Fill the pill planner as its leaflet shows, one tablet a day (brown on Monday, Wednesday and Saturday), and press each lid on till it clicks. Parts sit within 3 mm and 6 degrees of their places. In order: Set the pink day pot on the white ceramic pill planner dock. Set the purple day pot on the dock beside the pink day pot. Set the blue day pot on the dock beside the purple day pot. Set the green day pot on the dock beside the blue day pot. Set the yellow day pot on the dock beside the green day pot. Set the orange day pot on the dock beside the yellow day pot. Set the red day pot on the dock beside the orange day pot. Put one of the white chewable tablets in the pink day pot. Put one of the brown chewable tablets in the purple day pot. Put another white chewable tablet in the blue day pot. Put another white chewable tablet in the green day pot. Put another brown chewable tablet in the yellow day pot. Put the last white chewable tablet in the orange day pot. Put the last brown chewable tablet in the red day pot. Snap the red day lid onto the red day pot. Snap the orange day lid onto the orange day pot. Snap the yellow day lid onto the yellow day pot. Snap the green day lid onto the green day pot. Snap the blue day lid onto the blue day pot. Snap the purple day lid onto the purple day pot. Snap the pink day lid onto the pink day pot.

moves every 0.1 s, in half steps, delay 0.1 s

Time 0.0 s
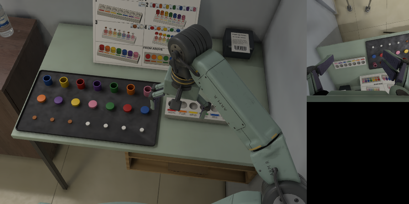C556 R522672362500600500405500530120e570648296

hold
B501503500
B505509500
B509517500
B513525500
B516532500
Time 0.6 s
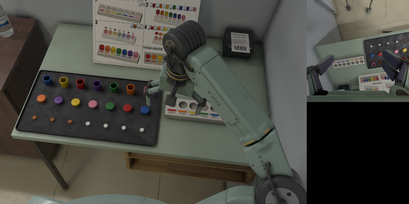C556 R518672366500600500405500530120e567648298

B518535500
B518536500
B517534500
B515530500
B512524500
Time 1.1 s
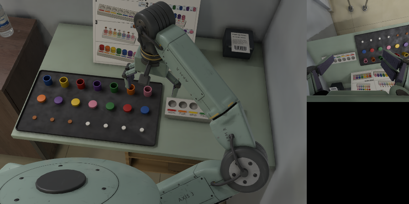C556 R502672381500600500405500530120e552648313

B508516500
B503506500
hold
hold
hold
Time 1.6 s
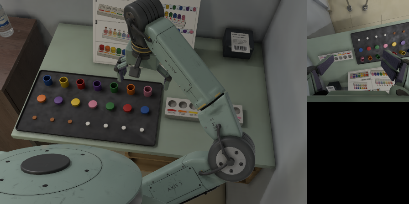C556 R498672385500600500405500530120e546648319

hold
hold
R501504503500510500460
R502508508500522500460
R503510514500532500460e500504510
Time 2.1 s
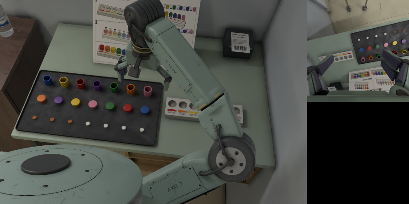C556 R498672386500600500406500535119e546647319

R502512518500542500460e501506516
R501518523500556500460e501506516
R502522526500566500460e500508517
R502522528500566500460e503516524
R502524528500568500467e501510520
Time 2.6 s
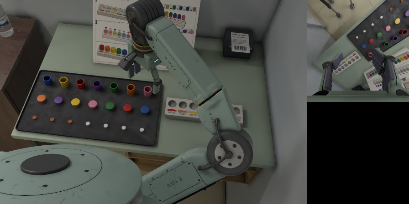C556 R498677392500600499435501576078e546648322

R502524528500570500500e501510520
R501522527500570500500e499506516
R502522528502570501500e501512520
R502522528503570499500e500510517
R503524527500568500500e501514520
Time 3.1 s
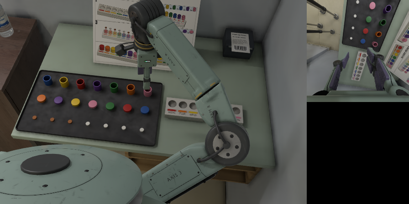C556 R499683400500600500496500600050e546651328

R501522527500568500500e497506518
R502522528500568500500e497506518
R502522528501568498500e499510519
R502524528501568498500e496506517
R502522528500568500500e499512519
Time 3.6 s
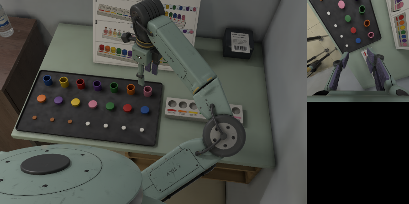C556 R500690408500600499558500581050e545654334

R501522527502570501500e497510518
R502524528500570500500e498514520
R503522527500570500500e498516520
R503524527500570500500e495504514
R502524526501568498500e496508517
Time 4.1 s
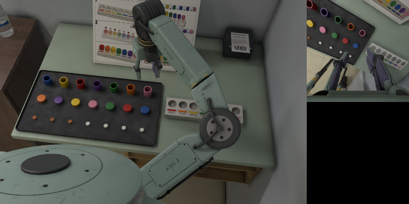C556 R500696415499600499596501528050e544657339

R499524526501568498500e500518522
R502526526500570500500e497510515
R503528524500570500500e495502511
R501526523501568498500e499518516
R501528523503568499500e501520516
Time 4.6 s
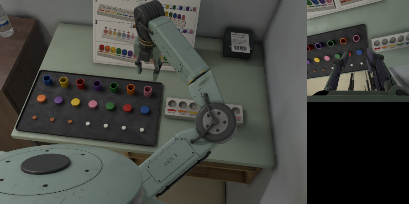C556 R501703422500600499593500463050e543659344

R502532521502570501500
R503530517500570500500
R500530514500568500500e501520513
R501534513500568500500e505528513
R500538510500570500500e503512507
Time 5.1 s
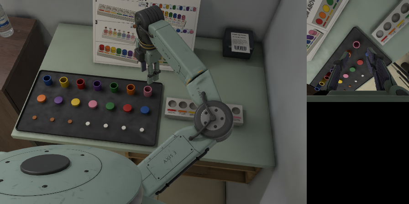C556 R501712427499600500550500414050e543663348

R499532504501568498500e500498500
R500530500500560500500e503506499
R502526501500550500500e508522503
R502520501500538500500e508526506
R500512500500524500500
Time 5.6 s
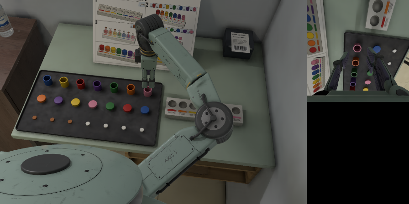C556 R501720428500600500497500400050e544667349

R499506497500512500500
R500502500500504500500
R500500500
hold
hold
hold
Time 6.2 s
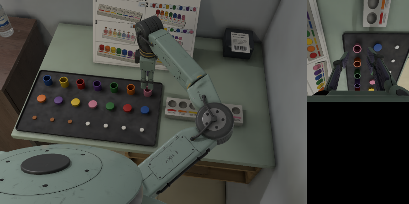C556 R501722428500600500488500401050e544668349

R499514502500500500492
R499528502
R501538503
R501540503
R499536502
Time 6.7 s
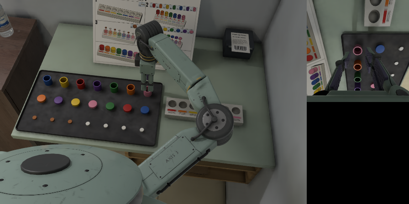C556 R501728429500600500488500401042e545670350

R499522502
R500508500
hold
hold
R500502500
R500506500
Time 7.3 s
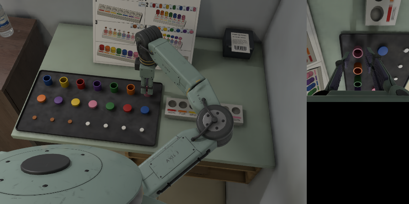C556 R501732429500600500488500401042e545673350

R500510500
R500512500
R500510500
R500510500
R500512500
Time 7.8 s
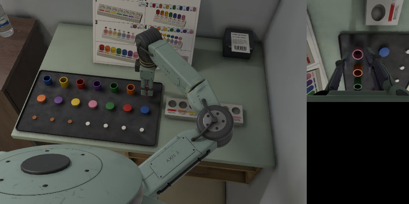C556 R501734429500600500488500401042e546674350

R500512500
R500510500
R500508500
hold
R500502500
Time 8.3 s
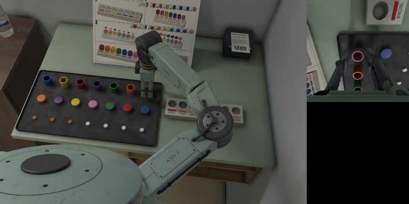C556 R501737429500600500488500401042e546675350

R500500500500500500483
hold
hold
hold
hold
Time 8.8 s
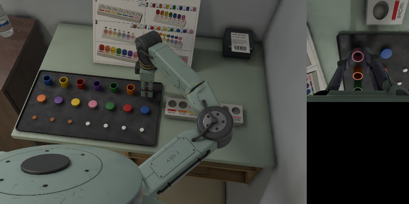C556 R501738429500600500488500401032e546675350

hold
R500500500500500500493
hold
hold
R500486500
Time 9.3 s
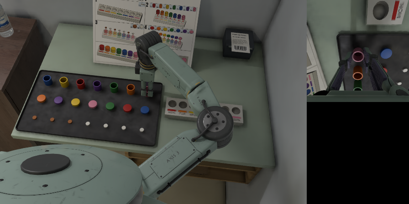C556 R501737429500600500488500401030e546675350

R503470499
R509452497
R521442495
R543450491500500500504
R565464484
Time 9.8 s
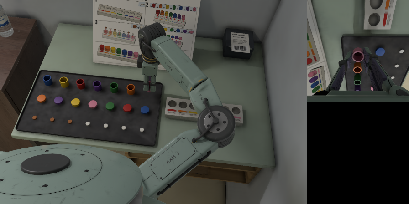C556 R504726428500600500488500401030e546671348

R584484478
R596496474
R603500474
R602500476e524514456
R600500475e521516459
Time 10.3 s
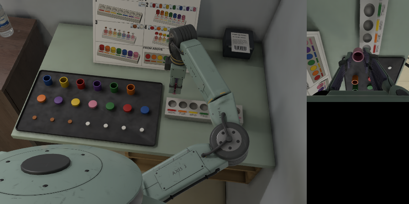C556 R529723422499600500488500401030e552670336

R603502471
R600500475
R600500475
R603502474
R600502475
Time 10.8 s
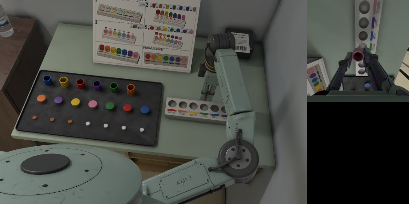C556 R558723414499600500488500401030e557673325

R600502475
R595508476
R580518480
R559526485
R537526489
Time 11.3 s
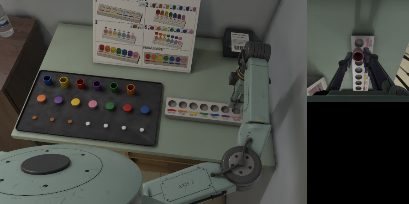C556 R583726408499600500488500401030e559676322

R521520495
R508510498
hold
hold
hold
R497502501
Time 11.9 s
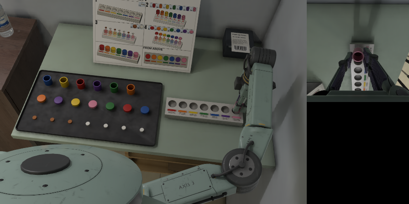C556 R587730407500600500488500401030e559678321

R497504501
R497508501
R498510499
R500512500
R500510500
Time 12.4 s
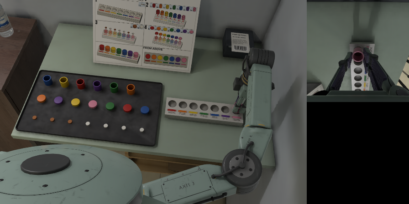C556 R586731407500600500488500401030e560679321

R500510500
R500510500
R500512500
R500512500
R500508500
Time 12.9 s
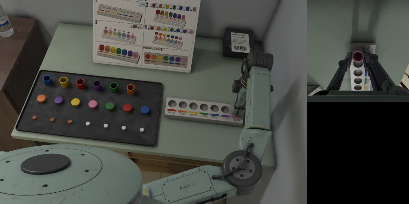C556 R586734407500600500488500401030e560681321

hold
hold
R500500500500500500510
hold
hold
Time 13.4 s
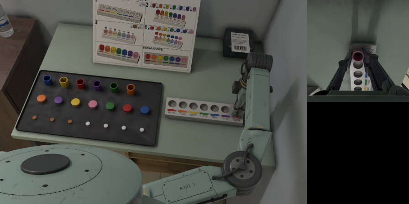C556 R586735407500600500488500401032e560681320

hold
hold
hold
R500486500
R497470501
R485456504
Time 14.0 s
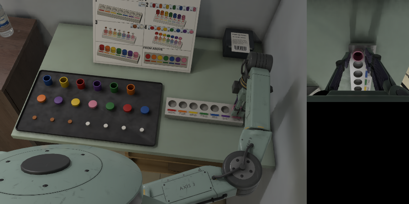C556 R586734407500600500488500401040e560681321

R468452507
R440466512
R414482518
R400494521
R395500522e496496509
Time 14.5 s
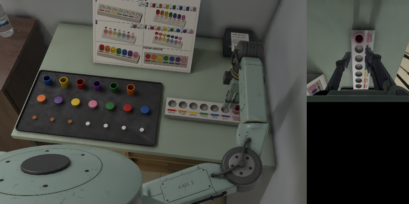C556 R574725409500600500488500401040e558675321

R393502521e495498518
R395502522e493496524
R394502523
R397502521
R395502522
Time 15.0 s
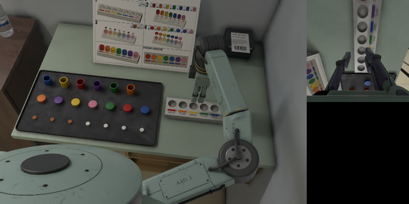C556 R545725415501600500488500401040e557673326

R397502521
R395502522
R393502521
R395502522
R395502522e469500559
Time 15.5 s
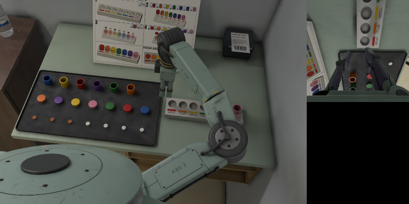C556 R515726421500600500488500401040e551670338

R395502522
R397502521
R397502521
R395502522
R397504521
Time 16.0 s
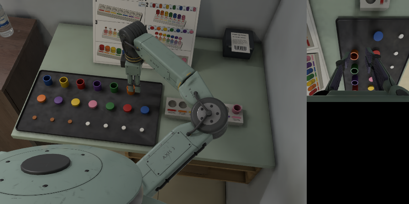C556 R486726427500600500488500401040e540668355

R397506521
R401512519
R413518517
R429520514
R448520512e467516530
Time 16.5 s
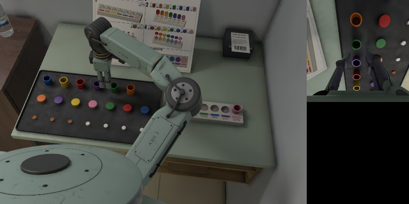C556 R459729433500600500488500401040e524668370

R464516507e478516521
R478510504
R491504503
R497502501
hold
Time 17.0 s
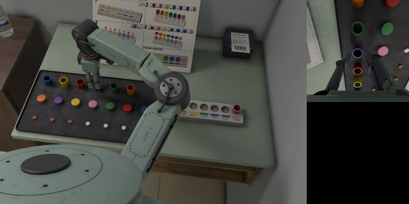C556 R450733435500600500488500401040e518671375

hold
R500500500
R500504500
R503508499
R503512499
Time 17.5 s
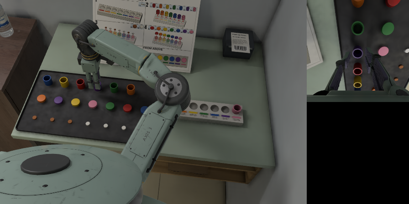C556 R450733435500600500488500401040e519671375

R500512500
R500512500
R500512500
R502512501
R500510500
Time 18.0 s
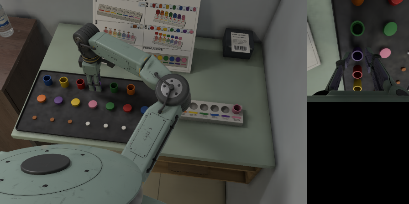C556 R450737435500600500488500401040e519672376

R500506500
R500502500
R500500500500500500485
hold
hold
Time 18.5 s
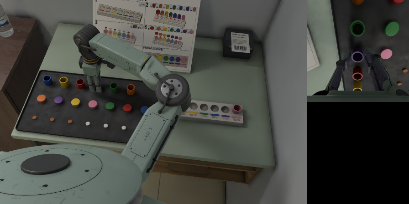C556 R450738435500600500488500401037e519673376

hold
hold
hold
R500500500500500500493
hold
hold
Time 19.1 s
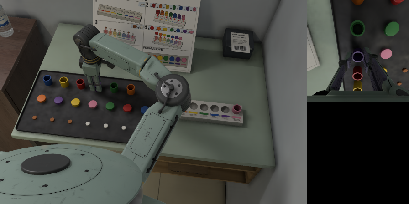C556 R450738435500600500488500401030e519673376

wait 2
R500486500
R503468499
R511448498
R523440494
R548452490
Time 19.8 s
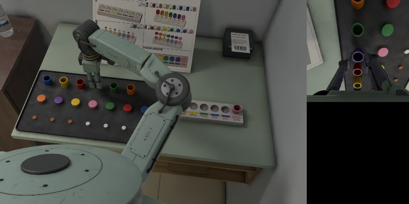C556 R451731434500600500488500401030e519670374

R574468485
R593486482
R601496478
R606500477e562506443
R605500478e556510444
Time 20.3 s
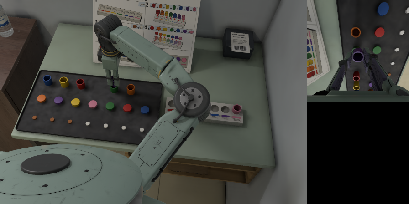C556 R472723430500600501488501401030e533666362

R605500478e550508442
R608500478e547508440
R608500478e541506441
R606500477e538508441
R606500477e534510444
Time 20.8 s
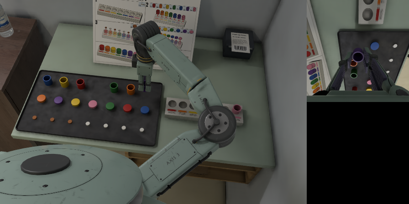C556 R502723424499600500488500401030e547668345

R605500478
R608500478499500497500
R608500478
R605500478
R605500478
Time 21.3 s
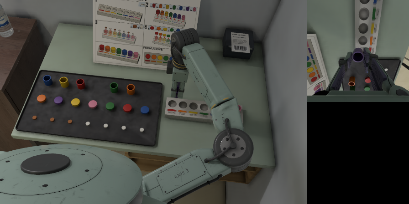C556 R531723417500600500488500401030e555671330

R606500477
R604500477
R604504477
R600510479
R585522483
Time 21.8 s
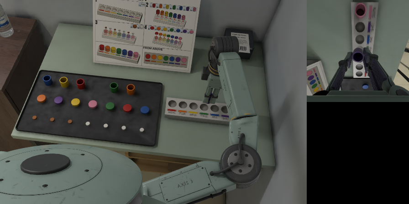C556 R560723411500600500488500401030e558673321

R560530488
R537530492
R519522496
R508512498
hold
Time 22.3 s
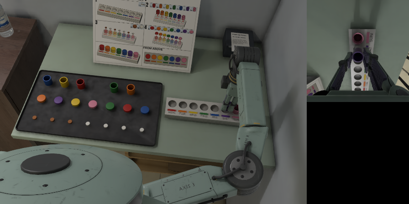C556 R576730408500600500488500401030e560677319

hold
hold
R499502502e502510501
R499506502
R500510500
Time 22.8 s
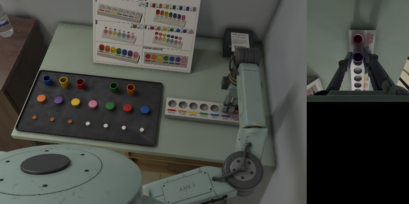C556 R576731408501600500488500401030e560678319

R500510500
R500510500
R500510500
R500512500
R500512500
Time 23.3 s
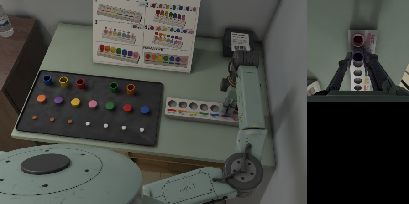C556 R576734408501600500488500401030e560680319

R500510500
hold
hold
hold
R500500500500500500510
hold
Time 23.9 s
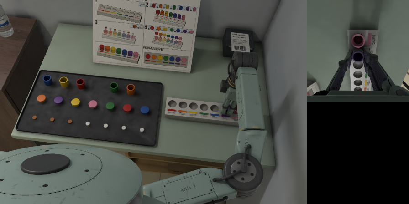C556 R576736408501600500488500401030e560681319

hold
hold
hold
hold
R500484500
R497468501500498500500
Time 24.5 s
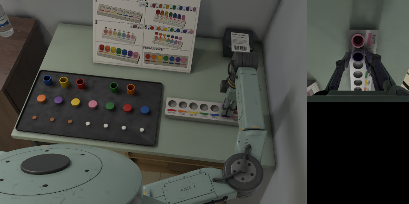C556 R576736408501600500488500401040e560681319

R483456503500496500500
R464452507500496500500
R436464512500496500500
R413482517
R399494520499496502500
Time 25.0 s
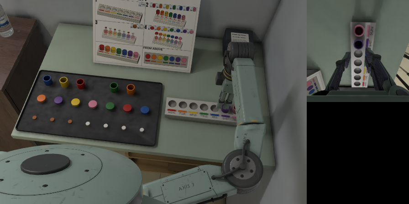C556 R568725409501600500491500400040e559675320

R393500521499496502500
R393502521500496500500
R394502519500496500500
R393502521501496503500
R393500521501496503500
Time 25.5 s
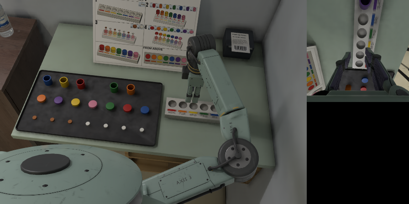C556 R539725415501600500495500400040e556672327

R393500521499496502500e480498550
R393502521500496500500
R393502521500496500500
R391500520499496502500
R391500520501496503500
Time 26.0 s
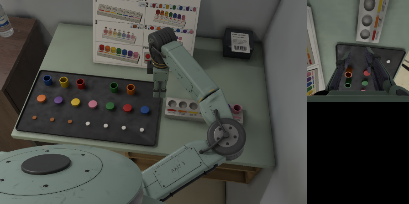C556 R509725421501600500498500400040e550670341

R396502520502496501500
R393502521500496500500
R390502521500496500500e450500565
R390502521502496501500
R393500521501496503500
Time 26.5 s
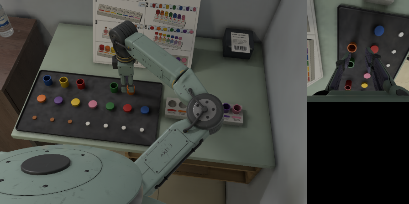C556 R479725426501600500502500400040e537668358

R391500520499496502500
R391502520500496500500
R393502521502496501500
R393500521502496501500
R391502520502496501500
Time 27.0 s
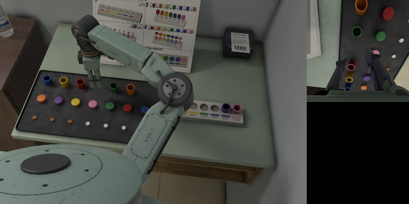C556 R449726432500600499506499400040e518668374

R390502521502494501500
R393502521
R394504519502496501500e408518534
R403510518502496501500
R413518517502496501500
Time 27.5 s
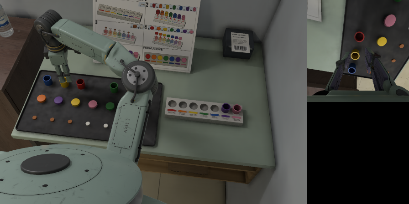C556 R419726437500600499510499401040e493670386

R429522514502496501500
R443522512502496501500
R462516510
R477510506502498501500
hold
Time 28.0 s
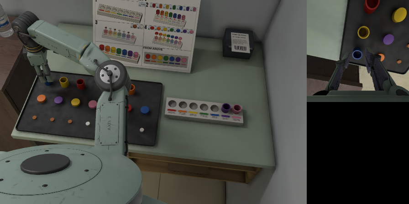C556 R401731441500600499513499401040e475675389

R499502502
hold
R500500500
hold
R501504498
R501510498
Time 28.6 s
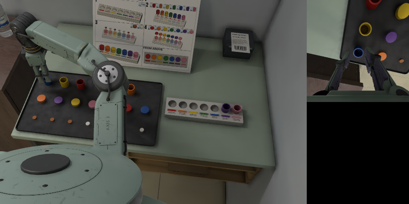C556 R399732441500600500514500401040e474675389

R503512499
R503512499
R500510500
R500510500
R500512500
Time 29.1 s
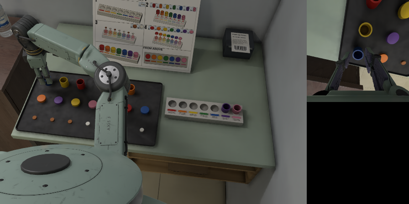C556 R400735441499600500514500401040e475676390

R500512500
R500510500
hold
R500502500
R500500500500500500485
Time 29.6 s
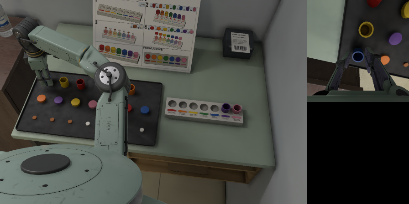C556 R400737441500600500514500401040e475678390

hold
hold
hold
hold
hold
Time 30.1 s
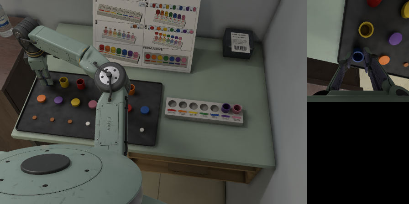C556 R400738441500600500514500401031e475678390

R500500500500500500492
hold
hold
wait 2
R500486500
R501468498
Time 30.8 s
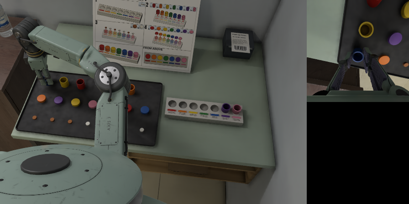C556 R400738441500600500514500401030e475678390

R509450497500502500500
R522442496500504500500
R545448492500504500500
R567466488498504499500
R586484484498504499500
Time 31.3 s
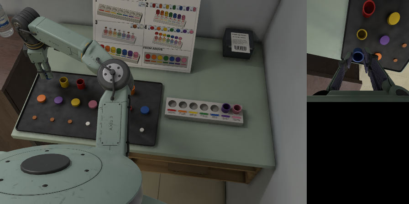C556 R405725440500600501512501401030e479671388

R596496481498504499500
R601500480498504499500
R603500481498504499500
R603500481498504499500
R603500479497504501500e583500461
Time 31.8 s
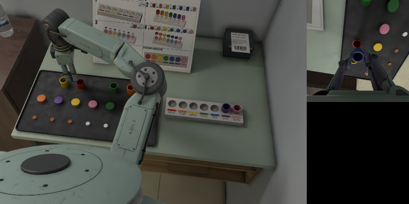C556 R431723435500600501508501400030e504667381

R603500479497504501500e581504457
R606502481498504499500e578502452
R603500481500504500500e573500448
R603500481500504500500e567500446
R603500481498504499500e562504446
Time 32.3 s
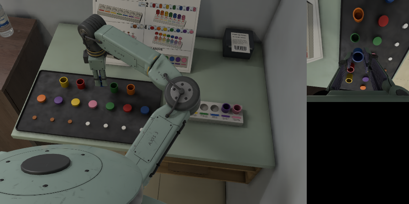C556 R460723429500600501504501400030e527667368

R601500480498504499500
R603500481498504499500
R603500481498504499500
R601500480500504500500
R604500480500504500500
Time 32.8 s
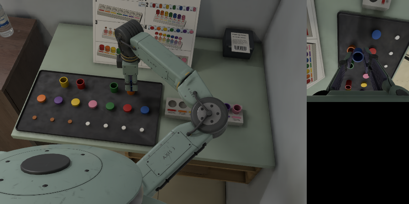C556 R488723424500600500500500400030e542668352

R604500480498504499500
R604500480499504497500
R604500480501504498500e529514447
R603500481500504500500
R603502481498504499500
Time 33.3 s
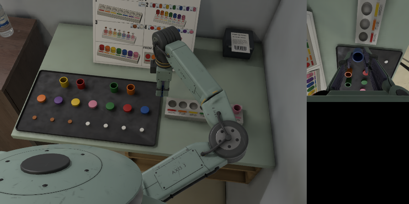C556 R517723418500600501496500400030e553670335

R604500480498504499500
R604500480500504500500
R604500480501506498500
R599504481
R595510483501504498500
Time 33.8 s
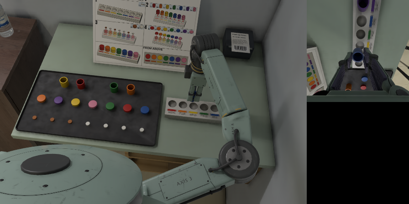C556 R546723413500600500492500400030e557673324

R579522484500504500500
R557530488498504499500
R536528493499504497500
R519522496
R508512498
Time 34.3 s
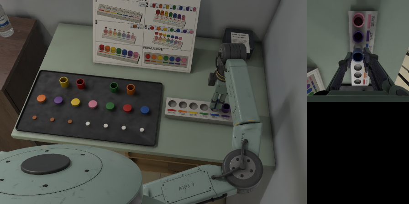C556 R565729409500600500489500401030e559677320

hold
hold
hold
R497502501
R498504499
R500508500
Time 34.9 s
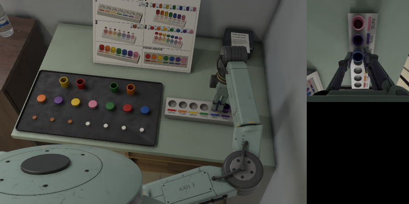C556 R566731409500600500488500401030e560677319

R500510500
R500512500
R500512500
R500512500
R500510500
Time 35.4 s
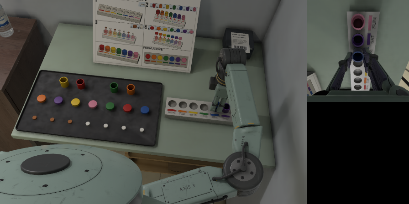C556 R566733409500600500488500401030e560679319

R500508500
hold
R500502500
hold
hold
R500500500500500500510
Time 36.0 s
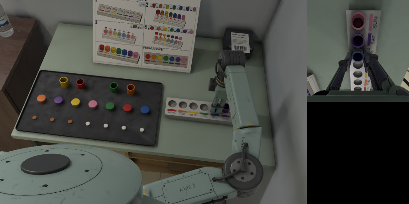C556 R566735409500600500488500401030e560680319

hold
hold
hold
hold
hold
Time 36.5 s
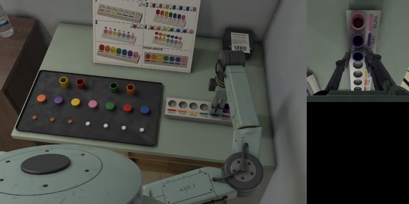C556 R566735409500600500488500401041e560680319

R500486500
R497470501
R485458504
R468452507e494486508
R442464513e493486517
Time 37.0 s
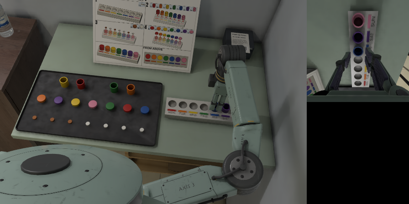C556 R563728410500600500488500401041e559677319

R420484520
R405496524
R398500524
R395502525
R398502524
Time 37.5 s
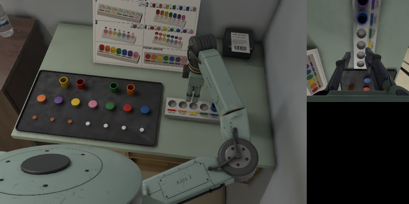C556 R540725415501600500488500401041e557673326

R394502526
R397502526
R400504525
R401504524
R399502522e468500556
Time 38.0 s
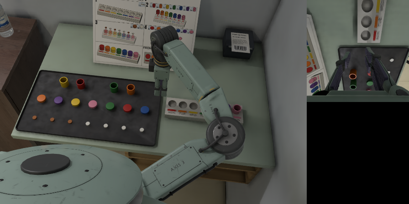C556 R511726423501600500488500401041e550670340

R398502524
R400504525
R400506525
R406512523
R416518519
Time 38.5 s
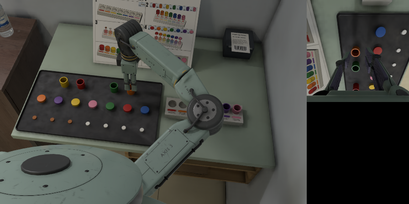C556 R483727429501600500488500401041e539669356

R435520516
R449520513
R465516508
R475510505501500503500
R491504503
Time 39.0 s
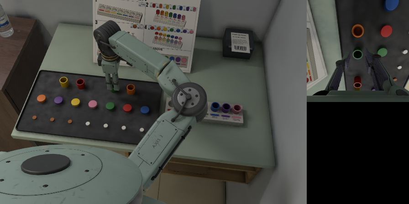C556 R468732433501600500488500401041e530670367

R497502501
hold
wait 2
R500504500
R501510498
R501512498
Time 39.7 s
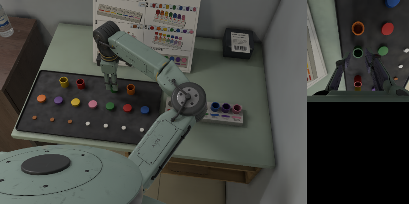C556 R467732433500600500488500401041e530671367

R500510500
R500510500
R500512500
R502512501
R502510501
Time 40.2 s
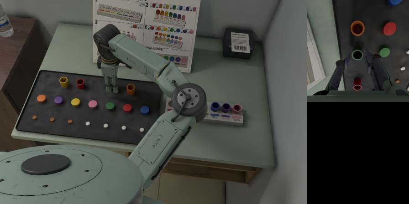C556 R467736433500600500488500401041e530673367

R500508500
hold
R500502500
R500500500500500500484
R500500500
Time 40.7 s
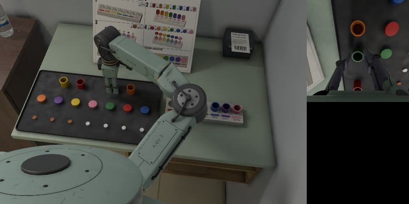C556 R467737433500600500488500401041e530673368

hold
hold
hold
hold
R500500500500500500493
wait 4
R500486500
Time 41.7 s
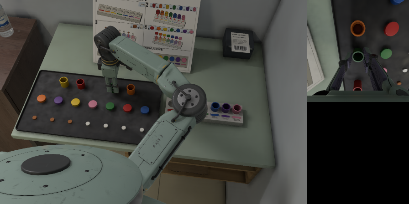C556 R467737433500600500488500401030e530673368

R500468500e498492499
R509450497
R523442494
R547450489
R571470481
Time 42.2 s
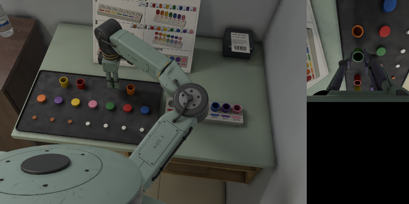C556 R470727432500600500488500401030e531669365

R588486478
R600496475
R603500471
R604500473e546512442
R604500473
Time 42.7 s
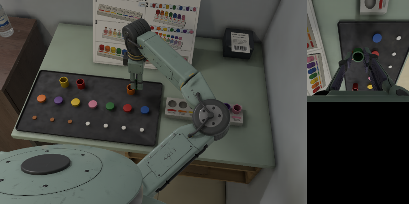C556 R494723426499600500488500401030e544668350

R606500474
R606500474
R606500474
R603500474
R602502473
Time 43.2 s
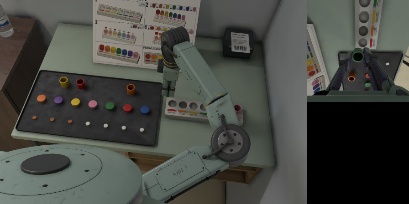C556 R523723418499600500488500401030e554671333

R602504473
R599510474
R580520480501502498500e513520470
R559528485e511522481
R537528492499500497500e507518490
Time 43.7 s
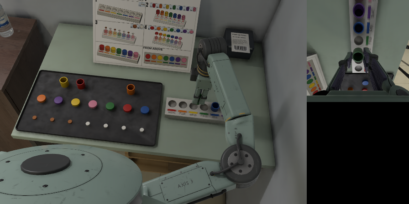C556 R550726411499600500488500401030e558675322

R521524495
R509512497
R503502499
hold
hold
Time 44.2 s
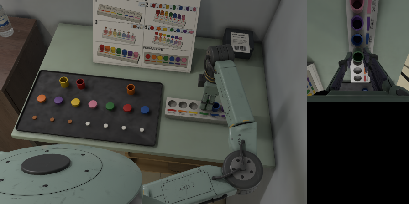C556 R556730410500600500488500401030e559678320

hold
R499502502
hold
R501504503
R502506501
R500508500
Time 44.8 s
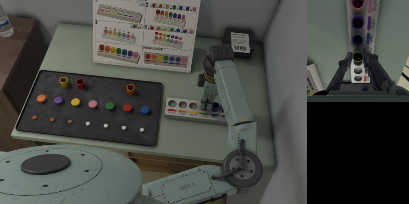C556 R556731410500600500488500401030e559678320

R498510499
R500512500
R500512500
R500498500
hold
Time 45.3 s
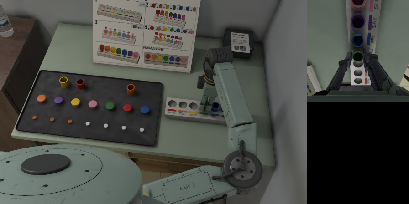C556 R556734410500600500488500401030e560679320

hold
hold
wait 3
R501496498
R504494498
R503500499
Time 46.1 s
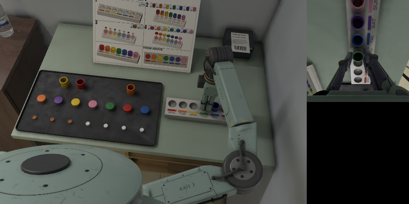C556 R556732410500600500488500401030e560679320

R500508500
R500512500
R500514500
R500512500
R500508500
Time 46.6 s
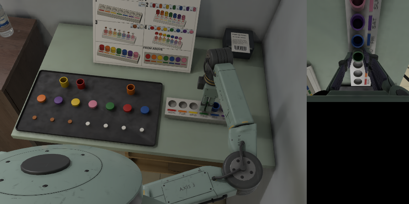C556 R556735410500600500488500401030e560679320

hold
hold
R500500500500500500510
hold
hold
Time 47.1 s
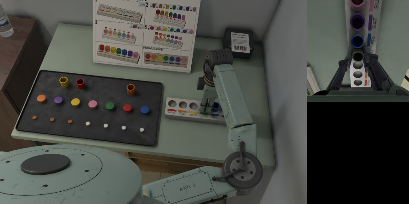C556 R556735410500600500488500401032e560680320

hold
hold
hold
R500484500
R497468501500498500500
R483456503500496500500
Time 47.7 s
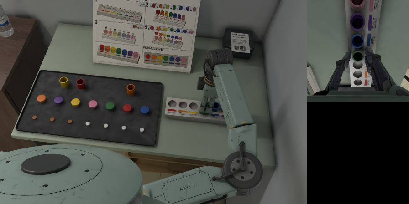C556 R556734410500600500488500401040e560679320

R465454508500494500500
R436464514500494500500
R411482519
R400496521500496500500
R397500521500494500500
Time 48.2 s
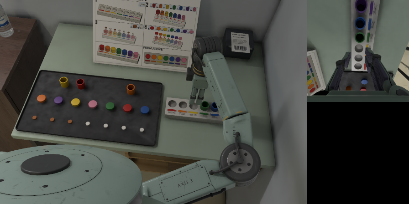C556 R542725413500600500492500400040e557673324

R395502522499494502500
R390502521499496502500e480498554
R392502522500496500500
R392502522502494501500
R395502522501494503500
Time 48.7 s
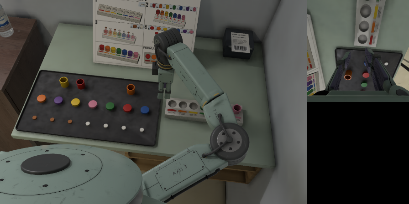C556 R513725419501600500496500400040e552671338

R395502522499496502500
R392500522500496500500
R392500522502494501500
R395502522502494501500
R392502522499494502500e443504565
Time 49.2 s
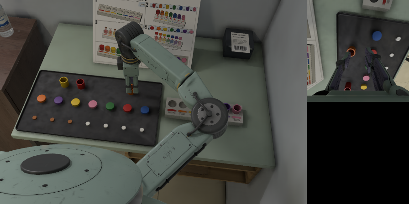C556 R484725425500600500501500400040e540669355

R394502523e439506563
R393502521502496501500e434502559
R395500522502494501500
R392502522502494501500
R395504522500496500500
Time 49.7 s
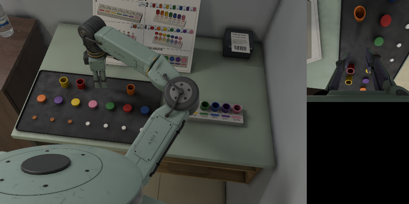C556 R454726431500600500506500400040e522669372

R397504521502496501500
R400510521502494501500
R414518518
R428522516502496501500
R445520513502494501500
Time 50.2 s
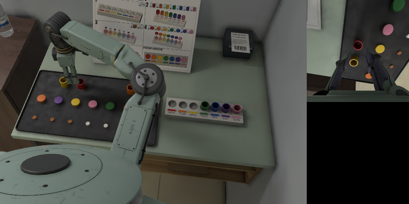C556 R426728437500600499511499401040e499671384

R463516508
R477510506502498501500
R491506503502498501500
R497502501
hold
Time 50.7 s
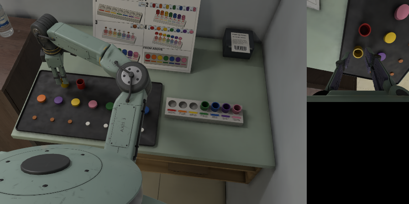C556 R417732439500600500514500401040e491673387

hold
R500502500
R500506500
R501510498
R501512498
R500512500
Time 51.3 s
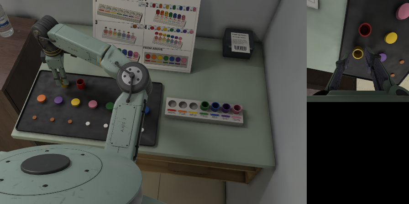C556 R417733439500600500514500401040e491674387

R500512500
R500512500
R500512500
R498510499
R500506500
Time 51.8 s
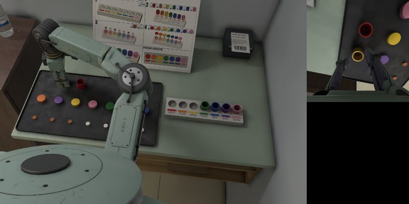C556 R417737439500600500514500401040e492675388

R500502500
hold
R500500500500500500485
hold
hold
hold
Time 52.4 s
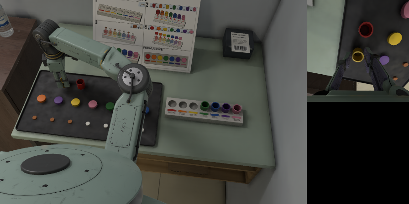C556 R417737439500600500514500401032e492676388

hold
hold
R500500500500500500492
hold
hold
hold
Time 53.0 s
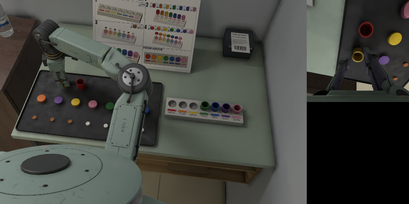C556 R417737439499600500514500401030e492676388

hold
R500486500
R500470500500502500500
R508452498500504500500
R519444496500504500500
R542450492498506499500
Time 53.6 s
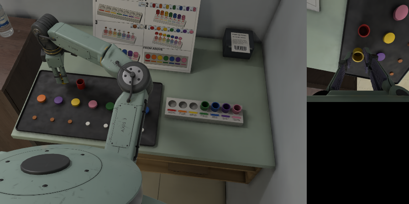C556 R418730439499600500512500401030e492673387

R561466486498506499500e553486481
R583482482500504500500
R597494480500504500500
R600500479498506499500
R601502478
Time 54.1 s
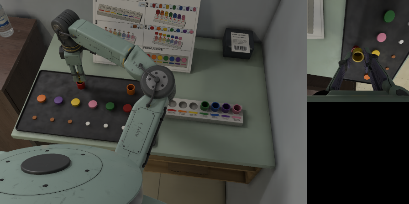C556 R439723434499600501507501400030e508668380

R603500479498504499500
R603500479498506499500
R601500478498506499500
R601500478500504500500e565508445
R600500479500504500500
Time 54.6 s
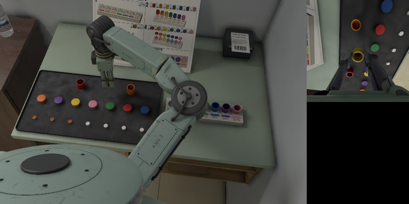C556 R467723428500600501503501400030e529667366

R600502479498504499500
R603500479498506499500
R600500479
R603500479498504499500
R603500479498506499500
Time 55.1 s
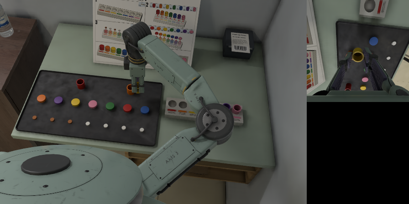C556 R495723422500600500499500400030e544669349

R600500479500506500500e536514445
R603500479500504500500
R601500478500504500500
R600500479498506499500
R597504480499506497500
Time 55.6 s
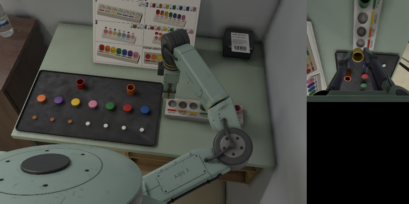C556 R523723416499600500494500400030e554672333

R591512481501504498500
R577522483500504500500
R557528488498506499500
R536528493
R519520496501502498500
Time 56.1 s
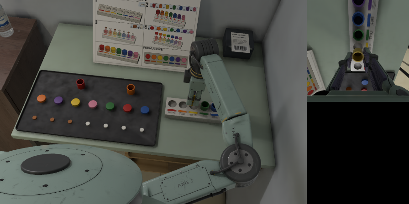C556 R544728412500600499489499401030e558675323

R508512498
hold
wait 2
R498500499
R498504499
R500508500
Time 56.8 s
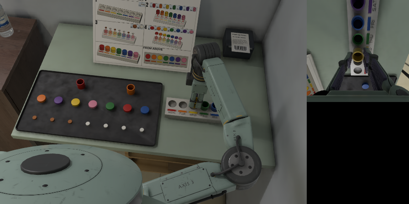C556 R545730411500600500488500401030e559676322

R500512500
R500512500
R500510500
R500510500
R500512500
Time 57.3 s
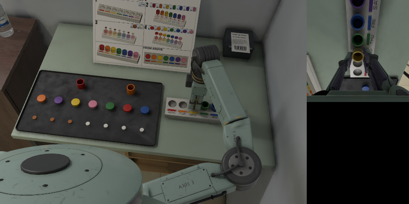C556 R545733411500600500488500401030e559678322

R500510500
hold
hold
R500500500
hold
R500500500500500500510
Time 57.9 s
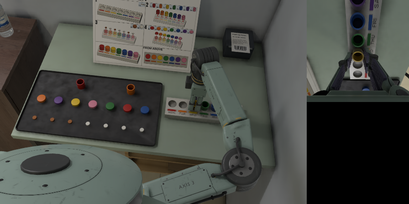C556 R545735411500600500488500401030e559678322

hold
hold
hold
hold
hold
R500486500
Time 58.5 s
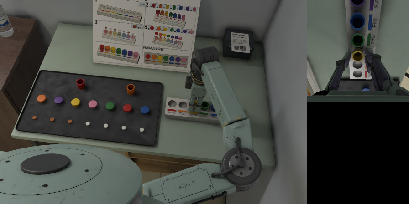C556 R545735411500600500488500401041e559678322

R499472502
R487458505
R472456509
R444466517e488486528
R422482524
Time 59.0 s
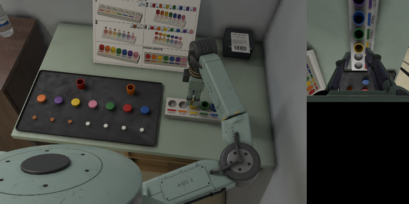C556 R541726413500600500488500401041e558674324

R408494531
R402502532
R401506531
R402506532
R402506532
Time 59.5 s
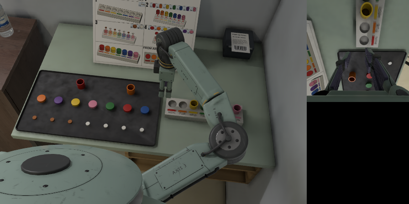C556 R515726421501600500488500401041e552672337

R403508530
R410514528e467508558
R421518526
R437520520
R451520515
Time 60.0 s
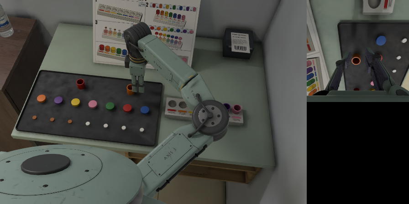C556 R491729429501600500488500401041e543672353

R466516510
R480510508
R491504503
hold
R500500500
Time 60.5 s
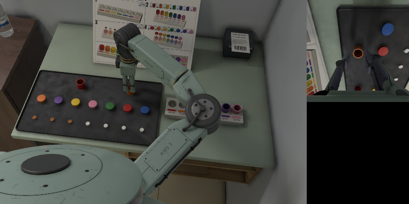C556 R484732431501600500488500401041e539673359

R500500500499502502500
hold
R500500500500500500500
hold
R500504500
R501510498
R501512498
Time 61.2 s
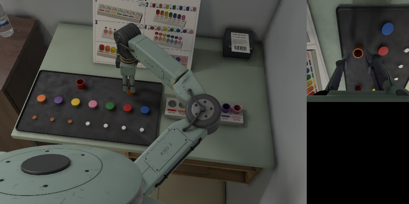C556 R484732431500600500488500401041e539673359

R500512500
R500512500
R500512500
R500510500
R500510500
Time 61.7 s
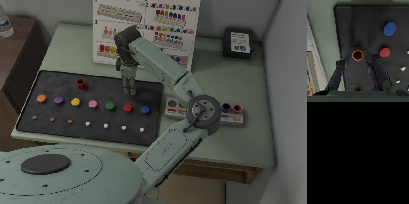C556 R484736431500600500488500401041e539675359

R500508500
R500504500
hold
R500500500500500500484
hold
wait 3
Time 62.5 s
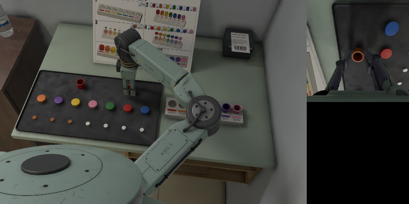C556 R484737431500600500488500401041e539675359

hold
hold
hold
hold
R500500500500500500493
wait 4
R500486500
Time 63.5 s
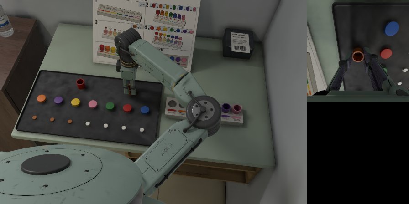C556 R484737431500600500488500401030e539675359

R502470501
R509450497
R520442492500500500504
R545450485
R565468477
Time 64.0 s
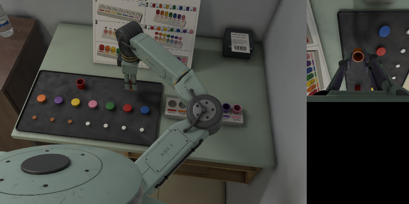C556 R487728430500600500488500401030e540671357

R584486471
R596496467e543510438
R601500463e543514435
R600502465
R599506466
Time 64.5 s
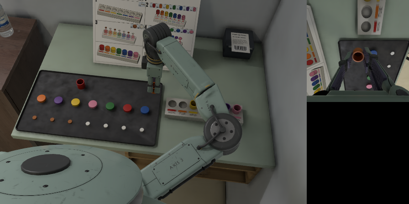C556 R510723422500600500488500401030e550671341

R593510467
R578520472
R558530479
R538530487
R520522492
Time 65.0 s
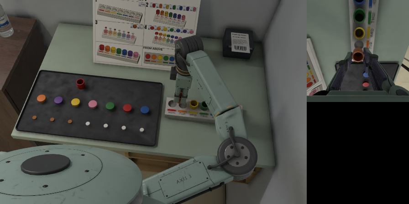C556 R533728414500600500488500401030e557674327

R507510497
hold
R500500500
hold
R500502500
R500504500
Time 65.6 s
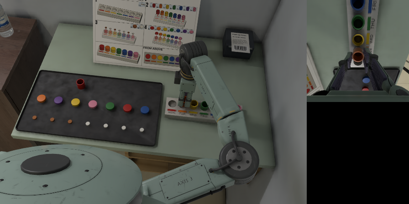C556 R535731413500600500488500401030e558676325

R500506500
R500510500
R499512502
R499510502
R500510500
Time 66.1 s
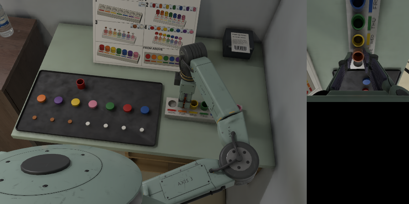C556 R535733413500600500488500401030e558677325

R500510500
R500510500
R500508500
hold
hold
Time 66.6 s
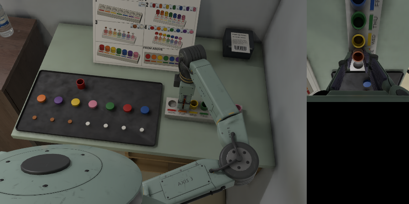C556 R535735413500600500488500401030e558678326

R501500498500500500510
hold
R500500500
hold
hold
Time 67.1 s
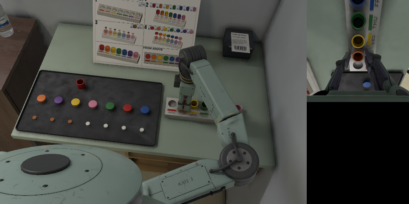C556 R535735413500600500488500401040e558678325

hold
R500484500500498500500
R497468501500496500500
R483456503500496500500
R465454508500494500500
R438466515500494500500e487486530
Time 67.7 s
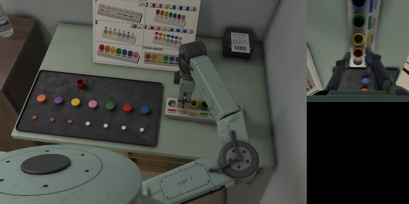C556 R534729413500600500490500401040e557675326

R415482521500494500500e482490543
R404496523500494500500e478492553
R398500524500494500500
R392504525500494500500
R395504525500494500500
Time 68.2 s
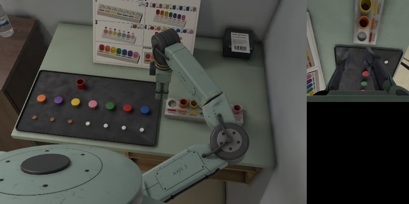C556 R511725419500600500496500400040e552672338

R395502525502494501500
R396502523501494503500
R396502523499494502500
R392502525500494500500e447504566
R395502525502494501500
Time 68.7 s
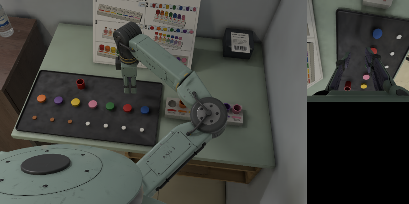C556 R482725425500600500502500400040e540669356

R395504525502492501500
R395504525500492500500
R396506523500494500500
R406512523502494501500
R412518522502494501500
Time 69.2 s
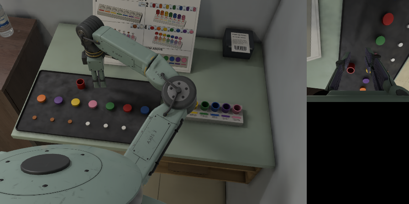C556 R453727432501600499508499400040e521670373

R430520517502494501500
R446520511502494501500
R463516508502496501500
R477512506502496501500
R491504503
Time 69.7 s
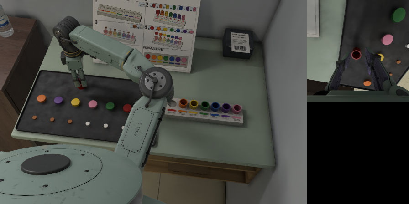C556 R435732436500600500513500401040e507673382

hold
hold
hold
R500502500
R500506500
R500510500
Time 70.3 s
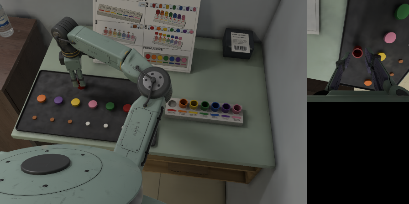C556 R433732437500600500514500401040e506673382

R502510501
R502510501
R500512500
R500512500
R500512500
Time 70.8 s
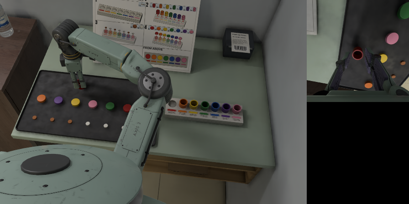C556 R434735437500600500514500401040e506674383

R500512500
R500510500
hold
hold
R500498500500500500485
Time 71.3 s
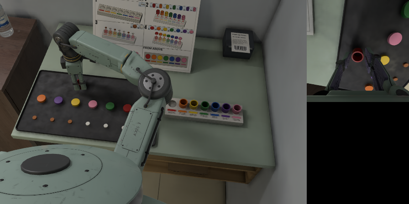C556 R434738437500600500514500401040e507675383

hold
R500500500
hold
hold
hold
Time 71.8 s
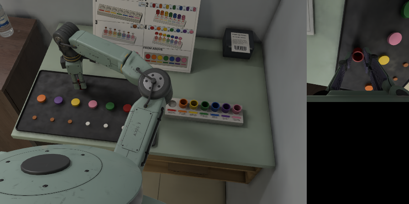C556 R434738437500600500514500401031e507675383

R500500500500500500492
hold
hold
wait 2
R500488500500502500500
R502472501
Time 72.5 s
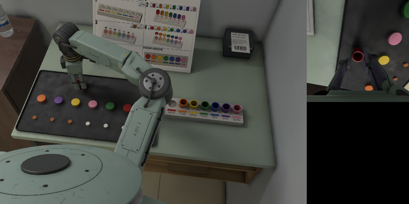C556 R434738437500600500514500401030e507675383

R508452498500504500500
R518444495498506499500
R538450490498506499500e528482481
R559464485500506500500
R580482480500508500500
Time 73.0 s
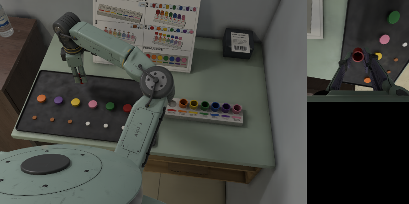C556 R438726436500600500510500401030e509670380

R589494477498506499500
R595500476498506499500
R599502476497506501500
R602500476499506502500
R598500475500506500500
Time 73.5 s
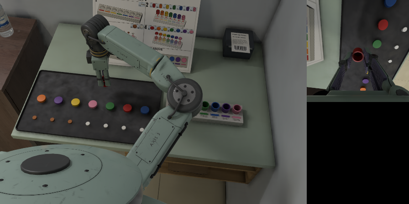C556 R463723429500600500504500400030e528668367

R598500475498506499500e556508444
R598500475498506499500
R599500476498506499500
R598500475498506499500
R596500477498506499500
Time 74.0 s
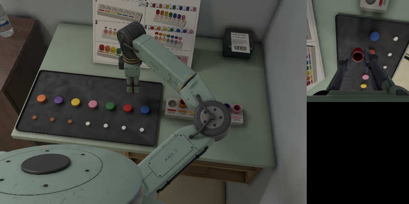C556 R490723423500600500498500400030e544670350

R596502477500506500500
R596506477500506500500
R589510477501506498500e528516449
R574520481499508497500
R552530488498506499500
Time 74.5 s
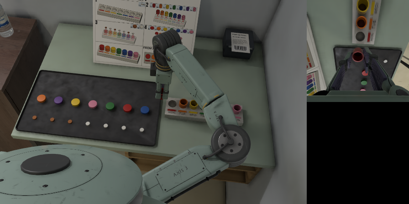C556 R517725416500600500492500400030e554672334

R533528494498504499500
R518520495500504500500
R507512497
hold
hold
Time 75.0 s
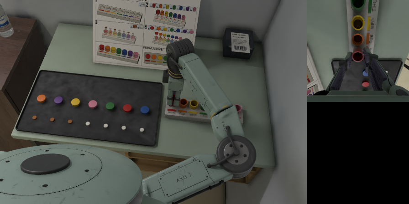C556 R525731414500600500488500401030e556676329

hold
R500500500
R500504500
R500508500
R500510500
R500512500
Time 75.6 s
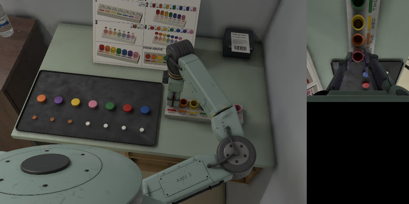C556 R525732414500600500488500401030e557676329

R500512500
R500512500
R500510500
R500508500
R500504500
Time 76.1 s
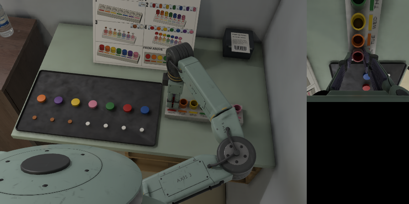C556 R525735414500600500488500401030e557677329

hold
hold
R500500500500500500510
hold
hold
hold
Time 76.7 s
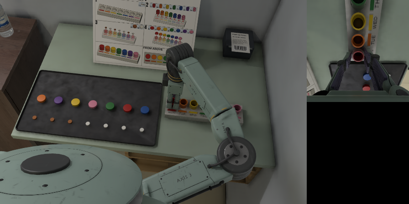C556 R525735414500600500488500401039e557678329

hold
hold
R500486500
R497470498
R488458489
R476454478500500500485
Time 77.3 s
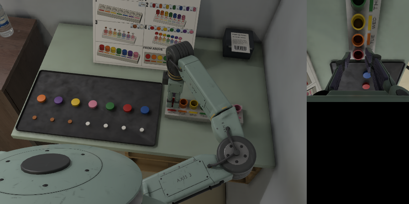C556 R525732414500600500488500401041e557676329

R454468461
R435488443
R426506434
R425516433e504500481
R430528439e503508492
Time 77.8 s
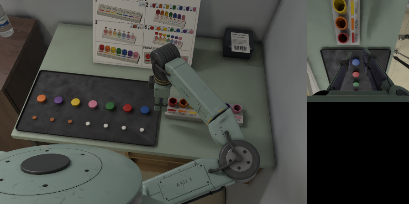C556 R511726402500600501488501401026e557670323

R439538448
R451540459
R466536469
R476528478
R484518489
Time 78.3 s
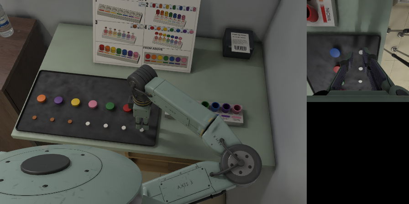C556 R496735388500600500488500401026e557672322

R492508494
hold
hold
hold
R500506500
R500510500
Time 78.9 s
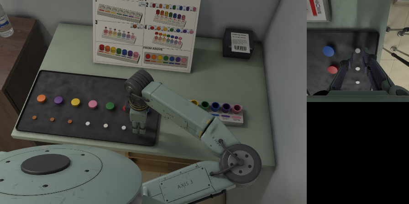C556 R494738387500600500488500401026e558673322

R500510500
R500510500
R500512500
R500512500
R500510500
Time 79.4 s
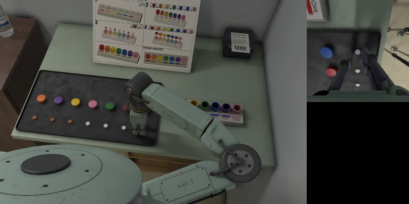C556 R494741387500600500488500401026e558674323

hold
hold
R500500500500500500491
hold
hold
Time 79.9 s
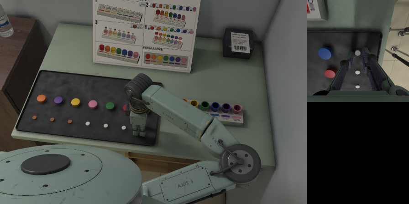C556 R494742387500600500488500401024e558674323

hold
R500500500500500500496
hold
R500500500500500500496
hold
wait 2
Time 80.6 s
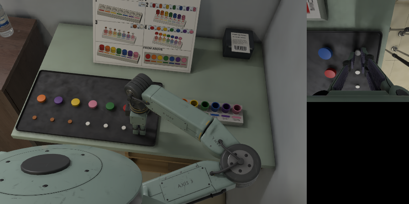C556 R494742387500600500488500401015e558674323

R502484501
R502468501
R509450501
R519440504
R540448509e502492477
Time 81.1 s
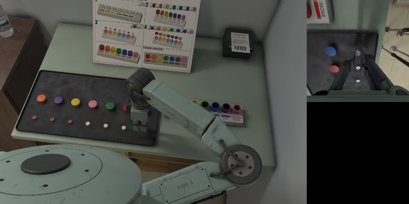C556 R496733387500600500488500401015e557671321

R563464515e507504473
R584482519e510514468
R599496522
R605500524
R605500524
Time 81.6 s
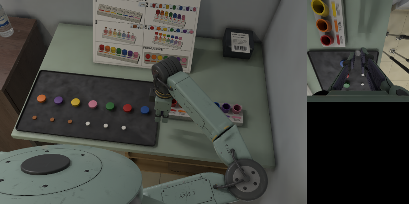C556 R517727392499600500488500401015e559673313

R606500523
R606502523
R603502523
R605500524
R603500523
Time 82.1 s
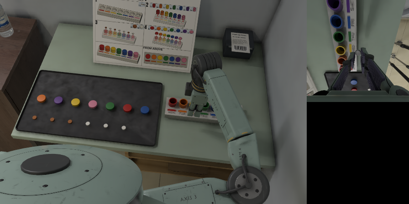C556 R546727398499600500488499401015e561676310

R605500524
R601500524
R590502521501500496500
R582506518
R568510518
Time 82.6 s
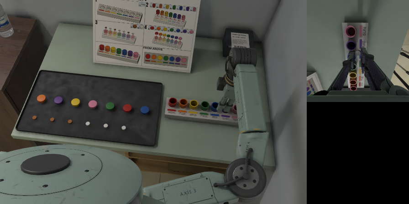C556 R573727404499600499488499401015e560678315

R553516515
R539518510
R524518507
R512514504
R506508502
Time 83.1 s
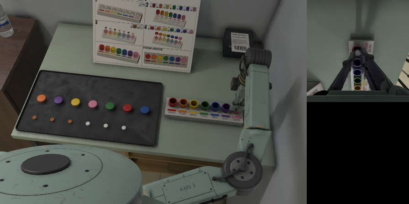C556 R584731407500600500488500401015e560681320

hold
hold
hold
R499502502500500500515
hold
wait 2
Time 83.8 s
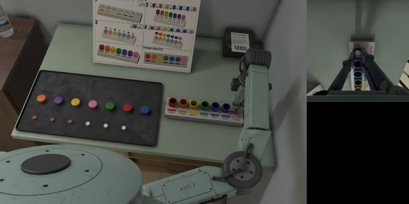C556 R584732407501600500488500401015e560681321

hold
hold
hold
hold
hold
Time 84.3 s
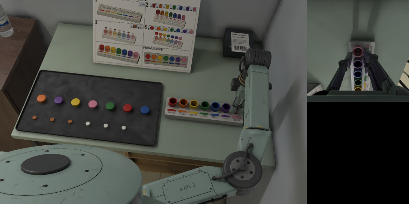C556 R584732407501600500488500401030e560681321

hold
R497486501500498500500
R491474499500496500500
R466474496500494500500e501496488
R439482494500492500495e503496482
R412488493500490500500
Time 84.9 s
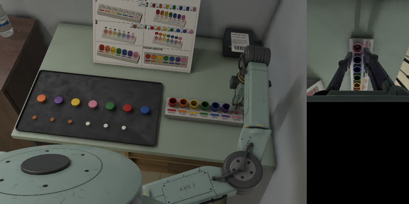C556 R581728407501600500491500400031e560680320

R398494492500490500500
R389498491499492502500
R392500491499492502500
R389500491499490502500
R391500492501490503500
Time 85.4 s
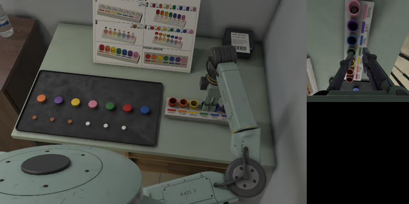C556 R553726404501600500500500400026e560677315

R389500491501492503500
R392500491499492502500e495496525
R391500492499490502500
R389502491498490503500
R392500491499492502500
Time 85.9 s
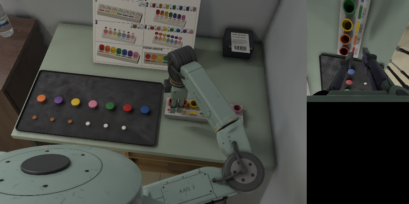C556 R523726402501600501509500400026e559675319

R391500492499492502500
R389500491501490503500
R389500491501490503500
R389500491499490502500e472490565
R391500492500492500500e466490569
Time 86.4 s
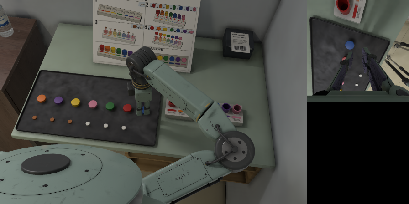C556 R493726399500600500517500401026e554670332

R392500491500492500500
R390500490499490502500
R392500491501490503500
R391500492501492503500
R394504492499492502500
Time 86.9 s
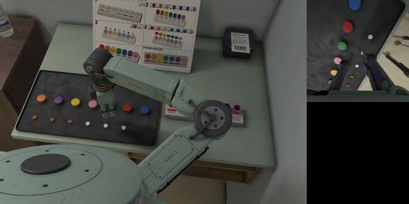C556 R462726397501600500526500403026e541666352

R394510492499490502500e431516579
R401522492502490501500e436542578
R412534493502492501500e438536564
R433538495499492502500
R453536497499490502500
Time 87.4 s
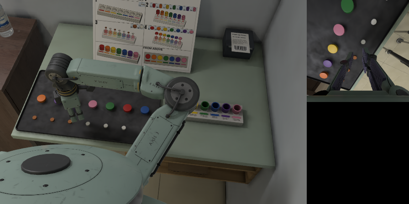C556 R435731395501600500534500406026e522669372

R470528498502492501500
R481516499502496501500
R491508499
hold
R500500500
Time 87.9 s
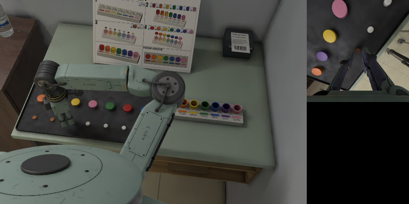C556 R427738394500600500539500408025e515672377

hold
R500500500
R502504501
R502508501500498500500
R502512501
R500512500
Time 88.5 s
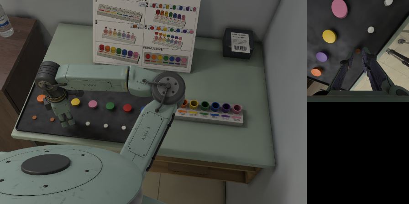C556 R427738394500600500539500408026e516672378

R500512500
R500510500
R500510500
hold
hold
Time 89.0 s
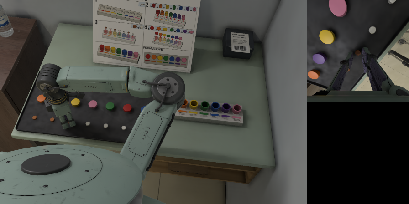C556 R427742394500600500540500408026e516674378

R500500500500500500491
hold
hold
hold
R500500500500500500496
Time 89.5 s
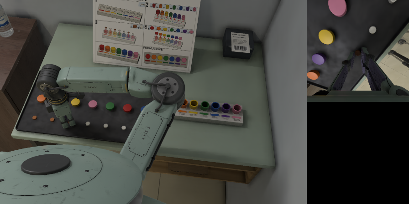C556 R427742394500600500540500408017e516674378

hold
R500500500500500500496
hold
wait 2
R500486500500502500500
R500468500500504500500
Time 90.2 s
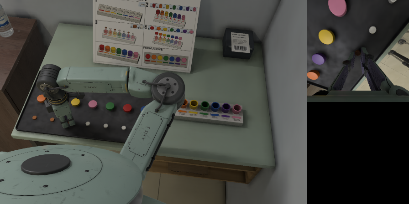C556 R427742394500600500539500408016e516674378

R507450500500506500500
R519442501500508500500
R541448504500510500500
R563462507500510500500e552494463
R585482508500508500500
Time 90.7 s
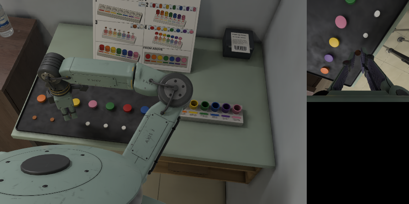C556 R433728395500600501533501405016e520668373

R596496509498508499500
R602500510498508499500
R602500510500508500500
R602500510500508500500e563520434
R605500510498508499500e556520434
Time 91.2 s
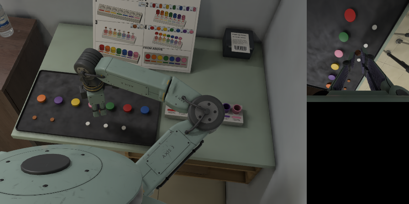C556 R461727397499600500525501403016e539670357

R605500510499508497500e548516434
R607500511501510498500e544516433
R604500511501510498500
R605502510498508499500
R605502510498508499500
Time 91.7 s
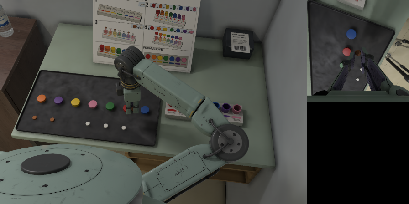C556 R490727400499600500517500401016e553676338

R602500510501508498500
R602500510501508498500
R602500510501508498500e514512459
R602500510501510498500e511514466
R605500510498510499500e510512468
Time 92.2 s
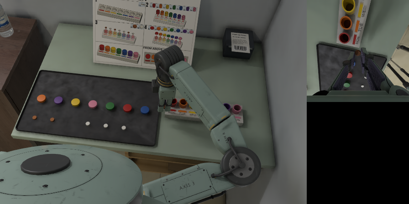C556 R518727403499600500509500400016e559679324

R605500510498508499500
R600500511501508498500
R604500511501508498500
R602500510501508498500
R598500510501510498500
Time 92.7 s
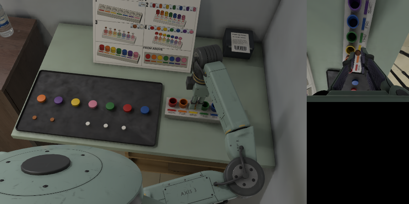C556 R547727406499600500501500400016e561681318

R591502510501510498500
R578506508499508497500
R565510508499508497500
R551514507501508498500
R535518505501508498500
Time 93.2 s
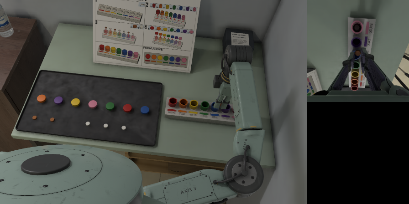C556 R570729408499600499492499400016e561682319

R522516503501506498500
R512514504501504498500
R506508502
R502502501500502500500
hold
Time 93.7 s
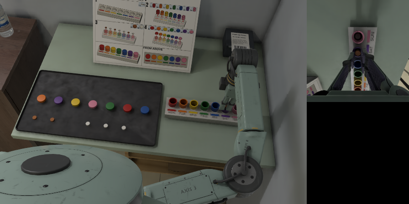C556 R574732408500600500488500401016e561684320

R498500499
hold
hold
hold
R501500498500500500514
hold
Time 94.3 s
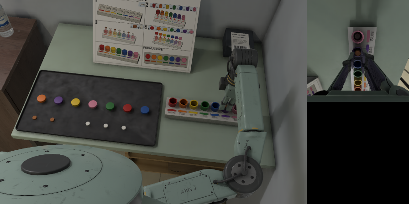C556 R574732408500600500488500401016e561684319

hold
hold
hold
hold
hold
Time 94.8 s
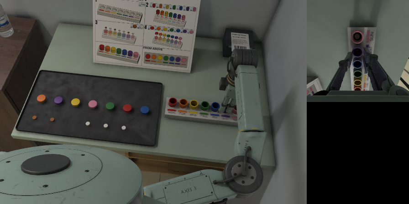C556 R574732408500600500488500401030e561684319

R500488500500498500500
R494478498
R472476495500496500500
R449478489500494500495
R425484485500494500500e503498485
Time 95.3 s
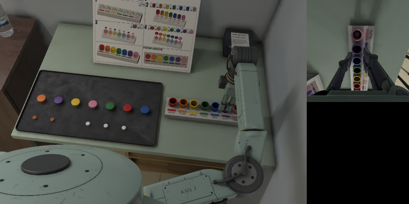C556 R572728407500600500490500401030e561682319

R409494480499494502500
R402500480499494502500
R402500480500494500500
R397500480499494502500
R400500479499494502500
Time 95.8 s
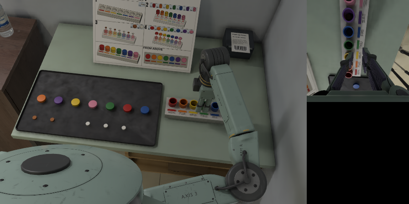C556 R547726402501600501496501400025e561681314

R399500481499492502500
R399500481499492502500
R399500481499494502500
R400500479499494502500e495494525
R400500479501494503500e492496533
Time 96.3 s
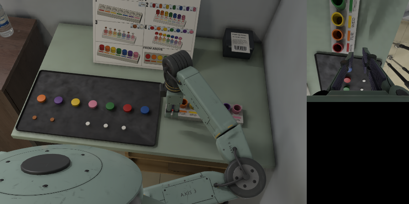C556 R520726397501600500502500400025e560678317

R402500480501494503500e488490538
R403506481499494502500e485490546
R403516481499494502500e483494552
R417526483499494502500
R425534485499494502500
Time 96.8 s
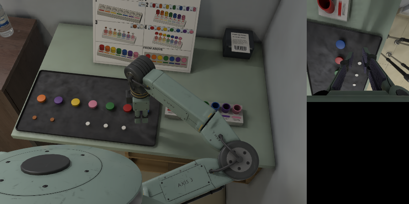C556 R493728391501600500508500400025e557676328

R444536490499494502500
R460532494501494503500
R475522495501494503500
R483514496500496500500
R491508499
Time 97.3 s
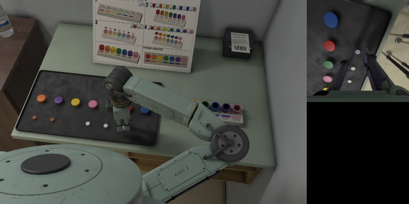C556 R478736388500600500513500401025e553677338

hold
hold
hold
R500504500
R502510501
R502512501
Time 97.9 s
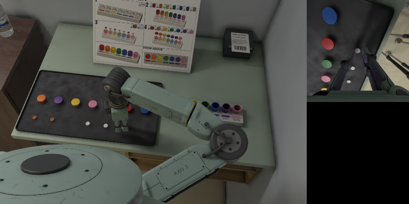C556 R477738388500600500514500401025e553677339

R500510500
R500510500
R500512500
R500510500
hold
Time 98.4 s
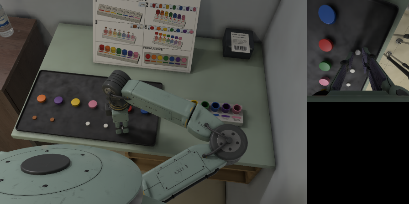C556 R477741388500600500514500401025e553678339

R500502500
R500500500500500500492
hold
hold
hold
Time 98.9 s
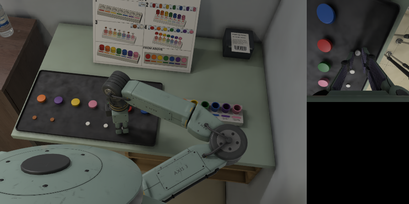C556 R477742388500600500514500401018e553679339

R500500500500500500496
hold
R500500500500500500496
hold
hold
R500486500
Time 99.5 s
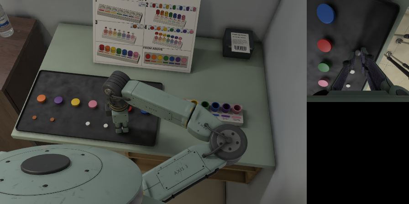C556 R477742388500600500514500401015e553679339

R502470501500502500500
R508454503500506500500e502486490
R517442504500506500500
R538450509500506500500
R560464515500506500500
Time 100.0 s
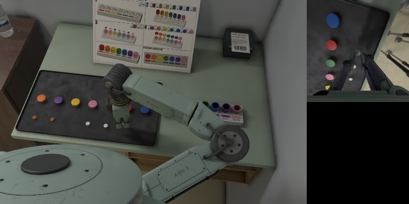C556 R479732389500600500511500401015e553675337

R582480518499506502500
R593494523500506500500
R599500525501506498500e518520457
R602502525501506498500e515520461
R602502525499506497500e511512466
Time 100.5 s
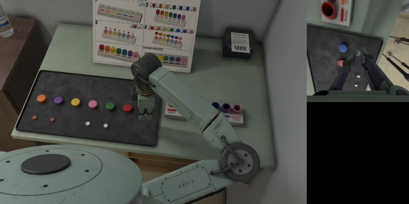C556 R501727394499600500505500400015e558677324

R602500525499506497500e508510474
R599500525501506498500
R602502525501508498500
R602502525501508498500
R599500525501506498500
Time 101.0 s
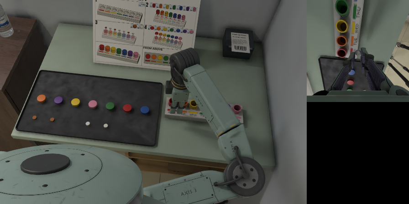C556 R530727401499600500499500400015e561681317

R595500525501506498500
R589502523501506498500
R574506520499506497500
R562510516499506497500
R549514514501506498500
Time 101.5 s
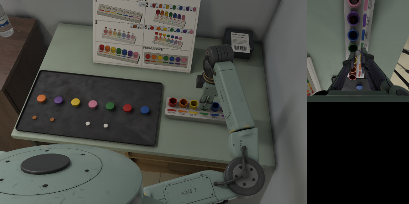C556 R555728407499600500493499400015e561682318

R536518511501506498500
R523518506501504498500
R512514504501504498500
R505508503
hold
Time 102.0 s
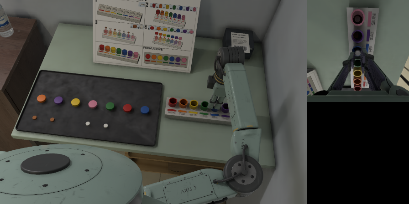C556 R564732409500600500488500401015e561684320

hold
hold
R501500498
R501500498500500500515
hold
hold
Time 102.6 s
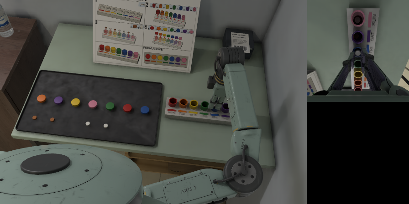C556 R564732409500600500488500401016e561684320

hold
hold
hold
hold
hold
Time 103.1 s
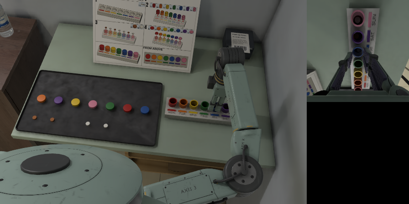C556 R564732409500600500488500401030e561684320

R506492495500500500526
R514486488
R530490475
R540498464
R540500464
R532500471e504510476
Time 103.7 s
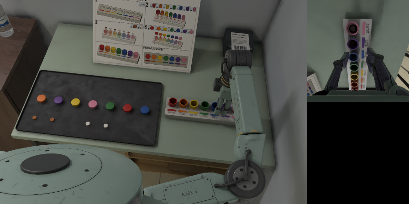C556 R570730404500600500488500401053e561683315

R520506482
R512510489
R506506495
hold
hold
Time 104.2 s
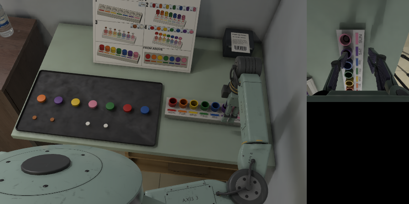C556 R575732399500600500488500401057e562685311

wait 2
R500502500
R500506500
R498510499
R500510500
R499510502
R499512502
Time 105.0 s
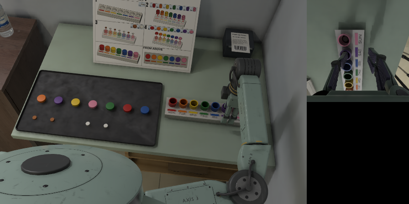C556 R575733399500600500488500401056e562686311

R501512503
R501512503
R502510501
R500510500
R500508500
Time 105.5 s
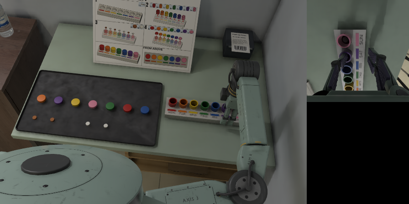C556 R575736400500600500488500401056e563687311

R500506500
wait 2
R500502500
hold
R499502497
R498502496
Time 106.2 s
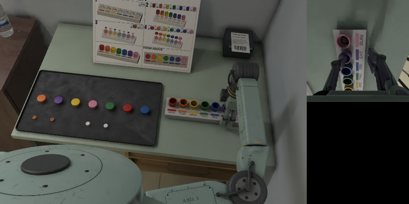C556 R575738400500600500488500401057e563688311

R499502494
R499502494
R499498497
R500494500
R501490503
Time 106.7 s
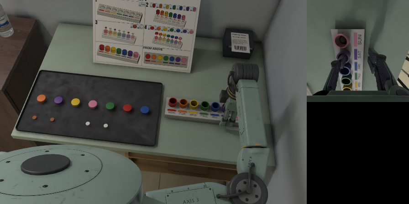C556 R575738399500600500488500401056e563688310

R502484504
R503472502
R500462500
R497472501
R499490502
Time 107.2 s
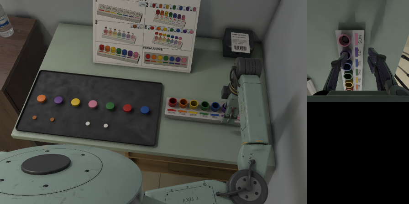C556 R575731399500600500488500401057e562685311

hold
hold
R498488499500498500500
R494476498500496500500
R472472498500496500500
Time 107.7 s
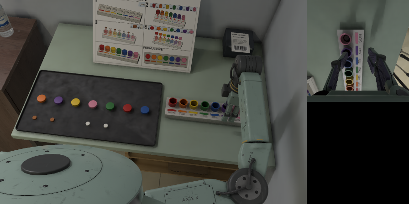C556 R575729399500600500489500401057e562683311

R446478497500496500469e497480491
R420486496500494500500e496478488
R404496491499494502500
R395502490499494502500
R396502491499494502500
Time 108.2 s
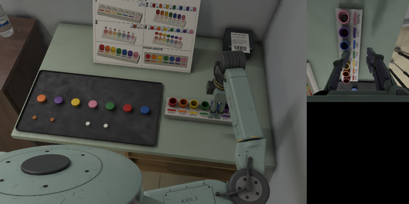C556 R558724398500600500493500400045e561679309

R396502491499494502500
R396502491499494502500
R395502493499494502500
R395502493
R398502492502496501500e494494533
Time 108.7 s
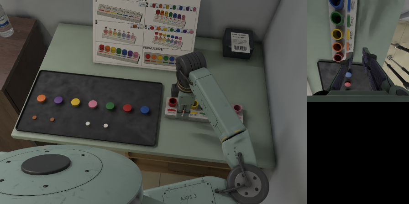C556 R529725396500600500499500400026e560676312

R394502492501494503500e493494539
R394502492499494502500e487490550
R394502492499494502500
R394502492499494502500
R396502491500494500500
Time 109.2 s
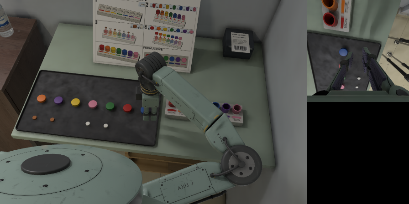C556 R500726393500600500504500400025e557672324

R395508493502494501500
R398516492501494503500
R410526493499494502500e468500568
R423534495499494502500e468506563
R437538495501494503500e473512552
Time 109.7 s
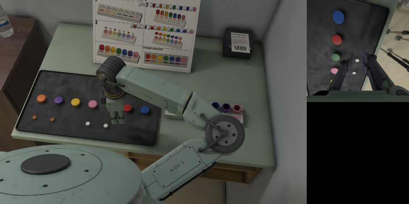C556 R473729391501600500509500400026e548668342

R453534497502494501500
R471526497
R482516497499496502500
hold
R499502502
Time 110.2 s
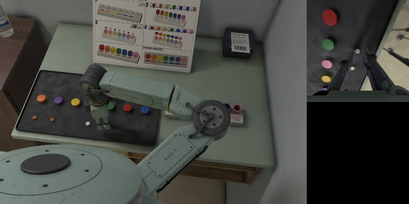C556 R461737390500600499514499401026e543669352

hold
hold
hold
R500504500
R499508502
R499510502
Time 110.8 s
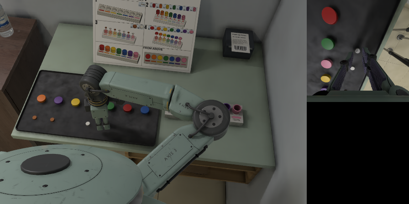C556 R461738390500600499515499401026e543670353

R500512500
R500512500
R500510500
R500510500
hold
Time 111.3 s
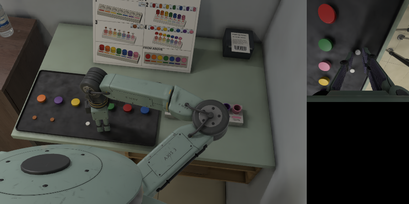C556 R460741390500600499515499401025e543671353

hold
R500500500501502498491
hold
R500500500500500500500
hold
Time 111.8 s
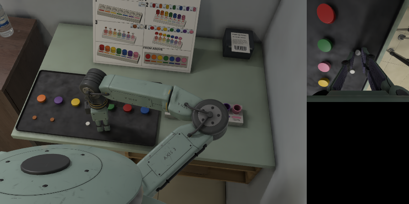C556 R460742390500600500514500401017e542671354

hold
R500500500500500500496
hold
R500500500500500500496
hold
hold
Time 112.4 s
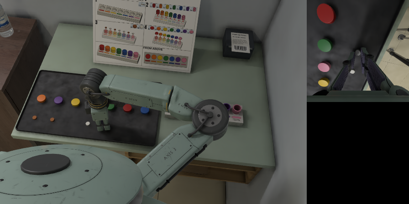C556 R460742390500600500514500401015e542671354

R500484500
R502468501500502500500
R510450502500504500500
R522440503500506500500
R545450509500506500500
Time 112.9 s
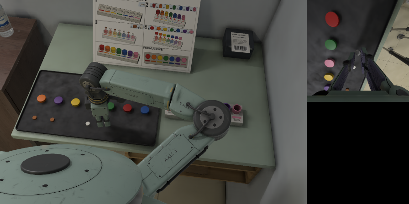C556 R462733391500600500512500401015e543668351

R567464515500506500500e531504451
R588484520500506500500
R602496522500508500500
R604500521500508500500
R611500523499506497500
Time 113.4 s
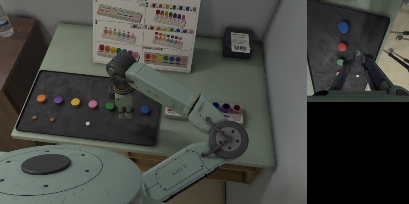C556 R484727395499600500505500400015e551669337

R608502524499506497500
R604502521501506498500e519524462
R606500523501506498500e518522464
R605500524500506500500
R608502524500506500500
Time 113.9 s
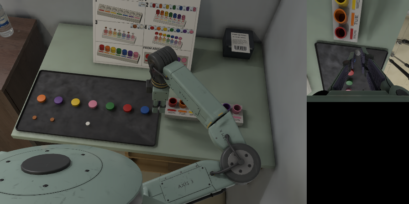C556 R514727402499600500500500400015e558675324

R606502523501506498500
R600500521499506497500
R593500521499506497500
R584504519501506498500
R572510516501506498500
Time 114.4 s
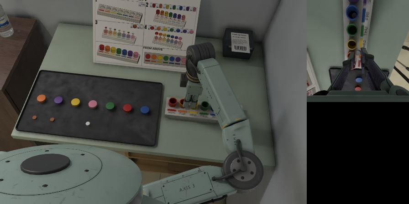C556 R542727408499600499494499400015e559677320

R554516513501506498500
R539518510501506498500
R524518507501506498500
R514514505
R504508501
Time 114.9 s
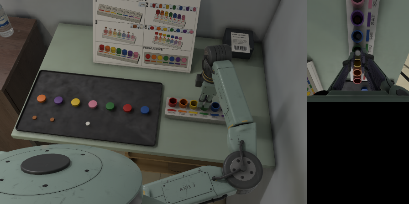C556 R554731410499600500488500401015e560679320

hold
R500500500
hold
R500500500500500500515
R500500500
hold
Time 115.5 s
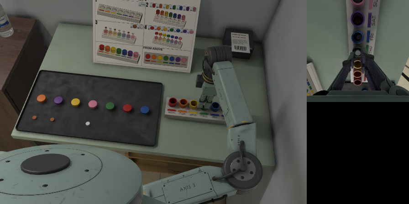C556 R554732410500600500488500401018e560680320

hold
hold
hold
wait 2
R506494495500500500526
R514488488
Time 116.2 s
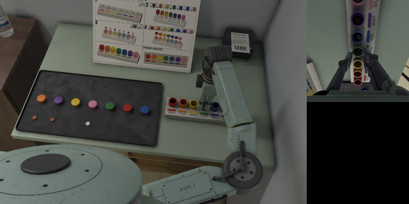C556 R554732410500600500488500401030e560680320

R527490475
R538496466
R540500464
R529502472
R520504482e504510483
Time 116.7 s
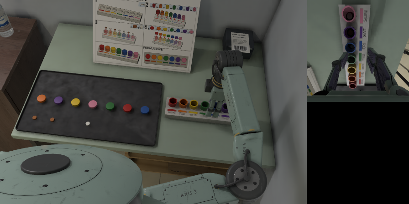C556 R562730403500600500488500401056e561679313

R512508489
hold
hold
hold
R500502500
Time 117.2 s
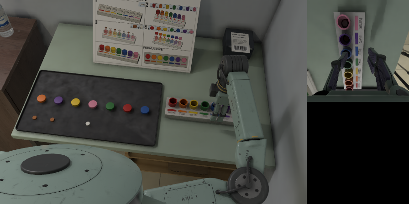C556 R565731400500600500488500401057e562681311

R500506500
R500510500
R500512500
R500510500
R501510498
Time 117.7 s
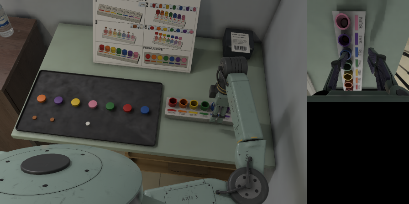C556 R565734401500600500488500401056e562682311

R501510498
R499512497
R498512499
R498510499
R500508500
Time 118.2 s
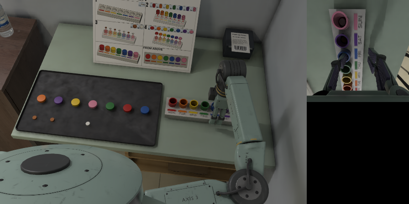C556 R565736400500600500488500401057e562683310

R501510498
R500508500
hold
R500500500
hold
hold
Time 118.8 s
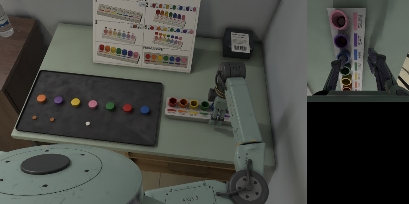C556 R565738400500600500488500401057e562684310

hold
hold
hold
R500502500498502499500
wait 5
R501502503
R502502504
R504502505
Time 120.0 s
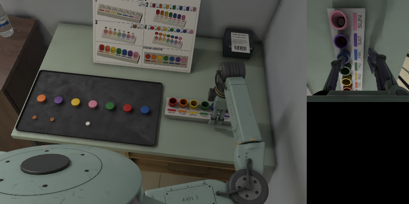C556 R565738400500600500488500401056e562684310

R502500504
R501496503
R498490499
R498484496
R499472497
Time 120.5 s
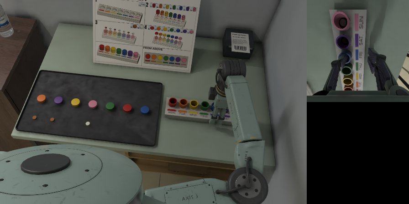C556 R565737401500600500488500401057e562683311

R500464500
R500474500
hold
hold
hold
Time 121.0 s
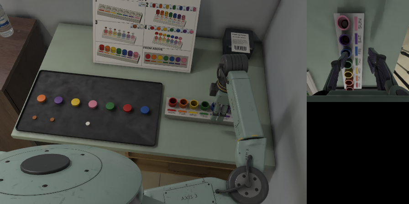C556 R565731400500600500488500401056e561680311

R497486501500496500500
R493474500500494500500
R470470498501490498500
R442476499500488500469
R418486499500488500500
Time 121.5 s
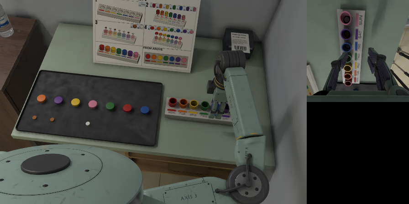C556 R560725400501600500494500400057e561678311

R402498498500486500500
R395502497499486502500
R390502497499486502500
R392502498499486502500e496498527
R390502497499486502500e495500535
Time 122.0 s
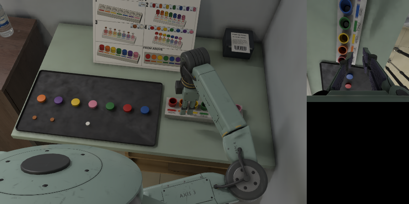C556 R532725399501600500507500400026e560675313

R392502498499486502500
R392502498500486500500
R390502497501488503500
R392502498501488503500
R395502497499486502500
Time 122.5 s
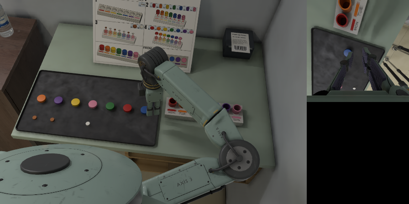C556 R502725399501600500519500402026e557672325

R395502497499486502500
R392502498500486500500e465490571
R392502498500486500500e460494575
R395502497501486503500
R392502498501486503500
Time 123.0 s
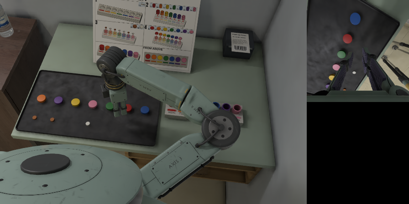C556 R472726398501600500532499405026e547668345

R393502496499488502500
R392502498500488500500
R392502498502486501500e429514577
R392502498501486503500e427536581
R395508497501486503500e420522569
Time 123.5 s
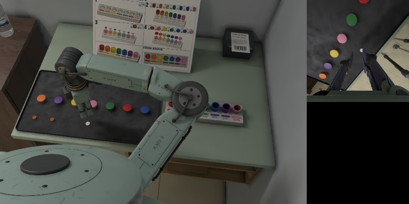C556 R442727397501600500544499410026e529666366

R395514497500486500500e413506559
R403524499500486500500e417508549
R421534498501486503500e432516538
R436538497501486503500
R452536499502488501500
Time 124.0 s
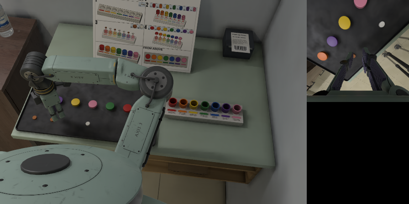C556 R417733396501600499556499417026e507671381

R468528500502490501500
R480518501502492501500
hold
R497502501
hold
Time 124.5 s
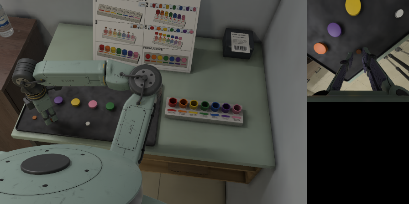C556 R410738396501600500561500421026e499674385

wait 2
R501504498
R501508496499498502500
R499512497
R500512500500500500500
R500510500
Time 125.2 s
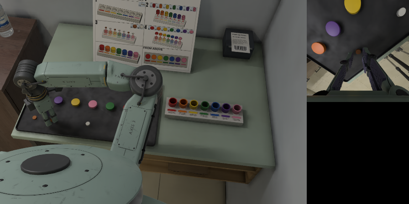C556 R410740396500600500562500421026e500675385

R500510500
R500510500
hold
hold
R500500500500500500490
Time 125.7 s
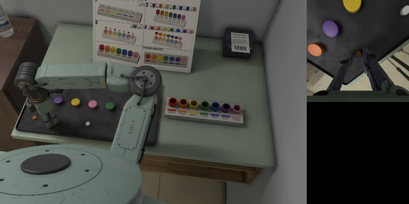C556 R410742396500600500562500421026e500676385

R500500500500500500491
hold
hold
R500500500500500500496
hold
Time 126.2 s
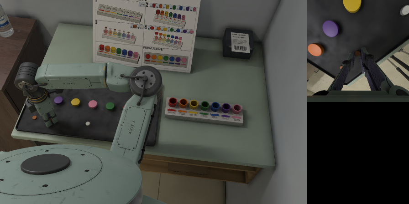C556 R410742396500600500562500421017e500676385

hold
R500500500500500500506
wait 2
R500486500500504500500
R500468500500506500500
R507450500500510500500
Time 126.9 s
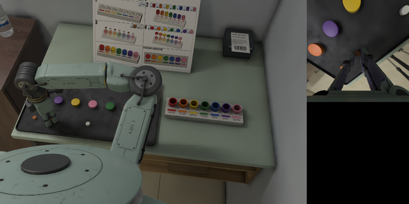C556 R410741396500600500561500421016e500675385

R518440503500512500500
R538446505500514500500
R559462507498514499500e552486475
R579482509498512499500e568498469
R594494512500514500500e579502460
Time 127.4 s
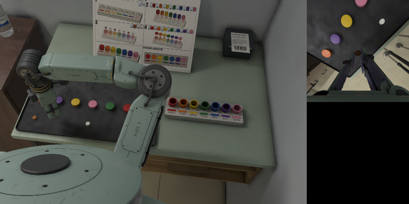C556 R418728397500600500551500414016e507669380

R601498512500514500500e584508453
R603500513498512499500
R603502513498514499500
R604502511499514497500
R604500511501514498500
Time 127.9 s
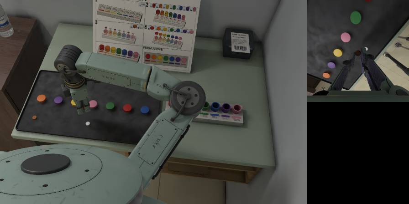C556 R446727400499600500540500408016e530670367

R604500511500514500500e559514439
R601500512498512499500e554516440
R606500513499514497500e549516439
R601500512501514498500e541512441
R601500512500514500500
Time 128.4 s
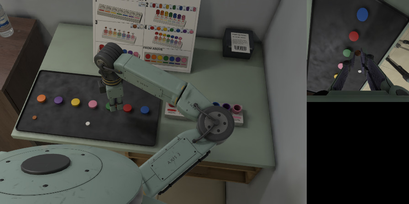C556 R475727403500600500528500404016e547674349

R603500513498514499500
R603500513499514497500
R604500511501512498500
R604500511501512498500
R601500512500514500500
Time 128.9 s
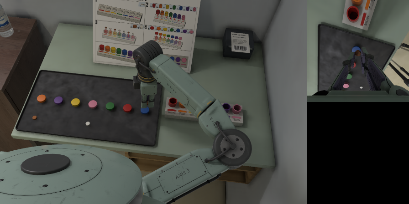C556 R503727407500600500515500401016e555677333

R599500512500514500500e513512470
R597500511501514498500e511512474
R588502510501514498500
R576506509499514497500
R563510507499512497500
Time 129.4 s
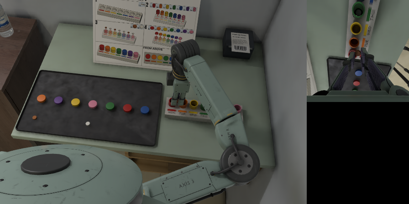C556 R531727410499600500502500400016e559679325

R549516507501512498500
R535520505500514500500
R523518502500512500500
R512514501501508498500
R506506502
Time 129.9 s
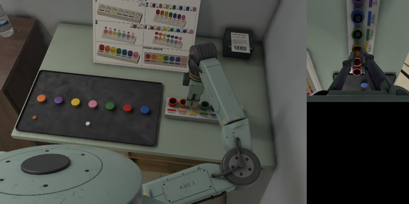C556 R543731411499600499490499401016e560681323

R502502501
hold
hold
R500500500500500500515
hold
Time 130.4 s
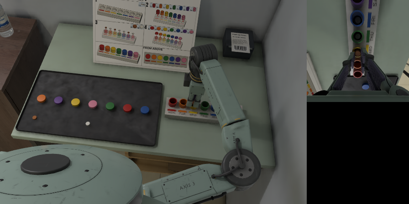C556 R544732411500600500488500401016e560682323

hold
hold
hold
hold
R498488499500498500500
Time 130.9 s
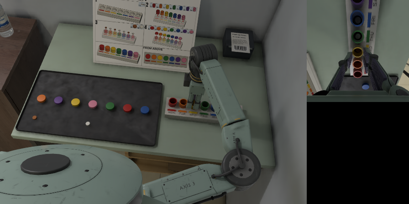C556 R544732411500600500488500401031e560682323

R491476499500494500500
R472472495500490500500
R448478491500488500494
R423486485500488500500
R406494481499488502500
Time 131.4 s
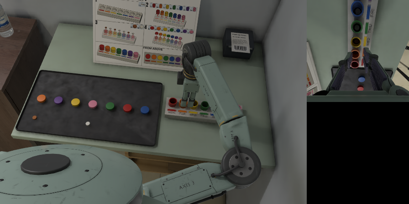C556 R535727410500600500496500400029e559679323

R399498481499488502500e495498518
R399500481500488500500e493500524
R397500480500488500500
R397500480499488502500
R396500481499486502500
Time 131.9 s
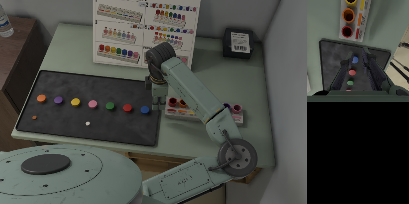C556 R508726404501600500507500400025e557677328

R398500482499486502500
R397500480499488502500
R396500479499488502500
R399500481501488503500e467492558
R399500481501488503500e462494561
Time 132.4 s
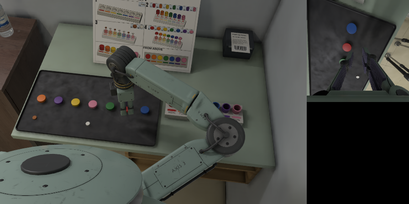C556 R479726399501600500519500402025e550672341

R399506481499488502500e454492566
R400514482499488502500e450494565
R409526483500488500500e452502562
R427534486500488500500e456506552
R444536490501486503500
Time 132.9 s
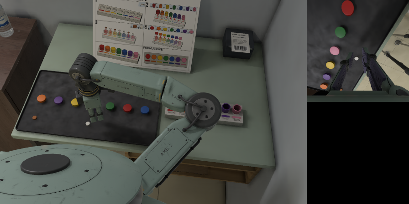C556 R453731394501600500530500405025e538671359

R457532492501488503500
R470524494501490503500
R483516496500494500500
R493508500500496500500
R497502501
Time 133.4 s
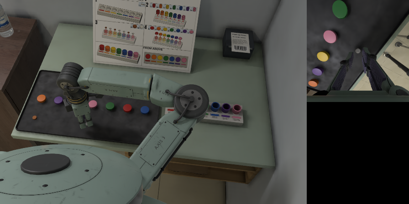C556 R444737392500600500539500408025e531673367

R500500500
hold
hold
R500504500
R501510498
R501512498
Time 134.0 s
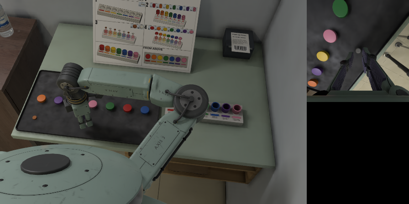C556 R444738392500600500539500408025e531673367

R500512500
R500512500
R500510500
R500508500
R500506500
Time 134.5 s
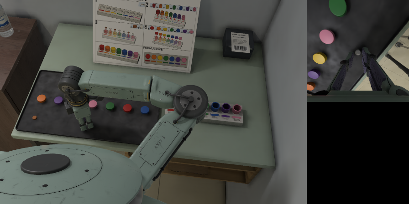C556 R444741392500600500539500408025e531675368

hold
hold
R500500500500500500492
hold
hold
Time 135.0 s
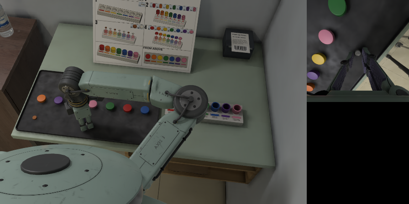C556 R444742392500600500539500408021e531675368

hold
R500500500500500500496
hold
R500500500500500500496
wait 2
R500486500500504500500
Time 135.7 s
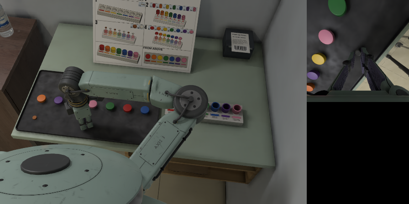C556 R444742392500600500539500408016e531675368

R500468500500506500500
R509450501500508500500
R521438505500512500500
R542446510500512500500
R561466513500512500500e541500458
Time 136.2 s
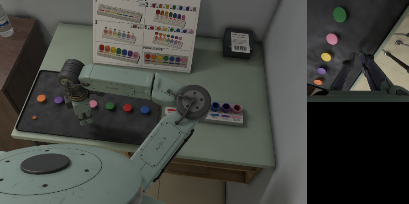C556 R446732392500600500533500406016e532670364

R581484520500512500500
R598496524498512499500
R601500524498512499500
R603500523500512500500
R603500523501512498500
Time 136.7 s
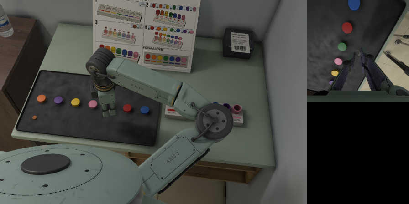C556 R469727398499600500522500402016e545672350

R607500525501514498500e535520446
R605502524501514498500e529520452
R602502525499512497500
R602500525499512497500
R601500524500512500500
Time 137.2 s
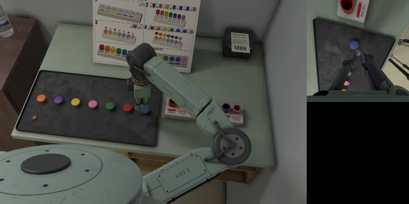C556 R498727405499600500510500400016e555676335

R599500522501512498500
R591502520501512498500
R578506518501512498500
R566510517501512498500
R551514514501512498500
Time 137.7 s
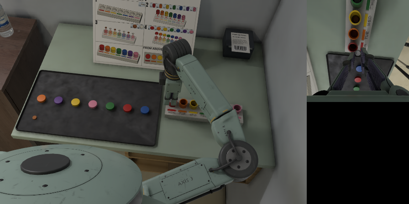C556 R524727410499600500498500400016e558678327

R538518509500512500500
R525518505500510500500
R514516505501508498500
hold
R500502500
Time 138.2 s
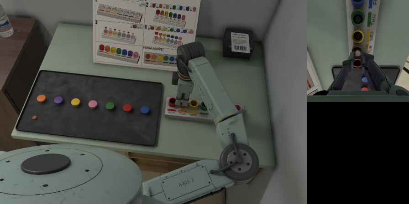C556 R533732413500600500488500401016e559680326

hold
hold
R503500499
R503500499499500502514
hold
R500500500500500500500
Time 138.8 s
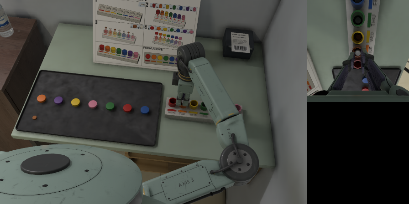C556 R534732413500600500488500401016e559680326

hold
hold
hold
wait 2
R506492495500500500527
R514486488
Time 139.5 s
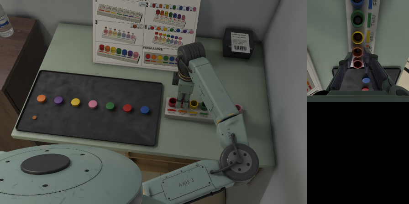C556 R534732413500600500488500401030e559680326

R527490475
R537496465e511508459
R537500465
R531504470
R520506482
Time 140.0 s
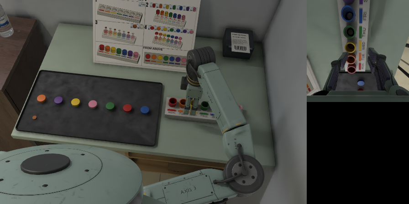C556 R541730405500600500488500401057e561681318

R511508491
hold
R501502498
hold
hold
hold
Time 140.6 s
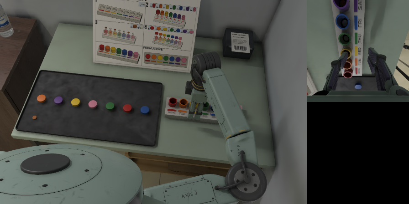C556 R544731403500600500488500401057e561682314

R500502500
R502506501
R502510501
R500510500
R498510499
R498510499
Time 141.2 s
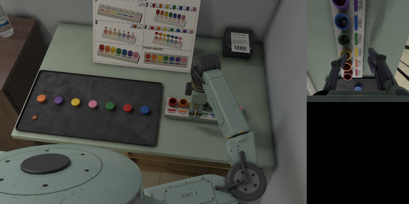C556 R544733403500600500488500401057e561682314

R500512500
R500512500
R498510499
R499508497
R501508498
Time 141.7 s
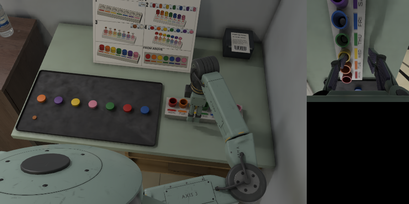C556 R544736402500600500488500401057e562684314

R502508501
hold
R500502500
hold
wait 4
R499502502
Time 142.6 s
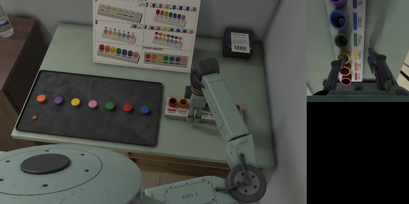C556 R544738402500600500488500401057e562685314

R501502503
R501502503
hold
R501498503
R499494502
R500490500
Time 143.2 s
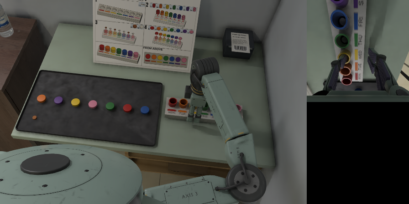C556 R544738403500600500488500401057e562685314

R499486497
R501472498
R500462500
R498472499
R500490500
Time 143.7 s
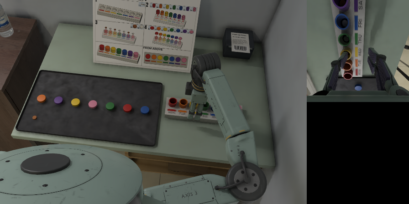C556 R544731403500600500488500401057e561681314

hold
hold
R498488499500498500500
R493476500500494500500
R471474499500490500500
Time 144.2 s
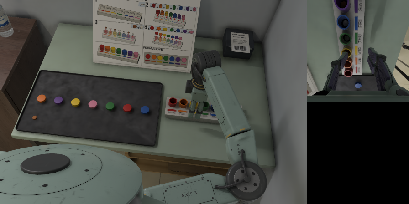C556 R544729403500600500489500401057e561680315

R445478498498488499468
R421486498498486499500
R402494498500486500500e495496525
R396500496500486500500e493500534
R393504496499486502500
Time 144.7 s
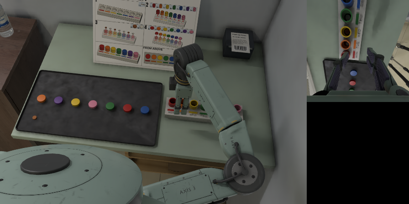C556 R527724402501600500500500400046e559677319

R393502496499486502500
R396502496500488500500
R396502499502488501500
R392502498501486503500
R396502496499486502500
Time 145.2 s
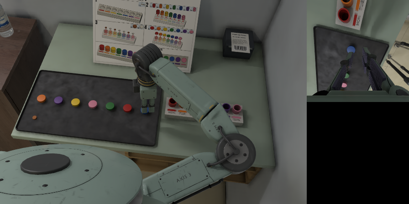C556 R498725401501600500513500401025e555674332

R396502496499486502500e465494568
R395502497499486502500e458494571
R395502497502486501500e452490569
R395502497502486501500e446490570
R393502496499486502500e438490571
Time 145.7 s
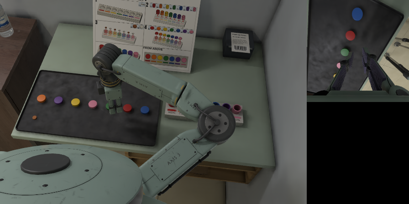C556 R469726400501600500526500403025e544670351

R395502497499488502500e433490568
R395502497502488501500e428492565
R396500496502486501500
R393502496499486502500
R395502497499486502500
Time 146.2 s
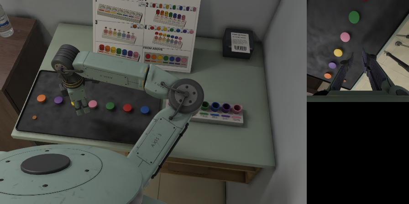C556 R439726399501600500539500408025e524667370

R395502497502486501500
R397506497502486501500
R397514497502486501500e409514539
R409526498501488503500
R423536498501488503500
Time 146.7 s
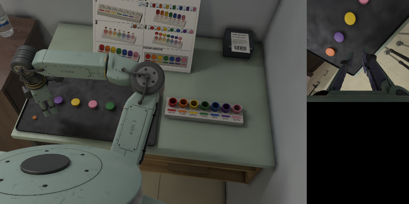C556 R410728398501600500551499414025e498667383

R441536498502486501500
R455534498502486501500
R471528499500490500500
R483518500500492500500
R492508502
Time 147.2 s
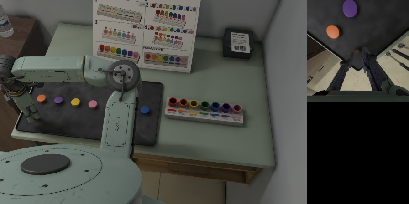C556 R394737398501600499560499420025e483673388

R497502501
hold
hold
R500502500
R501508498501500503500
R503512499
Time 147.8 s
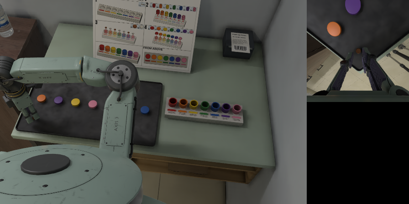C556 R393738398500600500562500421025e483673388

R502510501
R500510500
R498512499
R500510500
R500506500
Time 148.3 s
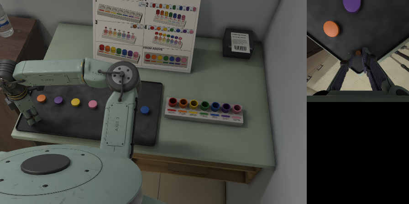C556 R393742398500600500562500421025e483675389

hold
hold
R500500500500500500492
hold
hold
hold
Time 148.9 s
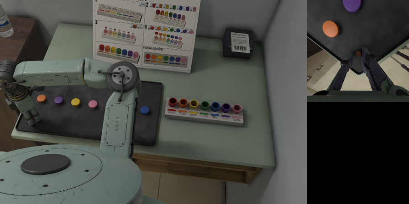C556 R393742398500600500562500421020e483675389

R500500500500500500496
hold
R500500500500500500496
hold
hold
R500484500500502500500
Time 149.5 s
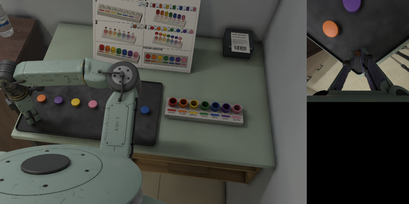C556 R393742398500600500562500421016e483675389

R501466498500506500500
R509448501500510500500
R522440503498514499500
R544448506498516499500
R568466508500514500500
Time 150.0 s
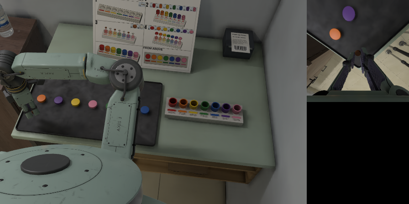C556 R397730398500600500554500416016e486670387

R590482511500514500500e584494478
R603494513498514499500
R605500514498514499500
R606502513499514497500
R607502514499514497500
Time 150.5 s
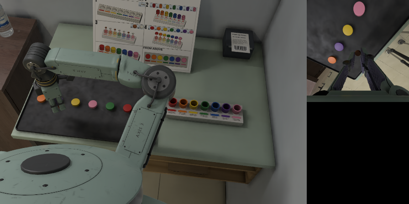C556 R423727401499600500542500409016e508667379

R607500514500514500500e586510450
R607500514500514500500
R607500514498516499500
R606500513498514499500
R610500513499514497500
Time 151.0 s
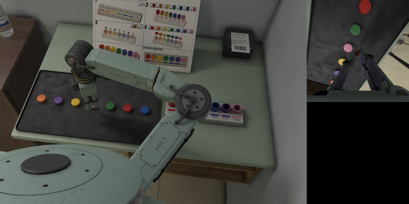C556 R453727405499600500529500404016e531669365

R607500514501514498500e556514441
R605500514500514500500
R607502514498516499500
R606502513499516497500
R607500514501514498500
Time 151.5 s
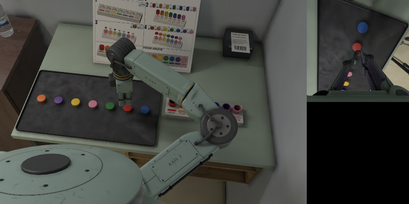C556 R483727409499600500515500401016e547672348

R609500515501514498500
R600500514500514500500
R594500512500514500500e518514467
R584504509499514497500
R569510509499514497500
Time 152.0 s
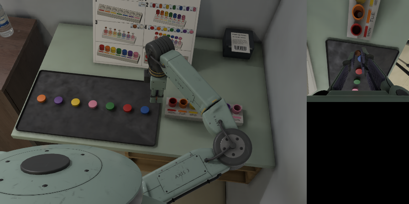C556 R511727412499600500502500400016e554675334

R553516508501514498500
R538518505501514498500
R527518504501512498500
R513514502500508500500
R506508499
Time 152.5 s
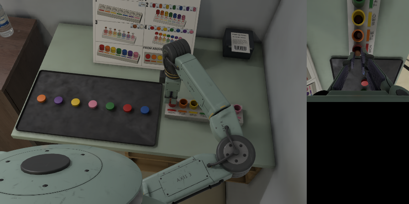C556 R523731414500600500490500401016e556677330

R500502500500502500500
R500500500
hold
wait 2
R501500498500500500514
hold
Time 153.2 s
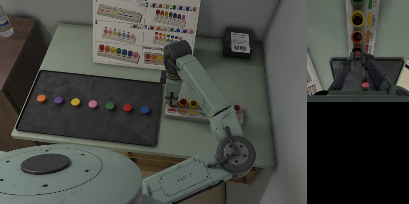C556 R523732414500600500488500401016e557677330

hold
hold
hold
hold
hold
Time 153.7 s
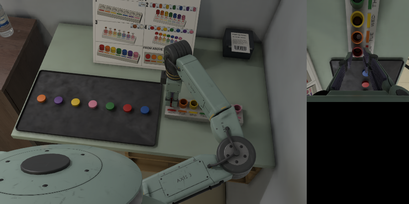C556 R524732414500600500488500401030e557677330

hold
R506494495500500500527
R515488489
R529490476
R538496466
R536500466
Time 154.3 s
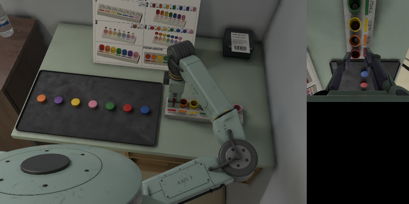C556 R527730411500600500488500401042e558677326

R529502472
R521506480
R512508489
hold
hold
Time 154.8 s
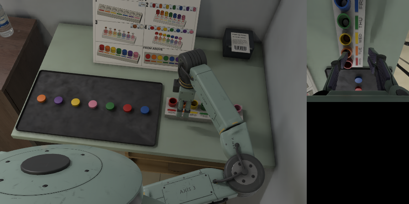C556 R534731404500600500488500401057e560678318

hold
R502502501
R502506501
R503508499
R501510498
R500510500
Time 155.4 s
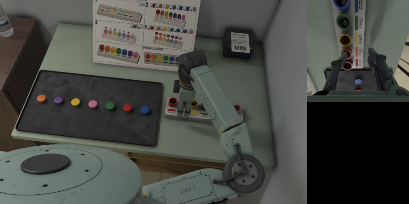C556 R534732404500600500488500401057e560678318

R500512500
R499512497
R499512497
R498510499
R500508500
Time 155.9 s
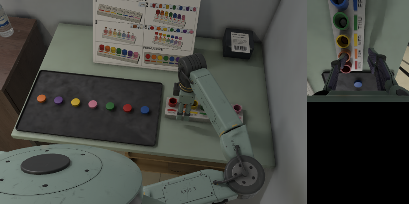C556 R534736404500600500488500401057e560680317

R501508498
R501508498
R500508500
hold
hold
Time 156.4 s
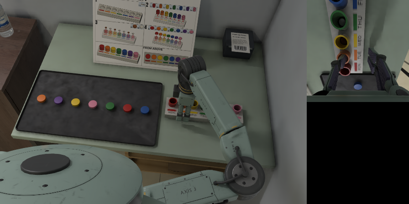C556 R534738404500600500488500401057e561681317

hold
hold
R501502503
R499502504
R501502506
R501502506
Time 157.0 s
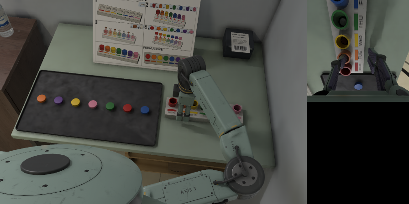C556 R534738404500600500488500401057e561681318

R501498503
R500496500
R501490498
R501486496
R499472497
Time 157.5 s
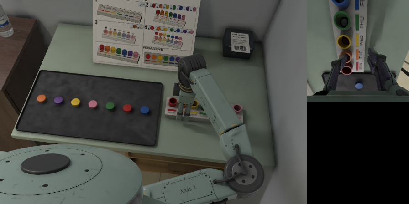C556 R535736404500600500488500401057e560680318

R498462499e497488501
R500472500
hold
hold
hold
R485498507
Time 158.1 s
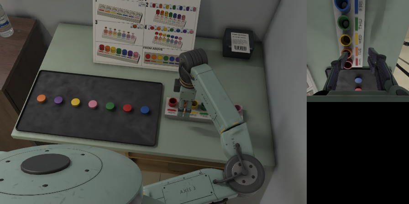C556 R535730404500600500488500401057e560678318

R470498515
R446500528
R429500536
R426500536
R437500531
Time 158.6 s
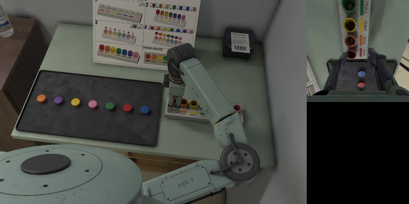C556 R523730410500600500488500401057e558676326

R455500522
R471500514
R485500507
hold
hold
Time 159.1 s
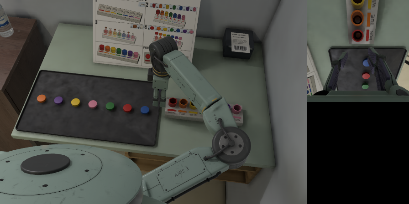C556 R512730415500600500488500401057e554675335

hold
R511500498
R524500497
R537500496
R542500495
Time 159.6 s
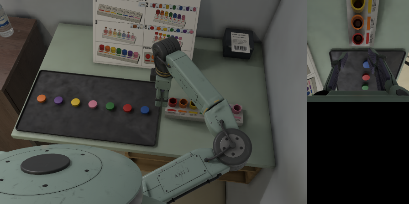C556 R516730415500600500488500401057e555675334

R536500498
R523500499e506510492
R511500498
hold
R500500500
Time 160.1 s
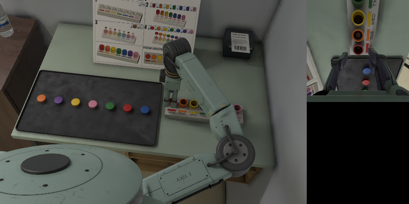C556 R523730414500600500488500401057e556677331

hold
R500498500
R498488499
R494478498
R477476498
R453480497502500501486
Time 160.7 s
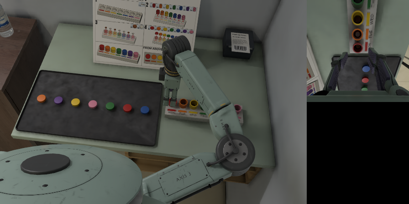C556 R522727414500600500488500401057e556675331

R430490493
R412502490
R404512491
R406520491
R416528491
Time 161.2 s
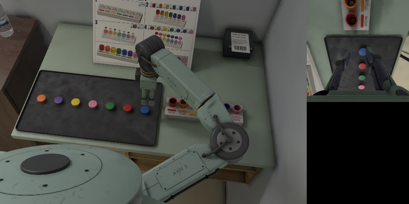C556 R499727412500600501488501401043e552672337

R431534491e485512536
R444534493e488516531
R457530495
R472520498
R484514499
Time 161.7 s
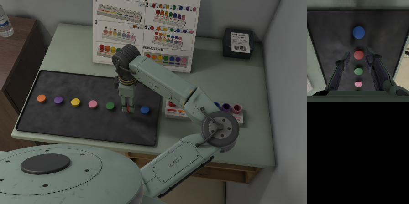C556 R483735410500600501488501401043e548674346

R493508500
hold
R500500500
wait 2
R500504500
R498508499498500499500
R498512499
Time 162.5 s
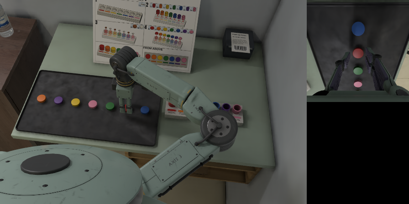C556 R482737410500600501488501401043e548675347

R500512500
R500510500
R500510500
R500510500
hold
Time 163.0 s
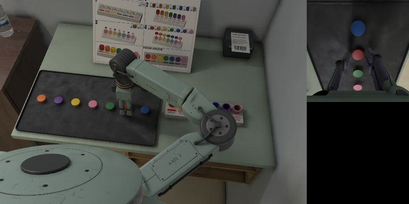C556 R482740410500600500488500401043e548676348

hold
R500500500500500500483
hold
hold
hold
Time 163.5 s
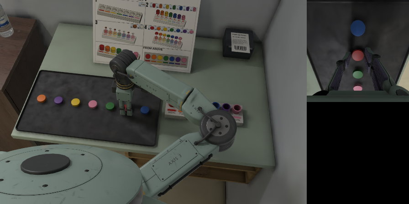C556 R482741410500600500488500401035e548676348

hold
hold
R501500498500500500492
hold
R500500500
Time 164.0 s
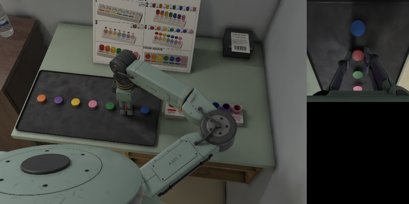C556 R482741410500600500488500401032e548676348

hold
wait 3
R500486500
R502472501
R504454501
R510442502
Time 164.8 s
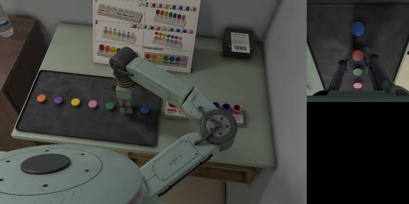C556 R482737410500600500488500401032e548675348

R526444501
R544454504
R566472507e518500467
R580486507e523512463
R591496510
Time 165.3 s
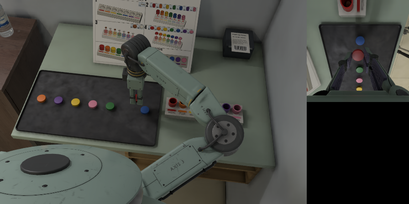C556 R494725411500600500488500401032e550670341

R596500509
R595502507
R588504507
R573508507
R554514506
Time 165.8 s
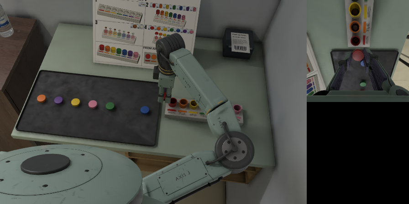C556 R519725413499600500488500401032e555674331

R537518503
R516518501
R504512501
hold
hold
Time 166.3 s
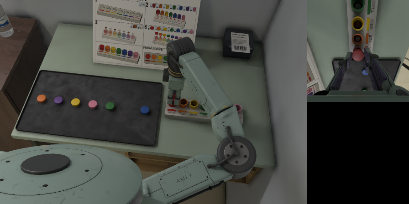C556 R525729414500600500488500401032e557676329

hold
R499502502
R499506502
R499510502
R500510500
R498510499
R498512499
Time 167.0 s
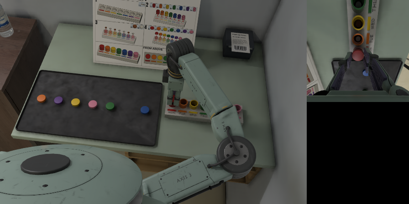C556 R525730414500600500488500401032e557677330

R500512500
R500512500
R500514500
R500516500
hold
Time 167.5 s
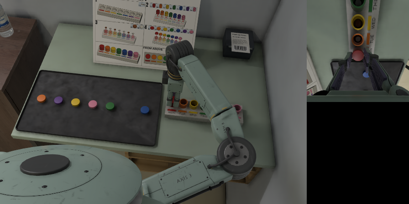C556 R525732414500600500488500401032e557678329

hold
R500506500
R500500500499500502510
R500500500
R500500500500500500500
hold
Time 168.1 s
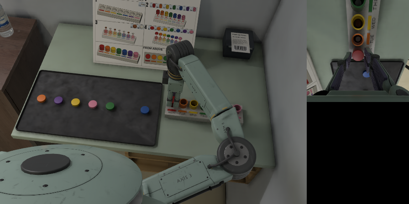C556 R525732414500600500488500401039e557678329

hold
hold
R500486500500498500500
R496472499500494500500
R476464500500492500500e494488508
R452468503500492500500e491490520
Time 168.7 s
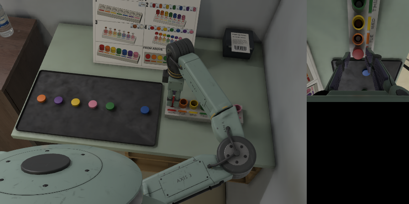C556 R525729414500600500490500400042e557676329

R423480505500490500500
R404492504500488500500
R397500504500490500500
R394502505500490500500
R394502505500490500500
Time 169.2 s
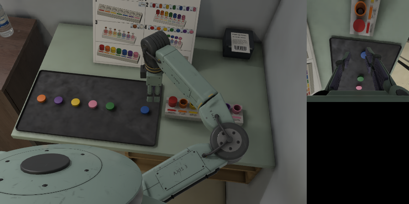C556 R503724415500600500499500400042e552673339

R393502506499490502500
R394502505499490502500e459500562
R394502505500488500500
R394502505502488501500
R394502505502490501500
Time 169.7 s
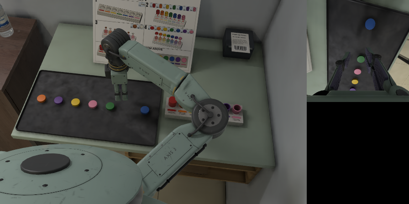C556 R474725416501600500510500400042e540670356

R396502506499490502500
R394502505499490502500
R396502506502490501500
R394502505502490501500e425504552
R394502505502490501500e421508550
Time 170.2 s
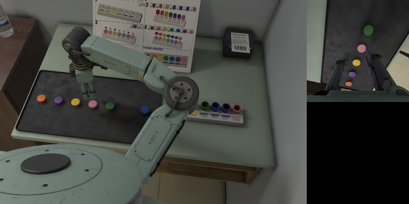C556 R444726418500600500520500402042e522668372

R394504505500490500500
R394506505500490500500
R399512505502490501500
R406524505502488501500
R419532505502488501500
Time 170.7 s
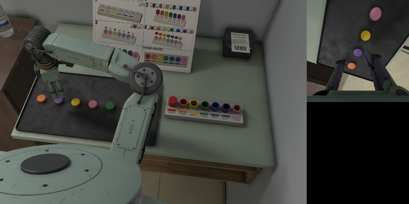C556 R415727419501600500529499404042e498670384

R434536503501490503500
R453532504501490503500
R472526502502492501500
R480516501502494501500
R490508500
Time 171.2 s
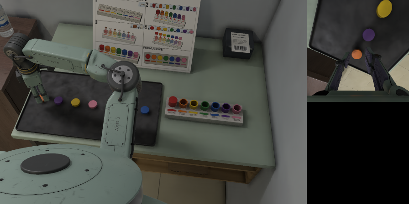C556 R399736420500600500538500408042e483675389

hold
R502500501
hold
hold
R500504500
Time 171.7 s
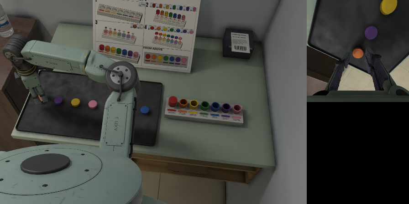C556 R397737420500600500539500408042e482675389

R500510500
R500512500
R500512500
R500512500
R500510500
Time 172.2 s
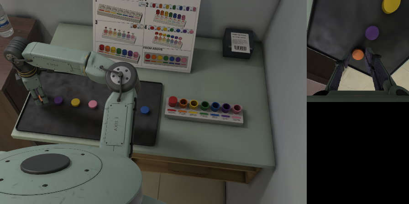C556 R397739420500600500539500408042e483676389

R500508500
hold
hold
R500500500500500500484
hold
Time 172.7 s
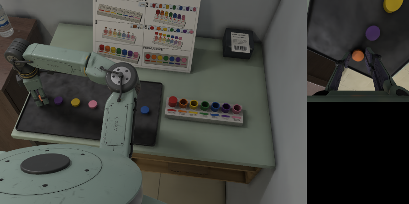C556 R397741420500600500539500408042e483677389

hold
hold
hold
hold
R500500500500500500492
hold
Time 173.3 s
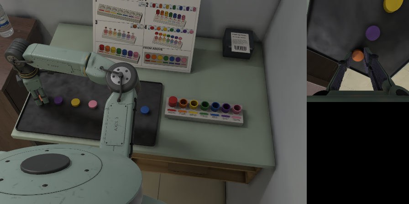C556 R397741420500600500539500408032e483677389

hold
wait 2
R500484500500502500500
R501466498500504500500
R508446498500508500500
R517436500500510500500
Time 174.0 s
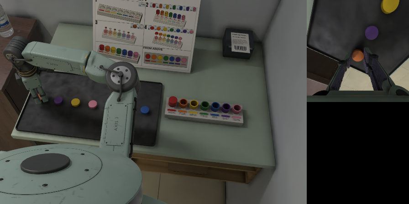C556 R397737420500600500538500408032e483675389

R537444499498510499500
R561460496498510499500e552482485
R584478495500510500500e577492480
R600490496500508500500
R606498495498508499500
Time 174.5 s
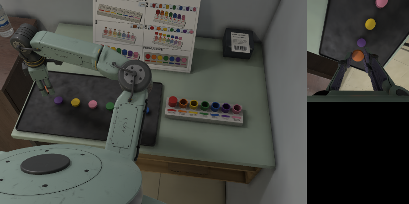C556 R411725419500600501529501404032e495669385

R608500495498510499500
R611500494498510499500
R609500493498510499500
R608502495498510499500
R608500495498510499500e575510448
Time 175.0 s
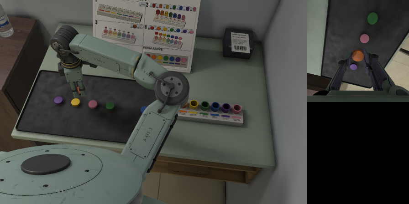C556 R441724418500600501520501402032e520668373

R608500495498510499500
R608500495498508499500
R607500494500508500500
R609500493500510500500
R608500495499510497500
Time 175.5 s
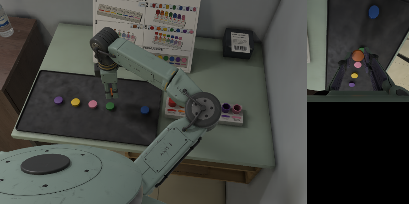C556 R471724416499600500512500401032e539670357

R608500495499510497500e543512442
R608500495500510500500
R611500494500510500500
R607500494498510499500
R607500494499510497500
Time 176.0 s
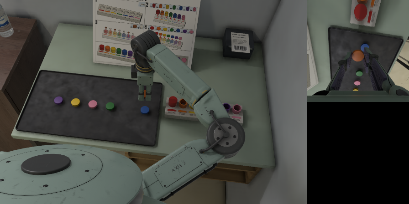C556 R501724414499600500502500400032e552673340

R606502495501510498500
R606502495501510498500
R588508496500510500500
R568514496498510499500e511516481
R543518498499508497500
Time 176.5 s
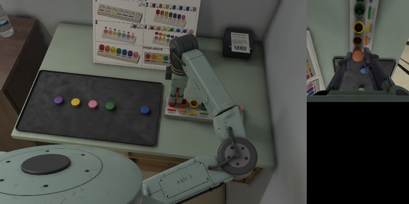C556 R529725413499600500492500400032e557675327

R522520500501506498500
R507512500
hold
R500500500
hold
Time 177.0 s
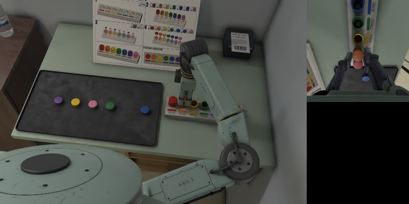C556 R535728413500600500488500401032e558678326

hold
R500504500
R500510500
R500512500
R500510500
R500510500
R500512500
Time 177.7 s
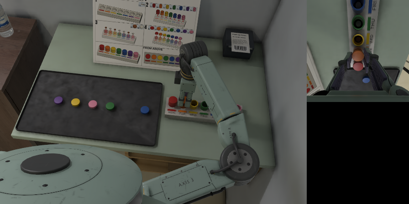C556 R536731413500600500488500401032e558679326

R500512500
R500512500
R500514500
R500514500
hold
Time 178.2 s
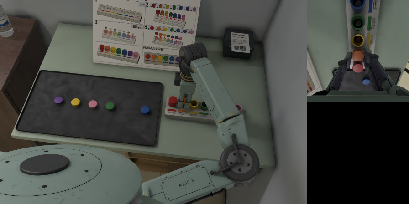C556 R535732413500600500488500401032e559680325

hold
R500506500
R500500500500500500510
hold
hold
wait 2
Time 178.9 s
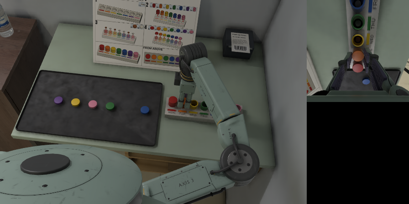C556 R535732412500600500488500401032e559679325

hold
hold
hold
hold
hold
R499484502500498500500
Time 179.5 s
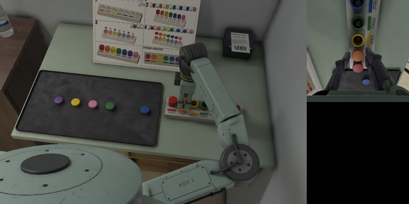C556 R535732413500600500488500401042e559680325

R494470501500496500500
R476466500500496500500
R453470501500496500500
R426480502500494500500
R404492504498494499500
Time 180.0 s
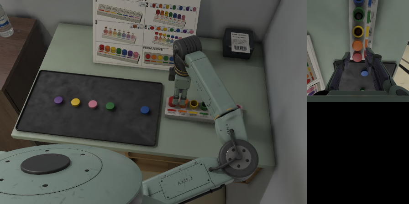C556 R528725413500600501491501400042e557676327

R396500503498494499500
R390502504499492502500e480494547
R396502503501494503500e477500550
R396502503500494500500e472496554
R393502503500494500500
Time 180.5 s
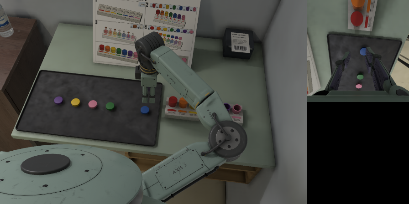C556 R499725414500600500498500400042e552673339

R391504502499494502500
R396504503501494503500
R393502503502494501500
R393502503500494500500
R393504503499494502500
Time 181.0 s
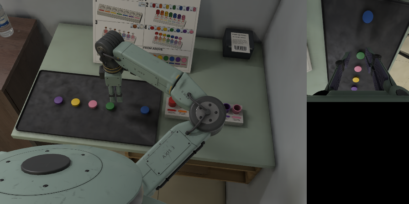C556 R469726415501600500504500400042e540670356

R396508503499494502500e441504561
R400512504502494501500
R406524503502492501500
R417532503502492501500
R436536502500494500500
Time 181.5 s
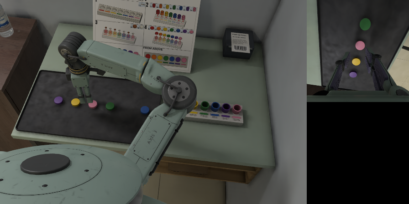C556 R441730415501600500510500401042e523669372

R451532500499494502500
R468524500501496503500
R480516501502496501500
R492508502
hold
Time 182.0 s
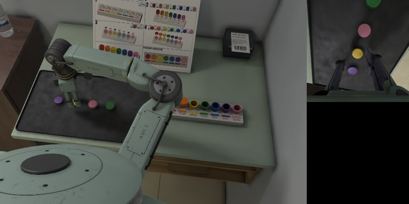C556 R431737416501600500515500401042e514672379

hold
hold
hold
R500504500
R500510500
R498512499
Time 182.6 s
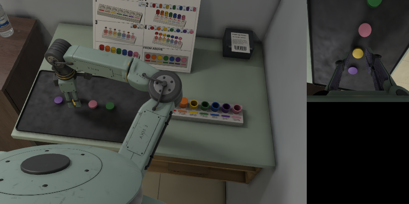C556 R431737416500600500515500401042e514673379

R498512499
R500512500
R502510501
R502508501
R500504500
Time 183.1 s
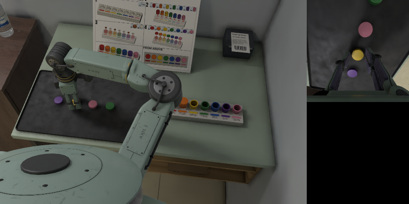C556 R431740416500600500515500401042e514674379

hold
R500500500500500500484
hold
hold
hold
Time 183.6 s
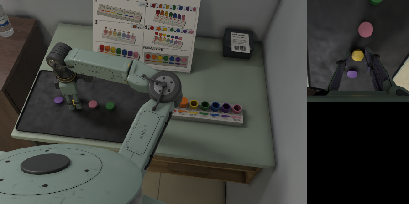C556 R431741416500600500515500401035e514674379

hold
hold
R500500500500500500492
hold
hold
hold
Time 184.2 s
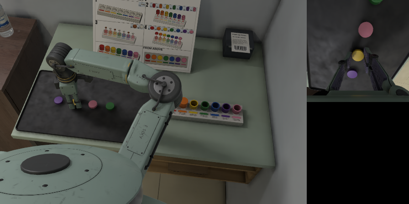C556 R431741416500600500515500401032e514674379

hold
R500484500500502500500
R500466500
R508448498500504500500
R518436498500506500500e513476485
R540442499500506500500
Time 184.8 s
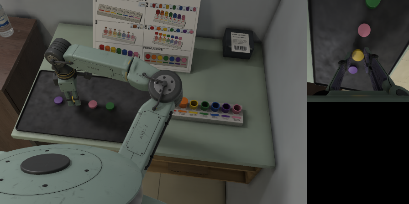C556 R432734416500600500513500401032e514671378

R560460498500506500500
R583480497500506500500
R598494495498506499500
R606500495498506499500
R610500496e567512442
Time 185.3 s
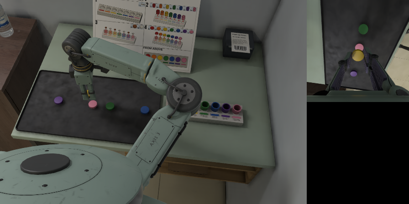C556 R450724415500600501507501400032e527667368

R610500496500504500500e565516438
R610500496498506499500e559514436
R607500497498506499500
R607500497500506500500
R608500495500506500500
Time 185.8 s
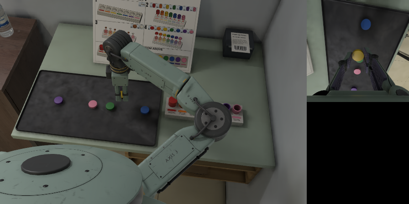C556 R481724414500600500502500400032e545671350

R608502495499506497500
R612502497499506497500
R610500496500506500500e528516449
R608500495500506500500e523514453
R608500495499506497500e519512455
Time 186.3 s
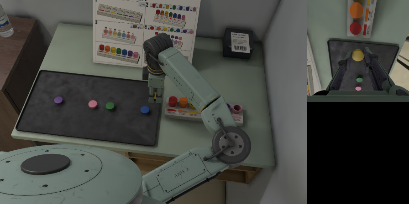C556 R511724413499600500496500400032e555674334

R607502497499506497500
R602502498500506500500
R587506497500506500500
R570512497501506498500
R543518498
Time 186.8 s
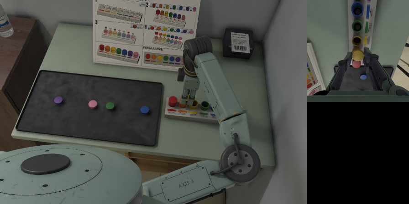C556 R539725411499600500490500400032e558677324

R520520499501502498500
R507512500
hold
hold
hold
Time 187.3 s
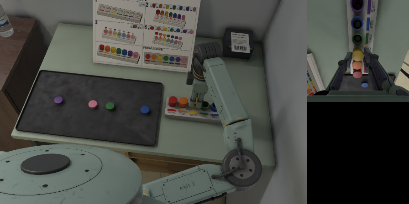C556 R546729411500600500488500401032e559679322

hold
R499502502
R499506502
R499510502
R499512502
R500512500
R500512500
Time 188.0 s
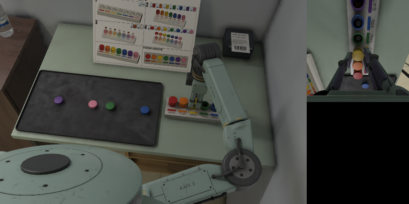C556 R545731411500600501488501401032e559680322

R501512498
R498512499
R498516499
R500516500
hold
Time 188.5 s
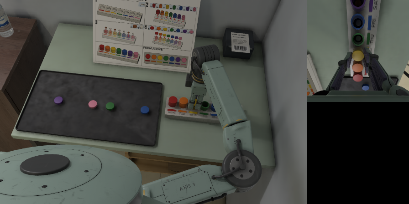C556 R545732411500600501488501401032e560681322

hold
R500508500
R500502500497500501510
hold
R498502499
hold
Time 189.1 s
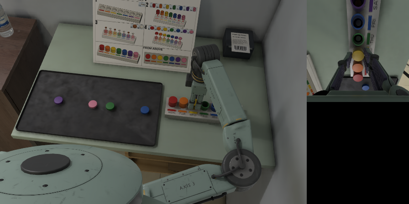C556 R545732411500600500488500401036e560681322

hold
hold
R500486500
R496472499500498500500
R477466498500494500500
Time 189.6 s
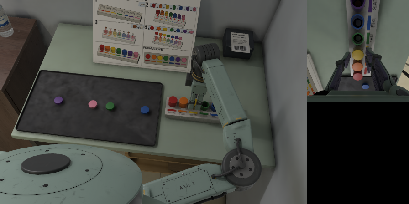C556 R545730411500600500489500401042e559680323

R453466501500492500500
R426478502500492500500
R405494500500492500500
R394500502499492502500e489496534
R394502502499494502500e487498540
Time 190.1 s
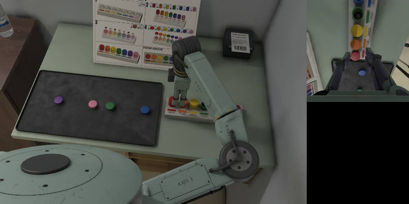C556 R526725411500600500496500400042e557676326

R394504502499494502500e485498543
R391504500500492500500
R392504501500492500500
R392504501499492502500
R395508500499492502500
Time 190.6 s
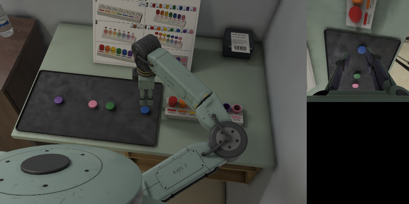C556 R497726412501600500503500400042e552673339

R395514500502492501500
R404524501502492501500
R421532501499494502500e469514552
R437534500499494502500e475520543
R451532500501492503500
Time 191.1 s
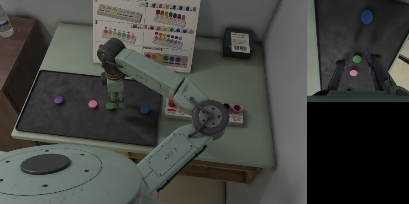C556 R471732412500600499509499400042e542673354

R468526500502494501500
R480516501500496500500
R490506500
R497502501
hold
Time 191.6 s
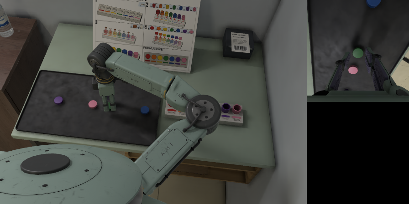C556 R465736412500600500513500401042e539675360

hold
R500504500
R500508500
R500510500
R500510500
R500510500
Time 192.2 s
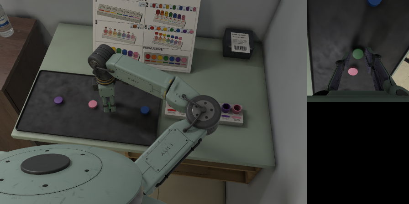C556 R465738412500600500513500401042e539676360

R500512500
R500512500
R500508500
hold
hold
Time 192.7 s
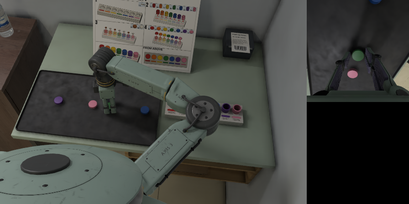C556 R465741412500600500514500401042e539677361

R500500500502498501484
hold
R500500500500500500500
hold
hold
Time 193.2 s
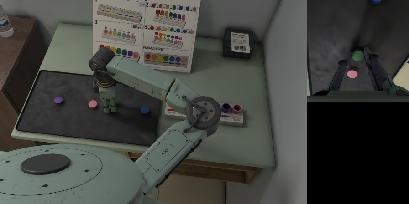C556 R465741412500600500514500401032e539678360

hold
R500500500500500500492
hold
hold
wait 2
R500484500500502500500
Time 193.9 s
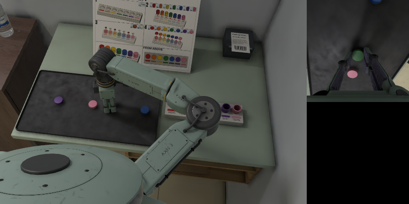C556 R465741412500600500514500401032e539678360

R503466499500504500500
R510446500500506500500
R518434498500506500500
R539442500500506500500
R562460499498506499500
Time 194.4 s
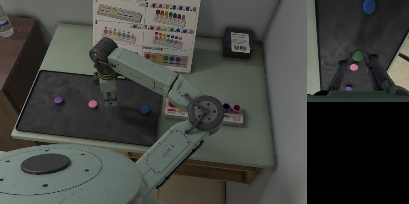C556 R468728412500600501510501400032e540672357

R583480499498506499500e536502452
R599492498500506500500e542512444
R609500498500508500500e543516438
R609500498500508500500
R609500498498506499500
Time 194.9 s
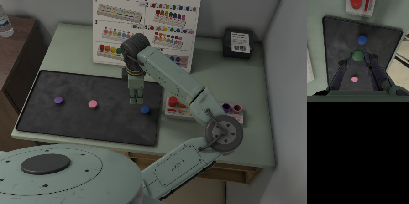C556 R494724411499600500503500400032e550673343

R609500498499506497500
R609502498501508498500
R609502498500508500500
R609500498500506500500
R608500499499506497500e512512469
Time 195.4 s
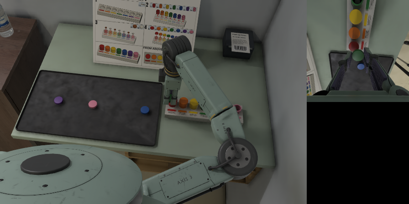C556 R524724411499600500497500400032e557676328

R609500498499508497500e510514475
R603502499501508498500
R589508498501506498500
R572514499499506497500
R546518500499506497500
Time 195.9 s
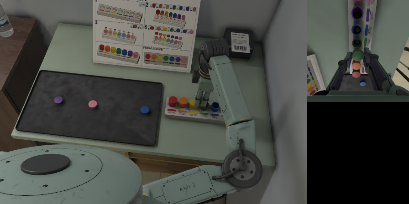C556 R551725410499600500490500400032e559679321

R522520500
R507512500
R500504500
hold
hold
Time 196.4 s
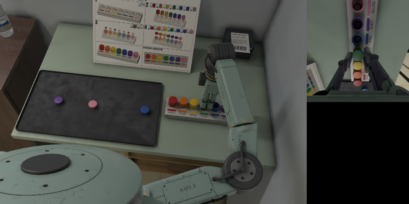C556 R556729410500600500488500401032e560680321

hold
R499504502
R497510501
R497512501
R500510500
R500510500
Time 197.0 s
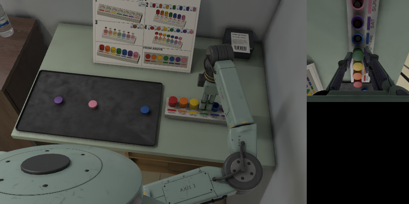C556 R555731410500600500488500401032e560681321

R500512500
R500512500
R502512501
R502516501
hold
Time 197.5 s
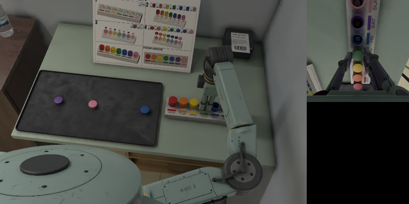C556 R555732410500600500488500401032e560682321

hold
R500508500
R500502500500502500510
R500500500
hold
hold
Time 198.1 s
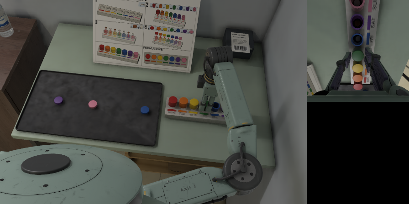C556 R555732410500600500487500401041e560682320

hold
hold
R500486500
R497472501
R477464498
R452470499
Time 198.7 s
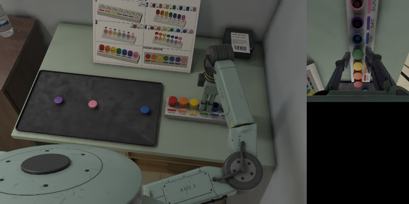C556 R555729410500600500487500401042e560680321

R426482497
R405496497499498502500
R396502496
R393504496e494498523
R394508495e492500529
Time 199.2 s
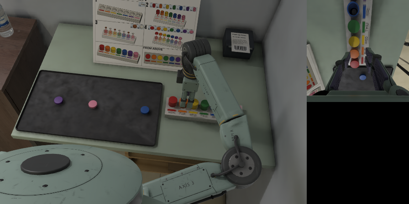C556 R534725409500600500488500401042e558676323

R394516495e490502535
R406526495
R419534497
R435536499
R452532499
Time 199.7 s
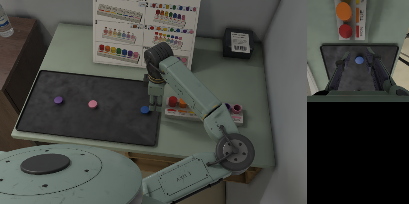C556 R507731408500600500488500401042e556677332

R468524497
R480516498
R490508500
hold
hold
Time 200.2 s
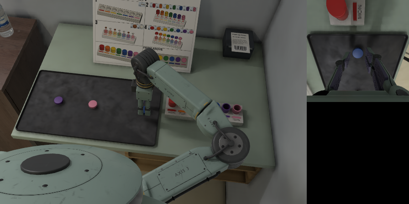C556 R499736408500600500488500401042e554678337

R500502500
R500506500
R500510500
R500510500
R500510500
R500510500
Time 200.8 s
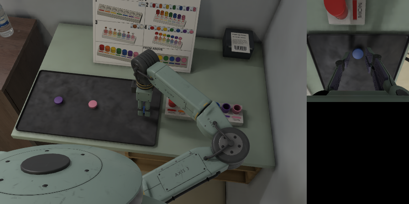C556 R498738408500600500488500401042e555679337

R500512500
R500510500
hold
R500502500
R500500500502500501484
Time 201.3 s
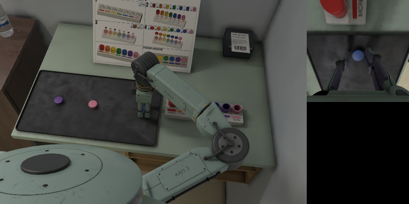C556 R498741408500600500488500401042e555680337

hold
hold
hold
hold
hold
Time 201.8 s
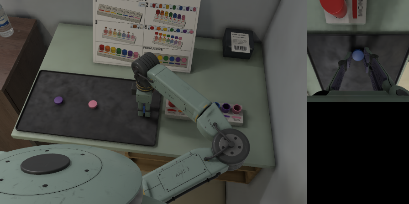C556 R498741408499600500488500401032e555680337

R500500500500500500492
hold
hold
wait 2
R500486500
R503468499
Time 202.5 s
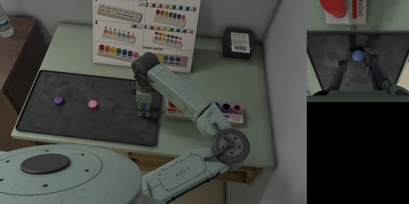C556 R498740408499600500488500401032e555680337

R508446498
R519432501
R540442501
R565460501498500499500e509496472
R588480503
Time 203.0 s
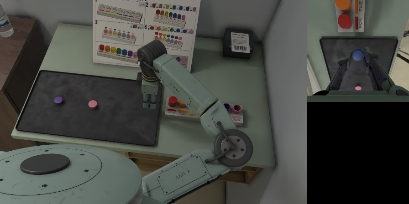C556 R505726408499600501488500401032e555674333

R601494502
R608500502
R608500502
R611502502
R611502502
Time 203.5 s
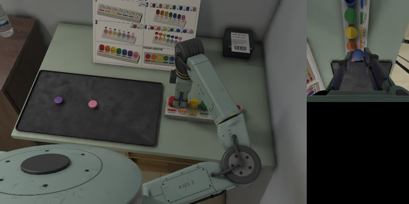C556 R534724408499600500488500401032e558677323

R605502503
R603502503
R594506502
R572512501
R545518502
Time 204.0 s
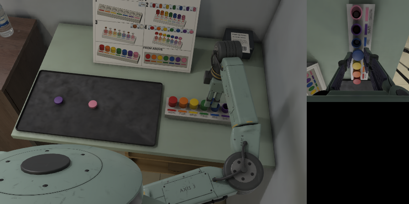C556 R561725409499600500488500401032e560679320

R520518502
R506512502
hold
hold
hold
R500502500
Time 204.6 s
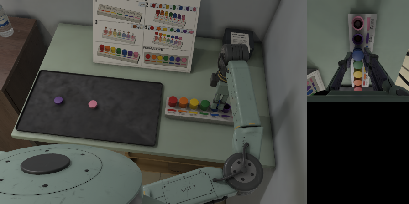C556 R566728409500600500488500401032e560680320

R500508500
R499510502
R499510502
R498510499
R500512500e503514499
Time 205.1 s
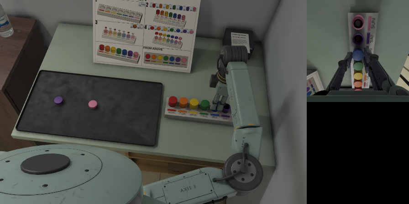C556 R566731409500600500488500401032e560681320

R500512500
R500512500
R500516500
R500516500
hold
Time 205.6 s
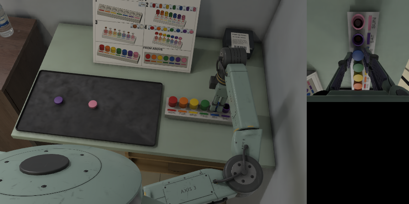C556 R566732409500600501488501401031e561683320

hold
R500508500
R500502500499500502511
R500500500
hold
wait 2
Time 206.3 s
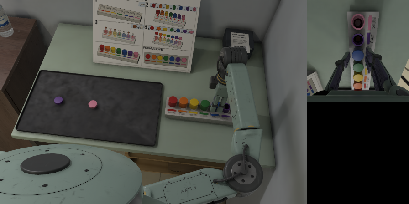C556 R566732409499600500488500401043e561683320

hold
R498486499500498500500
R496472499500496500500
R476466503500494500500
R452470503501492498500
R423480505501492498500
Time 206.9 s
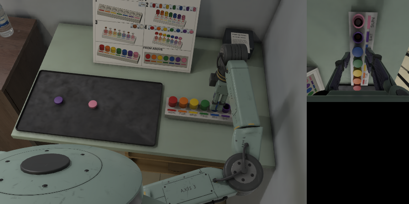C556 R563727409499600500491500400043e560681320

R406494505500492500500
R396500506497490501500
R393500506499490502500
R392500508499490502500
R393502506499492502500e489500536
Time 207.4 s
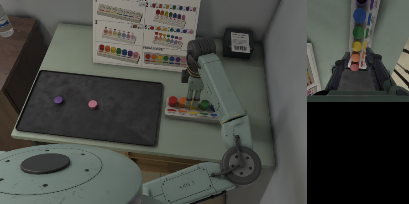C556 R538725411500600500500500400043e559677324

R393504506500492500500
R393504506500490500500
R393502506501490503500
R393502506501492503500
R393502506499492502500
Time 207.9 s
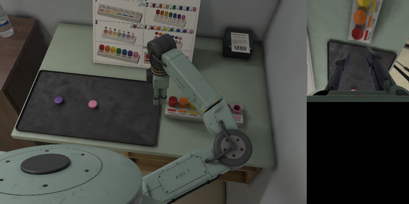C556 R508725413501600500508500400043e554676335

R391502507500490500500e465496564
R395502507500490500500
R393502506499490502500
R393502506501492503500
R393500506502492501500
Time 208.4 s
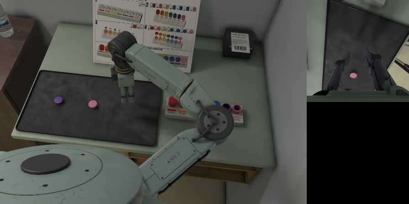C556 R479726414501600499517499401043e544673353

R393500506500490500500
R396502506499490502500
R393502506501490503500e432502560
R392502508502492501500e426502558
R393506506502492501500e422500553
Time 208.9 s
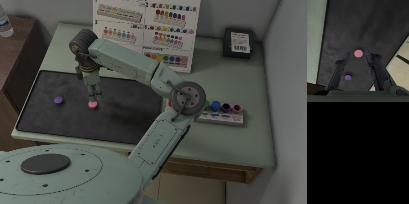C556 R449726416500600499526499403043e526671370

R396512506502490501500e420504549
R408524507500490500500e427512542
R419532505500490500500e434516535
R434536503502492501500e450520526
R454532502502492501500
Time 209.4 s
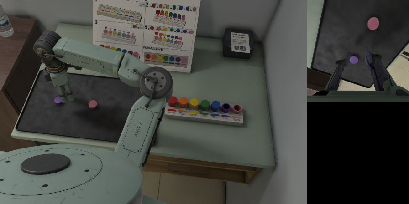C556 R422731418501600499534499406043e505673383

R470524501501492503500
R480518501
R492508502500498500500
hold
hold
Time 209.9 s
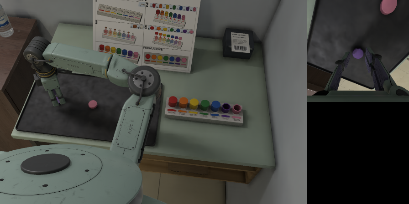C556 R414737418500600500539499408043e498676386

hold
R500502500
R498508499502500501500
R499512497
R501512498
R500510500
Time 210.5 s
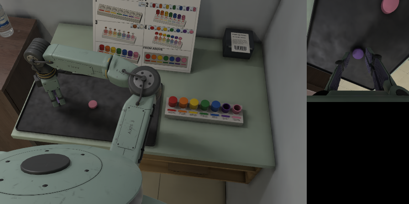C556 R414738418500600500539500408043e499677386

R500510500
R500510500
hold
R500502500
R500500500500500500483
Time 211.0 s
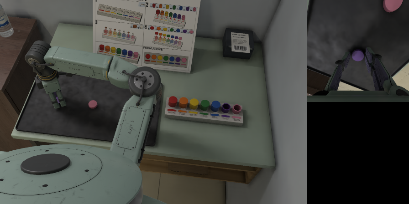C556 R414741418500600500539500408043e499678386

hold
hold
hold
hold
hold
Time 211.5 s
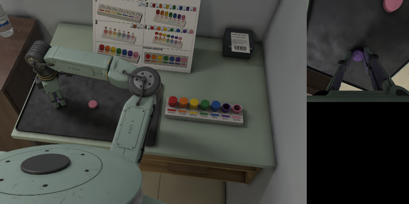C556 R414741418500600500539500408032e499678386

R500500500500500500492
hold
hold
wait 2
R500486500500502500500
R502468501500504500500
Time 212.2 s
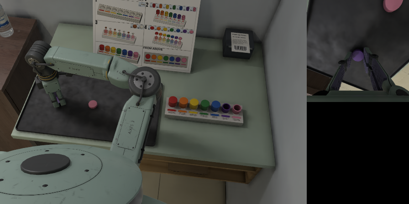C556 R414741418500600500539500408032e499678386

R507446500500506500500
R516436499500508500500
R538442497500508500500
R561458496498508499500
R586478496498508499500
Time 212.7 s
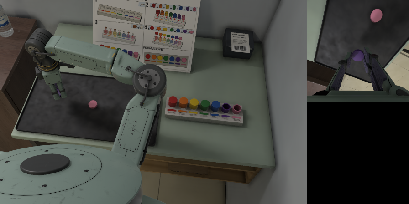C556 R420726418500600501533501406032e502671383

R599492494498508499500
R608498492500508500500e588508454
R608500492500508500500
R609502493498510499500
R607500494498508499500
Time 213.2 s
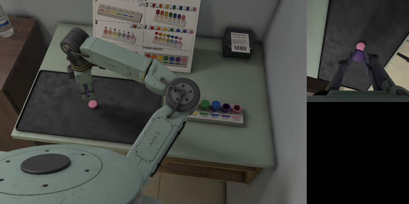C556 R449724416500600501525501403032e525671371

R607500494498508499500
R608500495498508499500
R608500495500508500500e558516438
R607502494500508500500
R609502493498510499500
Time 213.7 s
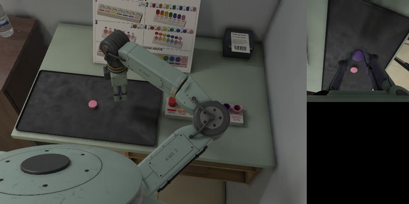C556 R478724414499600500517501402032e543673354

R609500493498510499500
R607500494501508498500
R607500494501508498500
R607500494498508499500
R609500493498508499500e521512452
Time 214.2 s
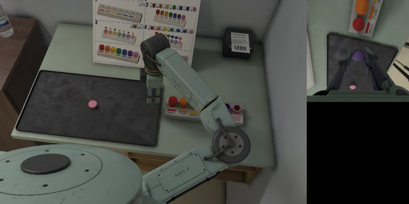C556 R509725412499600500509500400032e554675336

R609500493501508498500e519514455
R607500494501508498500e516512460
R607500494500510500500
R609500493498510499500
R607500494499508497500
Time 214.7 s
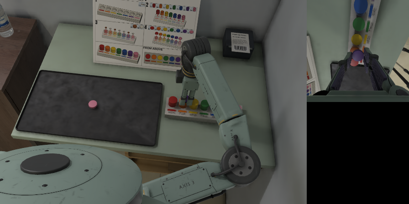C556 R539725410499600500501500400032e559679324

R607500494501508498500
R607500494501508498500
R604502494501510498500
R587508494501510498500
R571514496499508497500
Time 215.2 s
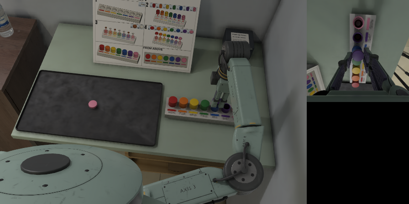C556 R568725408499600500492500400032e560680320

R543520498499506497500
R519520501501504498500
R506512502
hold
R497500501
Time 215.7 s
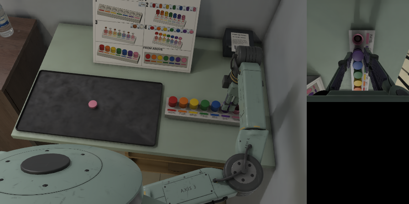C556 R576729408500600500488500401032e560682320

hold
R500500500
R500504500
R500508500
R500510500
R500512500
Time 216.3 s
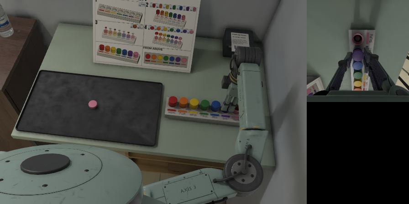C556 R576730408500600500488500401032e561682320

R500512500
R500510500
R500510500
R500514500
R500516500
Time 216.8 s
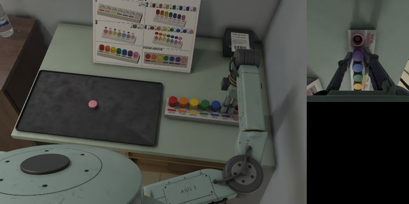C556 R576732408500600500488500401032e561683319

R500516500
hold
hold
R500508500
R500502500499500502510
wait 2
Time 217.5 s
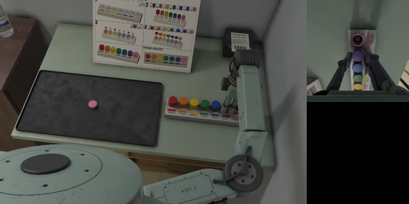C556 R576732408500600500488500401035e561683319

hold
hold
hold
R500484500
R494470501500498500500
R476464503500496500500
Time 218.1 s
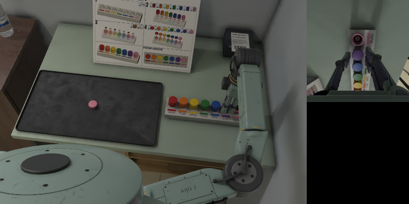C556 R576730408500600500488500401042e561683320

R454466502500496500500e497488501
R426480502500494500500e499496497
R404492504500494500500
R396500506500496500500
R393502506500496500500
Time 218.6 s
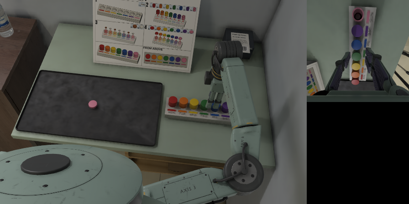C556 R557724409500600500493500400042e560680319

R393502506499494502500
R394502505499494502500
R392502505499494502500
R392502505
R394502505499496502500e486500544
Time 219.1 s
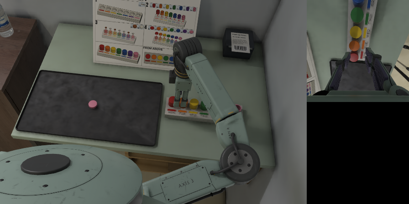C556 R528725410501600500498500400042e558677325

R392502505499494502500
R393504506500494500500
R393502506502494501500
R392502505501494503500
R394502505499496502500
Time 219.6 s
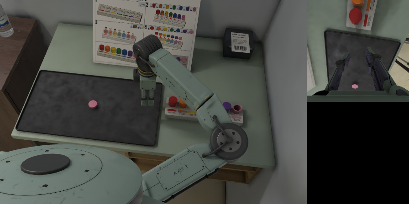C556 R498726412501600500503500400042e553675339

R392502505499494502500
R394502505e458498564
R396506506502496501500
R396514506502494501500
R404524504500494500500
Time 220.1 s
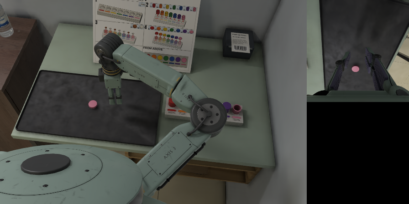C556 R468727413500600500508500400042e541673356

R419530505499494502500
R436534504501494503500
R453532501502496501500
R467526502500496500500
R480516501
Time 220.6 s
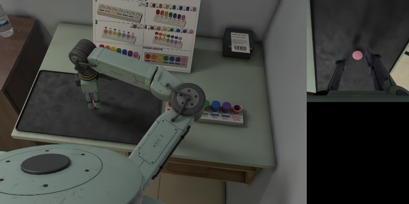C556 R450735414501600500513500401042e529674369

R490508500502498501500
hold
hold
hold
hold
R502504501
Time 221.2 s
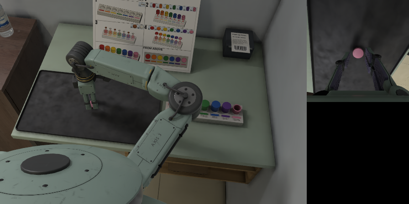C556 R448737414500600500514500401042e527675371

R502510501
R501512498
R501512498
R500510500
R500510500
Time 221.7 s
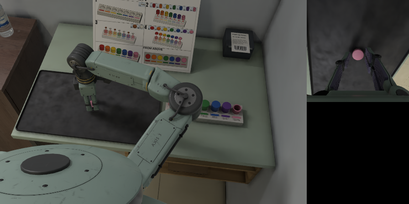C556 R448740414500600500514500401042e528676371

R500508500
hold
hold
R500500500500500500484
hold
hold
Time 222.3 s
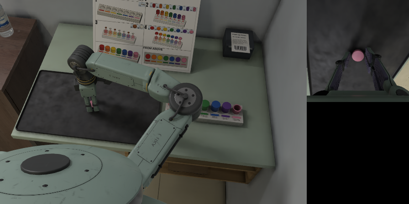C556 R448741414500600500514500401042e528677371

hold
hold
hold
R500500500500500500492
hold
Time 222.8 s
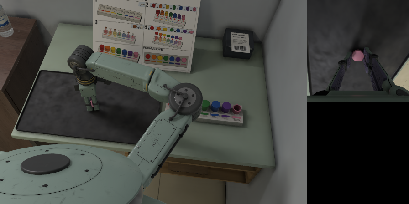C556 R448741414500600500514500401032e528677371

hold
hold
hold
R500484500
R500468500500502500500
R507448500500504500500e503482492
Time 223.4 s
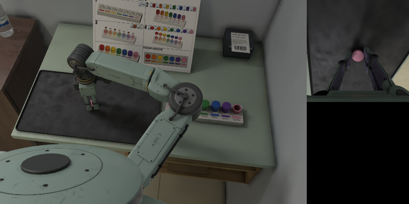C556 R448739414500600500514500401032e528676371

R517436500500506500500
R538442497
R561456496498504499500
R583478497497506501500
R598494495
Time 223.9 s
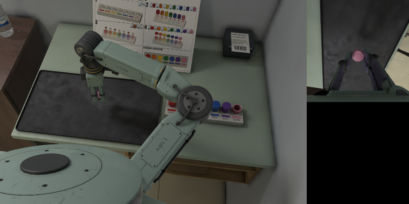C556 R459725413500600500509500400032e532670365

R607500494500504500500e559514436
R607500494500506500500e555518436
R611500494498506499500e547512435
R607500497499504497500e541510438
R606500495501504498500e537514440
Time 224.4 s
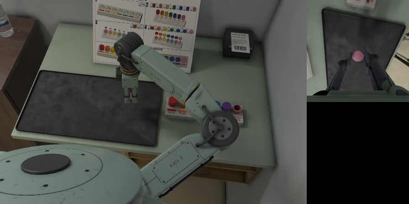C556 R489724412499600500505500400032e548674347

R607500494500506500500
R608502495498506499500
R608502495499504497500
R607500494501504498500
R607500494500506500500
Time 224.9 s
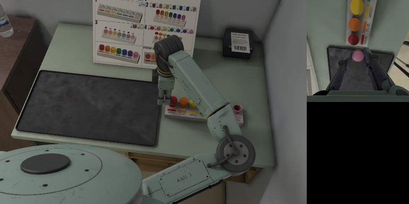C556 R519724410500600500500500400032e556677331

R610500496
R607500497501504498500
R607500494501506498500e509514472
R608500492499506497500
R607500494499504497500
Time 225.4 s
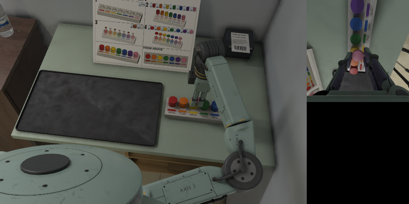C556 R549724409499600500495500400032e560680321

R608500495501504498500
R608502495501506498500
R603504496
R584508498499504497500
R567512498499506497500
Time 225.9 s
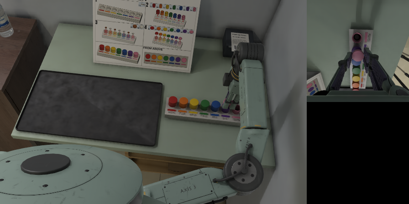C556 R578725407499600500491500400032e560681320

R542516500501504498500
R522518500501502498500
R506512502
R499504502
hold
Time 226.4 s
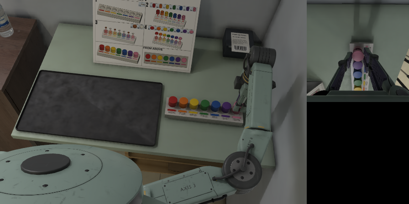C556 R586729407500600500488500401032e560683321

R500500500
hold
R500504500
R502510501
R502512501
R500512500
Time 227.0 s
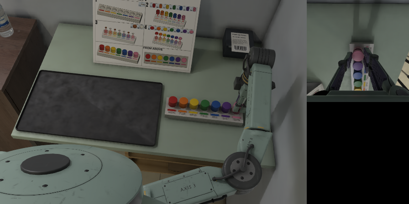C556 R586730407500600500488500401032e560683321

R500510500
R500510500
R500512500
R500514500
R500516500
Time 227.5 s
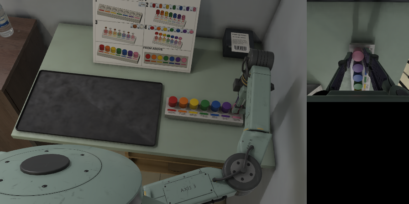C556 R586732407500600500488500401032e561684321

R500516500
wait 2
R500508500
R500502500499500502510
hold
R500500500
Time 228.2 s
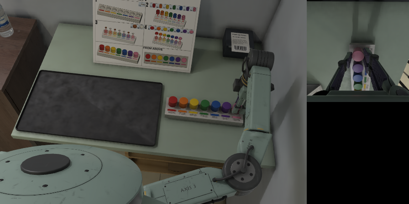C556 R586732407500600500488500401035e561684321

hold
hold
hold
R500488500
R500472500
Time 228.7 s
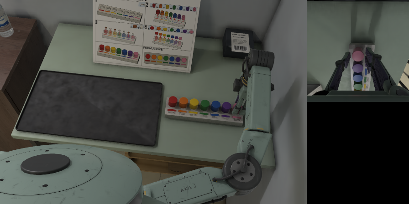C556 R586732407500600500488500401042e561684321

R497448498
R489432495500500500528
R472424491
R459430486
R455444484
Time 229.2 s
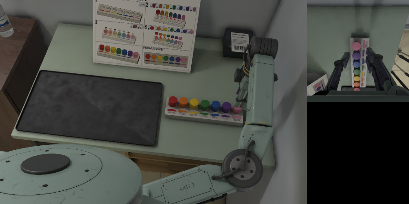C556 R582716405500600500488500401050e559677321

R457458485
R468476490
R480486494
R491494496
hold
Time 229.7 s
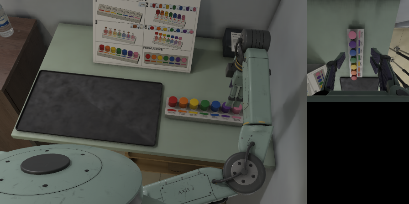C556 R573707402500600500488500401070e558671317

hold
hold
hold
hold
hold
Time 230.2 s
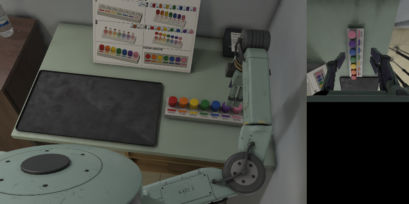C556 R573707402500600500488500401070e558671317

hold
hold
hold
hold
hold
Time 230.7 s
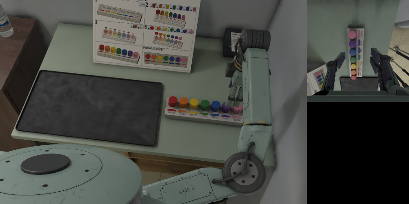C556 R573707402500600500488500401070e558671317

done
